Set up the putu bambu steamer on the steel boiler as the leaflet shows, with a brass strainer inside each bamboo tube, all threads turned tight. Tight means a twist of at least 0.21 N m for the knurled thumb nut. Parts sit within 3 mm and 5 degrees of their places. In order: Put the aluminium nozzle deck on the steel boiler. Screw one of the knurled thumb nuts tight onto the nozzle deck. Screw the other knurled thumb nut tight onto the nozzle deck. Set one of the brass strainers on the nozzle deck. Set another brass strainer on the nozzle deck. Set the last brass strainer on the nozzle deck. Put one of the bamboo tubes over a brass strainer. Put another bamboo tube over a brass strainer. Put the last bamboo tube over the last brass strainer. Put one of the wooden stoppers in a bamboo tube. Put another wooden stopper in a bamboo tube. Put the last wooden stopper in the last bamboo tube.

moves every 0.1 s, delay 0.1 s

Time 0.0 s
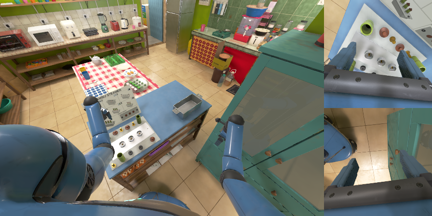C547 R601694346500600501574499567094e570642272 L391682373500600501547500588094e425642303 E516548

hold
B500499502
B501498507
B503495515
R500500500 B504493522
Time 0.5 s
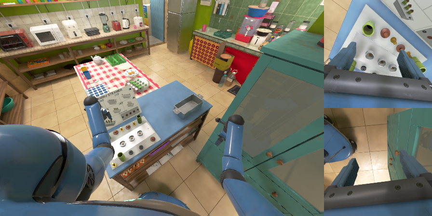C547 R601694346500600501574499567094e570642271 L391682373500600501547500588094e426642303 E516548

B505490529
B506488536
B508486543
B509485549
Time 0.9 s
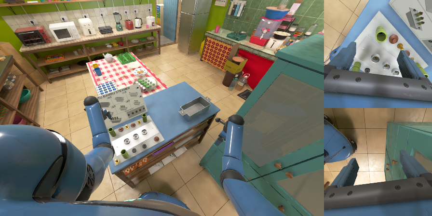C547 R601694346500600501574500567094e570642270 L391682373500600501547500588094e426642304 E516548

B510483555
B511481560
B512480565
B512479569
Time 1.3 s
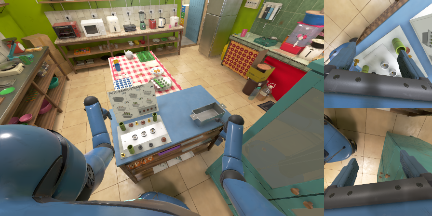C547 R601694346500600501574499567094e570642270 L391682373500600501547500588094e426642304 E516548

B513477572
B514476575
B515476579
B515475580
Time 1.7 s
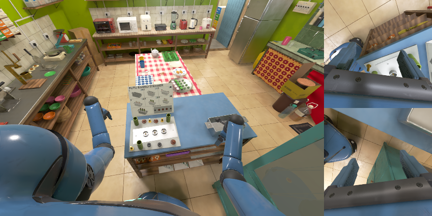C547 R601694346500600501574500567094e570642270 L391682373500600501547499588094e426642305 E516548

B515475581
B515475581
B515475581
B515475580
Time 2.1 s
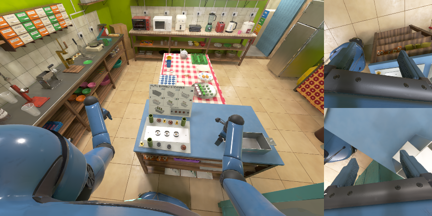C547 R601694346500600501574500567094e570642269 L391682373500600501547500588094e426642305 E516548

B515475579
B514476576
B513477573
B513479569
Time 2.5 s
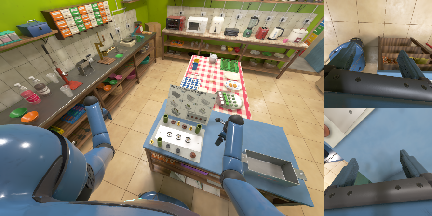C547 R601694346500600501574500567094e570642270 L391682373500600501547500588094e426642304 E516548

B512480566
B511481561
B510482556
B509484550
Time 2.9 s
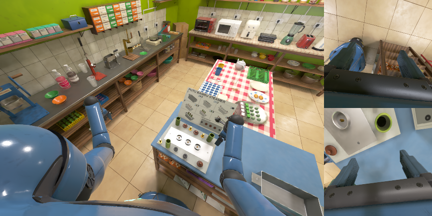C547 R601694346500600501574500567094e570642270 L391682373500600501547500588094e426642304 E516548

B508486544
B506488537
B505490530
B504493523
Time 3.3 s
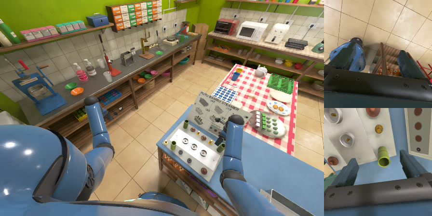C547 R601694346500600501574500567094e570642271 L391682373500600501547500588094e425642303 E516548

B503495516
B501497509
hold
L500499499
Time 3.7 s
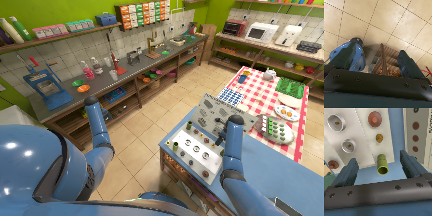C547 R601694346500600501574500567094e570642272 L391682373500600501547500588094e425642303 E516548

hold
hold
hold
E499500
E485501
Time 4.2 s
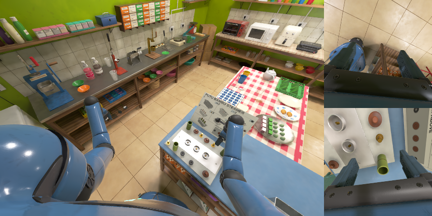C547 R601694346500600501574500567094e570642272 L391682373500600501547500588094e426642303 E516548

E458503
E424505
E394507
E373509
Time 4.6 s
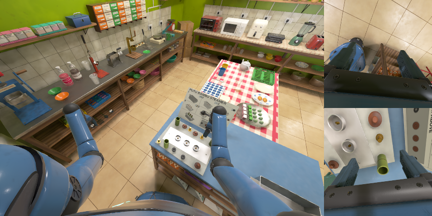C548 R575693365500600501559500581094e560642287 L364681348500600501528500596094e412641287 E504549

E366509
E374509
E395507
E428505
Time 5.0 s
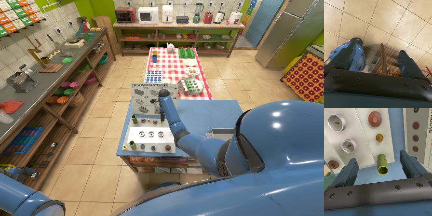C550 R490693387500600501506500600094e519641313 L321681259499600500472500596094e395641233 E472551

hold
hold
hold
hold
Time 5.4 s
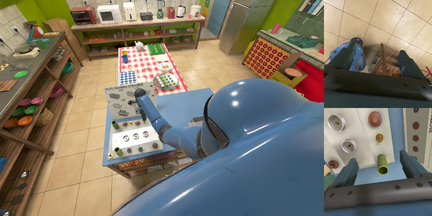C551 R461692384499600500487500599094e504641316 L319681226499600500454500589094e396640215 E461552

hold
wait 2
R496503493503504503500
R491508485505508507472
R485513476506512511500
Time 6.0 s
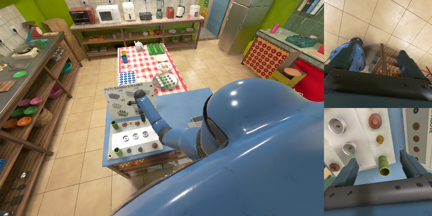C551 R459694381496600503491496600094e504642314 L319681226499600500454500589094e396640214 E461552

R481517468507515513500
R479520463505515514500
R478520461502515515500
R479519462498514514500
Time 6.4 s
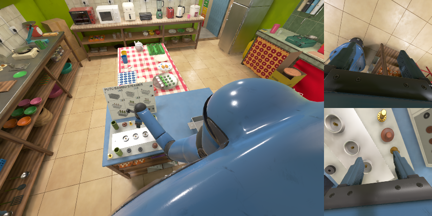C551 R450702367479597514515489598066e511650299 L319680226499600500454500589094e396640215 E461552

R481518466496513513500
R485514474496511510500
R490509481496508507500
R495504491
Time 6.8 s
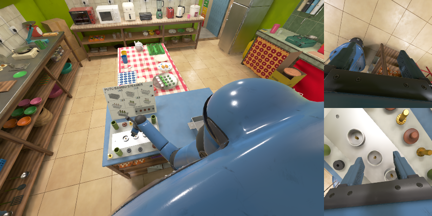C551 R443709353465593515534498594066e518654287 L319680226499600500454500589094e396640214 E461552

R499501497499501501500
R500500500
hold
R500501500
R500508500
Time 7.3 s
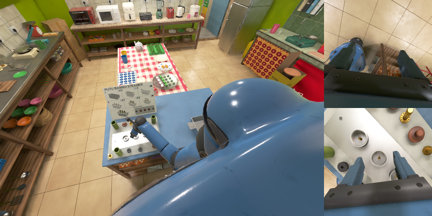C551 R442709352464592514537500593066e519654286 L319681226499600500454500589094e396640214 E461552

R500517500
R500524500
R501528500
R501524500
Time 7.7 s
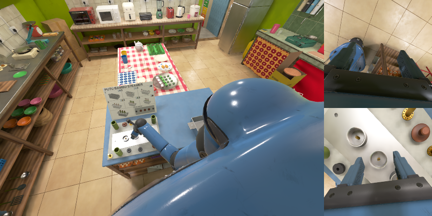C551 R442716352464592514536500593066e518654287 L319680226499600500454500589094e396640214 E461552

R500517500
R500508500
hold
hold
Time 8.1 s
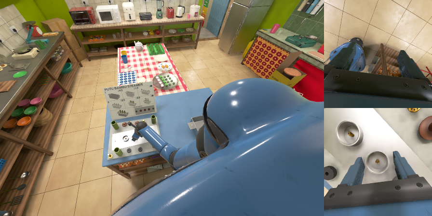C551 R442724352464592514536500593066e517654287 L319681226499600500454500589094e396640214 E461552

R501500499500500500460
R501500500500500500460
R500500500500500500460
hold
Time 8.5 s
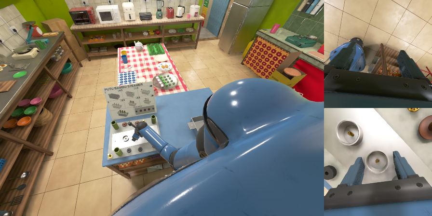C551 R442724352464592514536500593066e518654287 L319681226499600500454500589094e396640214 E461552

hold
R500500500500500500460
R500500500500500500490
R500500500500500500490
R500500500500500500490
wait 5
R500489500
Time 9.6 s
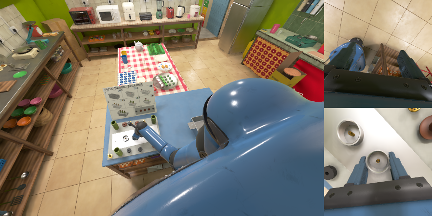C551 R442724352464592514536500593048e517654287 L319680226499600500454500589094e396640214 E461552

R500477500
R499462501
R502451500
R512449501
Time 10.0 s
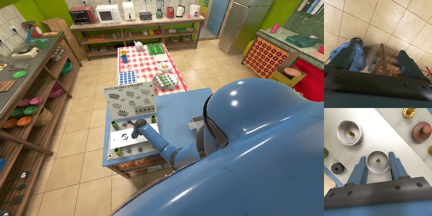C551 R442713351464592514536500593048e519654286 L319681225499600500454500589094e396640214 E461552

R523455502
R535465503
R544472504
R550479503
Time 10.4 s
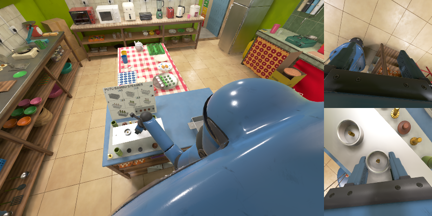C551 R454696352464592514536500593048e523655283 L319681226499600500454500589094e396640214 E461552

R553484503
R554487503
R554490503
R554492503
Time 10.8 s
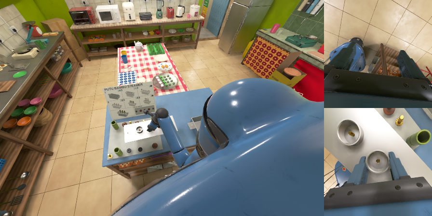C551 R477690353463592514536500593048e530655275 L319680226499600500454500589094e396640214 E461552

R554494503
R554495504
R555496504
R555497503
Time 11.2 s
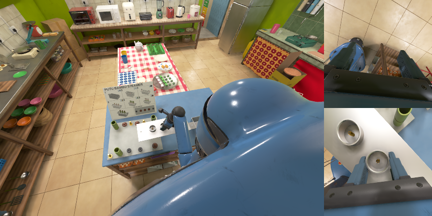C551 R501688355463592514536500593048e531655270 L319680226499600500454500589094e396640214 E461552

R555498503
R555498504502500499500
R555498504503500499500
R555498504503501499500
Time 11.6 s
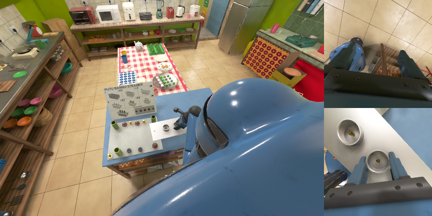C551 R525689356463592515535499594048e529655271 L319680226499600500454500589094e396640214 E461552

R556498504504502499500
R556498504504501498500
R556498504503501497500
R556498504503501497500
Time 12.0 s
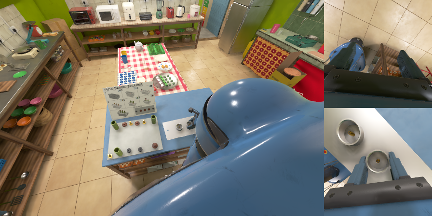C551 R550689358465592520536494593048e532655277 L319680226499600500454500589094e396640214 E461552

R555498504503501497500
R556499504503501497500
R556500503502501497500
R554502502500501498500
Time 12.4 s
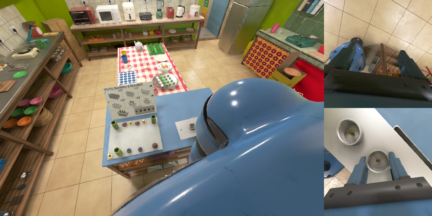C551 R574690359468592523537489592048e540654286 L319680226499600500454500589094e396640214 E461552

R549504502498500500500
R535507501494499503500
R521508499492498505500
R510504498495499503500
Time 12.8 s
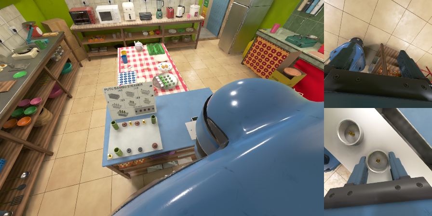C551 R591693360465592517536497593048e552650295 L319680226499600500454500589094e396640214 E461552

hold
R499497499500500500500
R499496499
hold
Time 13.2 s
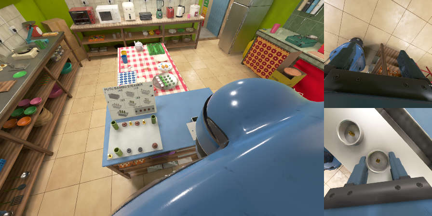C551 R593694359464592513535500594048e556648298 L319680226499600500454500589094e396640214 E461552

hold
R501498500
R501494502503501498500
R502486505507502495500
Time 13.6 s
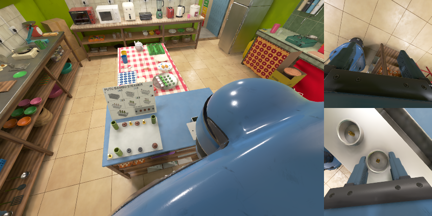C551 R593694359464592514535499594048e555648298 L319680226499600500454500589094e396640214 E461552

R502484511507501496500
R502487519502500499500
R504493527498499502500
R505502530496499504500
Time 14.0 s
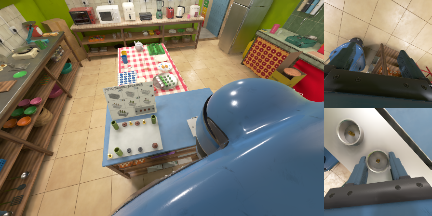C551 R595689367468593520536492593048e556648299 L319681226499600500454500589094e396640215 E461552

R504509525496499504500
R502511514498499502500
R500510504499499501500
R500507499
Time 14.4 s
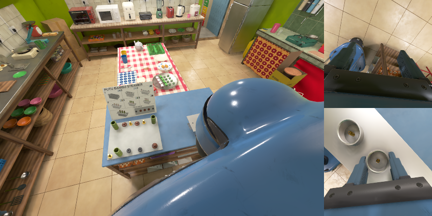C551 R595694375463592515535499594048e562642308 L319680225499600500454500589094e396640213 E461552

R500505498
R500504499
R500505500
R501505500
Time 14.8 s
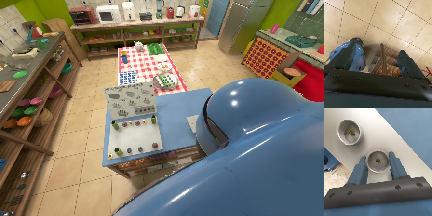C551 R596698376463592514535499594048e563642309 L319681226499600500454500589094e396640214 E461552

R501503500
hold
hold
R500502499
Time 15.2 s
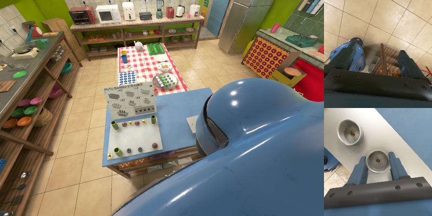C551 R595700376463592514534500594048e563642309 L319680226499600500454500589094e396640214 E461552

R500507499
R500505499
R501501500
hold
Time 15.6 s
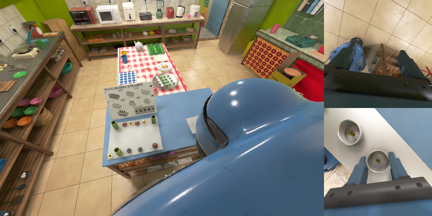C551 R596702376463592514534500594048e563642310 L319681226499600500454500589094e396640214 E461552

hold
R500502500500501500518
hold
hold
hold
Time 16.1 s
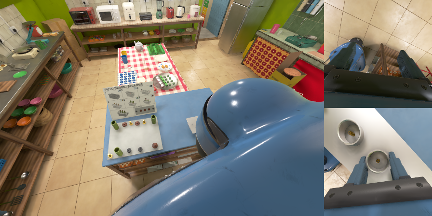C551 R596702376463592514535500594054e563641310 L319681226499600500454500589094e396640215 E461552

R499502499500500500500
R499498499
R499492499501499500480
R498484499503498499500
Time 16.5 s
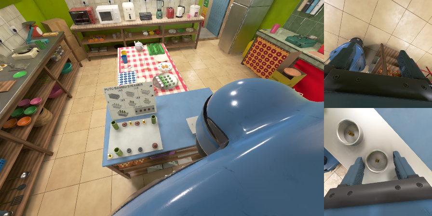C551 R596701376463592514535500594066e563642310 L319681226499600500454500589094e396640214 E461552

R495480498504496497500
R488481496505492496500
R482482494505488496500
R476486491506484495500
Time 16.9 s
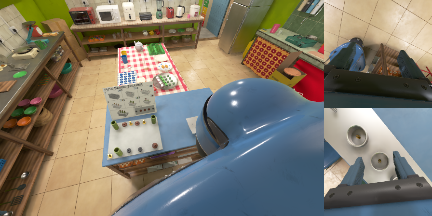C551 R593694375466592517528493596066e559644306 L319680226499600500454500589094e396640214 E461552

R472490490507481495500
R470494490508477494500
R469497489509473493500
R469500489510471492500
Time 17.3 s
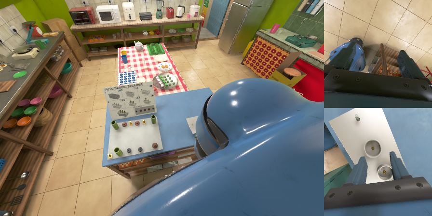C551 R581689371469594518498481598046e550649299 L319680226499600500454500589094e396640214 E461552

R469501489510469492500
R469502488509467492500
R469504488508466493500
R469505489507465493500
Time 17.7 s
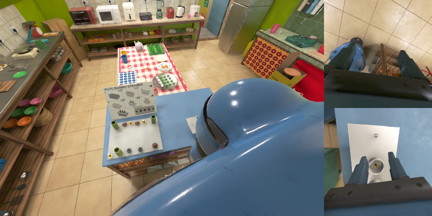C551 R567689366473595518450470582046e541653291 L319681226499600500454500589094e396640214 E461552

R469505489507465493500
R470505488507465493500
R470506488506464494500
R469507488506464494500
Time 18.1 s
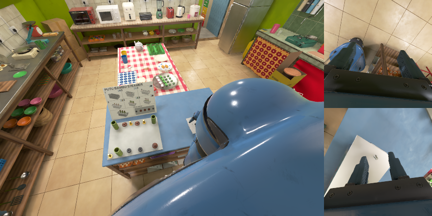C551 R553691361476596515413472540046e534655283 L319680226499600500454500589094e396640214 E461552

R470507489507463494500
R470507489507462495500
R470507488506462495500
R470508488505462495500
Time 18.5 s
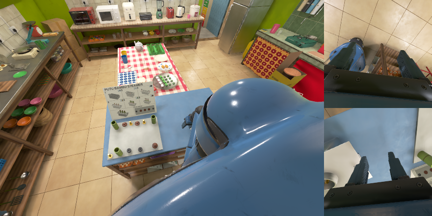C551 R540694356477597511404480482046e530655275 L319681226499600500454500589094e396640214 E461552

R470508488504461496500
R470508488505461496500
R470508489506461496500
R470508488506460496500
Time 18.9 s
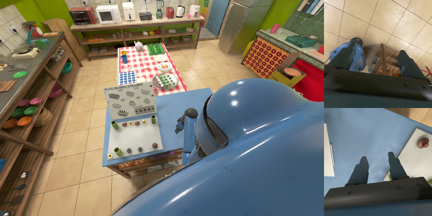C551 R526698351480598505430490429046e529655269 L319680226499600500454500589094e396640214 E461552

R471508489506460497500
R471508489506459497500
R470509489506459497500
R470509489506459498500
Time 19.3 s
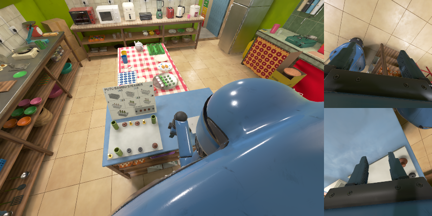C551 R513702346484599503485501401046e531655265 L319681226499600500454500589094e396640214 E461552

R470508489506459498500
R470508489505460498500
R470508489505460498500
R471508489504459497500
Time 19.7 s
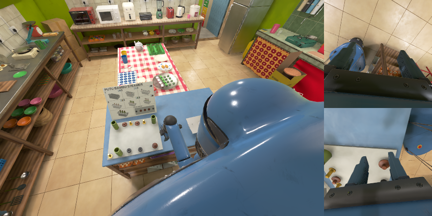C551 R499706341487599502547508412046e534655264 L319680226499600500454500589094e396640214 E461552

R471508489503459497500
R470508489503460497500
R470508490504460498500
R470508489503461498500
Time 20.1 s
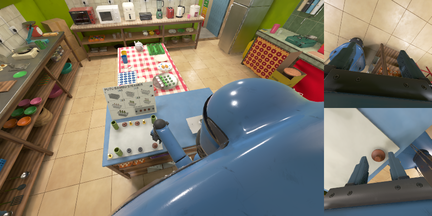C551 R485710336491600501590508458046e534655268 L319680226499600500454500589094e396640214 E461552

R470508489502462497500
R471508489501465497500
R471508489500468497500
R471508489501471498500
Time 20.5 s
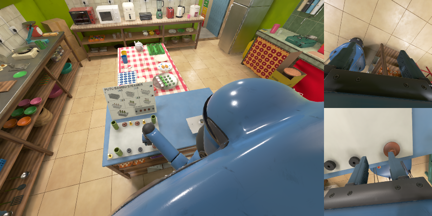C551 R472714331496600501599504515046e531655274 L319680226499600500454500589094e396640214 E461552

R472507490501475499500
R476506491500480499500
R480505493499485499500
R485504495499490499500
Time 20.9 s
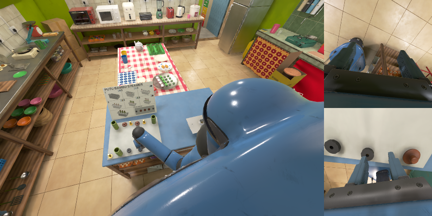C551 R461717327499600501587501549046e525655279 L319681226499600500454500589094e396640214 E461552

R490502496500493500500
R495501498
hold
R500500500500500500500
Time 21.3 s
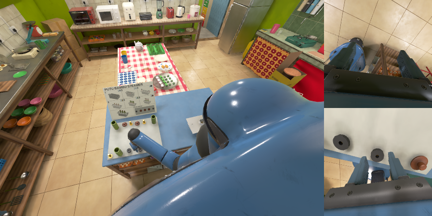C551 R455719325500600500579500562046e521655280 L319681226499600500454500589094e396640214 E461552

hold
R500501500
R500507500
R500514499
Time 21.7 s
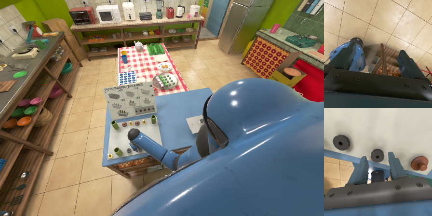C551 R455719325500600500579500562046e521655280 L319680226499600500454500589094e396640214 E461552

R500516499
R501514500
R501508500
hold
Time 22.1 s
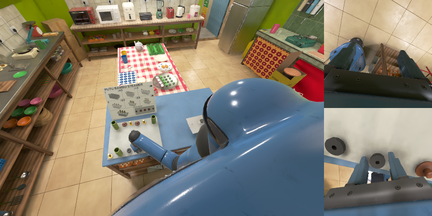C551 R455726325500600500579500562046e521655281 L319680226499600500454500589094e396640214 E461552

hold
R500500500500500500460
R500500500500500500460
R500500500500500500460
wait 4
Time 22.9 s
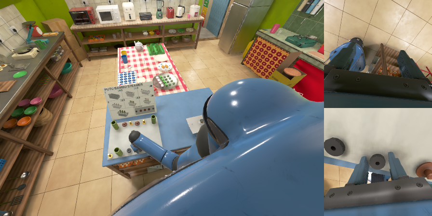C551 R455726325500600500579500562046e521655281 L319681226499600500454500589094e396640214 E461552

R500499500500500500460
hold
hold
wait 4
R501492501501500503500
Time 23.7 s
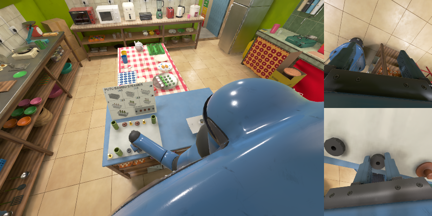C551 R455726325500600500579500562031e520655281 L319681226499600500454500589094e396640214 E461552

R504484502503501505500
R515481506504505505500
R527480511504508505500
R535480515504511505500
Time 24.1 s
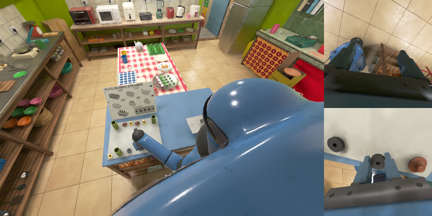C551 R460719327493600505582503558031e526655277 L319681226499600500454500589094e396640214 E461552

R541482518505514505500
R543484519505515504500
R544485519505516504500
R545486519506517504500
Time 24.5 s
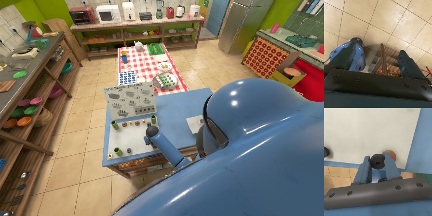C551 R477711335487598513592506540031e536655268 L319680226499600500454500589094e396640214 E461552

R546486519506518503500
R546487519504519501500
R547488519501519499500
R548488518498519498500
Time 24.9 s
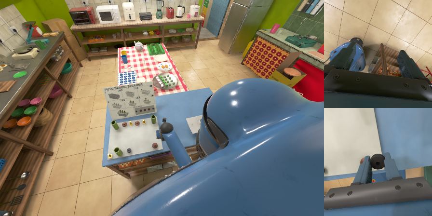C551 R498705343488597523599509514031e539653257 L319680226499600500454499589094e396640215 E461552

R547488517495519497500
R547488517493519497500
R547487517493519498500
R547488517496518499500
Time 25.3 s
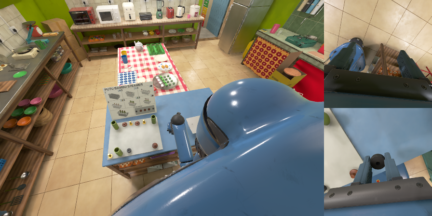C551 R519699350497598518599506484031e533654260 L319681226499600500454500589094e396640214 E461552

R548488517498517499500
R547488517497517499500
R546489516494516499500
R544493515493514500500
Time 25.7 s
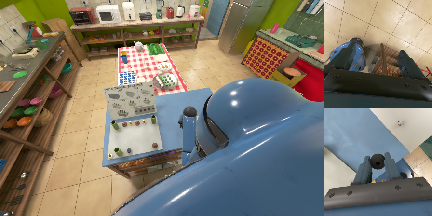C551 R539694357501599513591505459031e530655271 L319680226499600500454499589094e396640214 E461552

R540496515493512500500
R529501511493509501500
R517505505494505501500
R508504501496502500500
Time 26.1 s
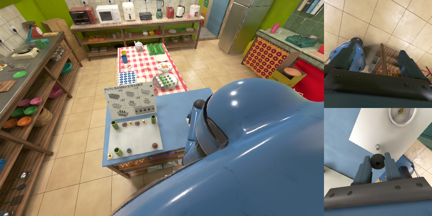C551 R554694362500600502583501445031e533655285 L319680226499600500454500589094e396640214 E461552

hold
R500499500
hold
R500500501
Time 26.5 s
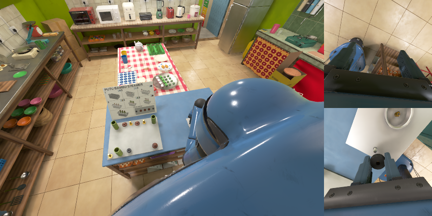C551 R556694362500600500583499444031e534654288 L319681226499600500454500589094e396640214 E461552

R501502505
R502504509
R502505508
R501505504
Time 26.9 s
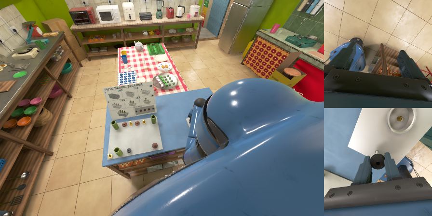C551 R556695365500600500583499444031e534654290 L319680226499600500454500589094e396640214 E461552

R501505502501504500500
R501505501501508500500
R500504499500511500500
R500503499500513500500
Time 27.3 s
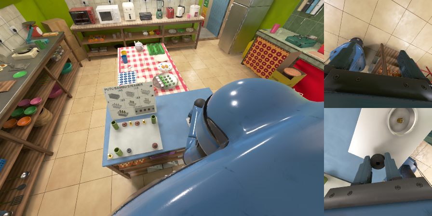C551 R556698366500600500578500437031e534654290 L319681226499600500454500589094e396640214 E461552

R500504500500513500500
R500505501500512500500
R500506501500508500500
R500507500
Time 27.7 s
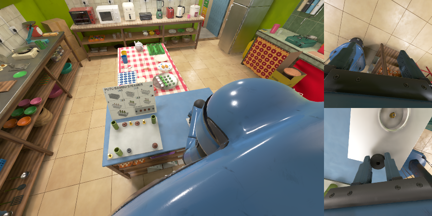C551 R556700365500600500565500424031e534654290 L319681226499600500454500589094e396640214 E461552

R500505500
R501502501
hold
hold
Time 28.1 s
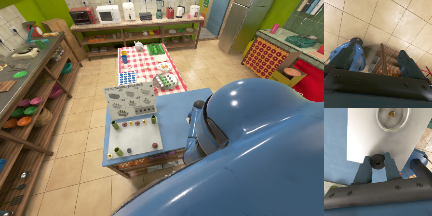C551 R556701366500600500564500423031e534654290 L319681226499600500454499589094e396640215 E461552

R501501501500521500500
R501501501500543500500
R501501501500551500500
R501501501500551500500
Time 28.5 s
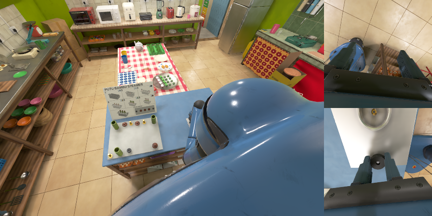C551 R556701365500600500527500404031e534654290 L319681226499600500454500589094e396640215 E461552

R501501501500551500500
R501501501500551500500
R501501501500551500500
R501501501500551500500
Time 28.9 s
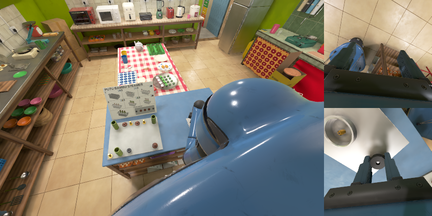C551 R556701365500600500451500413031e535654290 L319681226499600500454500589094e396640215 E461552

R501501501501552500500
R501501501501552500500
R501501501500551500500
R501501501500551500500
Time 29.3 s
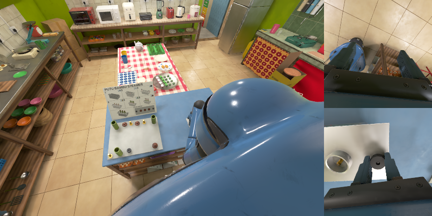C551 R556701365500600500404500473031e534654290 L319681226499600500454500589094e396640215 E461552

R501501501500551500500
R501501501500551500500
R501501501500551500500
R501501501500552500500
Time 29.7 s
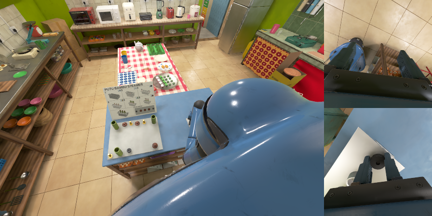C551 R556701365500600500412500548031e534654290 L319681226499600500454500589094e396640215 E461552

R501501501500552500500
R501501501500551500500
R501501501500551500500
R501501501500551500500
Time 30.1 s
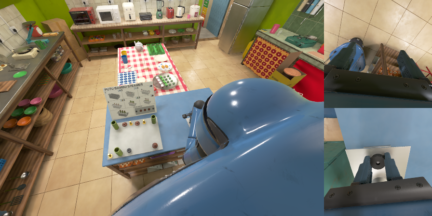C551 R556701365500600500472500596031e534654290 L319681226499600500454500589094e396640215 E461552

R501501501500551500500
R501501501500551500500
R501501501500551500500
R501501501500551500500
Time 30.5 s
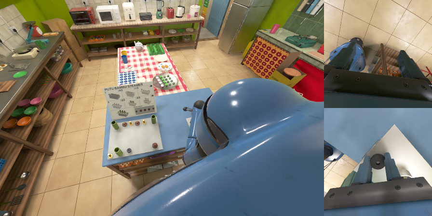C551 R556701365500600500548500588031e534654290 L319681226499600500454500589094e396640215 E461552

R501501501500551500500
R501501501500552500500
R501500501500552500500
R501500501500548500510
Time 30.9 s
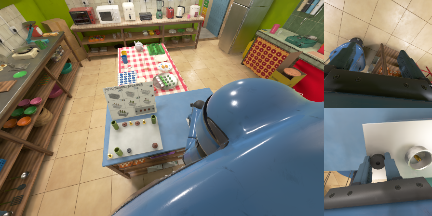C551 R556701365500600500596500528031e534654290 L319681226499600500454500589094e396640215 E461552

R501500501500529500508
R501500501500510500500
hold
hold
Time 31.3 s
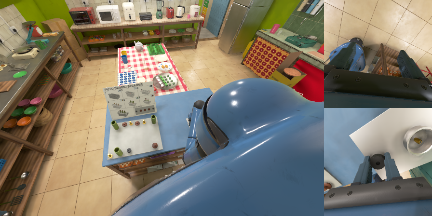C551 R556701365500600500600500492033e534654290 L319681226499600500454500589094e396640215 E461552

hold
R500500500500496500500
R500500500500477500500
R500500500500456500500
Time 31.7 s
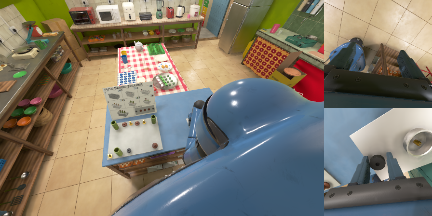C551 R556702365500600500600500500039e534654289 L319680226499600500454500589094e396640214 E461552

R500500500500448500500
R500500500500447500500
R500500500500446500500
R500500500500446500500
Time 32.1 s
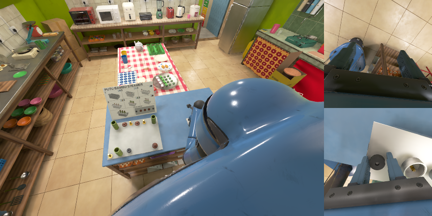C551 R556702366500600500570500571039e534654290 L319680226499600500454500589094e396640214 E461552

R500499499500446500500
R500499499500445500500
R500500500500446500500
R500500500500446500500
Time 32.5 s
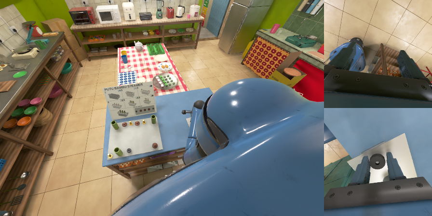C551 R556701365500600500494500600039e534654289 L319680226499600500454500589094e396640214 E461552

R500500500500446500500
R500500500499446500500
R500500500499446500500
R500500500500446500500
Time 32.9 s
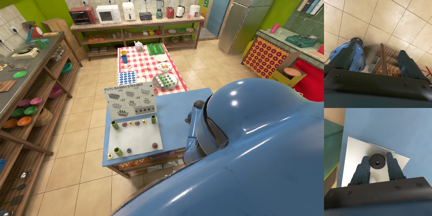C551 R556702366500600500422500562039e534654289 L319680226499600500454500589094e396640214 E461552

R500500500500446500500
R500499500500446500500
R500499500500446500500
R500500500500446500500
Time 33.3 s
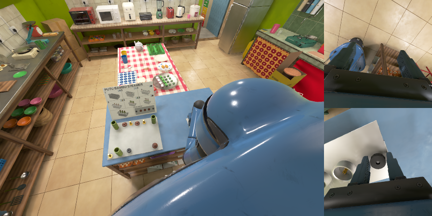C551 R556702366500600500400500494039e534654290 L319680226499600500454500589094e396640214 E461552

R500500500500446500500
R500500500500446500500
R501500500500446500500
R501500500500446500500
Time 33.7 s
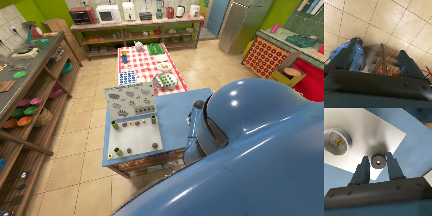C551 R556702366500600500446500416039e534654289 L319680226499600500454500589094e396640214 E461552

R500499500500446500500
R500499499500446500500
R500500500500446500500
R500500500500446500461
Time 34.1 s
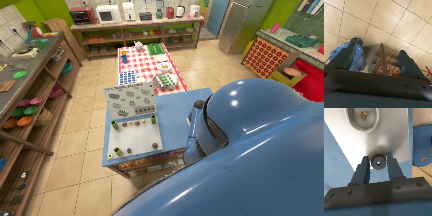C551 R556701365500600500526500403039e534654290 L319680226499600500454500589094e396640214 E461552

R500500500500446500500
R500500500500450500500
R500500500500469500500
hold
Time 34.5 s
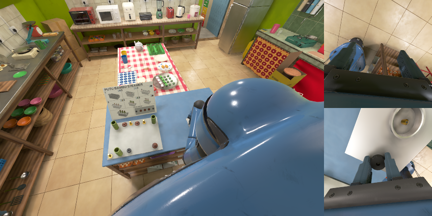C551 R556702366500600500585500448031e534654290 L319680226499600500454500589094e396640214 E461552

hold
hold
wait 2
R500500500500523500500
R500500500500546500500
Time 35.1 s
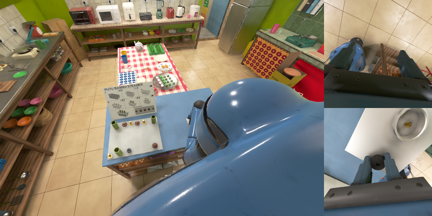C551 R556702366500600500585500447031e534654290 L319680226499600500454500589094e396640214 E461552

R500500500501553500500
R500500500501554500500
R500500500500554500500
R499500501500554500500
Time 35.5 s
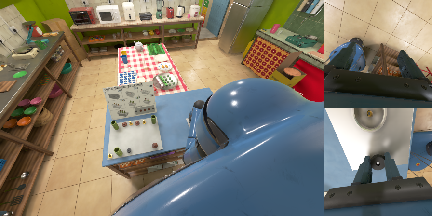C551 R556702365500600500519500402031e534654289 L319680226499600500454500589094e396640214 E461552

R499500501500554500500
R500500501500554500500
R500500501500554500500
R500500502500554499500
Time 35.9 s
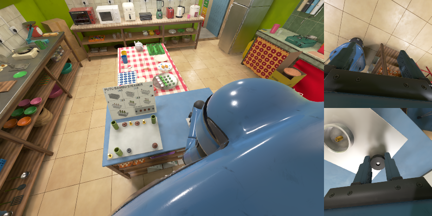C551 R556702365500600500440500420031e534654290 L319680226499600500454499589094e396640215 E461552

R500500502500554499500
R500500502501554500500
R500500502501554500500
R500500502501554499500
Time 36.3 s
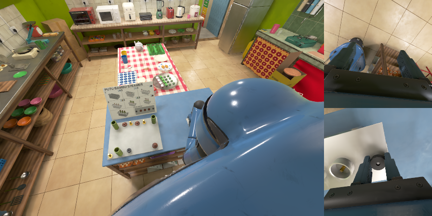C551 R556702365500600499400500491031e534654290 L319681226499600500454499589094e396640215 E461552

R501500502501554499500
R501500502500554499500
R501500502500554499500
R501500502500554499500
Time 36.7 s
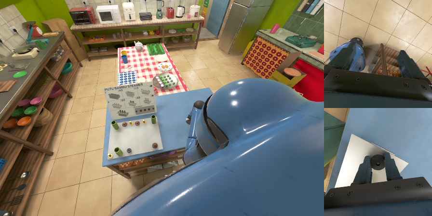C551 R556702365500600500427500568031e534654290 L319681226499600500454500589094e396640215 E461552

R501500502500554499500
R502500502500555499500
R502500502500554499500
R502500501500554499500
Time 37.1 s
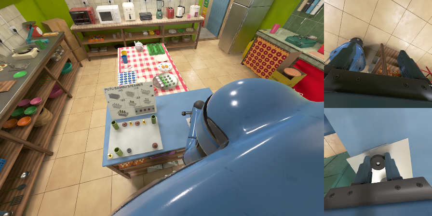C551 R556702365500600500501500600031e534654290 L319681226499600500454500589094e396640215 E461552

R502500501500554499500
R502500501500554499500
R502500501500554500500
R501500500500554500500
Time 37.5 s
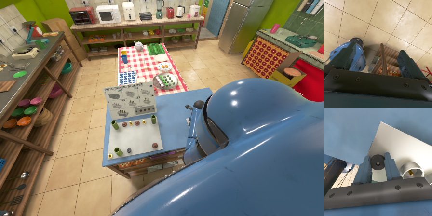C551 R556702365500600500575500566031e534654289 L319681226499600500454500589094e396640214 E461552

R501500500500554500500
R501500500500551500510
R501500500500531500508
R501500500500510500500
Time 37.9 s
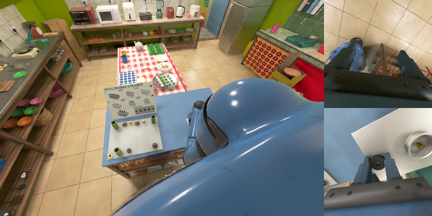C551 R556702365500600500600500496031e534654289 L319680226499600500454500589094e396640214 E461552

hold
hold
hold
R500500500500496500500
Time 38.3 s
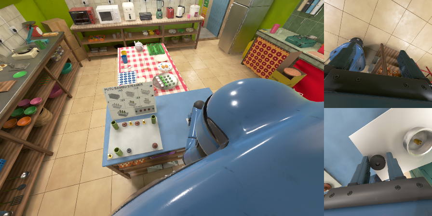C551 R556702366500600500600500492039e534654289 L319680226499600500454500589094e396640214 E461552

R500500500500477500500
R500499500500456500500
R500499500500448500500
R500500500500447500500
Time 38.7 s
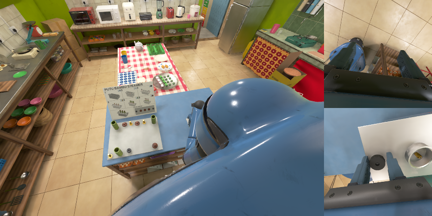C551 R556702366500600500593500537039e534654289 L319681226499600500454500589094e396640214 E461552

R500500500500446500500
R500500499500445500500
R500500499500446500500
R500500500500446500500
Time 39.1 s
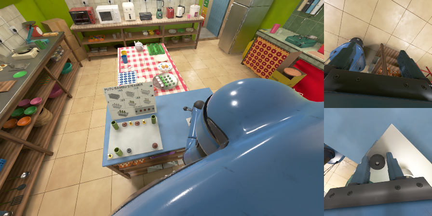C551 R556702365500600500535500594039e534654289 L319680226499600500454500589094e396640214 E461552

R500500500500446500500
R500500500500446500500
R500499500500446500500
R500499500500446500500
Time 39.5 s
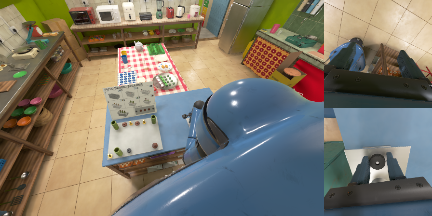C551 R556702365500600500454500589039e534654289 L319680226499600500454500589094e396640214 E461552

R500500500500446500500
R500500500500446499500
R500500500500446499500
R500500500499446500500
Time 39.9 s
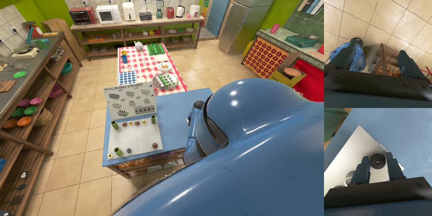C551 R556702366500600500403500525039e534654289 L319680226499600500454500589094e396640214 E461552

R500500500499446500500
R501500500500446500500
R500500500500446500500
R500499500500446500500
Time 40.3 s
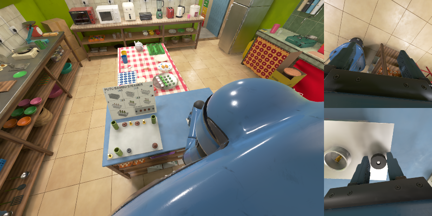C551 R556702366500600500416500445039e534654289 L319680226499600500454500589094e396640214 E461552

R500499499500446500500
R500500500500446500500
R500500500500446500500
R500500500500446500500
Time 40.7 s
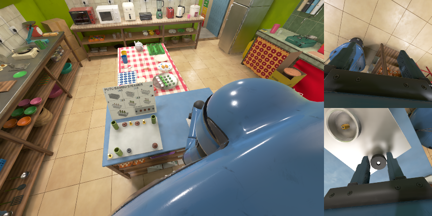C551 R556702366500600500484500401039e534654289 L319681226499600500454500589094e396640214 E461552

R500500500500446500500
R500500500500446500461
R500499500500446500500
R501499500500450500500
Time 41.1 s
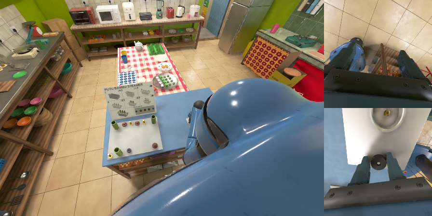C551 R556702366500600500563500422039e534654289 L319680226499600500454500589094e396640214 E461552

R501500500500469500500
hold
hold
R500500500500500500500
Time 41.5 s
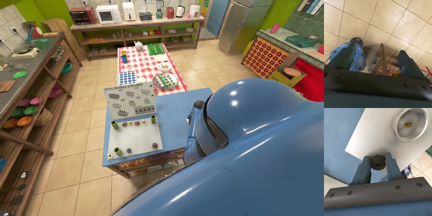C551 R556702366500600500587500451031e534654290 L319680226499600500454500589094e396640214 E461552

hold
hold
R500500500500523500500
R500500500500546500500
R500500500500554500500
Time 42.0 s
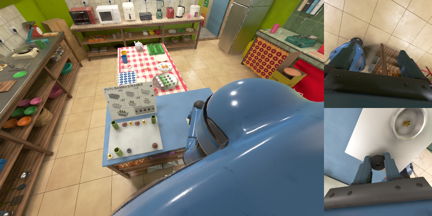C551 R556702366500600500579500439030e534654290 L319680226499600500454500589094e396640214 E461552

R499500500500554500500
R499500500500554500500
R499500500500554500500
R499500501500554500500
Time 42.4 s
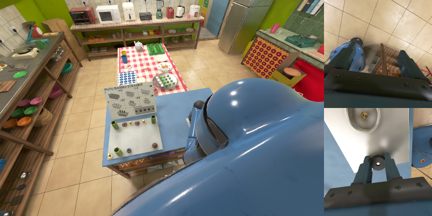C551 R556702365500600500508500400030e534654290 L319680226499600500454499589094e396640214 E461552

R499500501500554500500
R499500502500554500500
R499500502500554500500
R499500502500554500500
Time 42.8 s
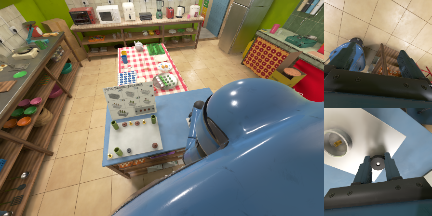C551 R556702365500600500432500427030e534654290 L319680226499600500454499589094e396640215 E461552

R500500502500554500500
R500500503500554500500
R500500503500554500500
R500500503501554499500
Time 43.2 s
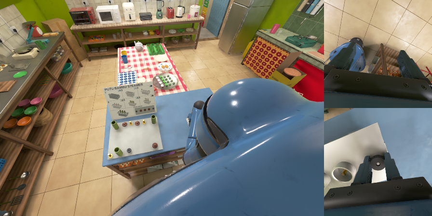C551 R556702365500600499400500502030e534654290 L319681226499600500454499589094e396640215 E461552

R501500503501554499500
R501500503500554500500
R501500503500554499500
R502500502500554499500
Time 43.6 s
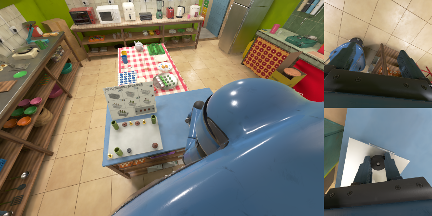C551 R556702365500600500435500576030e534654290 L319681226499600500454499589094e396640215 E461552

R502500502500554499500
R502500502500554499500
R502500501500554499500
R502500501500554499500
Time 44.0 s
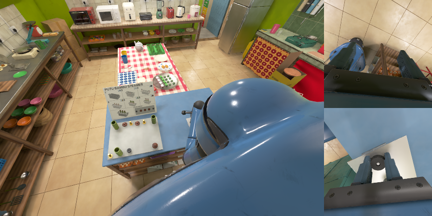C551 R556702365500600500512500599030e534654289 L319681226499600500454500589094e396640214 E461552

R502500501500554500500
R502500500500554500500
R502500500500554499500
R502500500500554500500
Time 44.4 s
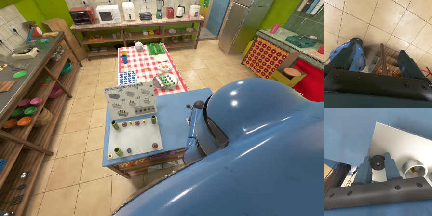C551 R556702366500600500582500558030e535654289 L319681226499600500454500589094e396640214 E461552

R501500500500551500510
R501500499500531500509
R501500499500510500500
hold
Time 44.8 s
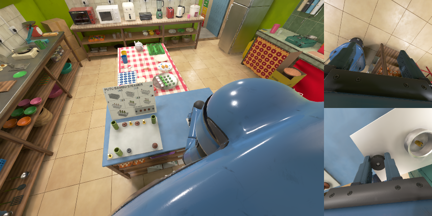C551 R556702366500600500600500493030e534654289 L319681226499600500454500589094e396640214 E461552

hold
hold
R500500500500496500500
R500500500500477500500
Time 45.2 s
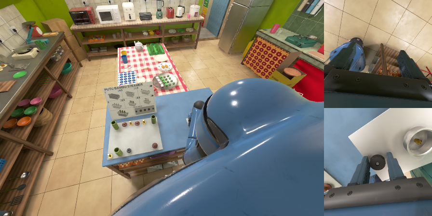C551 R556702365500600500600500492039e534654289 L319680226499600500454500589094e396640214 E461552

R500499500500456500500
R500499500500447500500
R500500500500446500500
R500500500500446500500
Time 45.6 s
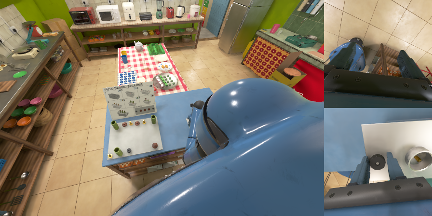C551 R556702365500600500589500546039e534654289 L319680226499600500454500589094e396640214 E461552

R500500500500446500500
R500500500500446500500
R500500500500446500500
R500500500500446500500
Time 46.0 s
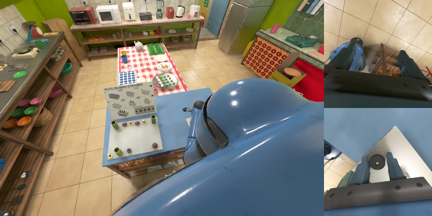C551 R556702365500600500525500597039e534654289 L319680226499600500454500589094e396640214 E461552

R500499500500446500500
R500499500500446500500
R500500500500446500500
R500500500500446500500
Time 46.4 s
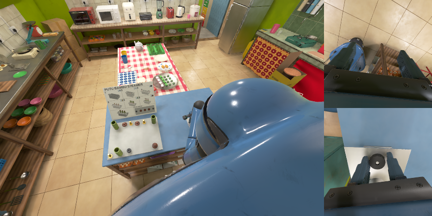C551 R556702366500600500445500583039e534654289 L319680226499600500454500589094e396640214 E461552

R500500499499446500500
R500500500499446500500
R500500500500446500500
R501500500500446500500
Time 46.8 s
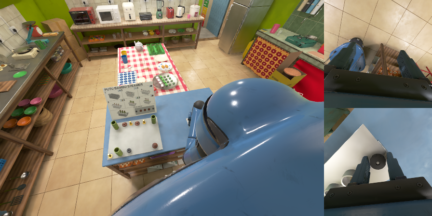C551 R556702365500600500401500515039e534654290 L319680226499600500454500589094e396640214 E461552

R501499500500446500500
R500499500500446500500
R500500500500446500500
R500500500500446500500
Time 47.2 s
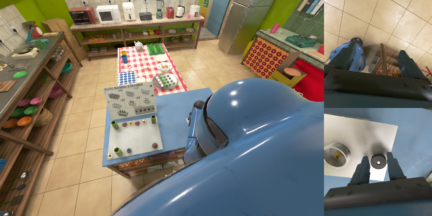C551 R556702366500600500422500437039e534654290 L319680226499600500454500589094e396640214 E461552

R500500500500446500500
R500500500500446500500
R500500500500446500500
R500500500500446500500
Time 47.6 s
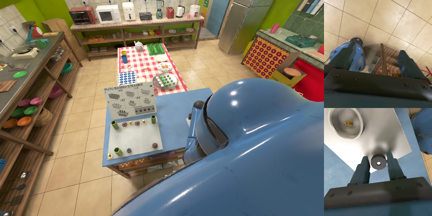C551 R556702366500600500495500400039e534654290 L319680226499600500454500589094e396640214 E461552

R500499500500447500461
R500499500500446500500
R500500500500450500500
R500500500500469500500
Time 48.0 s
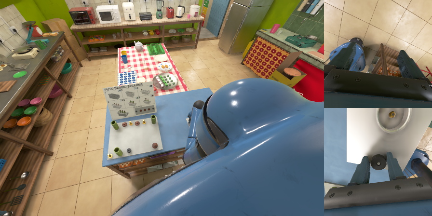C551 R556702366500600500571500429039e534654290 L319680226499600500454500589094e396640214 E461552

hold
R500500500
hold
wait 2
R500500500500523500500
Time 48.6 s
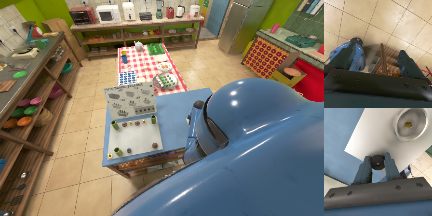C551 R556702366501600500587499451030e534654290 L319680226499600500454500589094e396640214 E461552

R500500500500546500500
R500500500501553500500
R500500500501554500500
R499500500501554500500
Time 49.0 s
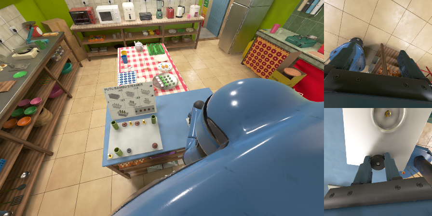C551 R556702365500600500548499412030e534654290 L319680226499600500454500589094e396640214 E461552

R499500501501554500500
R499500501501554500500
R499500501501554500500
R500500502501554500500
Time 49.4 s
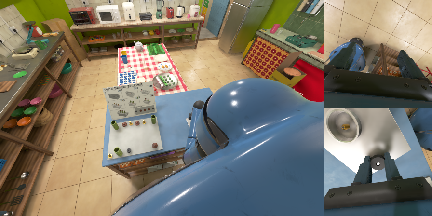C551 R556702365500600499467500406030e534654290 L319680226499600500454499589094e396640215 E461552

R500500502501554500500
R500500502501554499500
R500500502501554499500
R500500502501554500500
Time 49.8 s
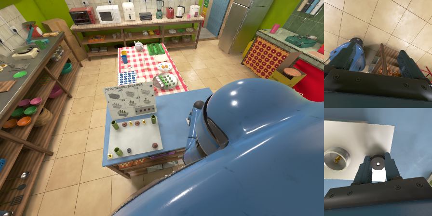C551 R556702365500600499408500461030e534654290 L319681226499600500454499589094e396640215 E461552

R500500502501554500500
R500500502501554499500
R501500502500554499500
R501500502500554500500
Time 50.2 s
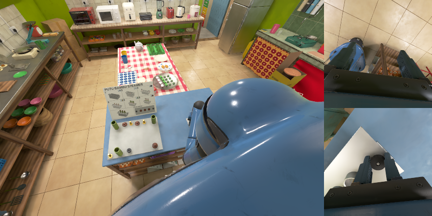C551 R556702365500600500409500542030e534654289 L319681226499600500454500589094e396640215 E461552

R501500502500554499500
R501500502500554499500
R502500502500554500500
R502500502500554500500
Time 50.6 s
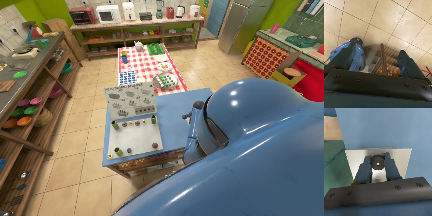C551 R556702365500600500470500595030e534654289 L319681226499600500454500589094e396640215 E461552

R502500501500554499500
R502500501500555499500
R502500501500555500500
R502500501500554500500
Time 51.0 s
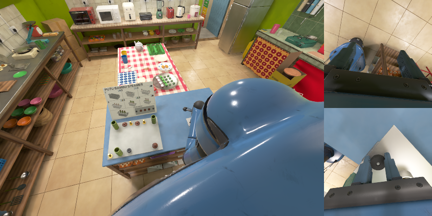C551 R556702365500600500551500586030e534654289 L319681226499600500454500589094e396640214 E461552

R501500500500554500500
R501500500500554500500
R501500500500550500510
R501500500500531500509
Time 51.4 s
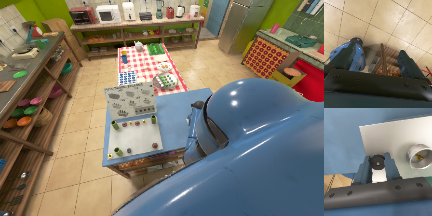C551 R556703365500600500598500520030e534654289 L319681226499600500454500589094e396640214 E461552

hold
R501500500500502500500
hold
hold
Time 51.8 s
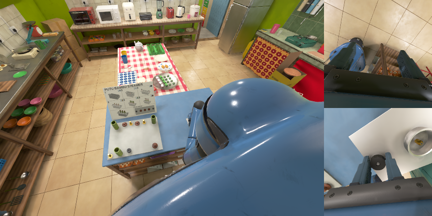C551 R556703366500600500600500492039e534654289 L319681226499600500454500589094e396640214 E461552

R500500500500496500500
R500500500500476500500
R500500500500456500500
R500499500500448500500
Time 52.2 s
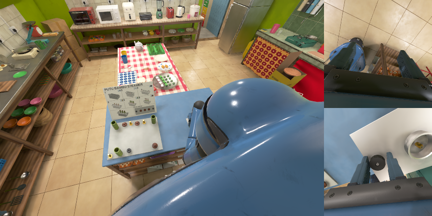C551 R556703366500600500600500508039e534654289 L319680226499600500454500589094e396640214 E461552

R500499500500446500500
R500500500500446500500
R500500499500446500500
R500500499500446500500
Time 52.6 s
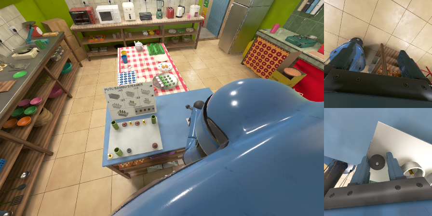C551 R556703366500600500562500578039e534654289 L319680226499600500454500589094e396640214 E461552

R500500500500446500500
R500500500500446500500
R500500500500446500500
R500500500500446500500
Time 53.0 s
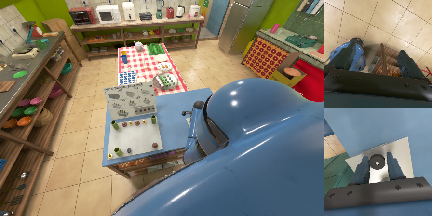C551 R556703366500600500483500599039e534654289 L319681226499600500454500589094e396640214 E461552

R500500500499446500500
R500500500499446500500
R500499500500446500500
R500499500500446500500
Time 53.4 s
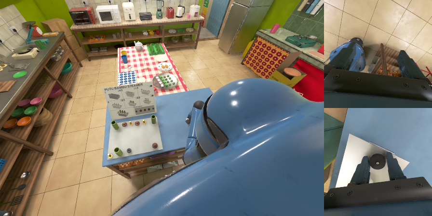C551 R556703366500600500416500554039e534654290 L319680226499600500454500589094e396640214 E461552

R500500500500446500500
R500500500500446500500
R500500499500446500500
R500500499500446500500
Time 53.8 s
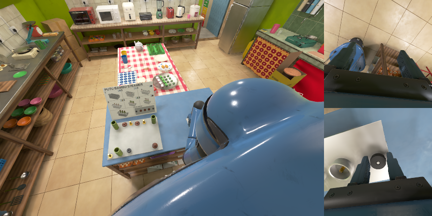C551 R556703366500600500404500474039e534654289 L319680226499600500454500589094e396640214 E461552

R500500500500446500500
R500499500500446500500
R501499500500446500500
R501500500500446500500
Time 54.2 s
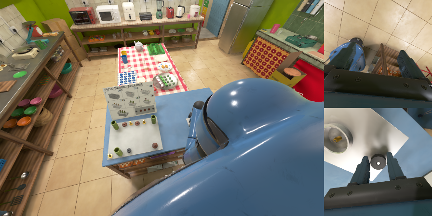C551 R556703365500600500455500411039e534654289 L319680226499600500454500589094e396640214 E461552

R500500500500446500500
R500500500500446500500
R500500500500446500461
R500500500500446500500
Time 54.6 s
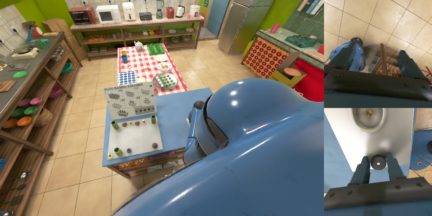C551 R556703365500600500536500407039e534654289 L319680226499600500454500589094e396640214 E461552

R500499500500450500500
R500499500500470500500
R500499500500490500500
hold
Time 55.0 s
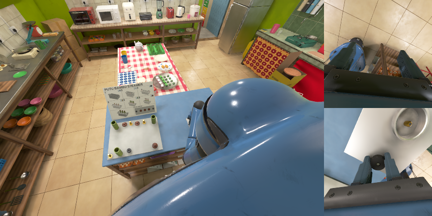C551 R556703365500600500587500450031e534654289 L319680226499600500454500589094e396640214 E461552

hold
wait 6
R500499500500523500500
R500499500501546500500
R500499500501553500500
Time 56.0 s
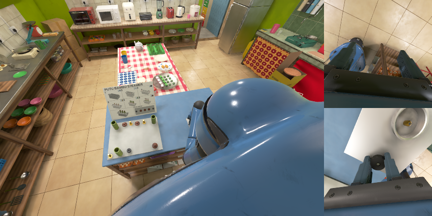C551 R556703365500600500579500439031e534654289 L319680226499600500454500589094e396640214 E461552

R500499500500553500500
R500499501500554500500
R500499501500554500500
R500499501500553500500
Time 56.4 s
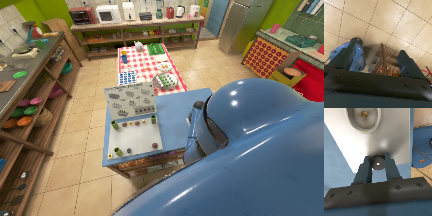C551 R556703365500600500509500400031e534654289 L319680226499600500454500589094e396640214 E461552

R499499501500553500500
R500499501500554500500
R500499501500554499500
R500499502500553499500
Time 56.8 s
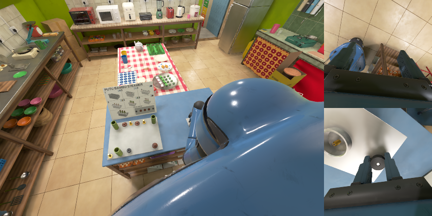C551 R556703365500600500433500426031e534654289 L319680226499600500454500589094e396640214 E461552

R500499502500553500500
R500499502501554500500
R500499502501554499500
R500499502501554499500
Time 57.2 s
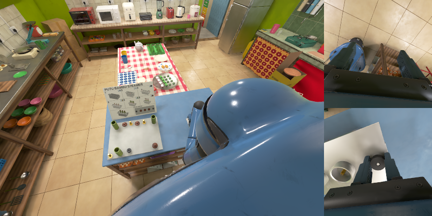C551 R556703365500600499400500499031e534654289 L319681226499600500454500589094e396640215 E461552

R501499502501552499500
R501499501500545500500
R500499500500535500500
R499499499500527500500
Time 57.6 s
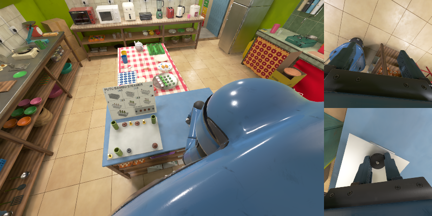C551 R556703365500600500426500567030e534654289 L319680226499600500454500589094e396640214 E461552

R499499499500520500500
R499499500500512500500
hold
hold
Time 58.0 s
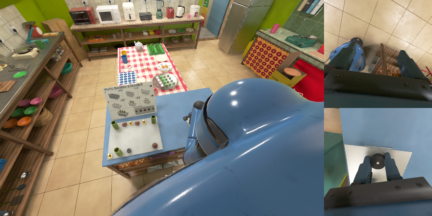C551 R556703365500600500448500585031e534654289 L319680226499600500454500589094e396640214 E461552

R499499500500501500515
hold
hold
hold
R500500500
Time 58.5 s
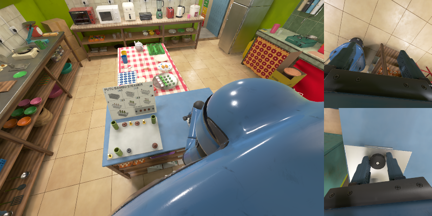C551 R556703365500600500449500586045e534654289 L319680226499600500454500589094e396640214 E461552

hold
R501499500
R500495500
R500490500
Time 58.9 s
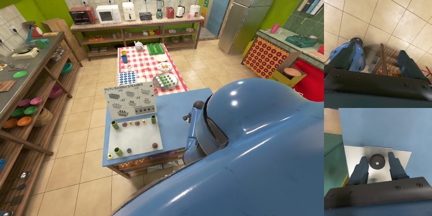C551 R556702366500600500449500586046e534654289 L319681226499600500454500589094e396640214 E461552

R500487500502500500500
R500485500503500500500
R497487499503497499500
R492490498503493499500
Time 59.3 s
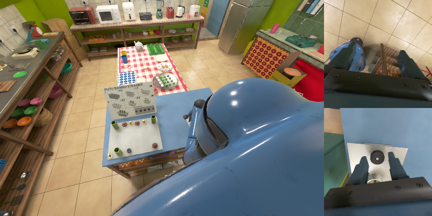C551 R556697366501600502449498586046e534654289 L319681226499600500454500589094e396640214 E461552

R485493496503487499500
R480495494503482498500
R475497491503478498500
R471499491503473498500
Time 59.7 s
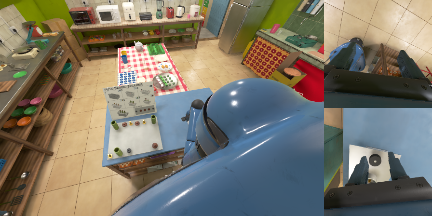C551 R550694364502600507434496575046e532655284 L319680226499600500454500589094e396640214 E461552

R469501491504469497500
R469502490505466496500
R470502491506463496500
R470502491506462496500
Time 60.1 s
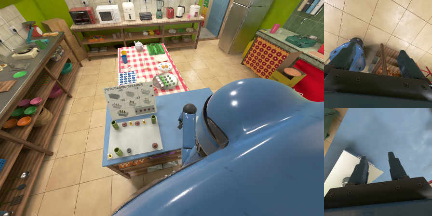C551 R536694360502599515407497536046e530655274 L319681226499600500454500589094e396640214 E461552

R469503490505461495500
R469504490505461495500
R469504491504462495500
R469504491504461494500
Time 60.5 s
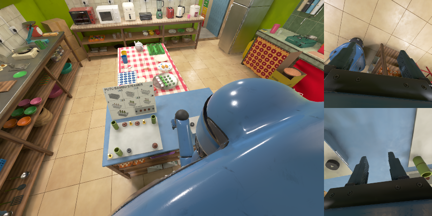C551 R523695356498597523403504477046e531655264 L319680226499600500454500589094e396640214 E461552

R469504490505461494500
R469504490505461494500
R469504489505461494500
R469504490505461494500
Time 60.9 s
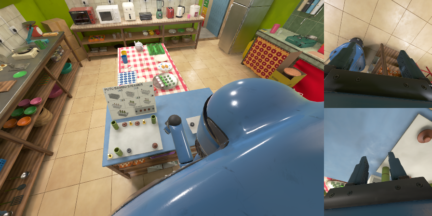C551 R508697351493596527434516426046e534654260 L319681226499600500454500589094e396640214 E461552

R469504490505461493500
R469505489504461493500
R469505489504461493500
R468504489504462493500
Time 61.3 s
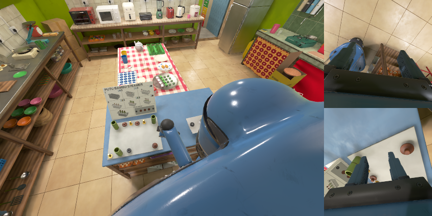C551 R494699347487595528490527404046e537654259 L319680226499600500454500589094e396640214 E461552

R469504488503462492500
R470504488502462492500
R470504489502462492500
R469504488502462492500
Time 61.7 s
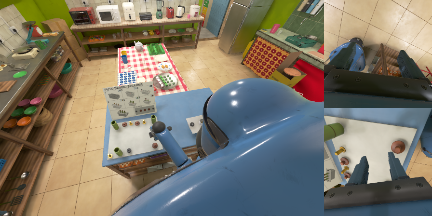C551 R480701342483596523549529417046e538654264 L319680226499600500454500589094e396640214 E461552

R469504488502462493500
R470504489502463493500
R471504488501463492500
R471504488500463492500
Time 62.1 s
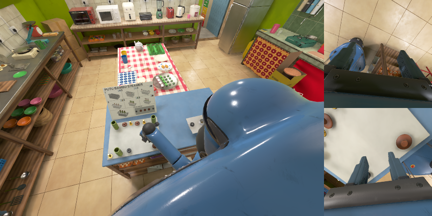C551 R466703336484597517589522460046e533655271 L319680226499600500454500589094e396640214 E461552

R471505488499464492500
R471505488499464492500
R471504488499465493500
R471504488498468494500
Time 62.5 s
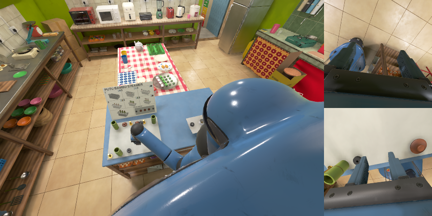C551 R453706331490599508598509515046e524655279 L319680226499600500454500589094e396640214 E461552

R471503488498472495500
R473503489499475496500
R477503491499480497500
R481502493499485498500
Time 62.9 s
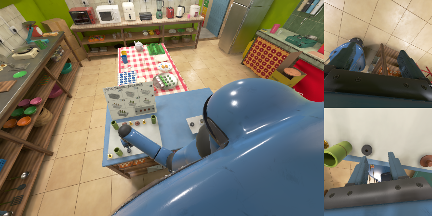C551 R440707326496600503582502557046e512653285 L319681226499600500454500589094e396640214 E461552

R486501494498490498500
R491503496498494497500
R496510498499497498500
R499517500500499500500
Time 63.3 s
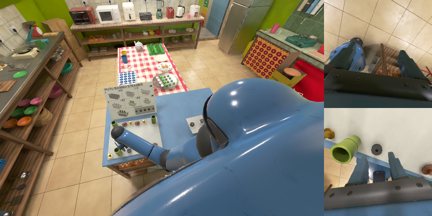C551 R434709323500600500571500570046e505651287 L319681226499600500454500589094e396640214 E461552

R500519500
R500516500
R500509500
hold
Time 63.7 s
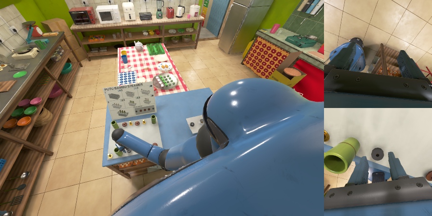C551 R433716323500600500571500571046e504651287 L319680226499600500454500589094e396640214 E461552

hold
hold
R501508499
R502516498
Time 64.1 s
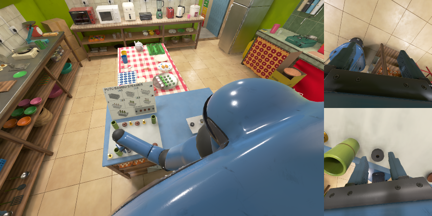C551 R433718323500600500571500571046e504651287 L319681226499600500454500589094e396640214 E461552

R501517498
R500514499
R500508500
hold
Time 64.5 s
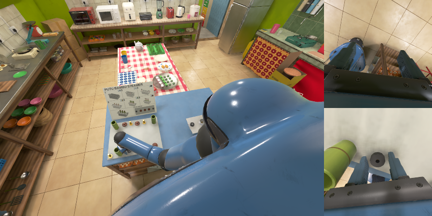C551 R434725323500600500571500571046e504651288 L319680226499600500454500589094e396640214 E461552

hold
R500499500500499500460
R500499500500499500460
R500500500500500500460
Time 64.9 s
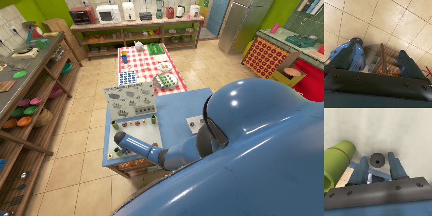C551 R434725323500600500570500571046e504651288 L319680226499600500454500589094e396640214 E461552

hold
R500499500500500500463
R500499500
hold
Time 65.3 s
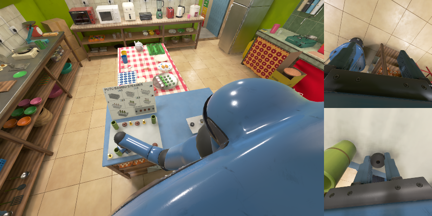C551 R434725323500600500570500571030e504650288 L319681226499600500454500589094e396640214 E461552

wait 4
R502490500
R505479501500501500500
R515471504500503500500
R526467508500506500500
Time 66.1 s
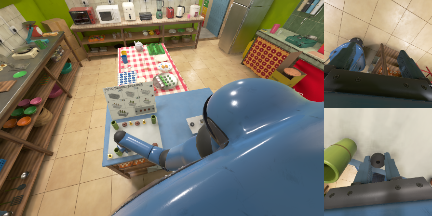C551 R435720323500600500570500571030e506651287 L319681226499600500454500589094e396640214 E461552

R537470512500508500500
R544476514500510499500
R547480514500511499500
R548483515500512499500
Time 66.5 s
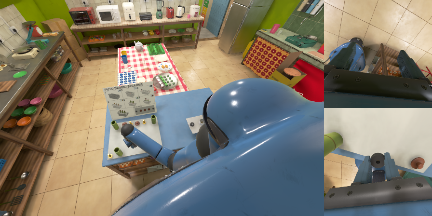C551 R450707328499600500578500562030e516654284 L319681226499600500454500589094e396640214 E461552

R549486515500514499500
R550488515500515499500
R550489515500516500500
R551490516500517500500
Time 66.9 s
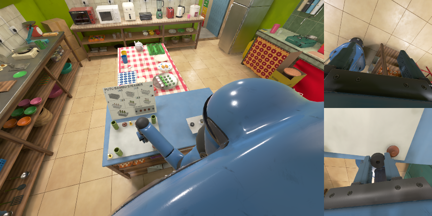C551 R471700334500600500589500545030e527655278 L319681226499600500454500589094e396640214 E461552

R551492516500518499500
R551492516500519499500
R550492516501520499500
R550494516503520500500
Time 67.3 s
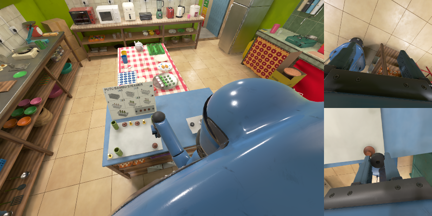C551 R493696341499600500598501519030e531655273 L319680226499600500454500589094e396640214 E461552

R551494517504520500500
R552494517503521500500
R552495516502520499500
R551495517501520499500
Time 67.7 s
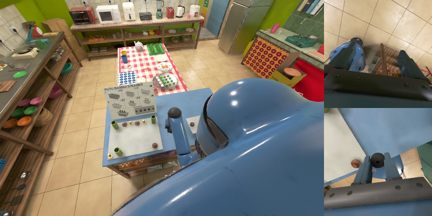C551 R516693348498600504599503488030e531655270 L319681226499600500454500589094e396640214 E461552

R552496517501520499500
R552496517502518499500
R552496517502517499500
R552495517501517498500
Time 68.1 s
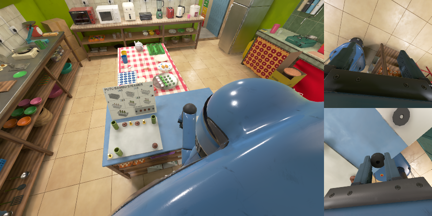C551 R538691355499600507592503460030e530655275 L319681226499600500454500589094e396640214 E461552

R552495516500516499500
R552496516500514499500
R553496517500513499500
R553495517500513499500
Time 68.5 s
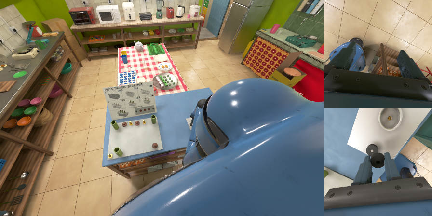C551 R561689362502600507580503440030e534655286 L319681226499600500454500589094e396640214 E461552

R552495516499512500500
R551495515498510500500
R551495515497509501500
R552495515497509501500
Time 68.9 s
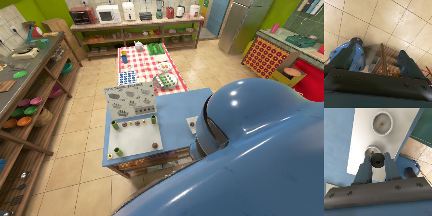C551 R584687369502600505568502426030e544651299 L319680226499600500454500589094e396640214 E461552

R551495515498509501500
R551495515498508501500
R551495516498507501500
R551495516500506500500
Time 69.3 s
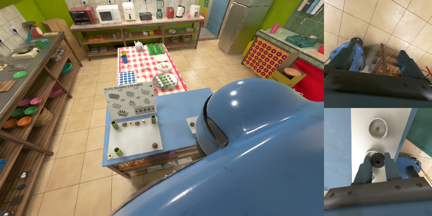C551 R606685375500600500557500418030e559642313 L319680226499600500454500589094e396640214 E461552

R549495515501506499500
R545495514500505499500
R535496511500504499500
R523497507
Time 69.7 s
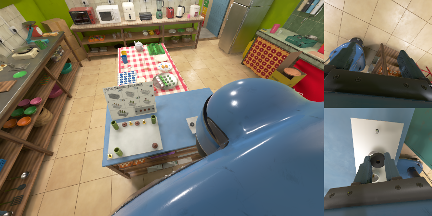C551 R628683382499600499550500413030e574627323 L319680226499600500454500589094e396640214 E461552

R511498504501501499500
hold
hold
hold
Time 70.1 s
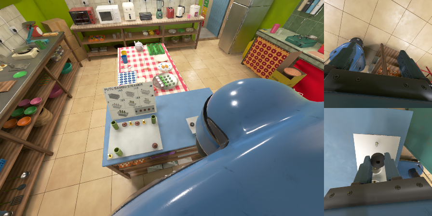C551 R634683384500600500548500412030e579621326 L319680226499600500454500589094e396640214 E461552

R501500500
R501503500 L500502500
R500509500e500509500 L500509500e500509500
R500516500e500518500 L500517500e500518500
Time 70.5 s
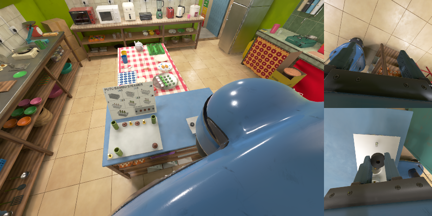C551 R634683384500600500548500412030e579621326 L319681226499600500454500589094e396640214 E461552

R500520500e500521500 L500520500e500522500
R500517500e500520500 L500518500e500520500
R500512500e500515500 L500513500e500515500
R500505500
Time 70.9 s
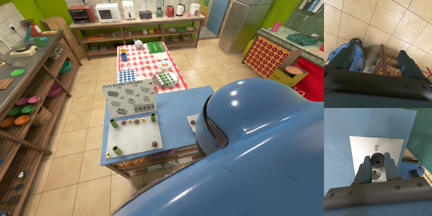C551 R634683384500600500548500412030e579621326 L319681226499600500454500589094e396640214 E461552

hold
hold
hold
hold
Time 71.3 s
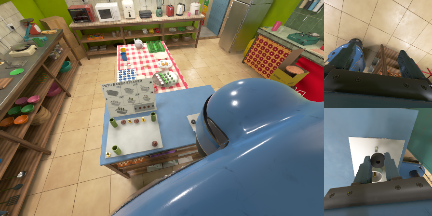C551 R634683384500600500548500412030e579621326 L319680226499600500454500589094e396640214 E461552

R503503503
R506505505
R506504505
R503505503500501500500
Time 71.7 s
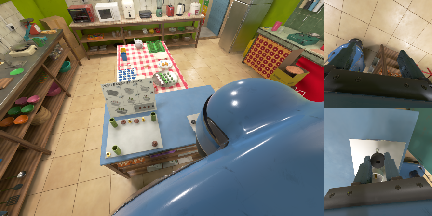C551 R635684385500600500548500412030e581619327 L319681226499600500454500589094e396640214 E461552

R501506501500504500500
R501506500500507500500
R500504500500511500500
R500503500500513500500
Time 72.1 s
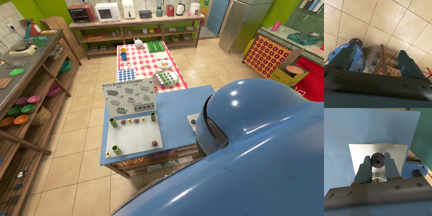C551 R636687386500600500542500409030e582616329 L319680226499600500454500589094e396640214 E461552

R500503500500513500500
R500503500500513500500
R500506500
R500508500500502500500
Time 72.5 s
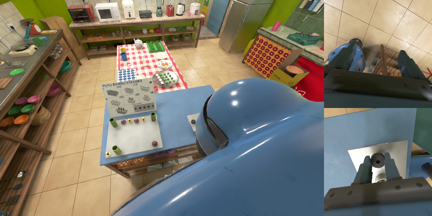C551 R636688386500600500523500403030e582615329 L319680226499600500454500589094e396640214 E461552

R500505500
hold
hold
R501502500500522499500
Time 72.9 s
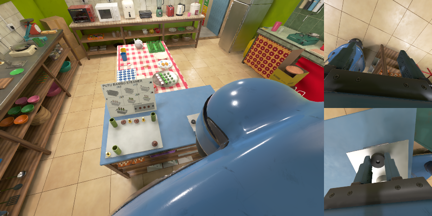C551 R636690386500600500522500402030e583614330 L319681226499600500454500589094e396640215 E461552

R501502500500544499500
R501502500500550500500
R501501500500550500500
R501501500500551499500
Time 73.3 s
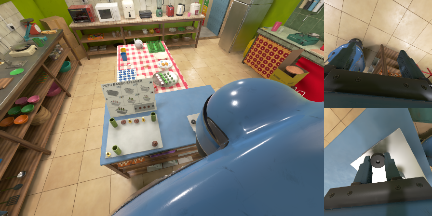C551 R636690386499600500470500405030e583614330 L319681226499600500454500589094e396640215 E461552

R500501500500551499500
R500501500500551500500
R501501500500551500500
R501501500500551500500
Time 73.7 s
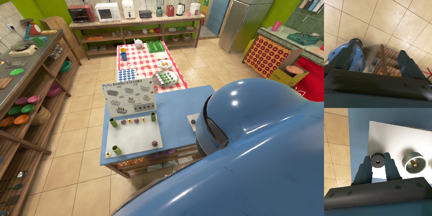C551 R636690386500600500411500454030e582615329 L319681226499600500454500589094e396640214 E461552

R501501500500551500500
R501501500500551500500
R500501500500550500500
R500501500500550500500
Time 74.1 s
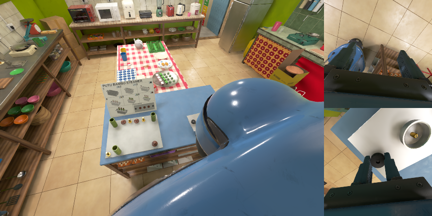C551 R636690386500600500405500530030e582615329 L319681226499600500454500589094e396640214 E461552

R500501500499551500500
R501501500499551500500
R501501500500551500500
R501501500500551500500
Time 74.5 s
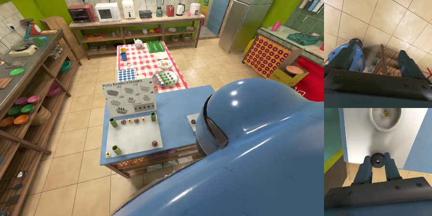C551 R636690386500600500454500589030e583615330 L319681226499600500454500589094e396640215 E461552

R500501500500551500500
R500501500500551500500
R500501500500550500500
R501501500500550500500
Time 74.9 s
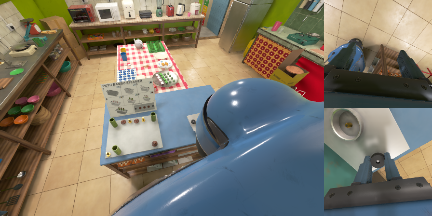C551 R636690386500600500530500595030e582615329 L319681226499600500454500589094e396640214 E461552

R501501500500551500500
R501501500500551500500
R500501500500551500500
R500501500500551500500
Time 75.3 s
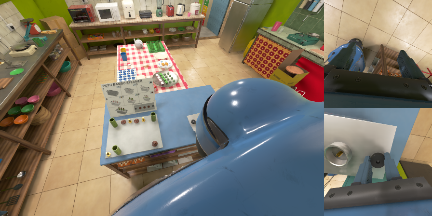C551 R636690386500600500588500547030e583615329 L319681226499600500454500589094e396640214 E461552

R500501500500551500500
R501501500500551500500
R501501500500547500510
R501501500500528500509
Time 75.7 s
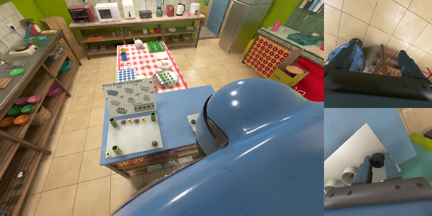C551 R636690386500600500595500470030e582615329 L319681226499600500454500589094e396640214 E461552

R500501501500510500500
R500500501
R500500500
R500502499
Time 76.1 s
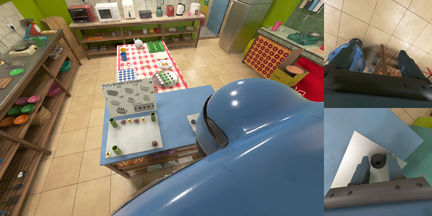C551 R636690386500600500584500446039e582615329 L319680226499600500454500589094e396640214 E461552

R500503499500496500500
R500502500500476500500
R500501500500456500500
R500500500500448500500
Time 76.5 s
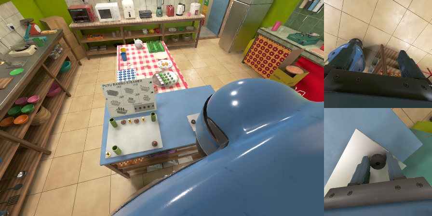C551 R636691386500600500592500461039e582615329 L319681226499600500454500589094e396640214 E461552

R500500500500446500500
R500500500500446500500
R500499500500446500500
R500499500500446500500
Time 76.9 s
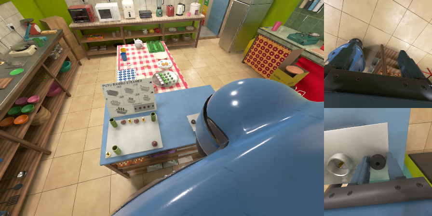C551 R636692386500600500592500540039e582615329 L319680226499600500454500589094e396640214 E461552

R500500500499446500500
R500500500499446500500
R500500500500446501500
R500500500500446501500
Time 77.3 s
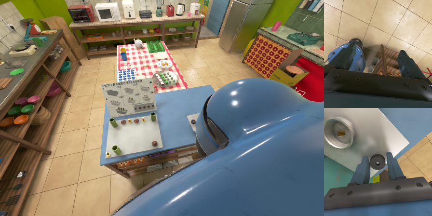C551 R636692386500600500531500595039e582614330 L319680226499600500454500589094e396640214 E461552

R501499500500446500500
R500499500500446500500
R500500499500446500500
R500500500500446500500
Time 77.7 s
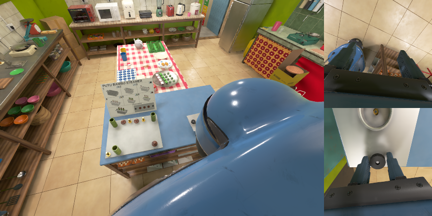C551 R636692386500600500451500587039e583614330 L319680226499600500454500589094e396640214 E461552

R500500500500446500500
R500499500500446500500
R500500499500446500500
R500500500500446500500
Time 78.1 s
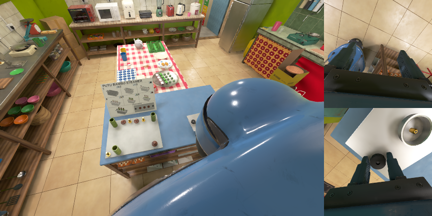C551 R636692386500600500402500522039e582614330 L319680226499600500454500589094e396640214 E461552

R500500500500446500500
R500499500500446500500
R500500500500446500500
R500500500500446500500
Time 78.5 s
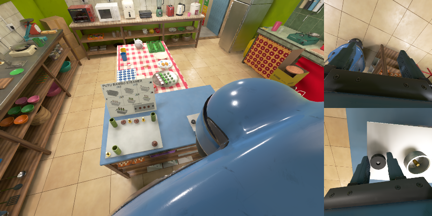C551 R636692386500600500419500442039e582614330 L319680226499600500454500589094e396640214 E461552

R500499500500446500500
R500499500500446500500
R500500500500446500461
R500500500500446500500
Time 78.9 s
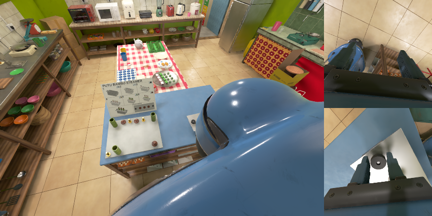C551 R636691386500600500489500401039e582614330 L319680226499600500454500589094e396640214 E461552

R500500500500450500500
R500500500500470500500
R501500500500490500500
hold
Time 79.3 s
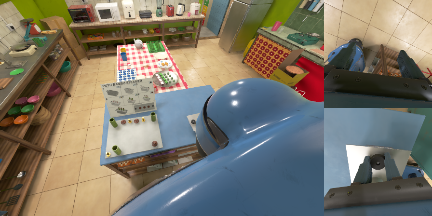C551 R636692386500600500553500415031e582614330 L319681226499600500454500589094e396640214 E461552

hold
R500500500500500500500
hold
hold
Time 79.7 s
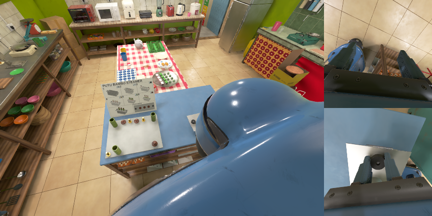C551 R636692386500600500555500416030e583614330 L319681226499600500454500589094e396640214 E461552

hold
hold
hold
R501501500
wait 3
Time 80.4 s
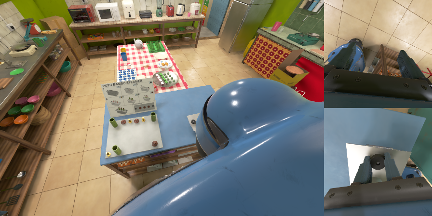C551 R636692386500600500555500416030e583614330 L319681226499600500454500589094e396640215 E461552

R500501501500523500500
R500501501500546500500
R500501501500554500500
R501501500500554500500
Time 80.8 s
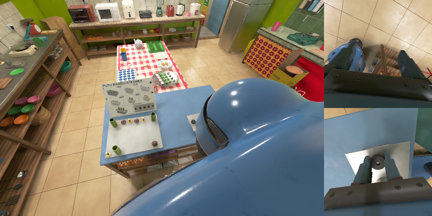C551 R636692386500600500513500401030e583614330 L319681226499600500454500589094e396640215 E461552

R501501500500554500500
R501501501500554500500
R500501501500554500500
R501501501500554500500
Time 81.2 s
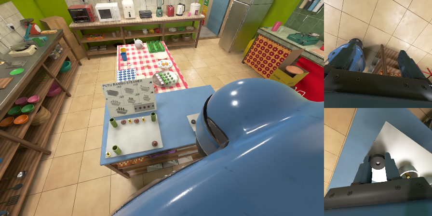C551 R636692386500600500435500424030e583613330 L319681226499600500454500589094e396640215 E461552

R501501501500554500500
R501501501500554499500
R501501501500554500500
R501501501500554500500
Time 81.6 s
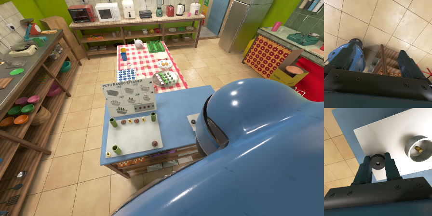C551 R636692386500600500400500497030e583614330 L319681226499600500454500589094e396640215 E461552

R501501501500554500500
R501501501500554500500
R501501501500554500500
R501501501500554500500
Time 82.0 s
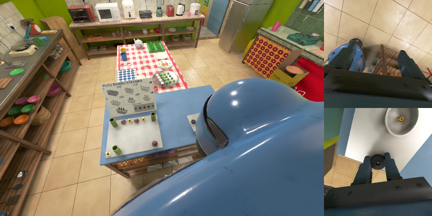C551 R636692386500600500431500572030e583614330 L319681226499600500454500589094e396640215 E461552

R501501501500554500500
R501501501500554500500
R501501501499554500500
R501501501499554500500
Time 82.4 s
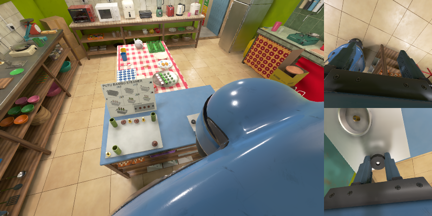C551 R636692386500600500508500600030e583614330 L319681226499600500454500589094e396640215 E461552

R501501501500554500500
R501501500500554500500
R501501500500554500500
R501501500500554500500
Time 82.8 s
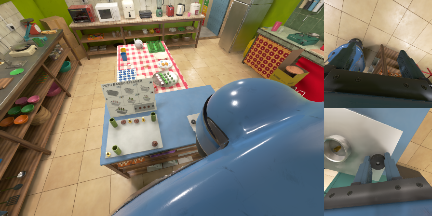C551 R636692386500600500579500561030e583614330 L319681226499600500454500589094e396640214 E461552

R501501500500554500500
R501501500500554500500
R501501501500554500500
R501501501500550500510
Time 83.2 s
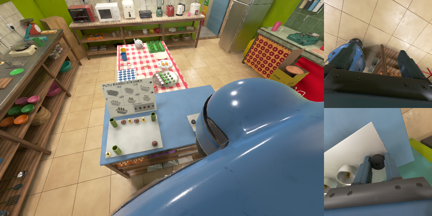C551 R636692386500600500598500482030e583614330 L319681226499600500454500589094e396640214 E461552

R501501500500531500509
hold
hold
R500500500500496500500
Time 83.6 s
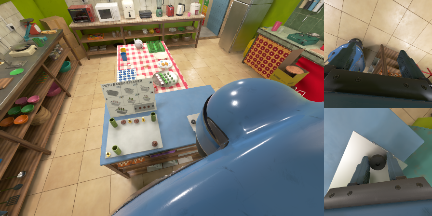C551 R636692386500600500585500447039e583614330 L319680226499600500454500589094e396640214 E461552

R499499500500477500500
R499499500500457500500
R500500500500448500500
R500500500500446500500
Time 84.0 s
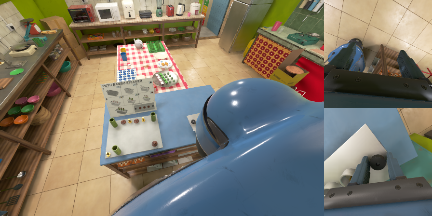C551 R636692386500600500599500489039e583614330 L319681226499600500454500589094e396640214 E461552

R500500500500446500500
R500500500500446500500
R500500500500446500500
R500499499500446500500
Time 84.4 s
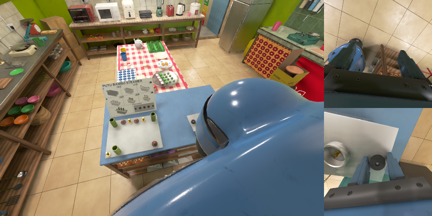C551 R636692386500600500575500567039e582614330 L319680226499600500454500589094e396640214 E461552

R500499500500446500500
R500500500500446500500
R500500500500446500500
R500500499499446500500
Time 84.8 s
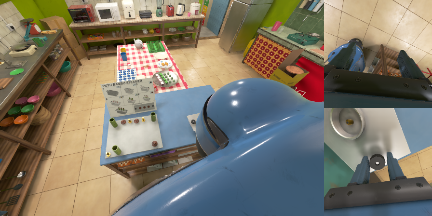C551 R636692386500600500501500600039e583614330 L319680226499600500454500589094e396640214 E461552

R500500500499446500500
R500500500500446500500
R500499500500446500500
R500499499500446500500
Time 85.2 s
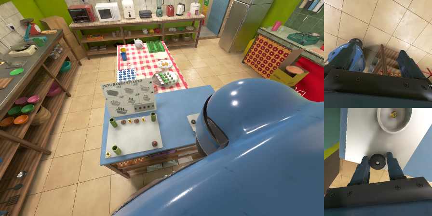C551 R636692386500600500426500567039e583614330 L319680226499600500454500589094e396640214 E461552

R500499500500446501500
R500500500500446500500
R500500500500446500500
R500501500500446500500
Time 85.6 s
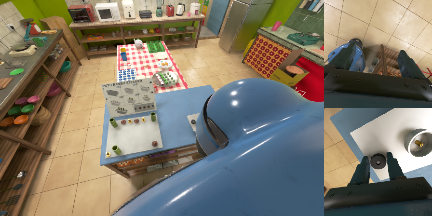C551 R636692386500600500400500490039e583614330 L319680226499600500454500589094e396640214 E461552

R501499500500446500500
R500499499500446500500
R500500500500447500500
R500500500500447500500
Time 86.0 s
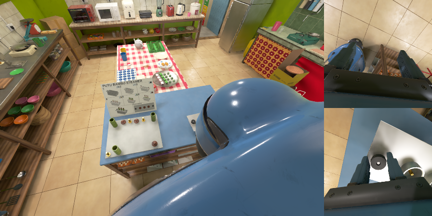C551 R636692386500600500441500420039e583614330 L319680226499600500454500589094e396640214 E461552

R500499500500446500500
R500500500500446500461
R500500500500446500500
R500500500500450500500
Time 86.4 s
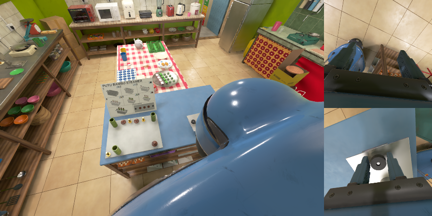C551 R636692386500600500520500402039e583613330 L319680226499600500454500589094e396640214 E461552

R500500500500469500500
hold
hold
hold
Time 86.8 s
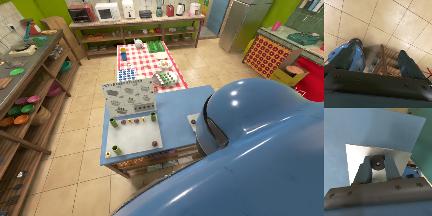C551 R636692386500600499554500416030e583613330 L319680226499600500454500589094e396640214 E461552

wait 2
R500499500500523500500
R500499500500546500500
R500500500500553500500
R500500500500554500500
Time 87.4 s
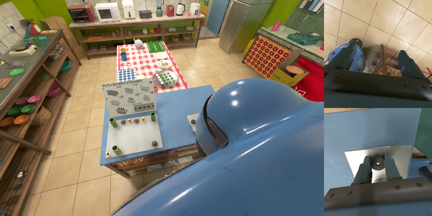C551 R636692386500600499522499403030e583613330 L319680226499600500454500589094e396640214 E461552

R500500501500554500500
R500500501500554500500
R500500501500554499500
R500500501500554499500
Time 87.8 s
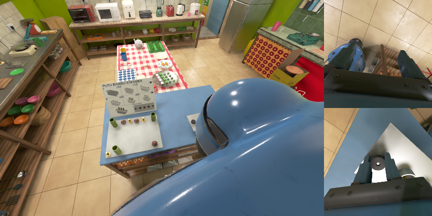C551 R636692386500600500443499418030e583613330 L319681226499600500454500589094e396640215 E461552

R500500501500554500500
R500500501500554500500
R501500501500554499500
R501500501500554500500
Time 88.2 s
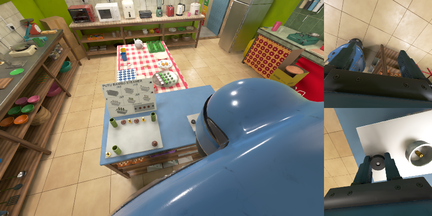C551 R636692386500600500401500487030e583613330 L319681226499600500454500589094e396640215 E461552

R501500501500554500500
R501500501500554499500
R501500501500554499500
R501500501500554499500
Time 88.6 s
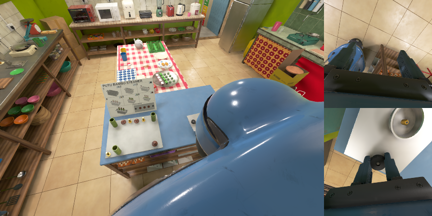C551 R636692386499600500424500565030e583614330 L319681226499600500454500589094e396640215 E461552

R501500501500554499500
R501500501500554500500
R501500501499554500500
R501500501499554500500
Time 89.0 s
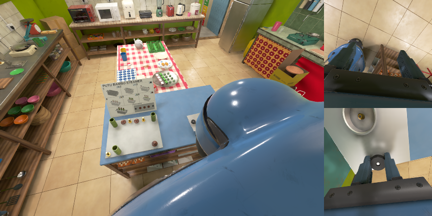C551 R636692386500600500497500600030e583614330 L319681226499600500454500589094e396640214 E461552

R501500500500554500500
R501500500500554500500
R501500500499554500500
R501500500499554500500
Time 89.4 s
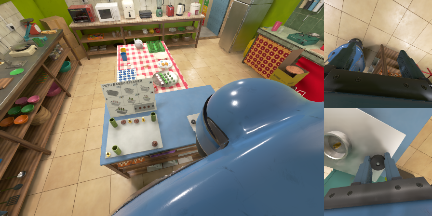C551 R636693386500600500572500569030e583614329 L319680226499600500454500589094e396640214 E461552

R501500500500554500500
R501500500500554500500
R501500500500554500500
R501500500500550500510
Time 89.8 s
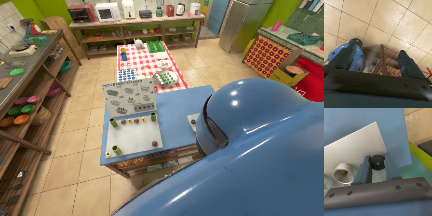C551 R636693386500600500600500493030e583613330 L319681226499600500454500589094e396640214 E461552

R500500500500531500509
R500500500500510500500
R500500500500502500500
hold
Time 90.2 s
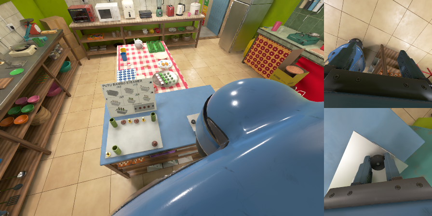C551 R636693386500600500585500447033e583613330 L319680226499600500454500589094e396640214 E461552

hold
R500499500500496500500
R500499500500476500500
R500500500500456500500
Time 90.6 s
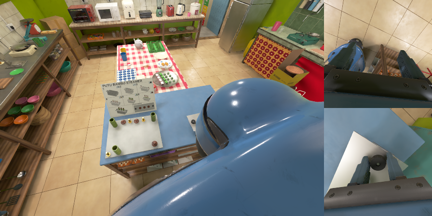C551 R636693386500600500586500449039e583613330 L319680226499600500454500589094e396640214 E461552

R500500499500448500500
R500500500500446500500
R500500500500446500500
R500499500500446500500
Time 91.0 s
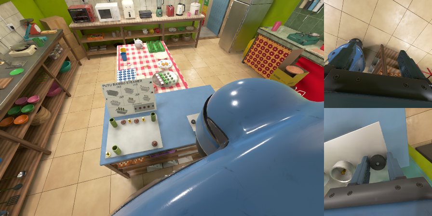C551 R636693386500600500598500521039e583614330 L319680226499600500454500589094e396640214 E461552

R500500499500446500500
R500500500500446500500
R500500500500446500500
R500499500500446500500
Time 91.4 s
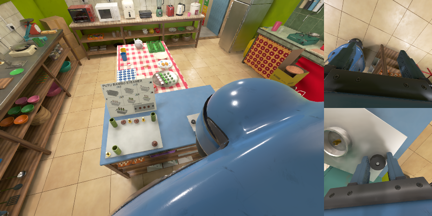C551 R636693386500600500550500587039e583614330 L319680226499600500454500589094e396640214 E461552

R500499500500446500500
R500500500500447500500
R500500499499447500500
R500500499499446500500
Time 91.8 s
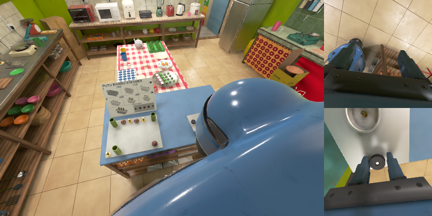C551 R636693386500600500470500595039e583614330 L319680226499600500454500589094e396640214 E461552

R500499500500446501500
R500499500500446501500
R501500500500446500500
R500501500500446500500
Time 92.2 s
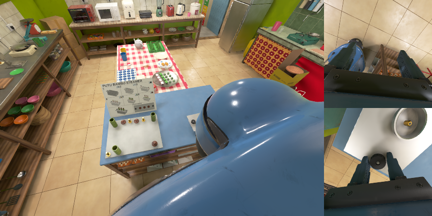C551 R636692386500600500409500541039e583613330 L319680226499600500454500589094e396640214 E461552

R500500500500446500500
R500499500500446500500
R500500500500446500500
R500500500500446500500
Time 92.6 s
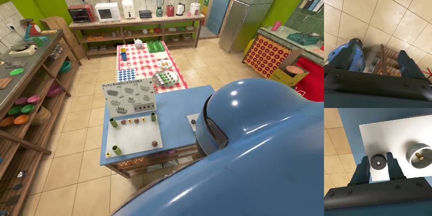C551 R636692386500600500408500460039e583613330 L319680226499600500454500589094e396640214 E461552

R500499500500446500500
R500500500500446500500
R500500499500446500500
R500500500500446500461
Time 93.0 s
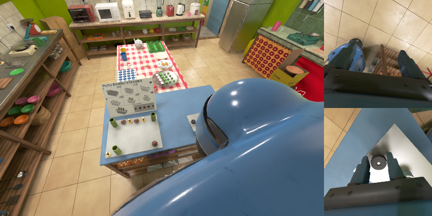C551 R636693386500600499469499405039e583613330 L319680226499600500454500589094e396640214 E461552

R500500500500447501500
R500499500500450501500
R500500500501469500500
R500500500501490500500
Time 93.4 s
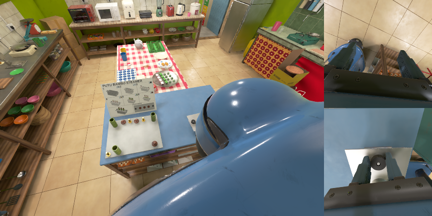C551 R636692386500600499547499412031e583612330 L319680226499600500454500589094e396640214 E461552

hold
hold
R500500500500500500500
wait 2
R500500500500522500500
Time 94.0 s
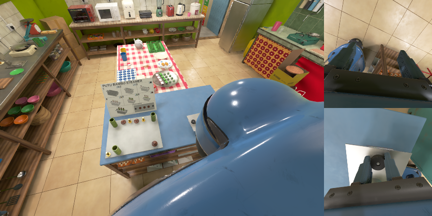C551 R636692386500600500555500416030e583613330 L319680226499600500454500589094e396640214 E461552

R500500500500543500500
R500500500500550500500
R500500500500550500500
R500500500500551500500
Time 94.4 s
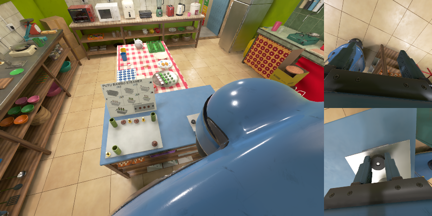C551 R636692386500600500506500400030e583613330 L319680226499600500454500589094e396640214 E461552

R500500501500551500500
R500500501500550500500
R500500501500550499500
R500500501500551499500
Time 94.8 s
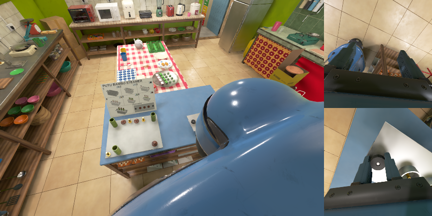C551 R636693386499600500434500425030e583613330 L319681226499600500454500589094e396640215 E461552

R500500501500551500500
R500500501500551500500
R501500501500550500500
R501500501500550500500
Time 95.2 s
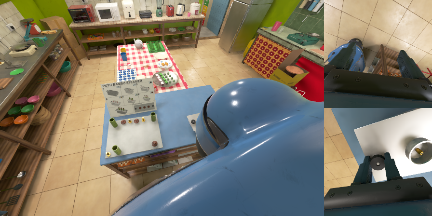C551 R636693386500600500400500494030e583613330 L319681226499600500454500589094e396640215 E461552

R501500501500550500500
R501500501500550500500
R501500501500551500500
R501500501500551500500
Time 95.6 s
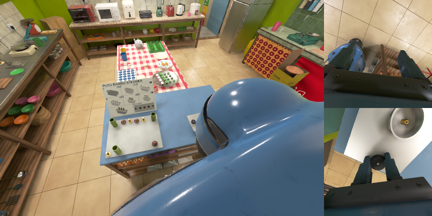C551 R636693386500600500424500565030e583614330 L319681226499600500454500589094e396640215 E461552

R501500501499550500500
R501500501499550500500
R501500501500551499500
R501500501500551499500
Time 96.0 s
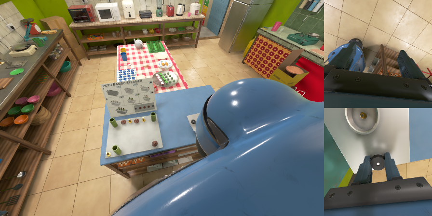C551 R636693386499600500492500600030e583613330 L319681226499600500454500589094e396640215 E461552

R501500500500550500500
R501500500500550500500
R501500500499551500500
R501500500499551500500
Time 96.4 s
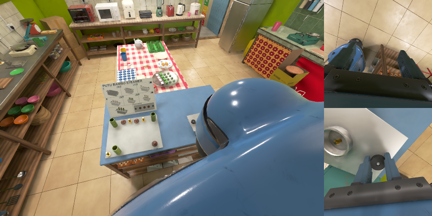C551 R636693386500600500564500576030e583614330 L319681226499600500454500589094e396640214 E461552

R501500500500550500500
R501500500500550500500
R501500500500551500500
R501500500500551500500
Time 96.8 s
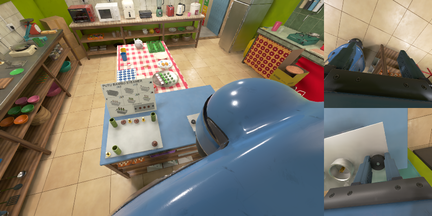C551 R636693386500600500600500509030e583613330 L319681226499600500454500589094e396640214 E461552

R501500500500547500510
R500500500500529500508
hold
R500500500500501500500
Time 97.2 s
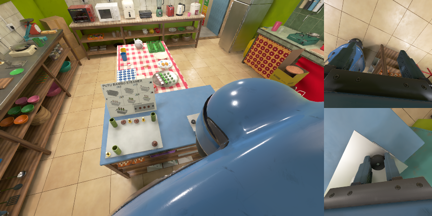C551 R636693386500600500585500448030e583613330 L319681226499600500454500589094e396640214 E461552

R500500500500496500500
R500500500500478500500
R500500500500458500500
R500500499500449500500
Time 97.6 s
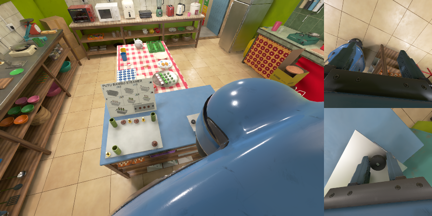C551 R636693386500600500592500460038e583613330 L319680226499600500454500589094e396640214 E461552

R500500499500448500500
R500500500500448500500
R500500500500448500500
R500500500500448500500
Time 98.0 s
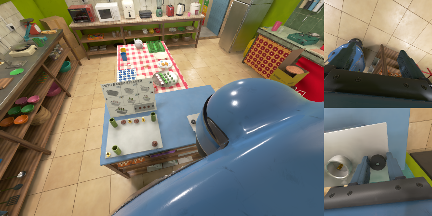C551 R636693386500600500593500537038e583613330 L319680226499600500454500589094e396640214 E461552

R500500500500448500500
R500499500500449500500
R500499500500448500500
R500500500500448500500
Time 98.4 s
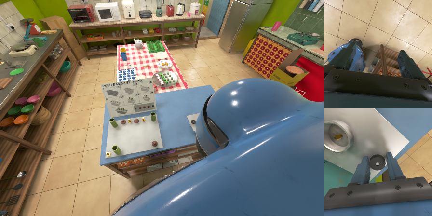C551 R636693386500600500538500592038e583614330 L319680226499600500454500589094e396640214 E461552

R500500500500448500500
R500499500500448500500
R500499499499449500500
R500500499499448500500
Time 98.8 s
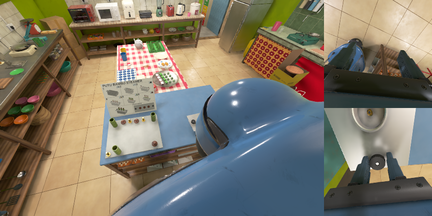C551 R636693386500600500460500591038e583614330 L319680226499600500454500589094e396640214 E461552

R500500500500448500500
R500500500500448501500
R500500500500448500500
R500500500500449500500
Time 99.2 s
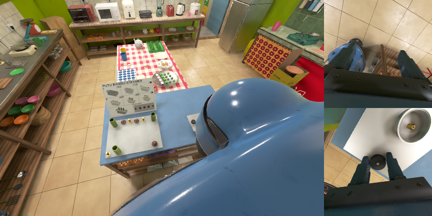C551 R636693386500600500406500534038e583613330 L319680226499600500454500589094e396640214 E461552

R500500499500449500461
R500500500500448500500
R500501500500451500500
R500500500500470500500
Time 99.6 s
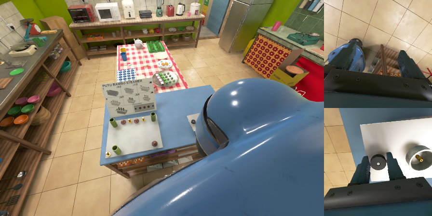C551 R636693386500600500410500457033e583613330 L319680226499600500454500589094e396640214 E461552

hold
R501499500500499500500
hold
hold
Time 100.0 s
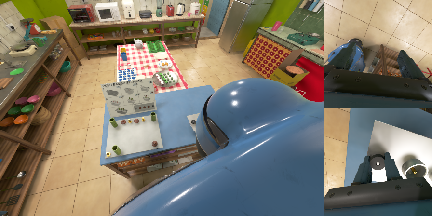C551 R636693386500600500425500434030e583613330 L319681226499600500454500589094e396640214 E461552

hold
R501500500500523500500
R501500500500546500500
R501500500500553500500
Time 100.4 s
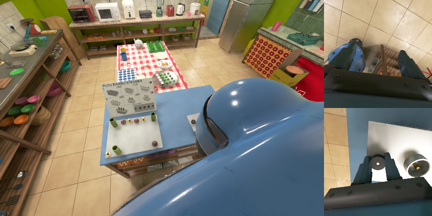C551 R636693386500600500411500454030e583613330 L319681226499600500454500589094e396640214 E461552

R501500500500554500500
R501500500500554500500
R501500500500554500500
R501500500500554500500
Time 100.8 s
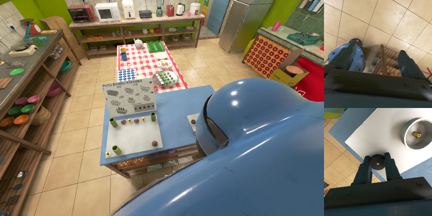C551 R636693386500600500406500534030e583613330 L319681226499600500454500589094e396640214 E461552

R500500500500554500500
R500500500500554500500
R500500500500554500500
R500500500500553500500
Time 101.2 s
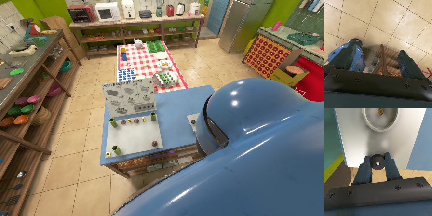C551 R636693386500600500462500593030e583614330 L319680226499600500454500589094e396640214 E461552

R500500500500553500500
R500500500500554500500
R500500501500554500500
R500500501500553500500
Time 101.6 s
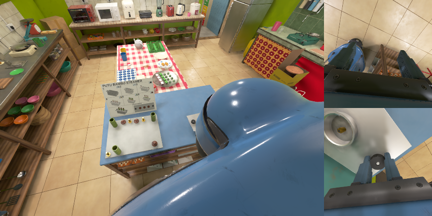C551 R636693386500600500543500590030e583614330 L319681226499600500454500589094e396640214 E461552

R500500501500552500500
R500500501500545500500
R500500501500535500500
R501500501500527500500
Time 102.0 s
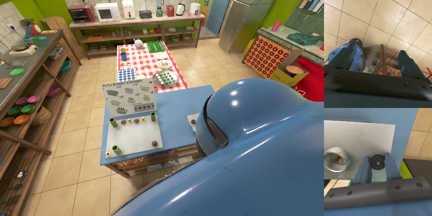C551 R636693386500600500591500541031e583613330 L319681226499600500454500589094e396640215 E461552

R501500500500519500500
R501500500500511500500
hold
hold
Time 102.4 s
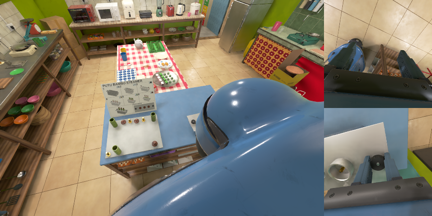C551 R636693386500600500598500520030e583612331 L319681226499600500454500589094e396640214 E461552

hold
R501500500500510500500
R501500500500517500500
R501500500500513500500
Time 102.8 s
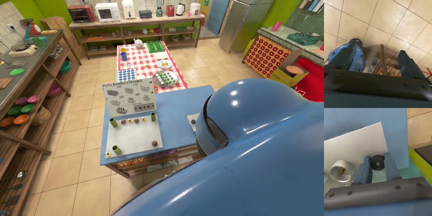C551 R636693386500600500599500511030e584612331 L319681226499600500454500589094e396640214 E461552

hold
hold
hold
R501500499500502500516
hold
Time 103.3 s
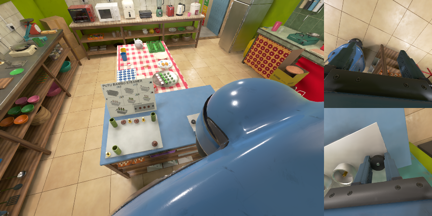C551 R636693386500600500600500505030e584612331 L319681226499600500454500589094e396640214 E461552

hold
hold
hold
hold
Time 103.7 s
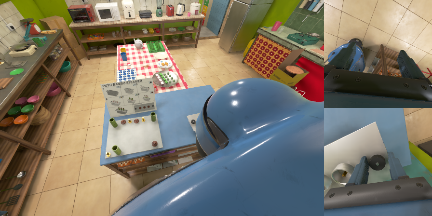C551 R636693386500600500600500503046e583612330 L319681226499600500454500589094e396640214 E461552

R499499500
R499490500
R498482500
R493480500
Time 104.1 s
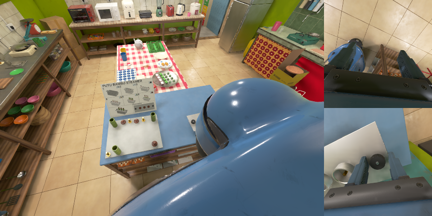C551 R636691386500600500600500503046e583614330 L319680226499600500454500589094e396640214 E461552

R486483500501498500483
R473488500502496499500
R460492499503495498500
R452496499503494498500
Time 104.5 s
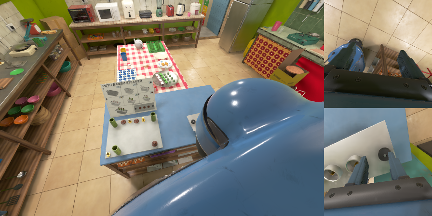C551 R629684386501600502600499506044e575624326 L319680226499600500454500589094e396640214 E461552

R448499500502494499500
R446501500503494499500
R446502500505493499500
R446503500507492499500
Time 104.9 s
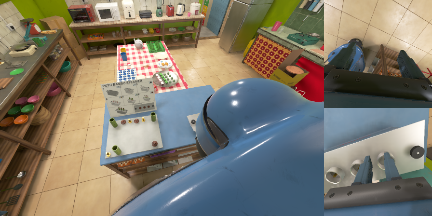C551 R607682386504600507599496514029e560639317 L319681226499600500454500589094e396640214 E461552

R446503501507492499500
R446503501506492500500
R446503500505492501500
R445504500504491501500
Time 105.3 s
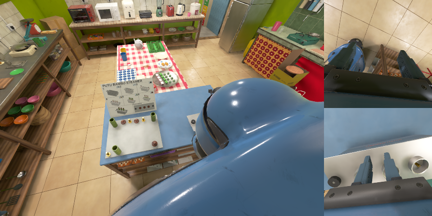C551 R583684386504598517596492525029e546648307 L319680226499600500454500589094e396640214 E461552

R446504500504491501500
R446503500504491502500
R446502500504490503500
R445502499504489503500
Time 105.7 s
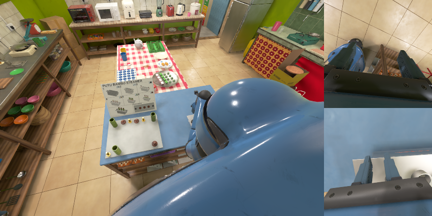C551 R559685386500597524592491538029e537652299 L319681226499600500454500589094e396640214 E461552

R446503499504489502500
R445503500504489503500
R445503499503489503500
R446502499503489503500
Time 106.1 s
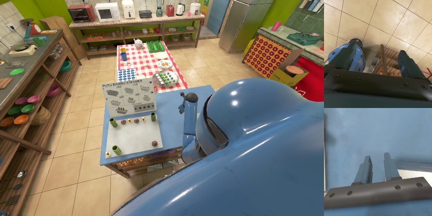C551 R534686386492595529585491552029e532653293 L319681226499600500454500589094e396640214 E461552

R446502499503489504500
R445502499503489504500
R445502499503489504500
R445502499503489504500
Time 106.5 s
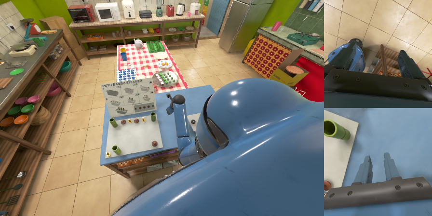C551 R509687386483593531575492565029e528654291 L319680226499600500454500589094e396640214 E461552

R445503500503489504500
R445503499502490505500
R445503499502490505500
R445503499501490504500
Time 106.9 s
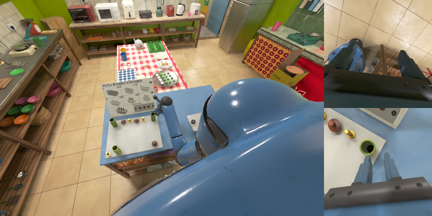C551 R485689385472591531564493577029e524653293 L319680226499600500454500589094e396640214 E461552

R445504498499491503500
R446505498498492503500
R446506498498492503500
R447508499499492503500
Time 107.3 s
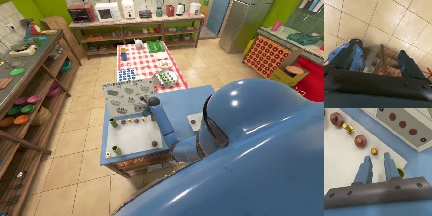C551 R460691384464590526553496585029e517651299 L319680226499600500454500589094e396640214 E461552

R447510499500493503500
R450513498500493502500
R454516498499493501500
R467517499499495501500
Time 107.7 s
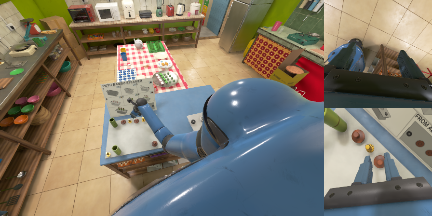C551 R436696383459589521543499590029e507647306 L319680226499600500454500589094e396640214 E461552

R482516500
R493511501
hold
hold
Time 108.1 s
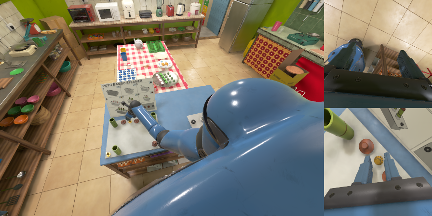C551 R427703383457589518539500592029e502643310 L319681226499600500454500589094e396640214 E461552

hold
R501508499
R501515497500499500500
R501517497
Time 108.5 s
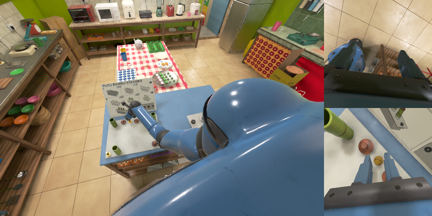C551 R426704383457588518539500592029e501643310 L319680226499600500454500589094e396640214 E461552

R500514499
R500508500
hold
hold
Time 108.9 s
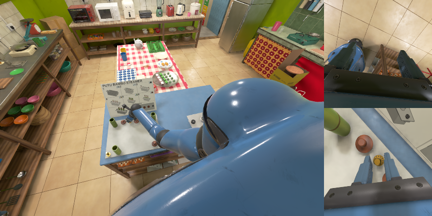C551 R427710382457588518538500593029e501643311 L319680226499600500454500589094e396640214 E461552

R501499499500500500479
hold
R500500500
hold
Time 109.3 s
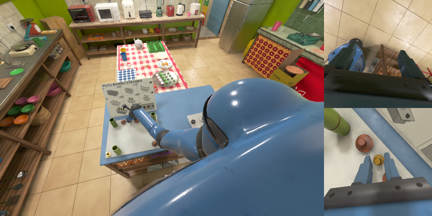C551 R427710382457588518538500593029e501643310 L319681226499600500454500589094e396640214 E461552

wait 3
R500500500500500500494
hold
hold
R501489500
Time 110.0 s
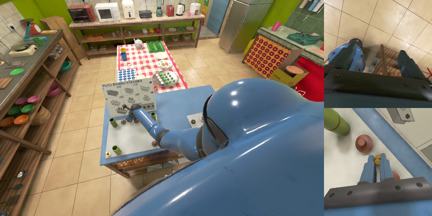C551 R427710382457588518538500593013e501643311 L319680226499600500454500589094e396640214 E461552

R502478500
R508468500500501500500
R517463500500503500500
R531466500499505500500
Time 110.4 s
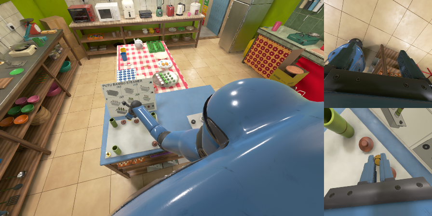C551 R429699382457588519539500592013e503644309 L319681226499600500454500589094e396640214 E461552

R542471500499506500500
R549477500500508500500
R552482501500509500500
R553486501500509500500
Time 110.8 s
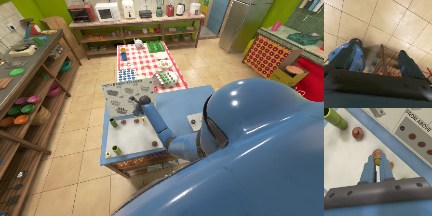C551 R448687382459588523549500587013e512649303 L319681226499600500454500589094e396640214 E461552

R554489501500510499500
R554491501500511499500
R554492500499511500500
R555494500499512500500
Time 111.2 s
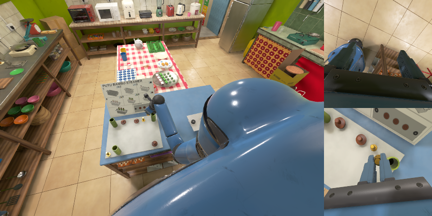C551 R472682382463588529562500579013e521653295 L319681226499600500454500589094e396640214 E461552

R556495501500512499500
R556495501500513499500
R556496501500514499500
R556497501500514500500
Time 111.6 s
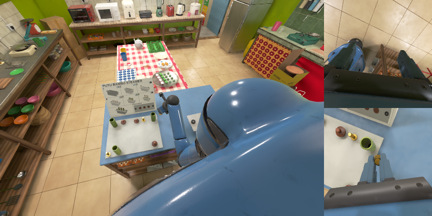C551 R496679382469588535576500565013e527654289 L319680226499600500454500589094e396640214 E461552

R556497501500514500500
R556498500500515499500
R557498500500515499500
R557498500500515500500
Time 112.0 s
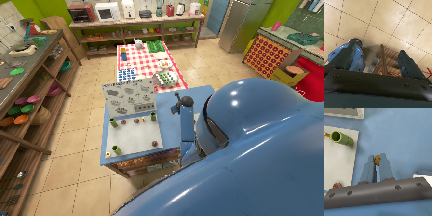C551 R521678383477588541588500548013e530655284 L319680226499600500454500589094e396640214 E461552

R557498500500515500500
R556498500500515499500
R557499500499515499500
R557499501499515499500
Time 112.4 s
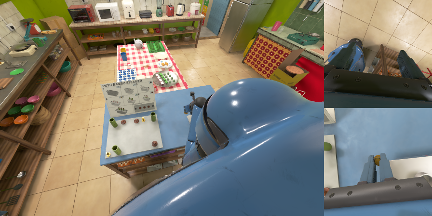C551 R546677382487588545596501527013e533655284 L319680226499600500454500589094e396640214 E461552

R557498501500515499500
R557498500500514500500
R557497499500513500500
R556498499500513499500
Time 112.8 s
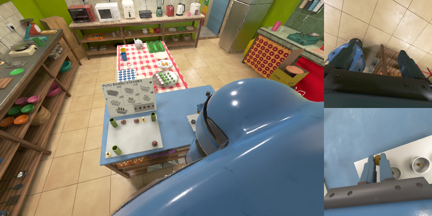C551 R571676382497589546600501506013e537654289 L319681226499600500454500589094e396640214 E461552

R556498499500513499500
R556498500500512499500
R556500500500511499500
R554502499500510500500
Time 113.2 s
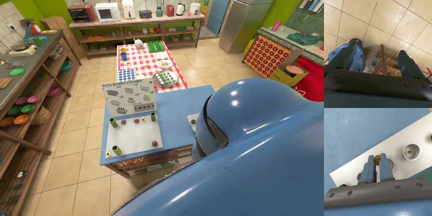C551 R596676382506589546599500487013e545652295 L319681226499600500454500589094e396640214 E461552

R549504499500509500500
R536508499500507499500
R521510499500504499500
R509506499
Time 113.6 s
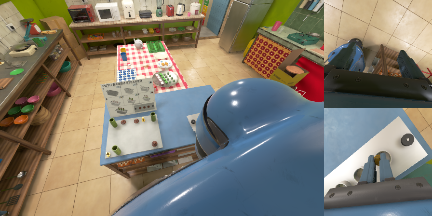C551 R614679381511589545597501475013e554648300 L319680226499600500454500589094e396640214 E461552

R502501500
hold
hold
R500504500
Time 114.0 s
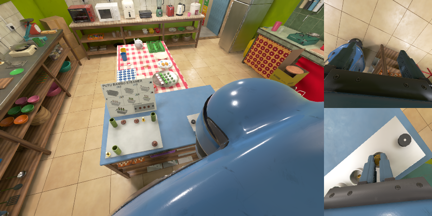C551 R616680381512589545597500475013e555648300 L319681226499600500454500589094e396640214 E461552

R501507500
R500509500
R500510500
R500511500
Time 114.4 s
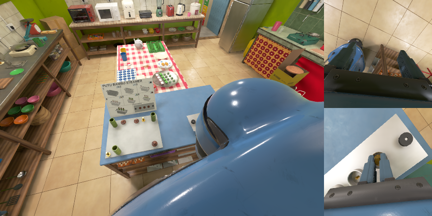C551 R616683381512589545597500475013e554648299 L319680226499600500454500589094e396640214 E461552

R500511500
R500507500
hold
hold
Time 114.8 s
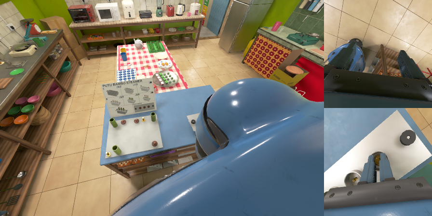C551 R616686382512588545597500475013e554649299 L319681226499600500454500589094e396640215 E461552

R500502500500501500516
hold
hold
hold
R500502500
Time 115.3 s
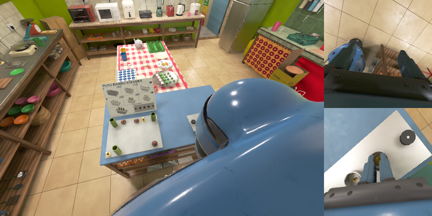C551 R616686382512588545597500474018e554649299 L319681226499600500454500589094e396640215 E461552

hold
R500501501
R500497501
R500492501
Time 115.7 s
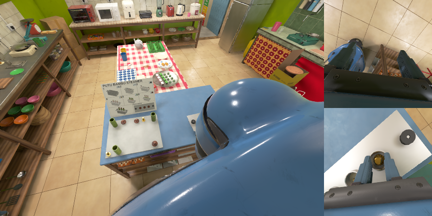C551 R616686381512588545597500474029e554649299 L319681226499600500454500589094e396640215 E461552

R501486500
R499485499500499500500
R496487499499497499500
R491489500499494497500
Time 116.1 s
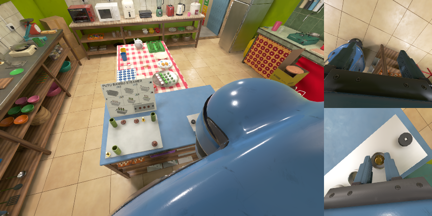C551 R616681381512588545597500474029e554648299 L319680226499600500454500589094e396640214 E461552

R485492501499491496500
R479494501498487495500
R475495501498483494500
R472496501498480492500
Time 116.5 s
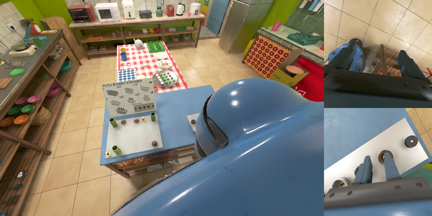C551 R609678381511589545599493488029e552649298 L319680226499600500454500589094e396640214 E461552

R470498501497477490500
R469499501497475489500
R469500500497472488500
R470500501497469487500
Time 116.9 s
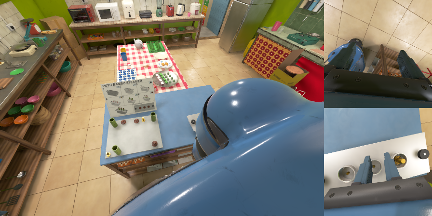C551 R596676382509589544595479523029e546651296 L319680226499600500454500589094e396640214 E461552

R470501501496467485500
R470501500496466484500
R470501500497465485500
R470501501497465485500
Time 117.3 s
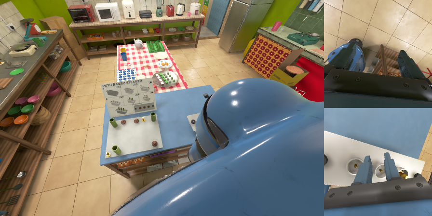C551 R582677382508590543565463566029e540653292 L319680226499600500454500589094e396640214 E461552

R470502501497464485500
R470501501497464485500
R470501500498464484500
R470501501498464484500
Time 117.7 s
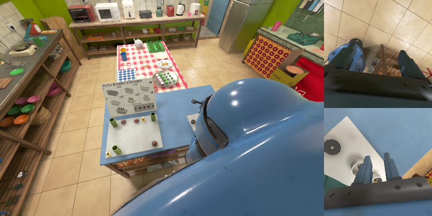C551 R569677383505590542510457590029e536654290 L319680226499600500454500589094e396640214 E461552

R470502501498464485500
R470501501498464485500
R470501501498463485500
R470501500498463485500
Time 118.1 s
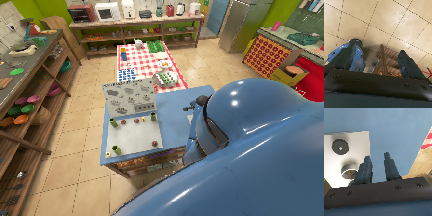C551 R555678383504591542451465580029e533654287 L319681226499600500454500589094e396640214 E461552

R470502500499464485500
R470502501499464485500
R470501501499463484500
R470501501500463485500
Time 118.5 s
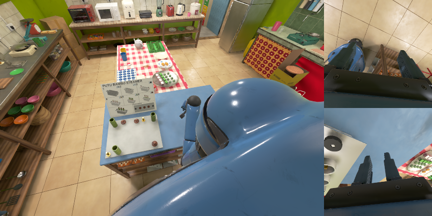C551 R541679384502591541410484540029e531655285 L319680226499600500454500589094e396640214 E461552

R470501501500463485500
R470501501500463485500
R470501501500463485500
R470502500500463485500
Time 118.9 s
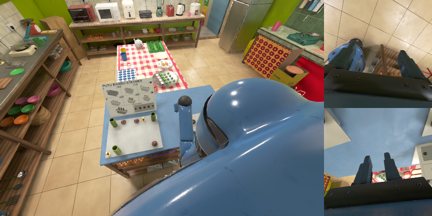C551 R528679384500591542402508483029e530655285 L319680226499600500454500589094e396640214 E461552

R470502500500464485500
R470502501501464485500
R470503501501463484500
R470503500501463484500
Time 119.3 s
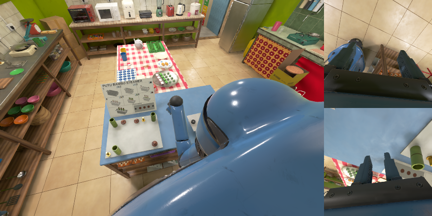C551 R514680384498591542430529434029e528655286 L319680226499600500454500589094e396640214 E461552

R470503500501464485500
R470503501502464485500
R470503501502464485500
R471504501501464485500
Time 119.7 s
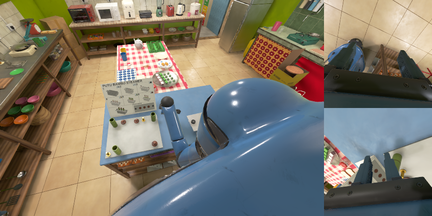C551 R501682385497591542485541410029e526654288 L319680226499600500454500589094e396640214 E461552

R471505501502464485500
R470505501502464485500
R470506500502465485500
R471506500503465485500
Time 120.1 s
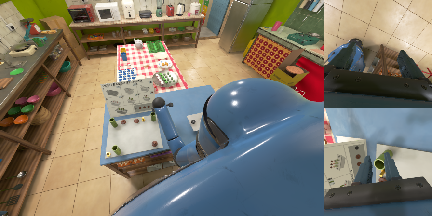C551 R487684385495591542545539420029e522653291 L319680226499600500454500589094e396640214 E461552

R471507501503465485500
R471508501502467485500
R472509501503469486500
R473511501503472488500
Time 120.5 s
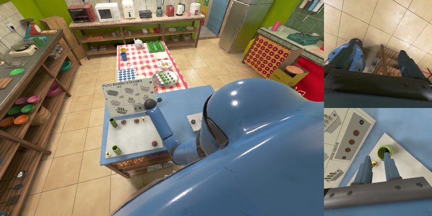C551 R474688386495590542586525457029e518652295 L319680226499600500454500589094e396640214 E461552

R473512500502475490500
R475514500502478491500
R478517500502481492500
R483517500502485493500
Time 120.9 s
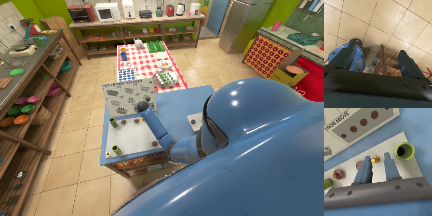C551 R462693386493590543599510495029e513651297 L319681226499600500454500589094e396640214 E461552

R489516500501488495500
R494514500501492497500
R498511500501495498500
R500507500
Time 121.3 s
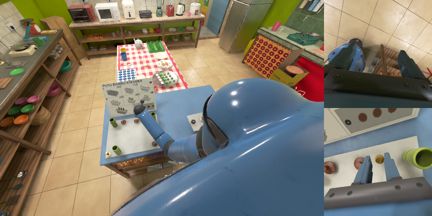C551 R457701386493590544599501514029e511650298 L319681226499600500454500589094e396640214 E461552

R500502500500499500500
hold
hold
hold
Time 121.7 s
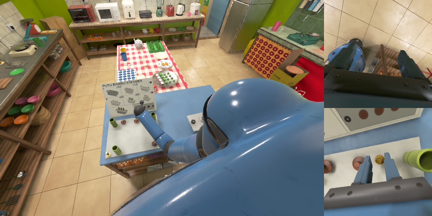C551 R456703386493590544599500517029e511650298 L319681226499600500454500589094e396640214 E461552

R500508499
R500516499
R500517499
R500513500
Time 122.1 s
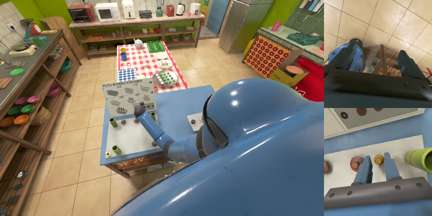C551 R456707386493590544599500516029e511650298 L319680226499600500454500589094e396640214 E461552

R500508500
hold
hold
R501499499500500500478
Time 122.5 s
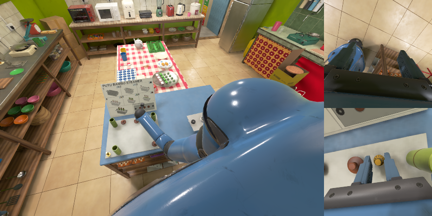C551 R456710386493590544599500516029e511650298 L319681226499600500454500589094e396640214 E461552

hold
hold
hold
hold
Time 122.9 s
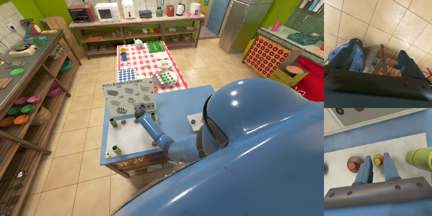C551 R456710386493590544599500516020e511650298 L319681226499600500454500589094e396640214 E461552

hold
hold
hold
R500490500
R500478500
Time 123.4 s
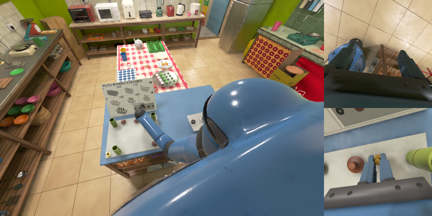C551 R456710386493590544599500516013e511650298 L319681226499600500454500589094e396640214 E461552

R502465500
R507456500500501500500
R518456499500504500500
R530460498499506500500
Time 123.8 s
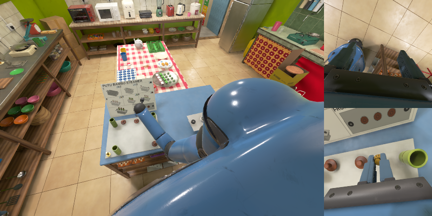C551 R459693386493589544599501515013e512650298 L319681226499600500454500589094e396640214 E461552

R540468498499507500500
R547476498500509499500
R552484497500511499500
R553488497500511500500
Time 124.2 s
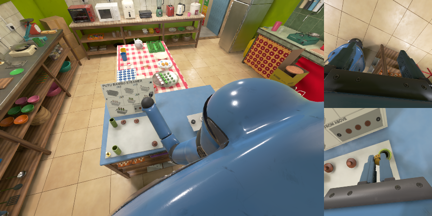C551 R477680385498590545600501503013e517652295 L319681226499600500454500589094e396640214 E461552

R554492497500512499500
R555496497500513499500
R555497497500513500500
R555498496500514500500
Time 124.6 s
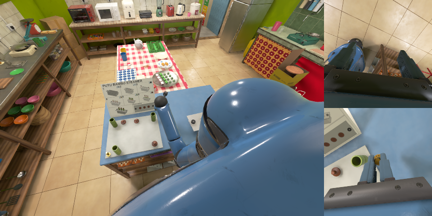C551 R501677383506590544599501485013e524654289 L319681226499600500454500589094e396640214 E461552

R555499496500514499500
R555499497500514499500
R555499496499515499500
R555499496499515499500
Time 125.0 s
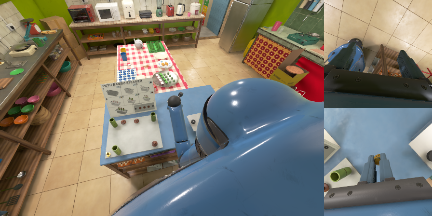C551 R525676382515590542593501464013e528655285 L319680226499600500454500589094e396640214 E461552

R555499496500515500500
R555499496500515500500
R555498496500515499500
R555498496500515499500
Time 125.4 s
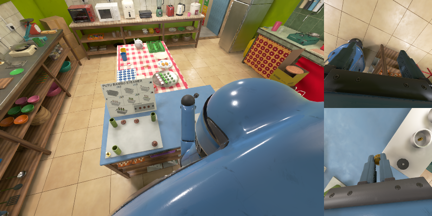C551 R549676380524590536583501444013e530655285 L319681226499600500454500589094e396640214 E461552

R555498496500514499500
R555499496500514499500
R554499496500514499500
R553499496500513500500
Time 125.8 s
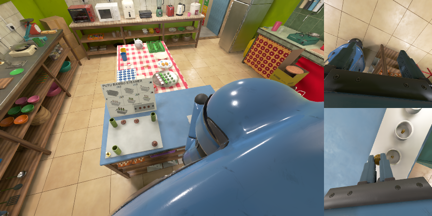C551 R574675378532590530569500427013e534654289 L319681226499600500454500589094e396640214 E461552

R550501496500512500500
R545504497500510499500
R531509498500507499500
R516512499
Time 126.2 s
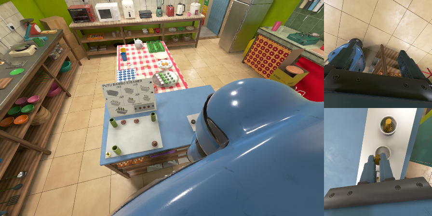C551 R594676376536590525556500417013e539653294 L319680226499600500454500589094e396640214 E461552

R505509499500501500500
R501503499
hold
hold
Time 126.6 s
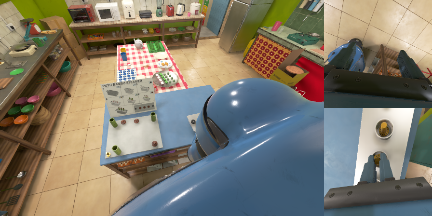C551 R597680376537590524554500416013e540653295 L319681226499600500454500589094e396640214 E461552

R500503501
R500507501
R500510500
R500511500
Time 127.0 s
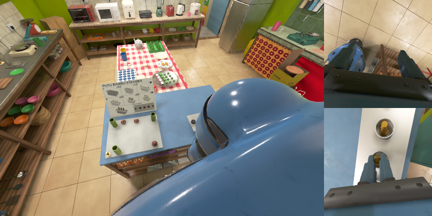C551 R597682376537590524554500416013e540653294 L319680226499600500454500589094e396640214 E461552

R500511500
R500511500
R500507500
R500502500
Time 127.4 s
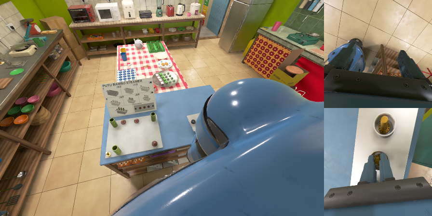C551 R597686376537590524554500416013e540653293 L319681226499600500454500589094e396640215 E461552

R500502500500500500500
hold
R500502500500500500516
hold
hold
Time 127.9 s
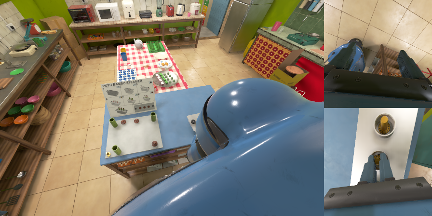C551 R597686376538589524554500416013e540653293 L319681226499600500454500589094e396640215 E461552

hold
hold
hold
R500501500
R500493500
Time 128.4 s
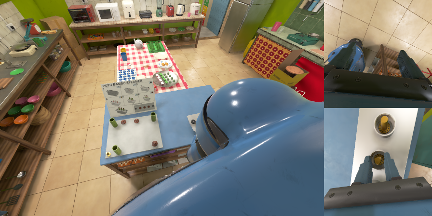C551 R597686376538589525554500416029e540653293 L319681226499600500454500589094e396640215 E461552

R497482499
R485473496500498500500
R472472491500496500500
R460479487500494500500
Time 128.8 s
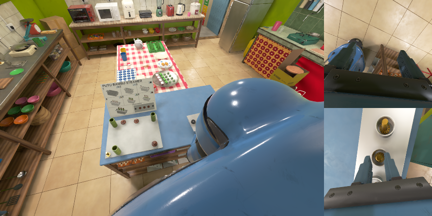C551 R593679375537589525555500417029e539653292 L319680226499600500454500589094e396640214 E461552

R452488485499492500500
R449495484499490500500
R448500484500490501500
R448502484500489501500
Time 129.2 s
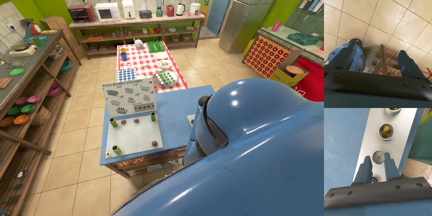C551 R574673369534589529565500424029e533655283 L319681226499600500454500589094e396640214 E461552

R448502483500488501500
R447502483500487501500
R447502484500486500500
R447502484500485500500
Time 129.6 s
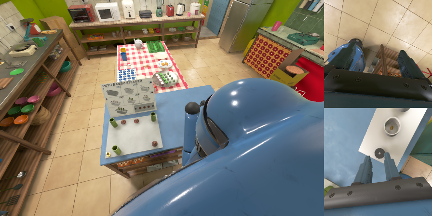C551 R550673362528590535577500437029e530655270 L319680226499600500454500589094e396640214 E461552

R446501484499484501500
R446501484499483501500
R446502484500482501500
R446502483500481501500
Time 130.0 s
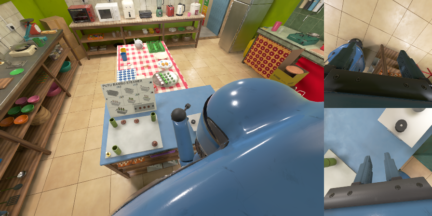C551 R527674355520590540590499457029e534654261 L319681226499600500454500589094e396640214 E461552

R446502483500480501500
R446502483500481501500
R445502483499481501500
R445502483499481501500
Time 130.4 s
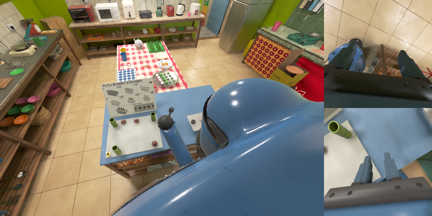C551 R503675348507589544599500484029e539654261 L319680226499600500454500589094e396640214 E461552

R446502483500482501500
R446501483500482501500
R445502482499483501500
R445502482499485501500
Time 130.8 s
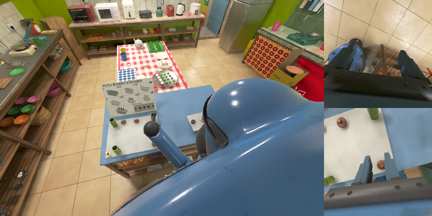C551 R479675340495589544599500512029e538655268 L319680226499600500454500589094e396640214 E461552

R446501482500486500500
R446501482500486500500
R446501482500487501500
R446501482500489501500
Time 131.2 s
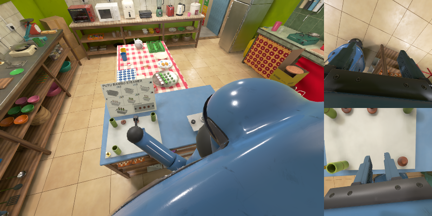C551 R455676332486590542594499533029e529655275 L319680226499600500454500589094e396640214 E461552

R446502482499490501500
R447503483499490501500
R447504482500491501500
R448508482500492501500
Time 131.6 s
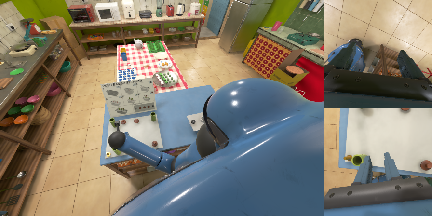C551 R431677325479590539588500548029e515654279 L319680226499600500454500589094e396640214 E461552

R448513483500492501500
R452520484500493500500
R457527485500495500500
R468536489499496501500
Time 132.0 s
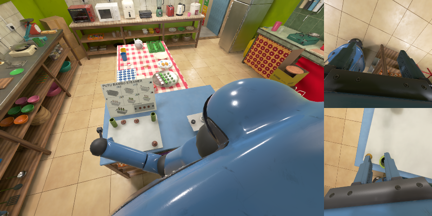C551 R412682318475589537583500556029e500650280 L319681226499600500454500589094e396640214 E461552

R481541493
R492535496500499501500
R498524499
R500513500
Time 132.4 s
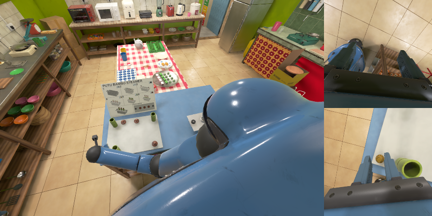C551 R400699314474590536580500560029e494648280 L319681226499600500454500589094e396640214 E461552

hold
hold
hold
R500508500
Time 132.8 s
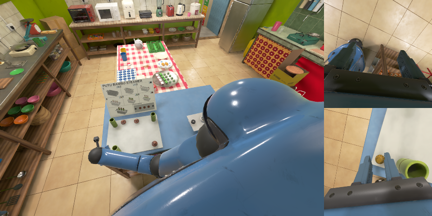C551 R399702314473589536580500560029e494648280 L319681226499600500454500589094e396640214 E461552

R501515500
R501517500
R501514500
R501508500
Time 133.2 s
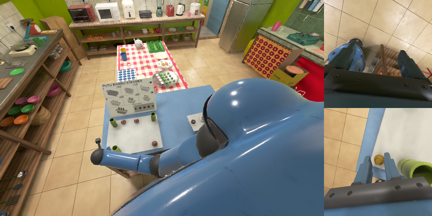C551 R400709314473589536580500560029e494648280 L319680226499600500454500589094e396640214 E461552

hold
R500500500
R500499500500499500478
hold
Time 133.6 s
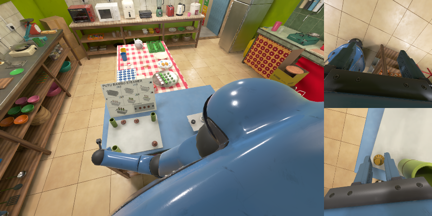C551 R400710314473589536580500560029e494648280 L319681226499600500454500589094e396640214 E461552

hold
R500500500
hold
hold
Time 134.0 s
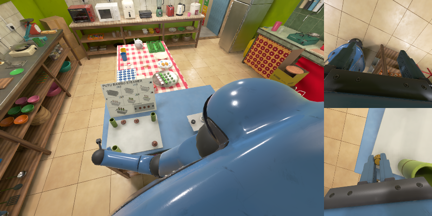C551 R400710314473589535579500561013e494648280 L319681226499600500454500589094e396640214 E461552

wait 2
R500490500
R500478500
R500464500
R502455501500501500500
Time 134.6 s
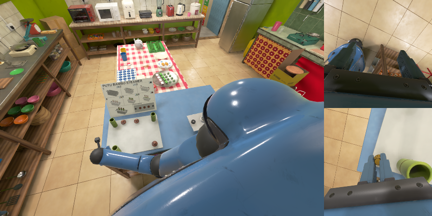C551 R400703314473589535579500561013e495648280 L319681226499600500454500589094e396640214 E461552

R510451504500502500500
R519454507500502500500
R530462510500504499500
R541471514500505499500
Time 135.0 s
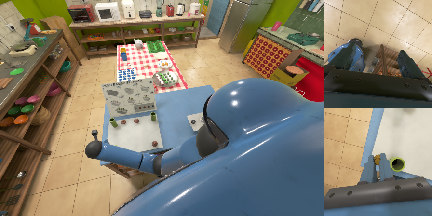C551 R406683316473589536581501559013e497649281 L319681226499600500454500589094e396640214 E461552

R547479517500506500500
R549486517500507500500
R551491517500508499500
R552495518500508499500
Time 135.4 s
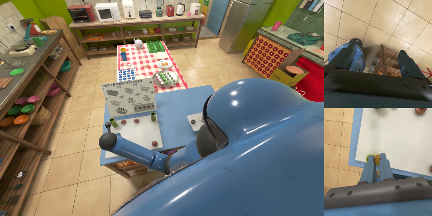C551 R426674323476589538586501551013e509653280 L319680226499600500454500589094e396640214 E461552

R552498518500509499500
R552499518501510499500
R552500518501511499500
R553501518500512500500
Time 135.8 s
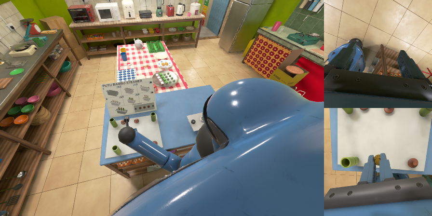C551 R449673331483590541592500538013e523655277 L319681226499600500454500589094e396640214 E461552

R553501518500513500500
R553500518500514499500
R553500518500515499500
R553501518501516499500
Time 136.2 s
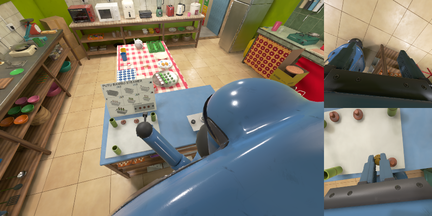C551 R473673339491590543598501519013e535655271 L319680226499600500454500589094e396640214 E461552

R553501518501517499500
R554500517500517499500
R554500517500518500500
R554501517501519499500
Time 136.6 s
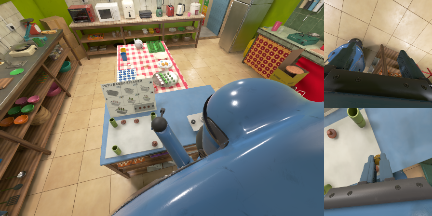C551 R496673346502590544600501494013e539654264 L319680226499600500454500589094e396640214 E461552

R553501518501519499500
R553500517500519499500
R553500517500518499500
R553500517501517499500
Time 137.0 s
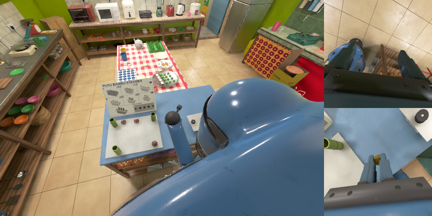C551 R520674354514590541594501466013e536654260 L319681226499600500454500589094e396640214 E461552

R554500517501517499500
R554500517500517499500
R553500517500515499500
R553501517500514499500
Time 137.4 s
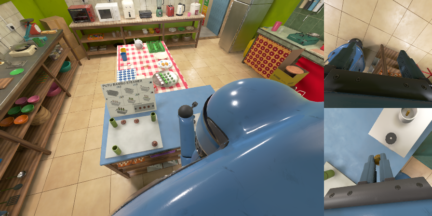C551 R543674361524590537583500444013e530655266 L319681226499600500454500589094e396640214 E461552

R553501517500514499500
R552500516500513499500
R549502515500511499500
R544505514501509499500
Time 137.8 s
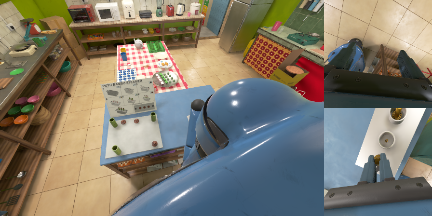C551 R566674368531590531570500429013e531655277 L319681226499600500454500589094e396640214 E461552

R531510510501506499500
R517513505500503500500
R507509502500502500500
hold
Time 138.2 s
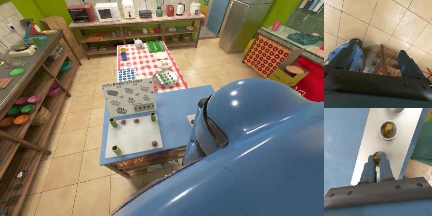C551 R577679371534590529565500424013e533655284 L319680226499600500454500589094e396640214 E461552

hold
hold
R500504500
R500508499
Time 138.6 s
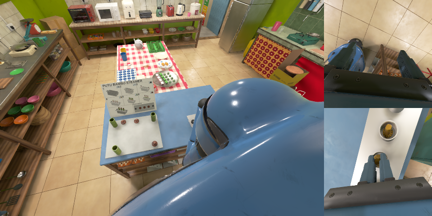C551 R577679372534589529564500423013e533655284 L319681226499600500454500589094e396640214 E461552

R500510499
R500511499
R500511500
R500511500
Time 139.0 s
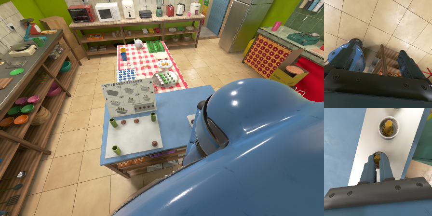C551 R577684371534590529564500423013e533655282 L319680226499600500454500589094e396640214 E461552

R500507500
hold
hold
hold
R500502500499500500516
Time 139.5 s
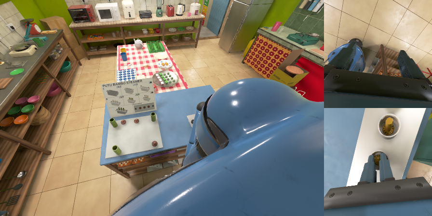C551 R577686372534589529564500423013e532655282 L319681226499600500454500589094e396640215 E461552

hold
hold
hold
hold
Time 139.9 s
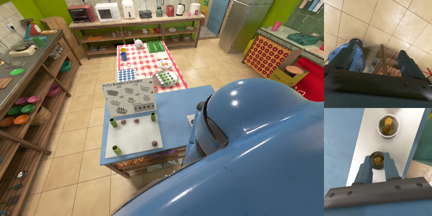C551 R577686371535589528564500423029e533655282 L319681226499600500454499589094e396640215 E461552

hold
R500497501
R501487501
R497478502501499500500
R490475502500497500500
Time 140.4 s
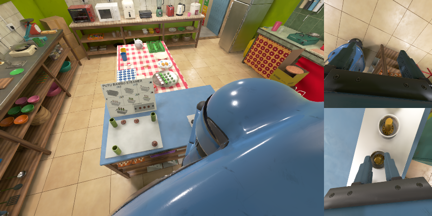C551 R577684371534590528564499423029e533655282 L319680226499600500454500589094e396640214 E461552

R478479503500494500526
R464486506500490500500
R454494508500487500500
R449500509500486501500
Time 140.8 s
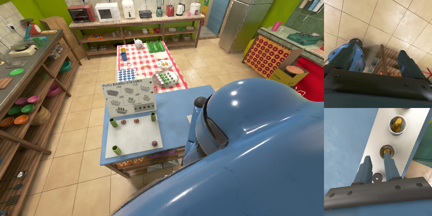C551 R567675373532589532571500430029e532655283 L319680226499600500454500589094e396640214 E461552

R447504509499486501500
R447507509499485501500
R448509509500485501500
R448510509500485501500
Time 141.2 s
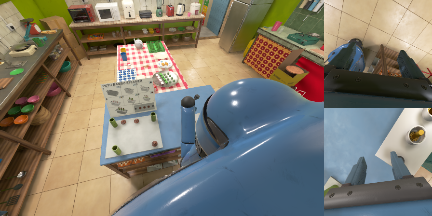C551 R544676377524590537585499447055e530655282 L319680226499600500454500589094e396640214 E461552

R448511509500485501500
R448511509500486501500
R448511508500486501500
R447511508500486501500
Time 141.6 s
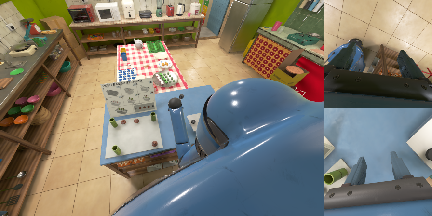C551 R521681381515590541594500467055e528655283 L319680226499600500454500589094e396640214 E461552

R448512509500487500500
R448511509500488500500
R449511508500488501500
R452511507500489501500
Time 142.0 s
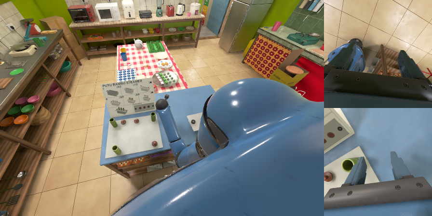C551 R498686385507590543599499486055e524654289 L319680226499600500454500589094e396640214 E461552

R460509506500491501500
R470506505500494501500
R482503503500497501500
R493501501
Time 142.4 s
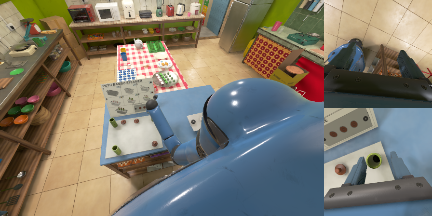C551 R480690388501590543600499500055e519652294 L319681226499600500454500589094e396640214 E461552

hold
hold
hold
hold
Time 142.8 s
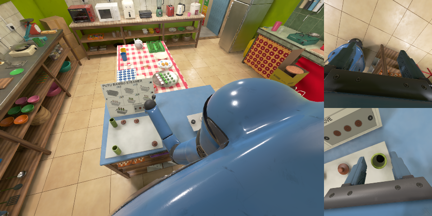C551 R478690388500590543600500501055e518652295 L319680226499600500454500589094e396640214 E461552

R500505500
R500512500
R500517500
R500518500500499500500
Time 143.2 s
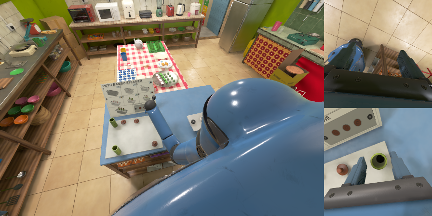C551 R478693388500590543600500501055e518652294 L319681226499600500454500589094e396640214 E461552

R501516500
R501511500
R500505500
hold
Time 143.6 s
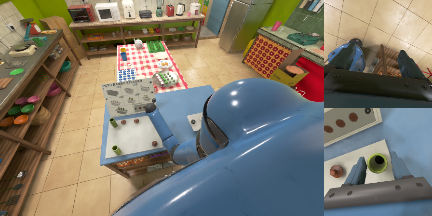C551 R478700388499590543600500501055e519653294 L319680226499600500454500589094e396640214 E461552

hold
R500499499500500500476
hold
hold
hold
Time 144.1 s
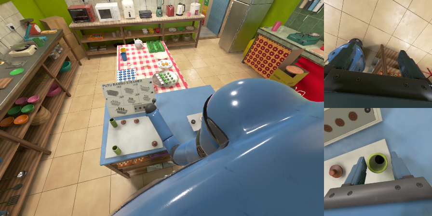C551 R478700388499590543600500501055e519653294 L319681226499600500454500589094e396640214 E461552

hold
hold
hold
hold
R502490500500501500492
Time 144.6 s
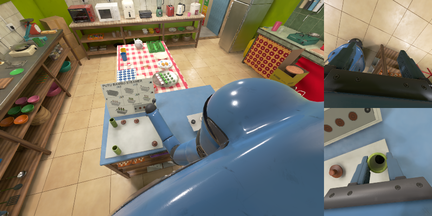C551 R478700388499590543600500501038e519653294 L319681226499600500454500589094e396640214 E461552

R506480500
R519474500500504500500
R533472499500507500500
R542474499500509500500
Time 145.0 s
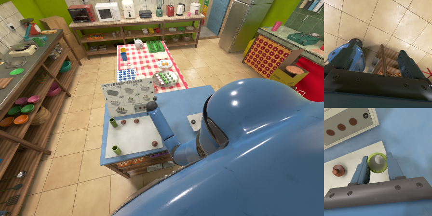C551 R482693388501590543600500498038e520653293 L319681226499600500454500589094e396640214 E461552

R548477498499511500500
R550480498499512499500
R551482498500512499500
R552484498500513499500
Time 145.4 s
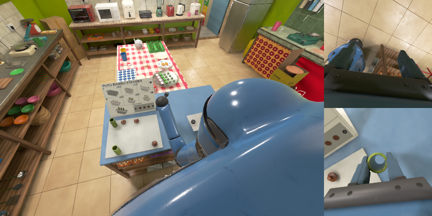C551 R502682387507590542599501483038e524654291 L319680226499600500454500589094e396640214 E461552

R552485498500513499500
R552485498500513499500
R553486498500514500500
R553487498500514500500
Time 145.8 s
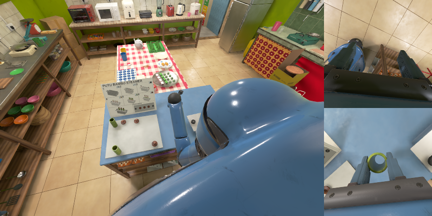C551 R525675386515590540593500464038e528654290 L319681226499600500454500589094e396640214 E461552

R553487498500514499500
R552487498500514499500
R553488498500514499500
R553488498500513499500
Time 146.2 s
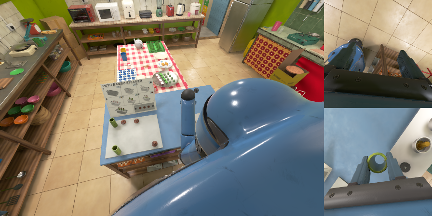C551 R549669385523590536584501445038e531653293 L319680226499600500454500589094e396640214 E461552

R552488497499513500500
R552489497500513500500
R553490498500512499500
R553490498500512499500
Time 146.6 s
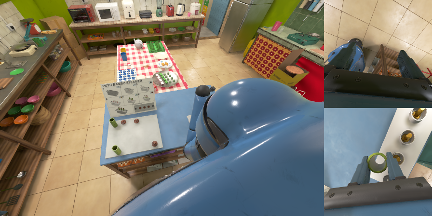C551 R572664384530591531571501429038e537652299 L319681226499600500454500589094e396640214 E461552

R553491497500512499500
R553493497500511499500
R552495497500510500500
R550500498500510500500
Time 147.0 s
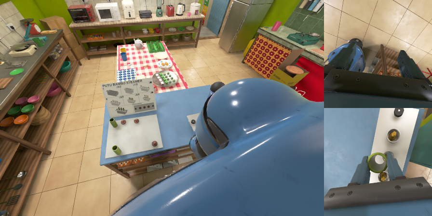C551 R596661382535590525557500418038e545648306 L319681226499600500454500589094e396640214 E461552

R545504498500509499500
R531509498500505499500
R516512499500503500500
R506508500
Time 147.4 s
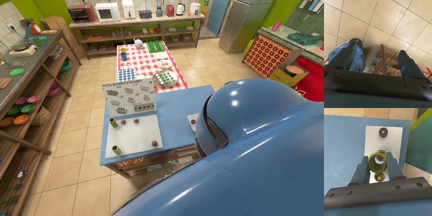C551 R615663381538590520547500412038e553645310 L319680226499600500454500589094e396640214 E461552

hold
hold
hold
R500507499
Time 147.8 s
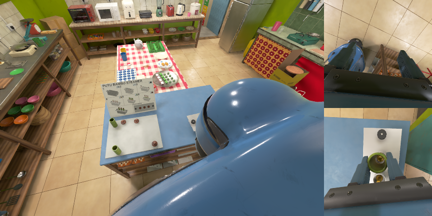C551 R617665381538590519545500411038e554645310 L319681226499600500454500589094e396640214 E461552

R500514499
R499516499
R499515500
R500513500
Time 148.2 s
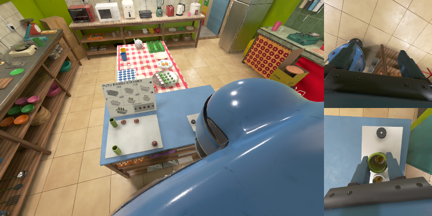C551 R616670381538591519545500411038e553646308 L319680226499600500454500589094e396640214 E461552

R500510500
R500511500
R500512499
R500508499
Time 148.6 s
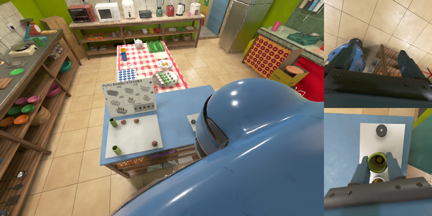C551 R617675381538590519545500411038e552647307 L319680226499600500454500589094e396640214 E461552

hold
R500502500500500500500
hold
R500502500500500500517
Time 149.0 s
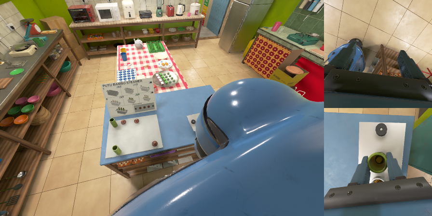C551 R617677381539590520546500411038e551647306 L319681226499600500454500589094e396640215 E461552

hold
hold
hold
R501498500
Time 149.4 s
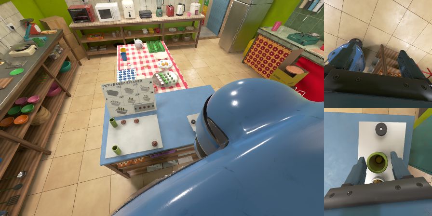C551 R616677381539590520546500411055e551647306 L319680226499600500454500589094e396640214 E461552

R500490500
R499480500
R493477498500499500500
R485478495499498501500
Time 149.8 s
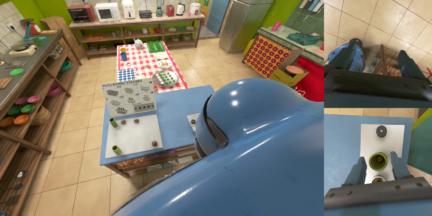C551 R616671381539590520546500411055e552647307 L319680226499600500454500589094e396640214 E461552

R471483490499496501500
R458488487500494500500
R451494485500493500500
R449497484500492500500
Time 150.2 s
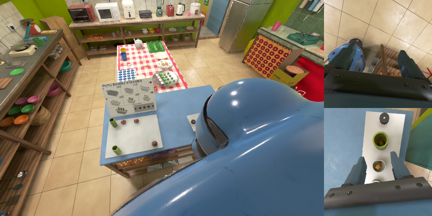C551 R601665376537590523552500415055e546649303 L319680226499600500454500589094e396640214 E461552

R449500484500491500500
R449503484499490501500
R449504484499490501500
R449505484500489500500
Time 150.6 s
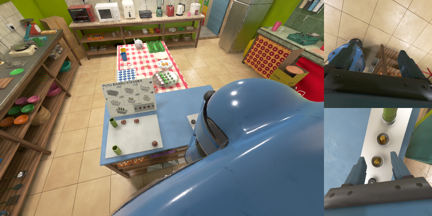C551 R579665369533590527564500423055e537654291 L319681226499600500454500589094e396640214 E461552

R448506484500488500500
R448506484500487501500
R448506484500486501500
R449507484500485501500
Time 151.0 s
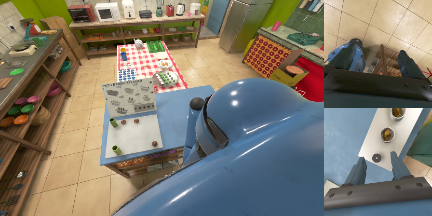C551 R556667363528590533577500436055e531655277 L319681226499600500454500589094e396640214 E461552

R448507485500484501500
R448507485499483501500
R448508484499482501500
R447508484500481501500
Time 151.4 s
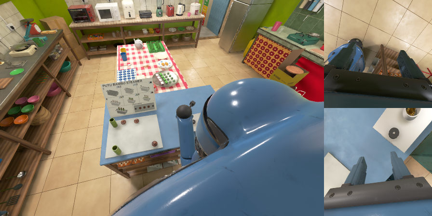C551 R533670356519590538590499457055e531655265 L319680226499600500454500589094e396640214 E461552

R447507484500480501500
R448507484500479501500
R447507484500479501500
R447508484499479501500
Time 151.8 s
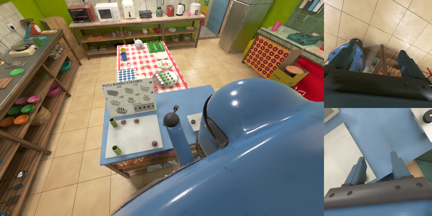C551 R509673349507590543599499486055e537654259 L319681226499600500454500589094e396640214 E461552

R447508484499479501500
R447507483500480501500
R447507483500481501500
R446507483499481501500
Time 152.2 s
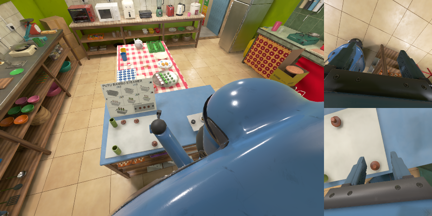C551 R486676341494590543599499516055e541654262 L319680226499600500454500589094e396640214 E461552

R446507483500482501500
R447507483500483501500
R448507482499484501500
R448507482499485500500
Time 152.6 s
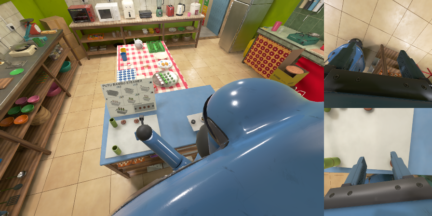C551 R463679334482590539591500541055e537655270 L319680226499600500454500589094e396640214 E461552

R447507483500486500500
R447507483500487501500
R448508482499488501500
R449509482499489501500
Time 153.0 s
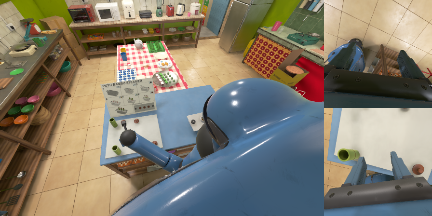C551 R440682326475590535581499559055e526655276 L319680226499600500454500589094e396640214 E461552

R451510484500491501500
R456512485500492501500
R468514489500494500500
R481513493500496500500
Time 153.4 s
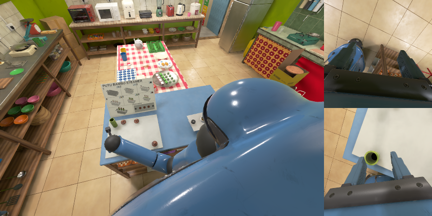C551 R420687320471590531572500569055e513654280 L319681226499600500454500589094e396640214 E461552

R491508497
hold
hold
hold
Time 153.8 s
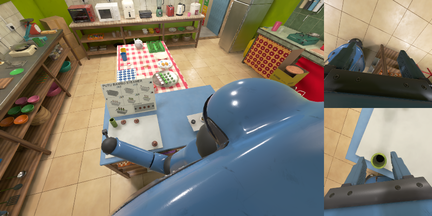C551 R416690319470590530571500571055e509653280 L319681226499600500454500589094e396640214 E461552

R500505500
R500512500
R500517500
R501519500
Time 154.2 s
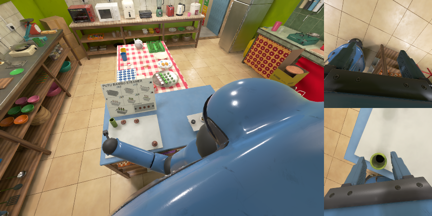C551 R416694319470590530571500571055e510653280 L319681226499600500454500589094e396640214 E461552

R501516499
R500511499
R500505500
hold
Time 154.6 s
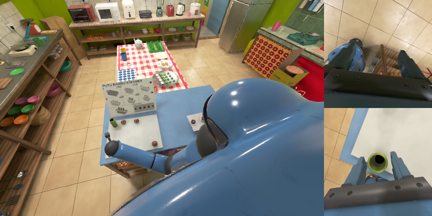C551 R416700318470590530571500571055e511653280 L319680226499600500454500589094e396640214 E461552

hold
R500500500500500500476
hold
hold
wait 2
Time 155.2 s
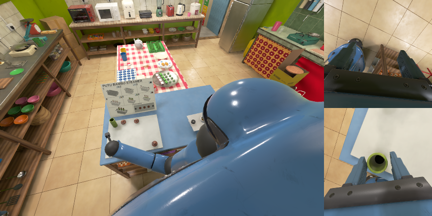C551 R416700319470590530571500571046e511653280 L319681226499600500454500589094e396640214 E461552

hold
hold
R500499500500500500492
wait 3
R501490500
R504479501500501501500
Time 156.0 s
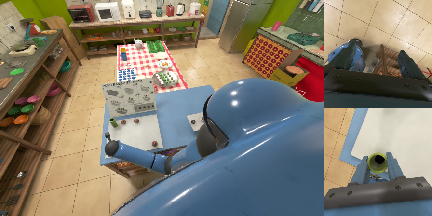C551 R416700319470590530571500571039e511653280 L319681226499600500454500589094e396640214 E461552

R515470505499503500500
R527466509500504500500
R536469513500506500500
R544474515500508499500
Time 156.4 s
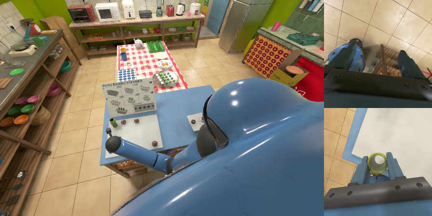C551 R423688321470590531573501568039e514654279 L319681226499600500454500589094e396640214 E461552

R548479517500510499500
R549483517500511499500
R550485517500512499500
R551487518501513499500
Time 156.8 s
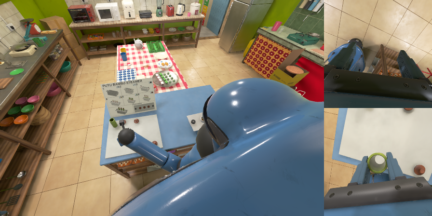C551 R443678327475591534582501557039e525655277 L319680226499600500454500589094e396640214 E461552

R551489518501514499500
R552491518500515500500
R553492518500516500500
R553492518500517499500
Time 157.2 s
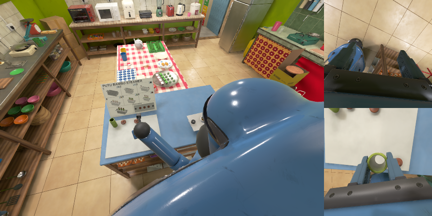C551 R465673335483591539592501539039e534655271 L319681226499600500454500589094e396640214 E461552

R553492518500518499500
R552493518501519499500
R553494517501520499500
R554495517500520499500
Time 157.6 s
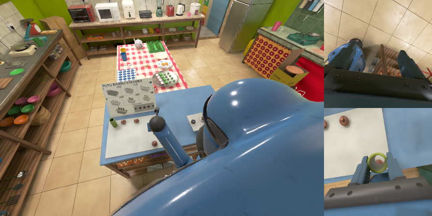C551 R488669343493591542599501514039e538655265 L319680226499600500454500589094e396640214 E461552

R553495517500520499500
R553495517500521499500
R554496518500521499500
R554496517500521499500
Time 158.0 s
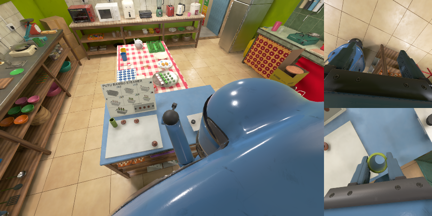C551 R512667350506591542599501483039e535654263 L319680226499600500454500589094e396640214 E461552

R553495517500520498500
R553495517500519498500
R553495516500518499500
R553495516500517499500
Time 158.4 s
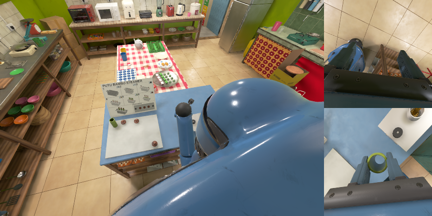C551 R535665358519591537589500455039e531655269 L319681226499600500454500589094e396640214 E461552

R553495517500516499500
R553495517500515499500
R553495516500514499500
R553496516500514499500
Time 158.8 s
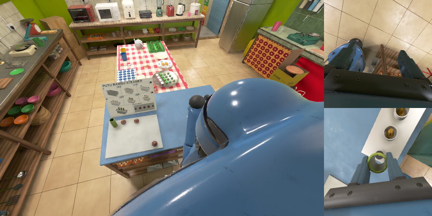C551 R558663365527591532576500435039e531655281 L319681226499600500454500589094e396640214 E461552

R553496516501513499500
R552497516501511499500
R550499516500509499500
R546502515500508500500
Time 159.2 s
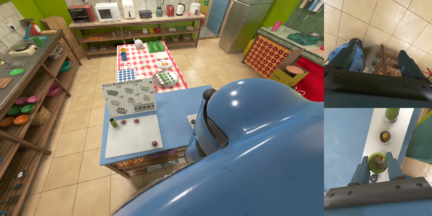C551 R581662371533591526562500422039e538653294 L319681226499600500454500589094e396640214 E461552

R534506510500506500500
R522509506500504499500
R510506503
hold
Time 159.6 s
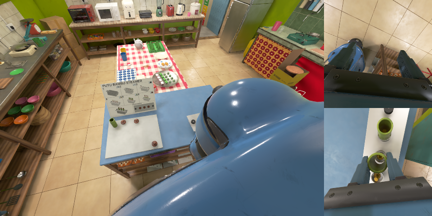C551 R596664376535591523555499416039e543650301 L319680226499600500454500589094e396640214 E461552

hold
hold
R501507500
R501514500
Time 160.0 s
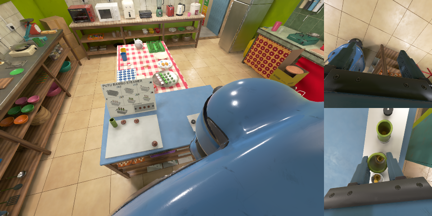C551 R597665376536590523554499416039e544650301 L319681226499600500454500589094e396640214 E461552

R500516499
R500515499
R500513499
R500510500
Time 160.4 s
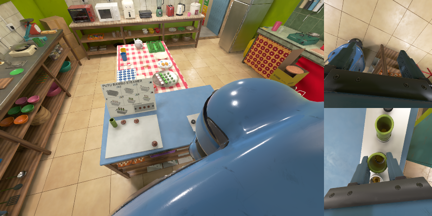C551 R597671376536591522554499416039e542651298 L319680226499600500454500589094e396640214 E461552

R500511500
R500512500
R500508500
hold
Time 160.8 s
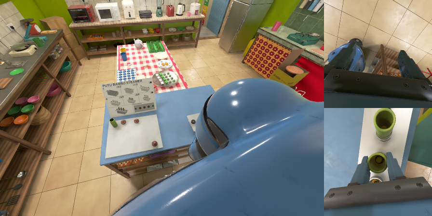C551 R597676376536591523554499416039e542652297 L319680226499600500454500589094e396640214 E461552

hold
hold
R500502500500500501516
hold
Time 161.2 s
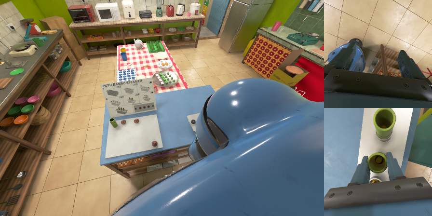C551 R597677376536590523554500416039e542652297 L319681226499600500454500589094e396640215 E461552

hold
hold
R500498500
R500489500
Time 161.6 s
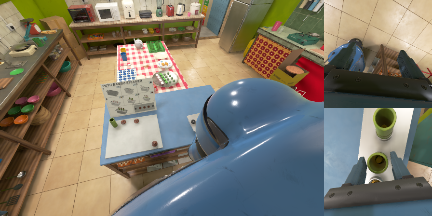C551 R597677376536591523554500416055e542652296 L319680226499600500454500589094e396640214 E461552

R500480500
R499476500
R496477500
R485481500500497500500
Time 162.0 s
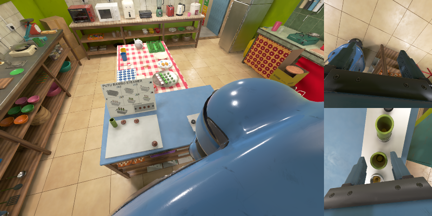C551 R597669376536590523554500416055e543651299 L319680226499600500454500589094e396640214 E461552

R472488500500494500500
R459495500500491499500
R450499499500489499500
R447502499500488500500
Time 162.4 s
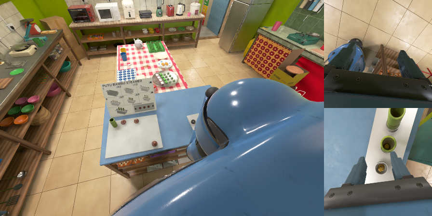C551 R582664376534590527563500422055e539652297 L319680226499600500454500589094e396640214 E461552

R447504500500487500500
R447505500500486500500
R447506500500486501500
R448507500500486501500
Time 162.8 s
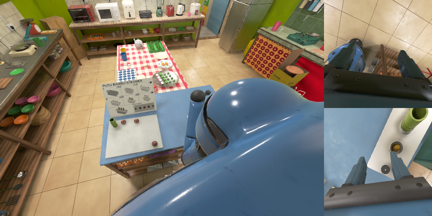C551 R558666376528590533577499437055e533654290 L319681226499600500454500589094e396640214 E461552

R447507500501485500500
R446506500501485500500
R446506500501485501500
R446507500501485501500
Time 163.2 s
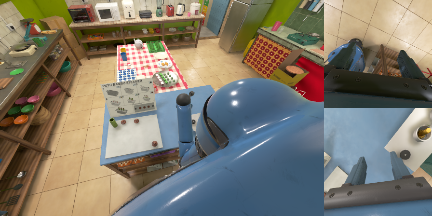C551 R535669376521589540590499455055e529655284 L319681226499600500454500589094e396640214 E461552

R446507500500485500500
R446507500500484500500
R446507500501484501500
R446506500501485501500
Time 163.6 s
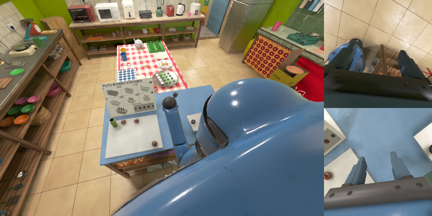C551 R511672376511589544597499478055e527655283 L319680226499600500454500589094e396640214 E461552

R446506500500486501500
R446506499500487501500
R446506499501487501500
R446507500501487501500
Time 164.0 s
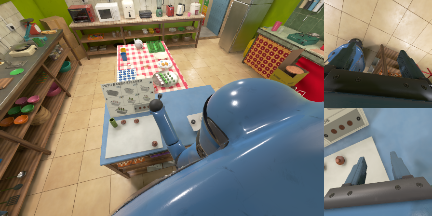C551 R487674376501589546600499498055e524655285 L319680226499600500454500589094e396640214 E461552

R445506500500487501500
R446506499500488501500
R446506499501489501500
R446506499501490501500
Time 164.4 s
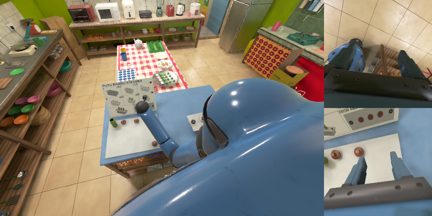C551 R463677375493588546599499517055e517653291 L319680226499600500454500589094e396640214 E461552

R446506499501490501500
R446506499500490501500
R447506499500491501500
R447506499501492501500
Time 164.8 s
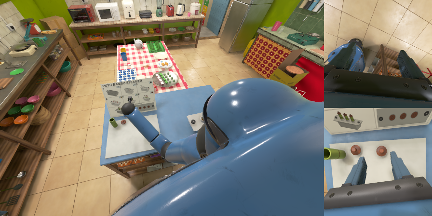C551 R439680375485588545595500531055e506650296 L319680226499600500454500589094e396640214 E461552

R446506499501492501500
R446506499500492501500
R448507499500493501500
R450510499500494501500
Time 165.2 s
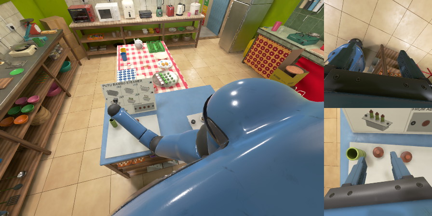C551 R415683374480588544591500542055e493643302 L319680226499600500454500589094e396640214 E461552

R454512499500495501500
R468512500500496501500
R481512500
R492507500
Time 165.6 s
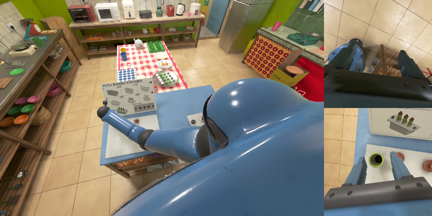C551 R398689374477588542588500548055e480634306 L319681226499600500454500589094e397640214 E461552

hold
R501500501501499500500
hold
R500500500500500500500
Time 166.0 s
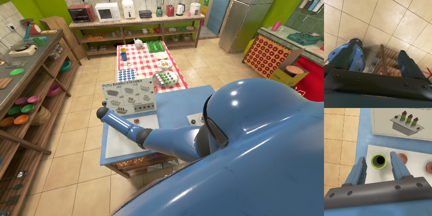C551 R397690374476587543587500549055e478632307 L319680226499600500454500589094e396640214 E461552

R500501500
R500505500
R501511500
R501516500
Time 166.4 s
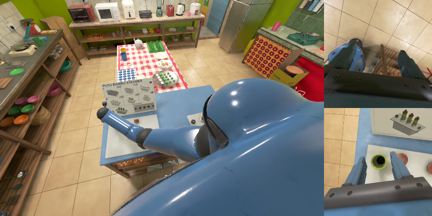C551 R397692374476587542587500549055e478632307 L319681226499600500454500589094e396640214 E461552

R500518500
R500515500
R500510500
R500505500
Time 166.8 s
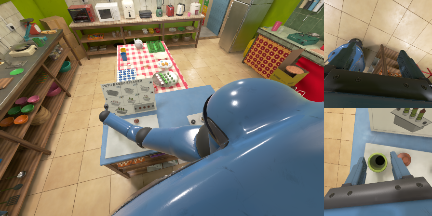C551 R397699374476587543587500549055e477631307 L319681226499600500454500589094e396640214 E461552

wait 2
R501500500500500500476
hold
R500500500
hold
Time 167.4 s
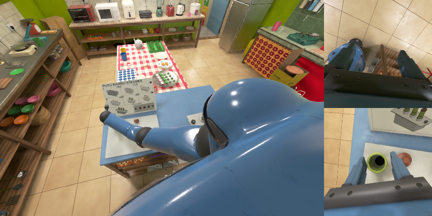C551 R397700374476587543587500549055e477630308 L319681226499600500454500589094e396640214 E461552

hold
hold
hold
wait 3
R502490500
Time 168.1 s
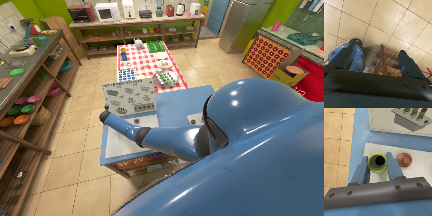C551 R397700374476587543587500549038e477630308 L319681226499600500454500589094e396640214 E461552

R506480500500501500500
R520476500500502500500
R535475500500504500500
R545478500500505500500
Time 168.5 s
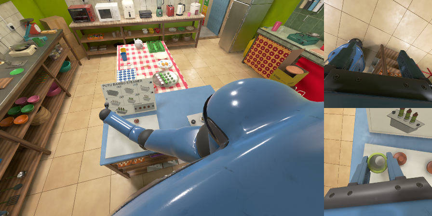C551 R401693374477587543588500548038e482635306 L319681226499600500454500589094e396640214 E461552

R550481500500506500500
R552484501500507500500
R552486501500507499500
R553488501500508499500
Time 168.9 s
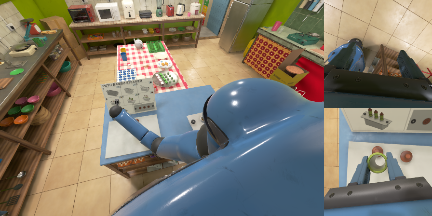C551 R422684374480587545592501540038e497645300 L319680226499600500454500589094e396640214 E461552

R554489501500508499500
R555490500500509499500
R555491500500510500500
R554492501500510500500
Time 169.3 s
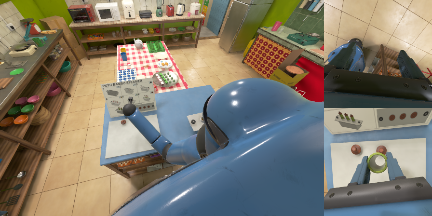C551 R446679374486587547596500529038e510651294 L319681226499600500454500589094e396640214 E461552

R554492501500510499500
R555492501500511499500
R556492500500512499500
R556492500500513499500
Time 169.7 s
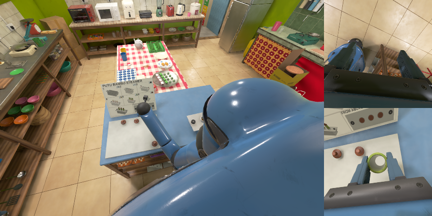C551 R470675374493587548599501514038e520654287 L319680226499600500454500589094e396640214 E461552

R555493500500513499500
R555493500500514500500
R555492501500515500500
R556493500500515499500
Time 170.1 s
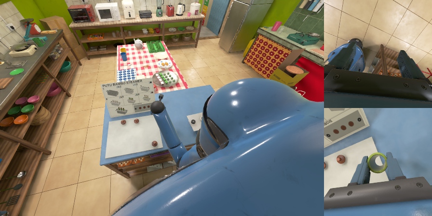C551 R494671374502587549600501494038e526655281 L319680226499600500454500589094e396640214 E461552

R556493500500515499500
R556492500500516499500
R556492500500517499500
R556493499500517499500
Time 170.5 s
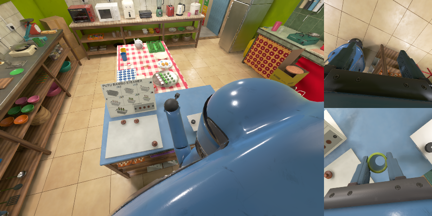C551 R518668373513587547596501472038e529655278 L319681226499600500454500589094e396640214 E461552

R555492499500516499500
R556492500500516499500
R556493500499517500500
R556493499500516500500
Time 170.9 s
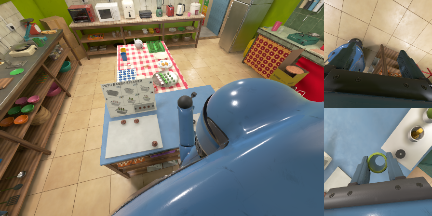C551 R543664373524587542586500449038e530655280 L319681226499600500454500589094e396640214 E461552

R556494499500516499500
R554497499500515499500
R549500499500513499500
R536504499500510499500
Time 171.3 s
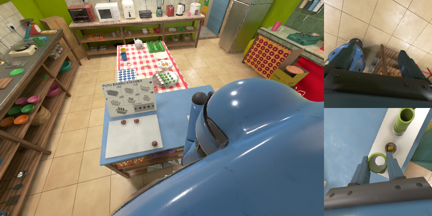C551 R567662372533588535572501430038e533655286 L319680226499600500454500589094e396640214 E461552

R522507500500506499500
R511505500
R504502500500501500500
hold
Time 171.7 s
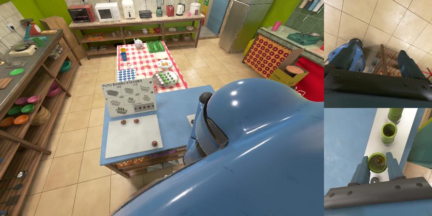C551 R578664372537587532565500424038e534654288 L319680226499600500454500589094e396640214 E461552

hold
R500507500
R500514500
R500516500
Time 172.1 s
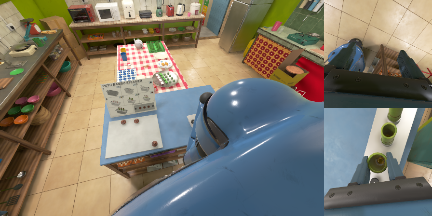C551 R578666372537587531564500423038e534654288 L319680226499600500454500589094e396640214 E461552

R500515499
R500513499
R500510500
R500510500
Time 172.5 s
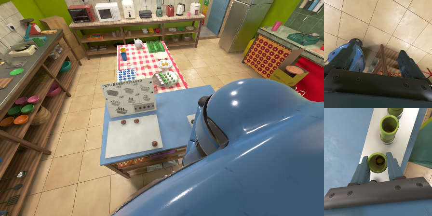C551 R578673372537587531564500423038e533655284 L319681226499600500454500589094e396640214 E461552

R500512500
R500508500
hold
hold
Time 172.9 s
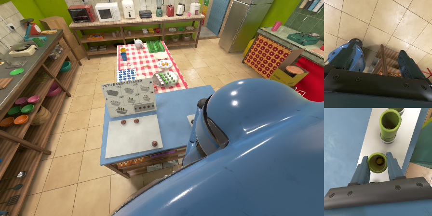C551 R578676372538587532564500423038e533655283 L319681226499600500454500589094e396640214 E461552

hold
R500502500499500500517
hold
R500502499500500501500
hold
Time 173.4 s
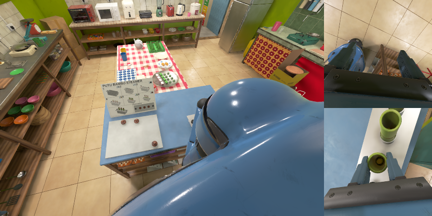C551 R578676372538587531564499423038e533655283 L319681226499600500454500589094e396640215 E461552

hold
hold
R500494500
R500485500
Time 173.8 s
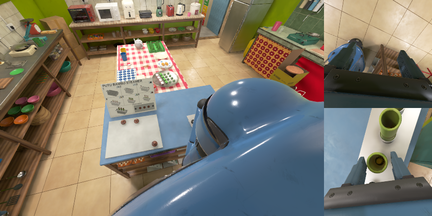C551 R578677371537587531564500423055e533655282 L319680226499600500454500589094e396640214 E461552

R498479499
R493478497499498500500
R482483493499496500478
R468492487499494501500
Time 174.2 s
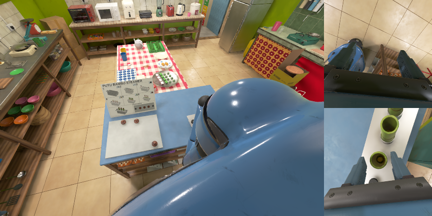C551 R576669371537587532565500424055e533655285 L319680226499600500454500589094e396640214 E461552

R459501483498491502500
R454508481497489502500
R453513479496488502500
R453516480495487503500
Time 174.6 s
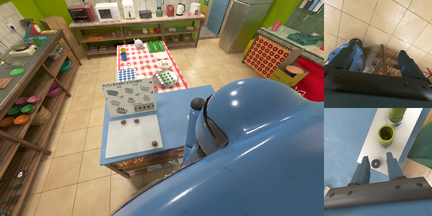C551 R559668364531589533575499433033e530655276 L319681226499600500454500589094e396640214 E461552

R454518481494487503500
R454519480493486502500
R454519480495484502500
R454520482499483502500
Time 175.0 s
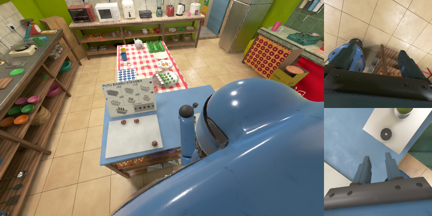C551 R539676355522593531586496450033e531655265 L319680226499600500454500589094e396640214 E461552

R453520482502482502500
R453519482503481502500
R454520482502481502500
R454521482501480502500
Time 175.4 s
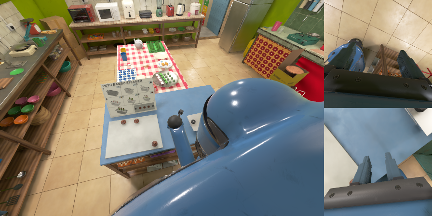C551 R518684347512592536597497475033e538653254 L319681226499600500454500589094e396640214 E461552

R454521482500480502500
R454522481499480502500
R456523481498481501500
R459524482498483501500
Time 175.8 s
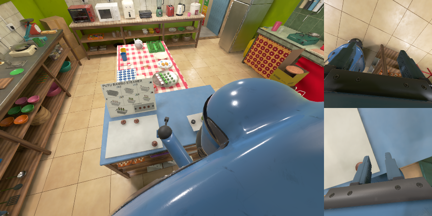C551 R498694339499592538600499505033e546652253 L319680226499600500454500589094e396640214 E461552

R467522486498487501500
R478519491499491501500
R489513496499495501500
R496506498
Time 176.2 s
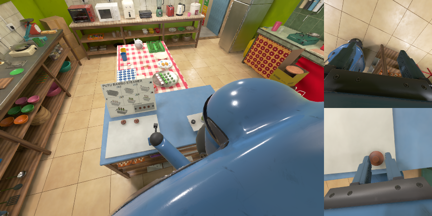C551 R484703333492593536597499525033e548652258 L319681226499600500454500589094e396640214 E461552

hold
hold
hold
R500508501
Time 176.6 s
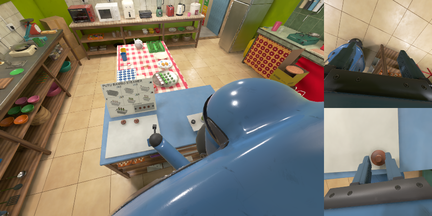C551 R482705333491593535596500526033e547652259 L319680226499600500454500589094e396640214 E461552

R500515501
R500516500
R500514500
R500508500
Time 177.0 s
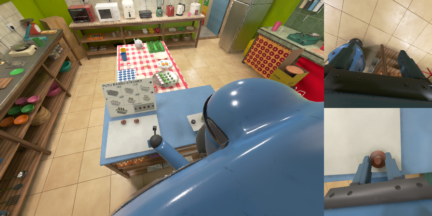C551 R482711333491593535596500526033e547652259 L319681226499600500454500589094e396640214 E461552

R500502500
hold
R500500499500500500476
hold
hold
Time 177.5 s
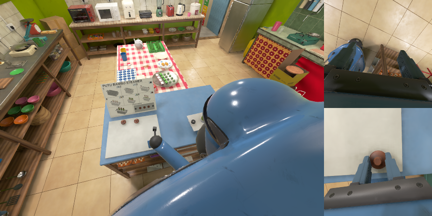C551 R482712333491593535596500526033e547652259 L319681226499600500454500589094e396640214 E461552

hold
hold
hold
hold
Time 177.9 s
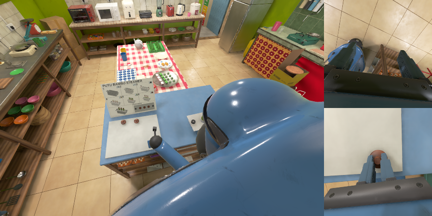C551 R482712333491593535596500526016e547652259 L319681226499600500454500589094e396640214 E461552

hold
R500490501500500500493
R501478501
R503466501500501500500
R507457502500503500500
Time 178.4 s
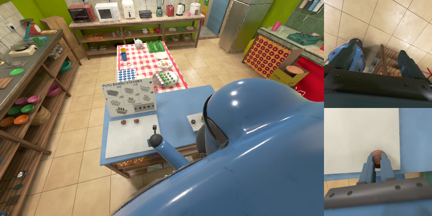C551 R483705333490593535597500526016e547652259 L319681226499600500454500589094e396640214 E461552

R519456507500508500500
R531460512500512500500
R539466515500516499500
R544472517500519499500
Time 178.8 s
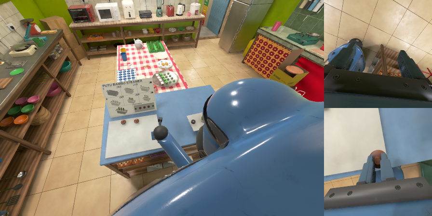C551 R493687337495593536599501513016e546652257 L319681226499600500454500589094e396640214 E461552

R547476518500520499500
R549479518500521499500
R550481518500521499500
R551483518500521499500
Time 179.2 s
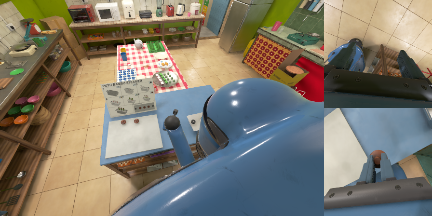C551 R514676344506593535598501482016e539653255 L319680226499600500454500589094e396640214 E461552

R551485518499521499500
R551487518498520499500
R552488519499519499500
R552488520502518499500
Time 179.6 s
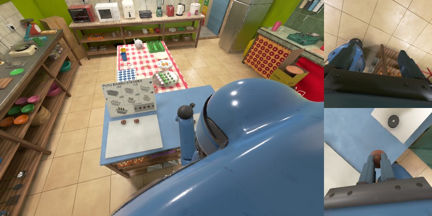C551 R536670352516594530588500453016e531655264 L319681226499600500454500589094e396640214 E461552

R552489519503517498500
R552489519503516498500
R552490519503514498500
R552490519503513498500
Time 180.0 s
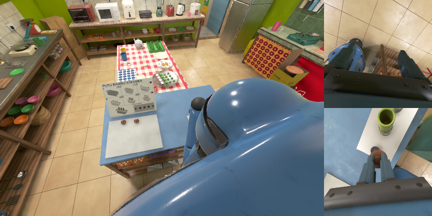C551 R559665360524593529574501433016e530655277 L319681226499600500454500589094e396640214 E461552

R552491519502512499500
R552491519501511499500
R552492520500510499500
R552494520500510500500
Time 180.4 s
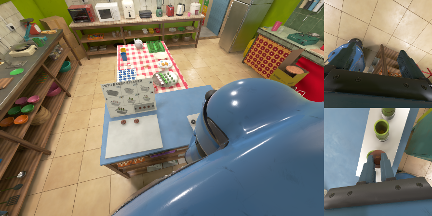C551 R582661368530592526561502421016e537654291 L319681226499600500454500589094e396640214 E461552

R552495519499509500500
R551497518498508501500
R549502517498507501500
R544506516498506501500
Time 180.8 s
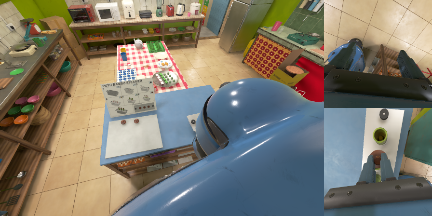C551 R604659376532593520550501414016e548648305 L319680226499600500454500589094e396640214 E461552

R531511511499504501500
R518513506500502500500
R508509503
hold
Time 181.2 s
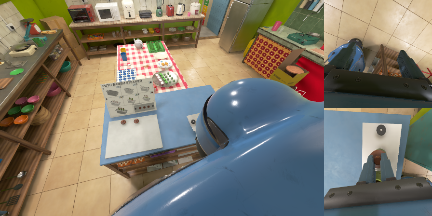C551 R616664380531594516546500411016e556643311 L319680226499600500454500589094e396640214 E461552

hold
hold
R500504500
R500508500
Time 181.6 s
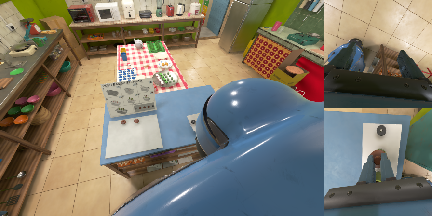C551 R616665381532593517546500411016e556643312 L319681226499600500454500589094e396640214 E461552

R499509499
R499508499
hold
R500502500
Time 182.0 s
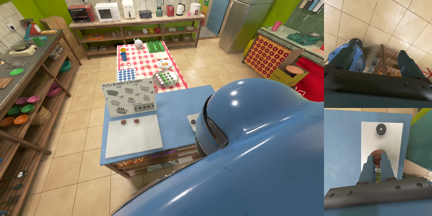C551 R616668381532593517546500411016e555644310 L319681226499600500454500589094e396640214 E461552

hold
hold
R500502500500500501516
hold
hold
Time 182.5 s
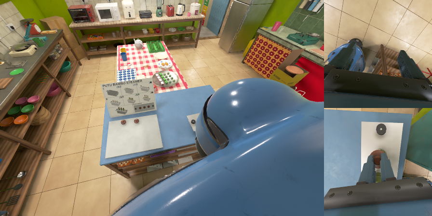C551 R616668381532593517546501411016e555644310 L319681226499600500454500589094e396640214 E461552

hold
hold
hold
R500495500
R499486500
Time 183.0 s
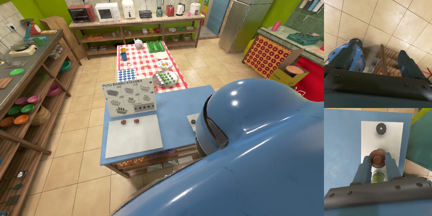C551 R616668381531593517546501411033e555644310 L319681226499600500454500589094e396640214 E461552

R492478501500499499500
R479476501500497499500
R466480500500494499500
R454489500501491499500
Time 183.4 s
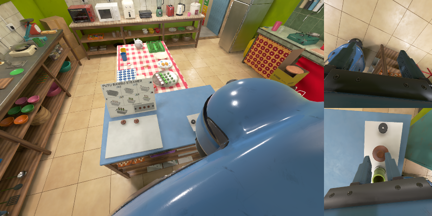C551 R611660381532593518548500412032e554644312 L319680226499600500454500589094e396640214 E461552

R448497501502490499500
R447503501502489499500
R447508501500489500500
R447511501498488501500
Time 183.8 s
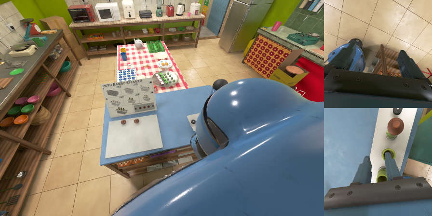C551 R589658381531592525560501420032e544648306 L319681226499600500454500589094e396640214 E461552

R447512501498488501500
R447514501500488500500
R448514501501487500500
R448515500501486500500
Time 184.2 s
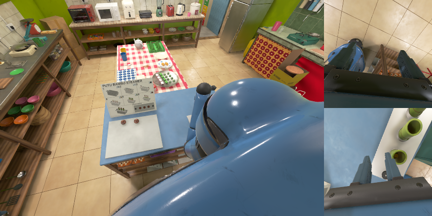C551 R565663382526592528574500433032e535652299 L319680226499600500454500589094e396640214 E461552

R448516501501486500500
R448517501501487500500
R449517501501487500500
R449517501501486500500
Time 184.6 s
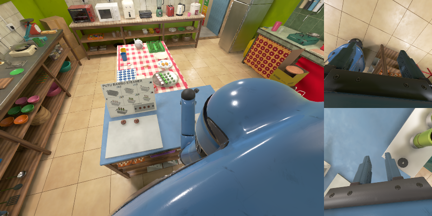C551 R542670382521592534586500449032e530654292 L319681226499600500454500589094e396640214 E461552

R448517501501486500500
R448518500501486501500
R448518501501486501500
R449518501501486500500
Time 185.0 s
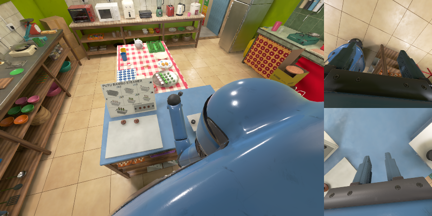C551 R519678382513591539595500469032e527654287 L319680226499600500454500589094e396640214 E461552

R448518501501487500500
R448518501501487501500
R448517501501487501500
R448517500501488501500
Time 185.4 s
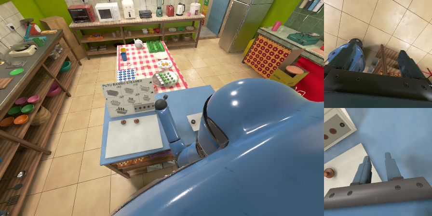C551 R496686383505590542599499489032e524654288 L319680226499600500454500589094e396640214 E461552

R448518500501489501500
R449517501501489501500
R449517501501489501500
R448517501501489501500
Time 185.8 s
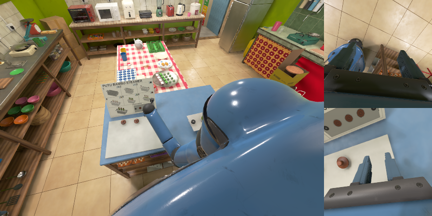C551 R473694383498590544600500506032e518653292 L319680226499600500454500589094e396640214 E461552

R449517501501490501500
R452516500501491501500
R459513500500493501500
R470509501500495500500
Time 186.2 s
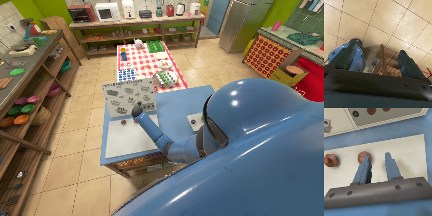C551 R450702383491589544598500521032e509650297 L319680226499600500454500589094e396640214 E461552

R483505501
R494502500500499501500
R499500500
hold
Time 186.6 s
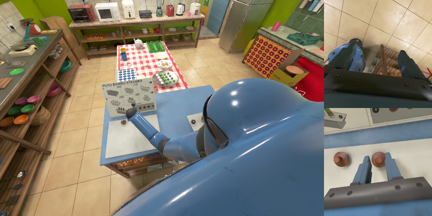C551 R441705383488589544597500526032e504648300 L319681226499600500454500589094e396640214 E461552

hold
R501508500
R501516500
R501517500
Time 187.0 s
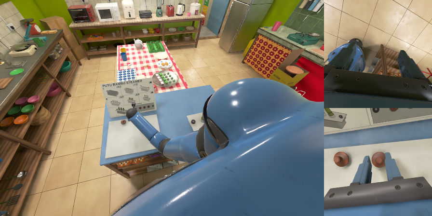C551 R441706383488589544597500526032e504648301 L319680226499600500454500589094e396640214 E461552

R500513500
R500507500
R500502500
hold
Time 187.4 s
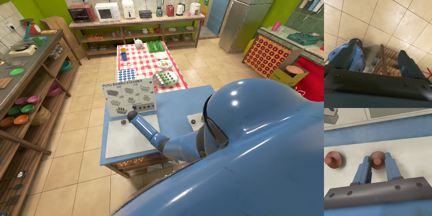C551 R441712383488589544597500526032e504647301 L319680226499600500454500589094e396640214 E461552

R500501500500500500477
hold
hold
hold
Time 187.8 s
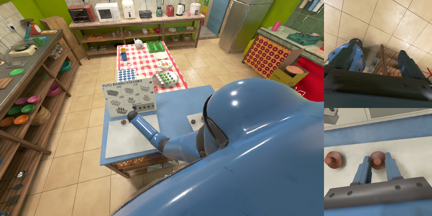C551 R441712383488589544597500526032e504647301 L319681226499600500454500589094e396640214 E461552

hold
hold
R501501500
R501501500500500500493
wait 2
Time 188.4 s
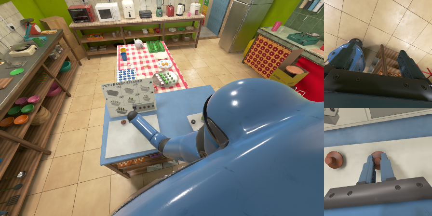C551 R441712383488589544597501526016e504647301 L319681226499600500454500589094e396640214 E461552

R503491500
R508480500500501499500
R520472500500503500500
R534469499500506500500
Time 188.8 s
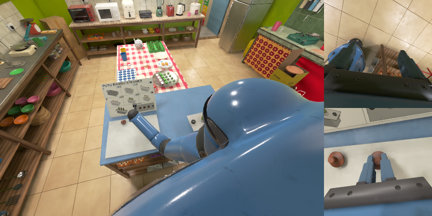C551 R444706383489589544597500525016e506648300 L319681226499600500454500589094e396640214 E461552

R544471498500508500500
R549474499500509500500
R551477499500509499500
R552479499500510499500
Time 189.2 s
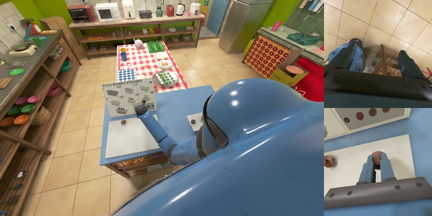C551 R464693382493589545599501513016e515652294 L319680226499600500454500589094e396640214 E461552

R553481499500511499500
R553482499500512499500
R554482498500513500500
R555482498500513500500
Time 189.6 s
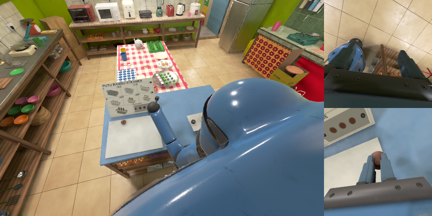C551 R487685381501589546600500497016e522654288 L319681226499600500454500589094e396640214 E461552

R555483499500513499500
R554484499500514499500
R554484498500514499500
R555484498500515499500
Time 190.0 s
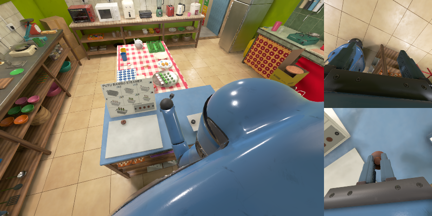C551 R511677380510589544597501477016e527655284 L319680226499600500454500589094e396640214 E461552

R555485498500515500500
R555485498500515500500
R555485498500516499500
R555485498499516499500
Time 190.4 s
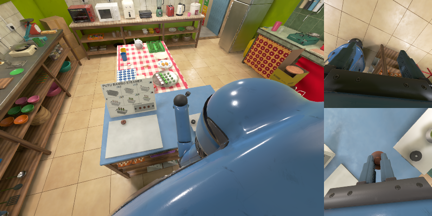C551 R535671379519589541590501456016e529655284 L319681226499600500454500589094e396640214 E461552

R556485498499515499500
R556486498500515499500
R556487498500515499500
R556488498500514500500
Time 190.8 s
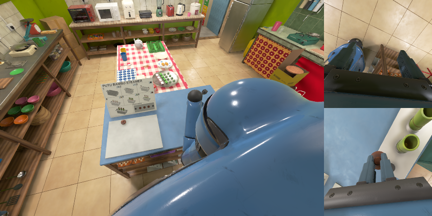C551 R560665378528589535577500436016e532654289 L319681226499600500454500589094e396640214 E461552

R556489498500514500500
R556491497500514499500
R554496498500513499500
R548501498500511499500
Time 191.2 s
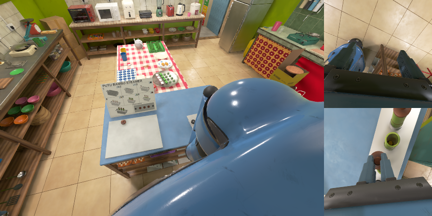C551 R584660377535589528562501422016e538652297 L319680226499600500454500589094e396640214 E461552

R534507498500507499500
R519511499500504499500
R508508500
R502502500
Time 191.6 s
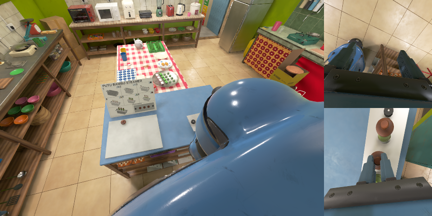C551 R597664376538589524554500416016e543651300 L319680226499600500454500589094e396640214 E461552

hold
hold
R501504500
R501508500
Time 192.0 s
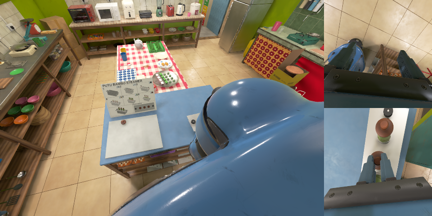C551 R597664376538589525554500416016e543651300 L319681226499600500454500589094e396640214 E461552

R500509500
R500507500
R500504500
R500502500
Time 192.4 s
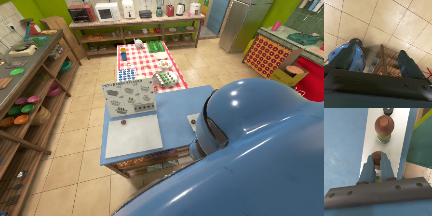C551 R597667376538589525554500416016e542651298 L319681226499600500454500589094e396640214 E461552

hold
hold
R500502500500500501517
hold
hold
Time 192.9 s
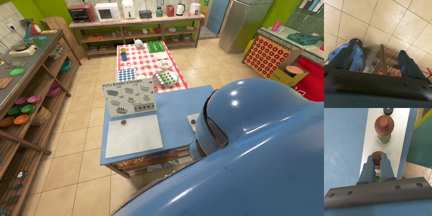C551 R597667376538589525554500416016e542651298 L319681226499600500454500589094e396640214 E461552

hold
hold
hold
hold
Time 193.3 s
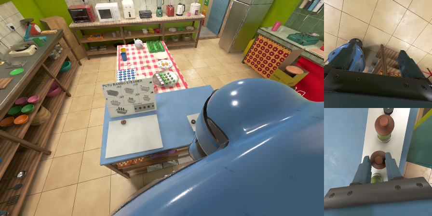C551 R597668376538589525554500416033e542651298 L319681226499600500454500589094e396640214 E461552

hold
R500497501
R499487501
R492479501500498500500
R480476501500496500500
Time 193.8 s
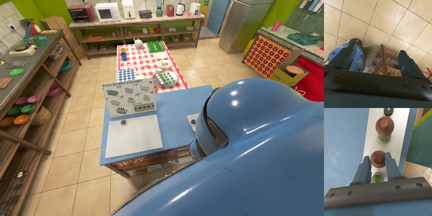C551 R596664376537589525555500416033e543651299 L319680226499600500454500589094e396640214 E461552

R467480501500493500500
R455488501500490500500
R448496501500488500500
R447502502500488500500
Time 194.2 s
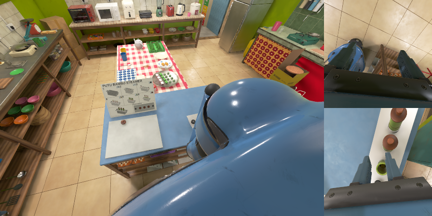C551 R580657377534589530565500424033e539651299 L319680226499600500454500589094e396640214 E461552

R447507502500487500500
R448509502500486500500
R448511501500486500500
R447512501501486501500
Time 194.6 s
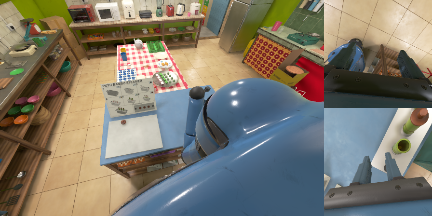C551 R556660378529589536579499438033e533653293 L319680226499600500454500589094e396640214 E461552

R447513502500486501500
R448514502500485500500
R448515502500485501500
R448515502500485501500
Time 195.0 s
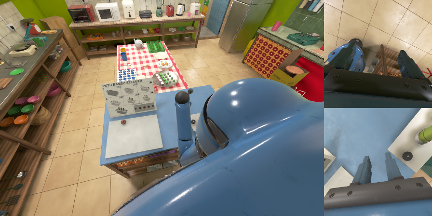C551 R533665378520589541590499457033e529655287 L319681226499600500454500589094e396640214 E461552

R448516501501486501500
R448517501501486501500
R448517501500486500500
R449516501500486500500
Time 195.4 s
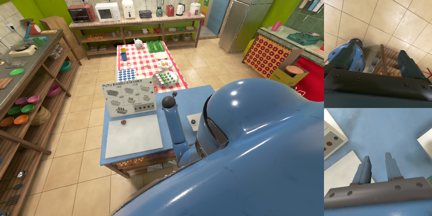C551 R510673379511589545597500477033e527655284 L319680226499600500454500589094e396640214 E461552

R449517502500487501500
R448517502500487501500
R448517501501487501500
R449517500501488501500
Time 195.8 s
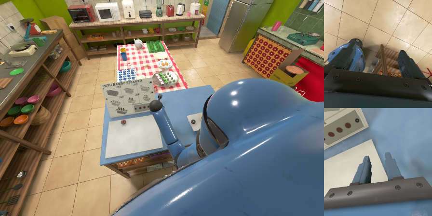C551 R487680380502589546600499497033e524654286 L319680226499600500454500589094e396640214 E461552

R449517500500489501500
R448517501500489501500
R449517501500490501500
R449516501500490501500
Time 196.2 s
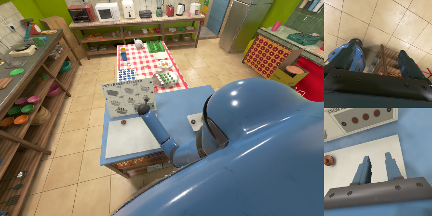C551 R464688380494588547599499514033e517653291 L319680226499600500454500589094e396640214 E461552

R449516501500491501500
R449517500500491501500
R449517500500491501500
R449516501501492501500
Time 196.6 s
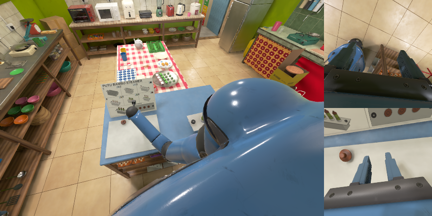C551 R441695380487588545596500528033e508650297 L319680226499600500454500589094e396640214 E461552

R450516501501493500500
R452515500500493500500
R460512500500494501500
R471509501500496501500
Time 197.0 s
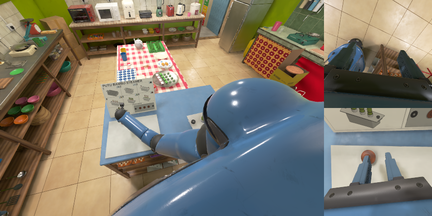C551 R420702380483588544593499538033e494642304 L319681226499600500454500589094e396640214 E461552

R483505501
R494501500
hold
hold
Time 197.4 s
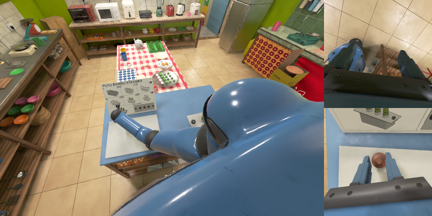C551 R414704380481588544592500540033e487638307 L319681226499600500454500589094e396640214 E461552

hold
R500508501
R500516500
R501517500
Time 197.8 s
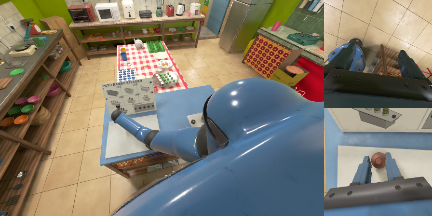C551 R414707381481588544592500540033e487637307 L319681226499600500454500589094e396640214 E461552

R500514500
R500508500
hold
hold
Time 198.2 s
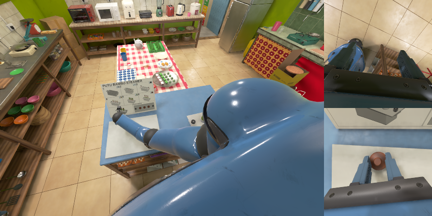C551 R414712381481588544592500540033e485636309 L319680226499600500454500589094e396640214 E461552

R501501499500500500476
hold
hold
hold
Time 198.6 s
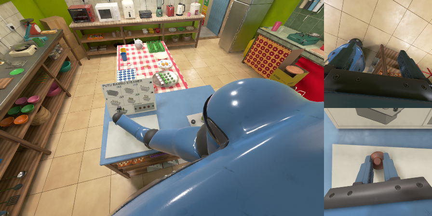C551 R414712381481588544592500540019e486636308 L319681226499600500454500589094e396640214 E461552

hold
hold
R501501500499500500493
hold
hold
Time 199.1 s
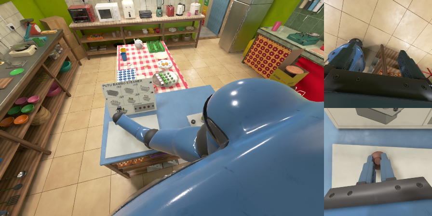C551 R414712381480588544592501540016e486636308 L319681226499600500454500589094e396640214 E461552

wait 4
R501491500
R504479500
R513468500500501500500
R526463499500503499500
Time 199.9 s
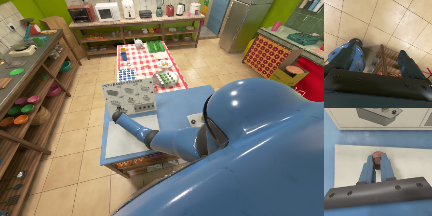C551 R414707380481588543592501540016e488638307 L319681226499600500454500589094e396640214 E461552

R536464499500505500500
R543469499500506500500
R548474499500507499500
R550478499500508499500
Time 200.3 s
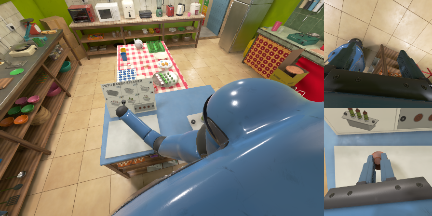C551 R429692380483588545594501534016e499646301 L319680226499600500454500589094e396640214 E461552

R552481499500508499500
R553483498500508500500
R553485498500509500500
R554486498500510499500
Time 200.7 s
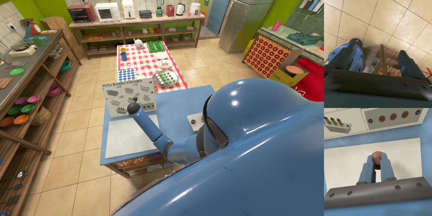C551 R452683379488588546597501523016e511651295 L319681226499600500454500589094e396640214 E461552

R554487499500511499500
R554488499500512499500
R555488498500512499500
R555489498501512499500
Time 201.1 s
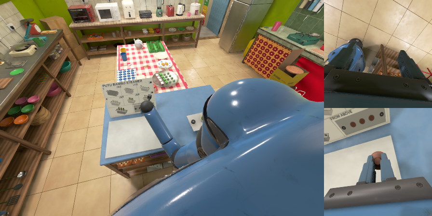C551 R475677378496588547600501507016e520654289 L319680226499600500454500589094e396640214 E461552

R555490498501513499500
R556490498500514500500
R556491498500515500500
R555491498500515499500
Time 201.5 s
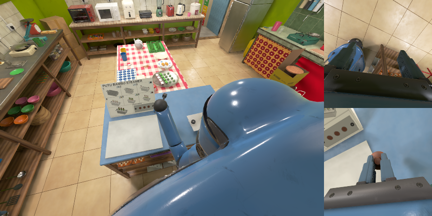C551 R500672377505588548599501488016e526655283 L319680226499600500454500589094e396640214 E461552

R555490498500516499500
R556491497500516499500
R556491497500516499500
R556490497500516500500
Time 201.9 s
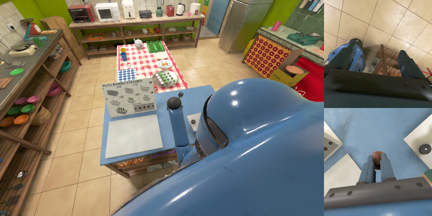C551 R524668375516588545594501466016e529655280 L319681226499600500454500589094e396640214 E461552

R555490498500516500500
R556491497500516499500
R556491497500516499500
R555492497500516499500
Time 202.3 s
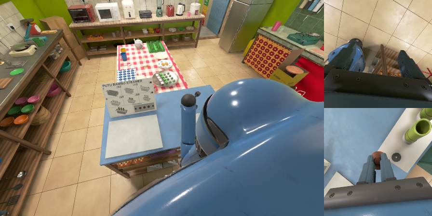C551 R548664373526588540583501444016e530655282 L319680226499600500454500589094e396640214 E461552

R553495497500515499500
R550498497500514499500
R537503498500510499500
R523507499500506500500
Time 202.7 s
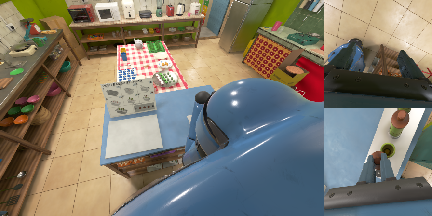C551 R571662372534588533569501427016e534654288 L319680226499600500454500589094e396640214 E461552

R511505499500503500500
hold
hold
hold
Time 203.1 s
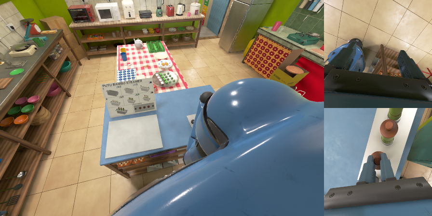C551 R577664371536588531565501424016e535654288 L319680226499600500454500589094e396640214 E461552

R501504500
R501508500
R500509500
R500508500
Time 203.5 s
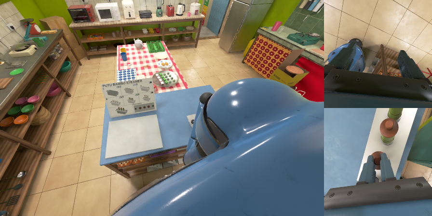C551 R577666371536588531565501424016e534654288 L319680226499600500454500589094e396640214 E461552

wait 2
R500502500
hold
R500502500500500500516
hold
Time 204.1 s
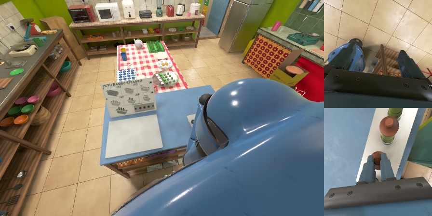C551 R577667372536588531565500424016e534654287 L319681226499600500454500589094e396640215 E461552

hold
hold
hold
hold
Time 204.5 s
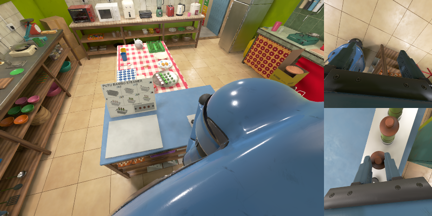C551 R577667372537588532565500424032e534655287 L319681226499600500454500589094e396640215 E461552

R500500500
R500493500
R501483501501500500500
R502470502506500497500
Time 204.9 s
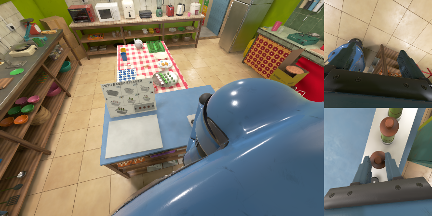C551 R577665371536588531565500424032e534654287 L319680226499600500454500589094e396640214 E461552

R502463503512500494540
R501467503516500493540
R501476502516500493540
R501487501510500495540
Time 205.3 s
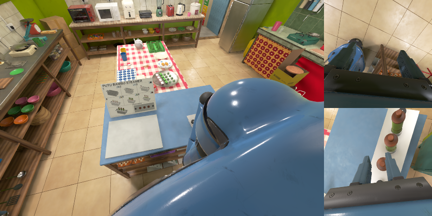C551 R578651373544577547565509425041e534655286 L319680226499600500454500589094e396640214 E461552

R500496501504500498540
R500500502501500500532
hold
R501500500
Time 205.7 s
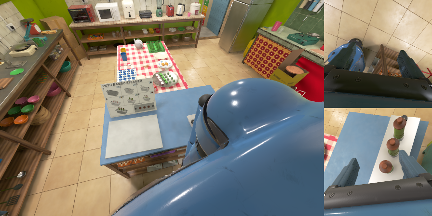C551 R578649373546572552565512425094e532655282 L319680226499600500454500589094e396640214 E461552

hold
hold
hold
hold
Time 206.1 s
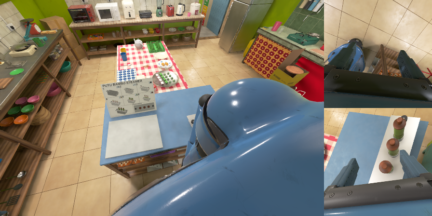C551 R578649373546572552565512425094e532655282 L319681226499600500454500589094e396640214 E461552

hold
hold
hold
hold
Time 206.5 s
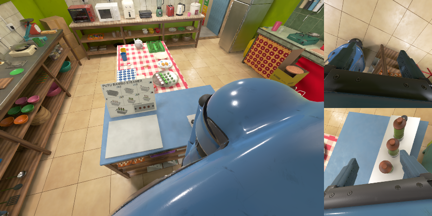C551 R578649373546573552565512425094e532655282 L319680226499600500454500589094e396640214 E461552

hold
R500500500
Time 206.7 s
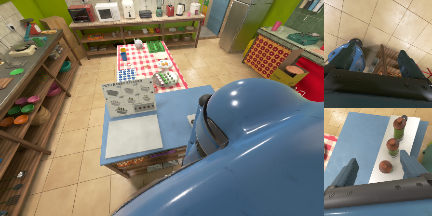C551 R578649373546572552565512425094e532655282 L319680226499600500454500589094e396640214 E461552

done
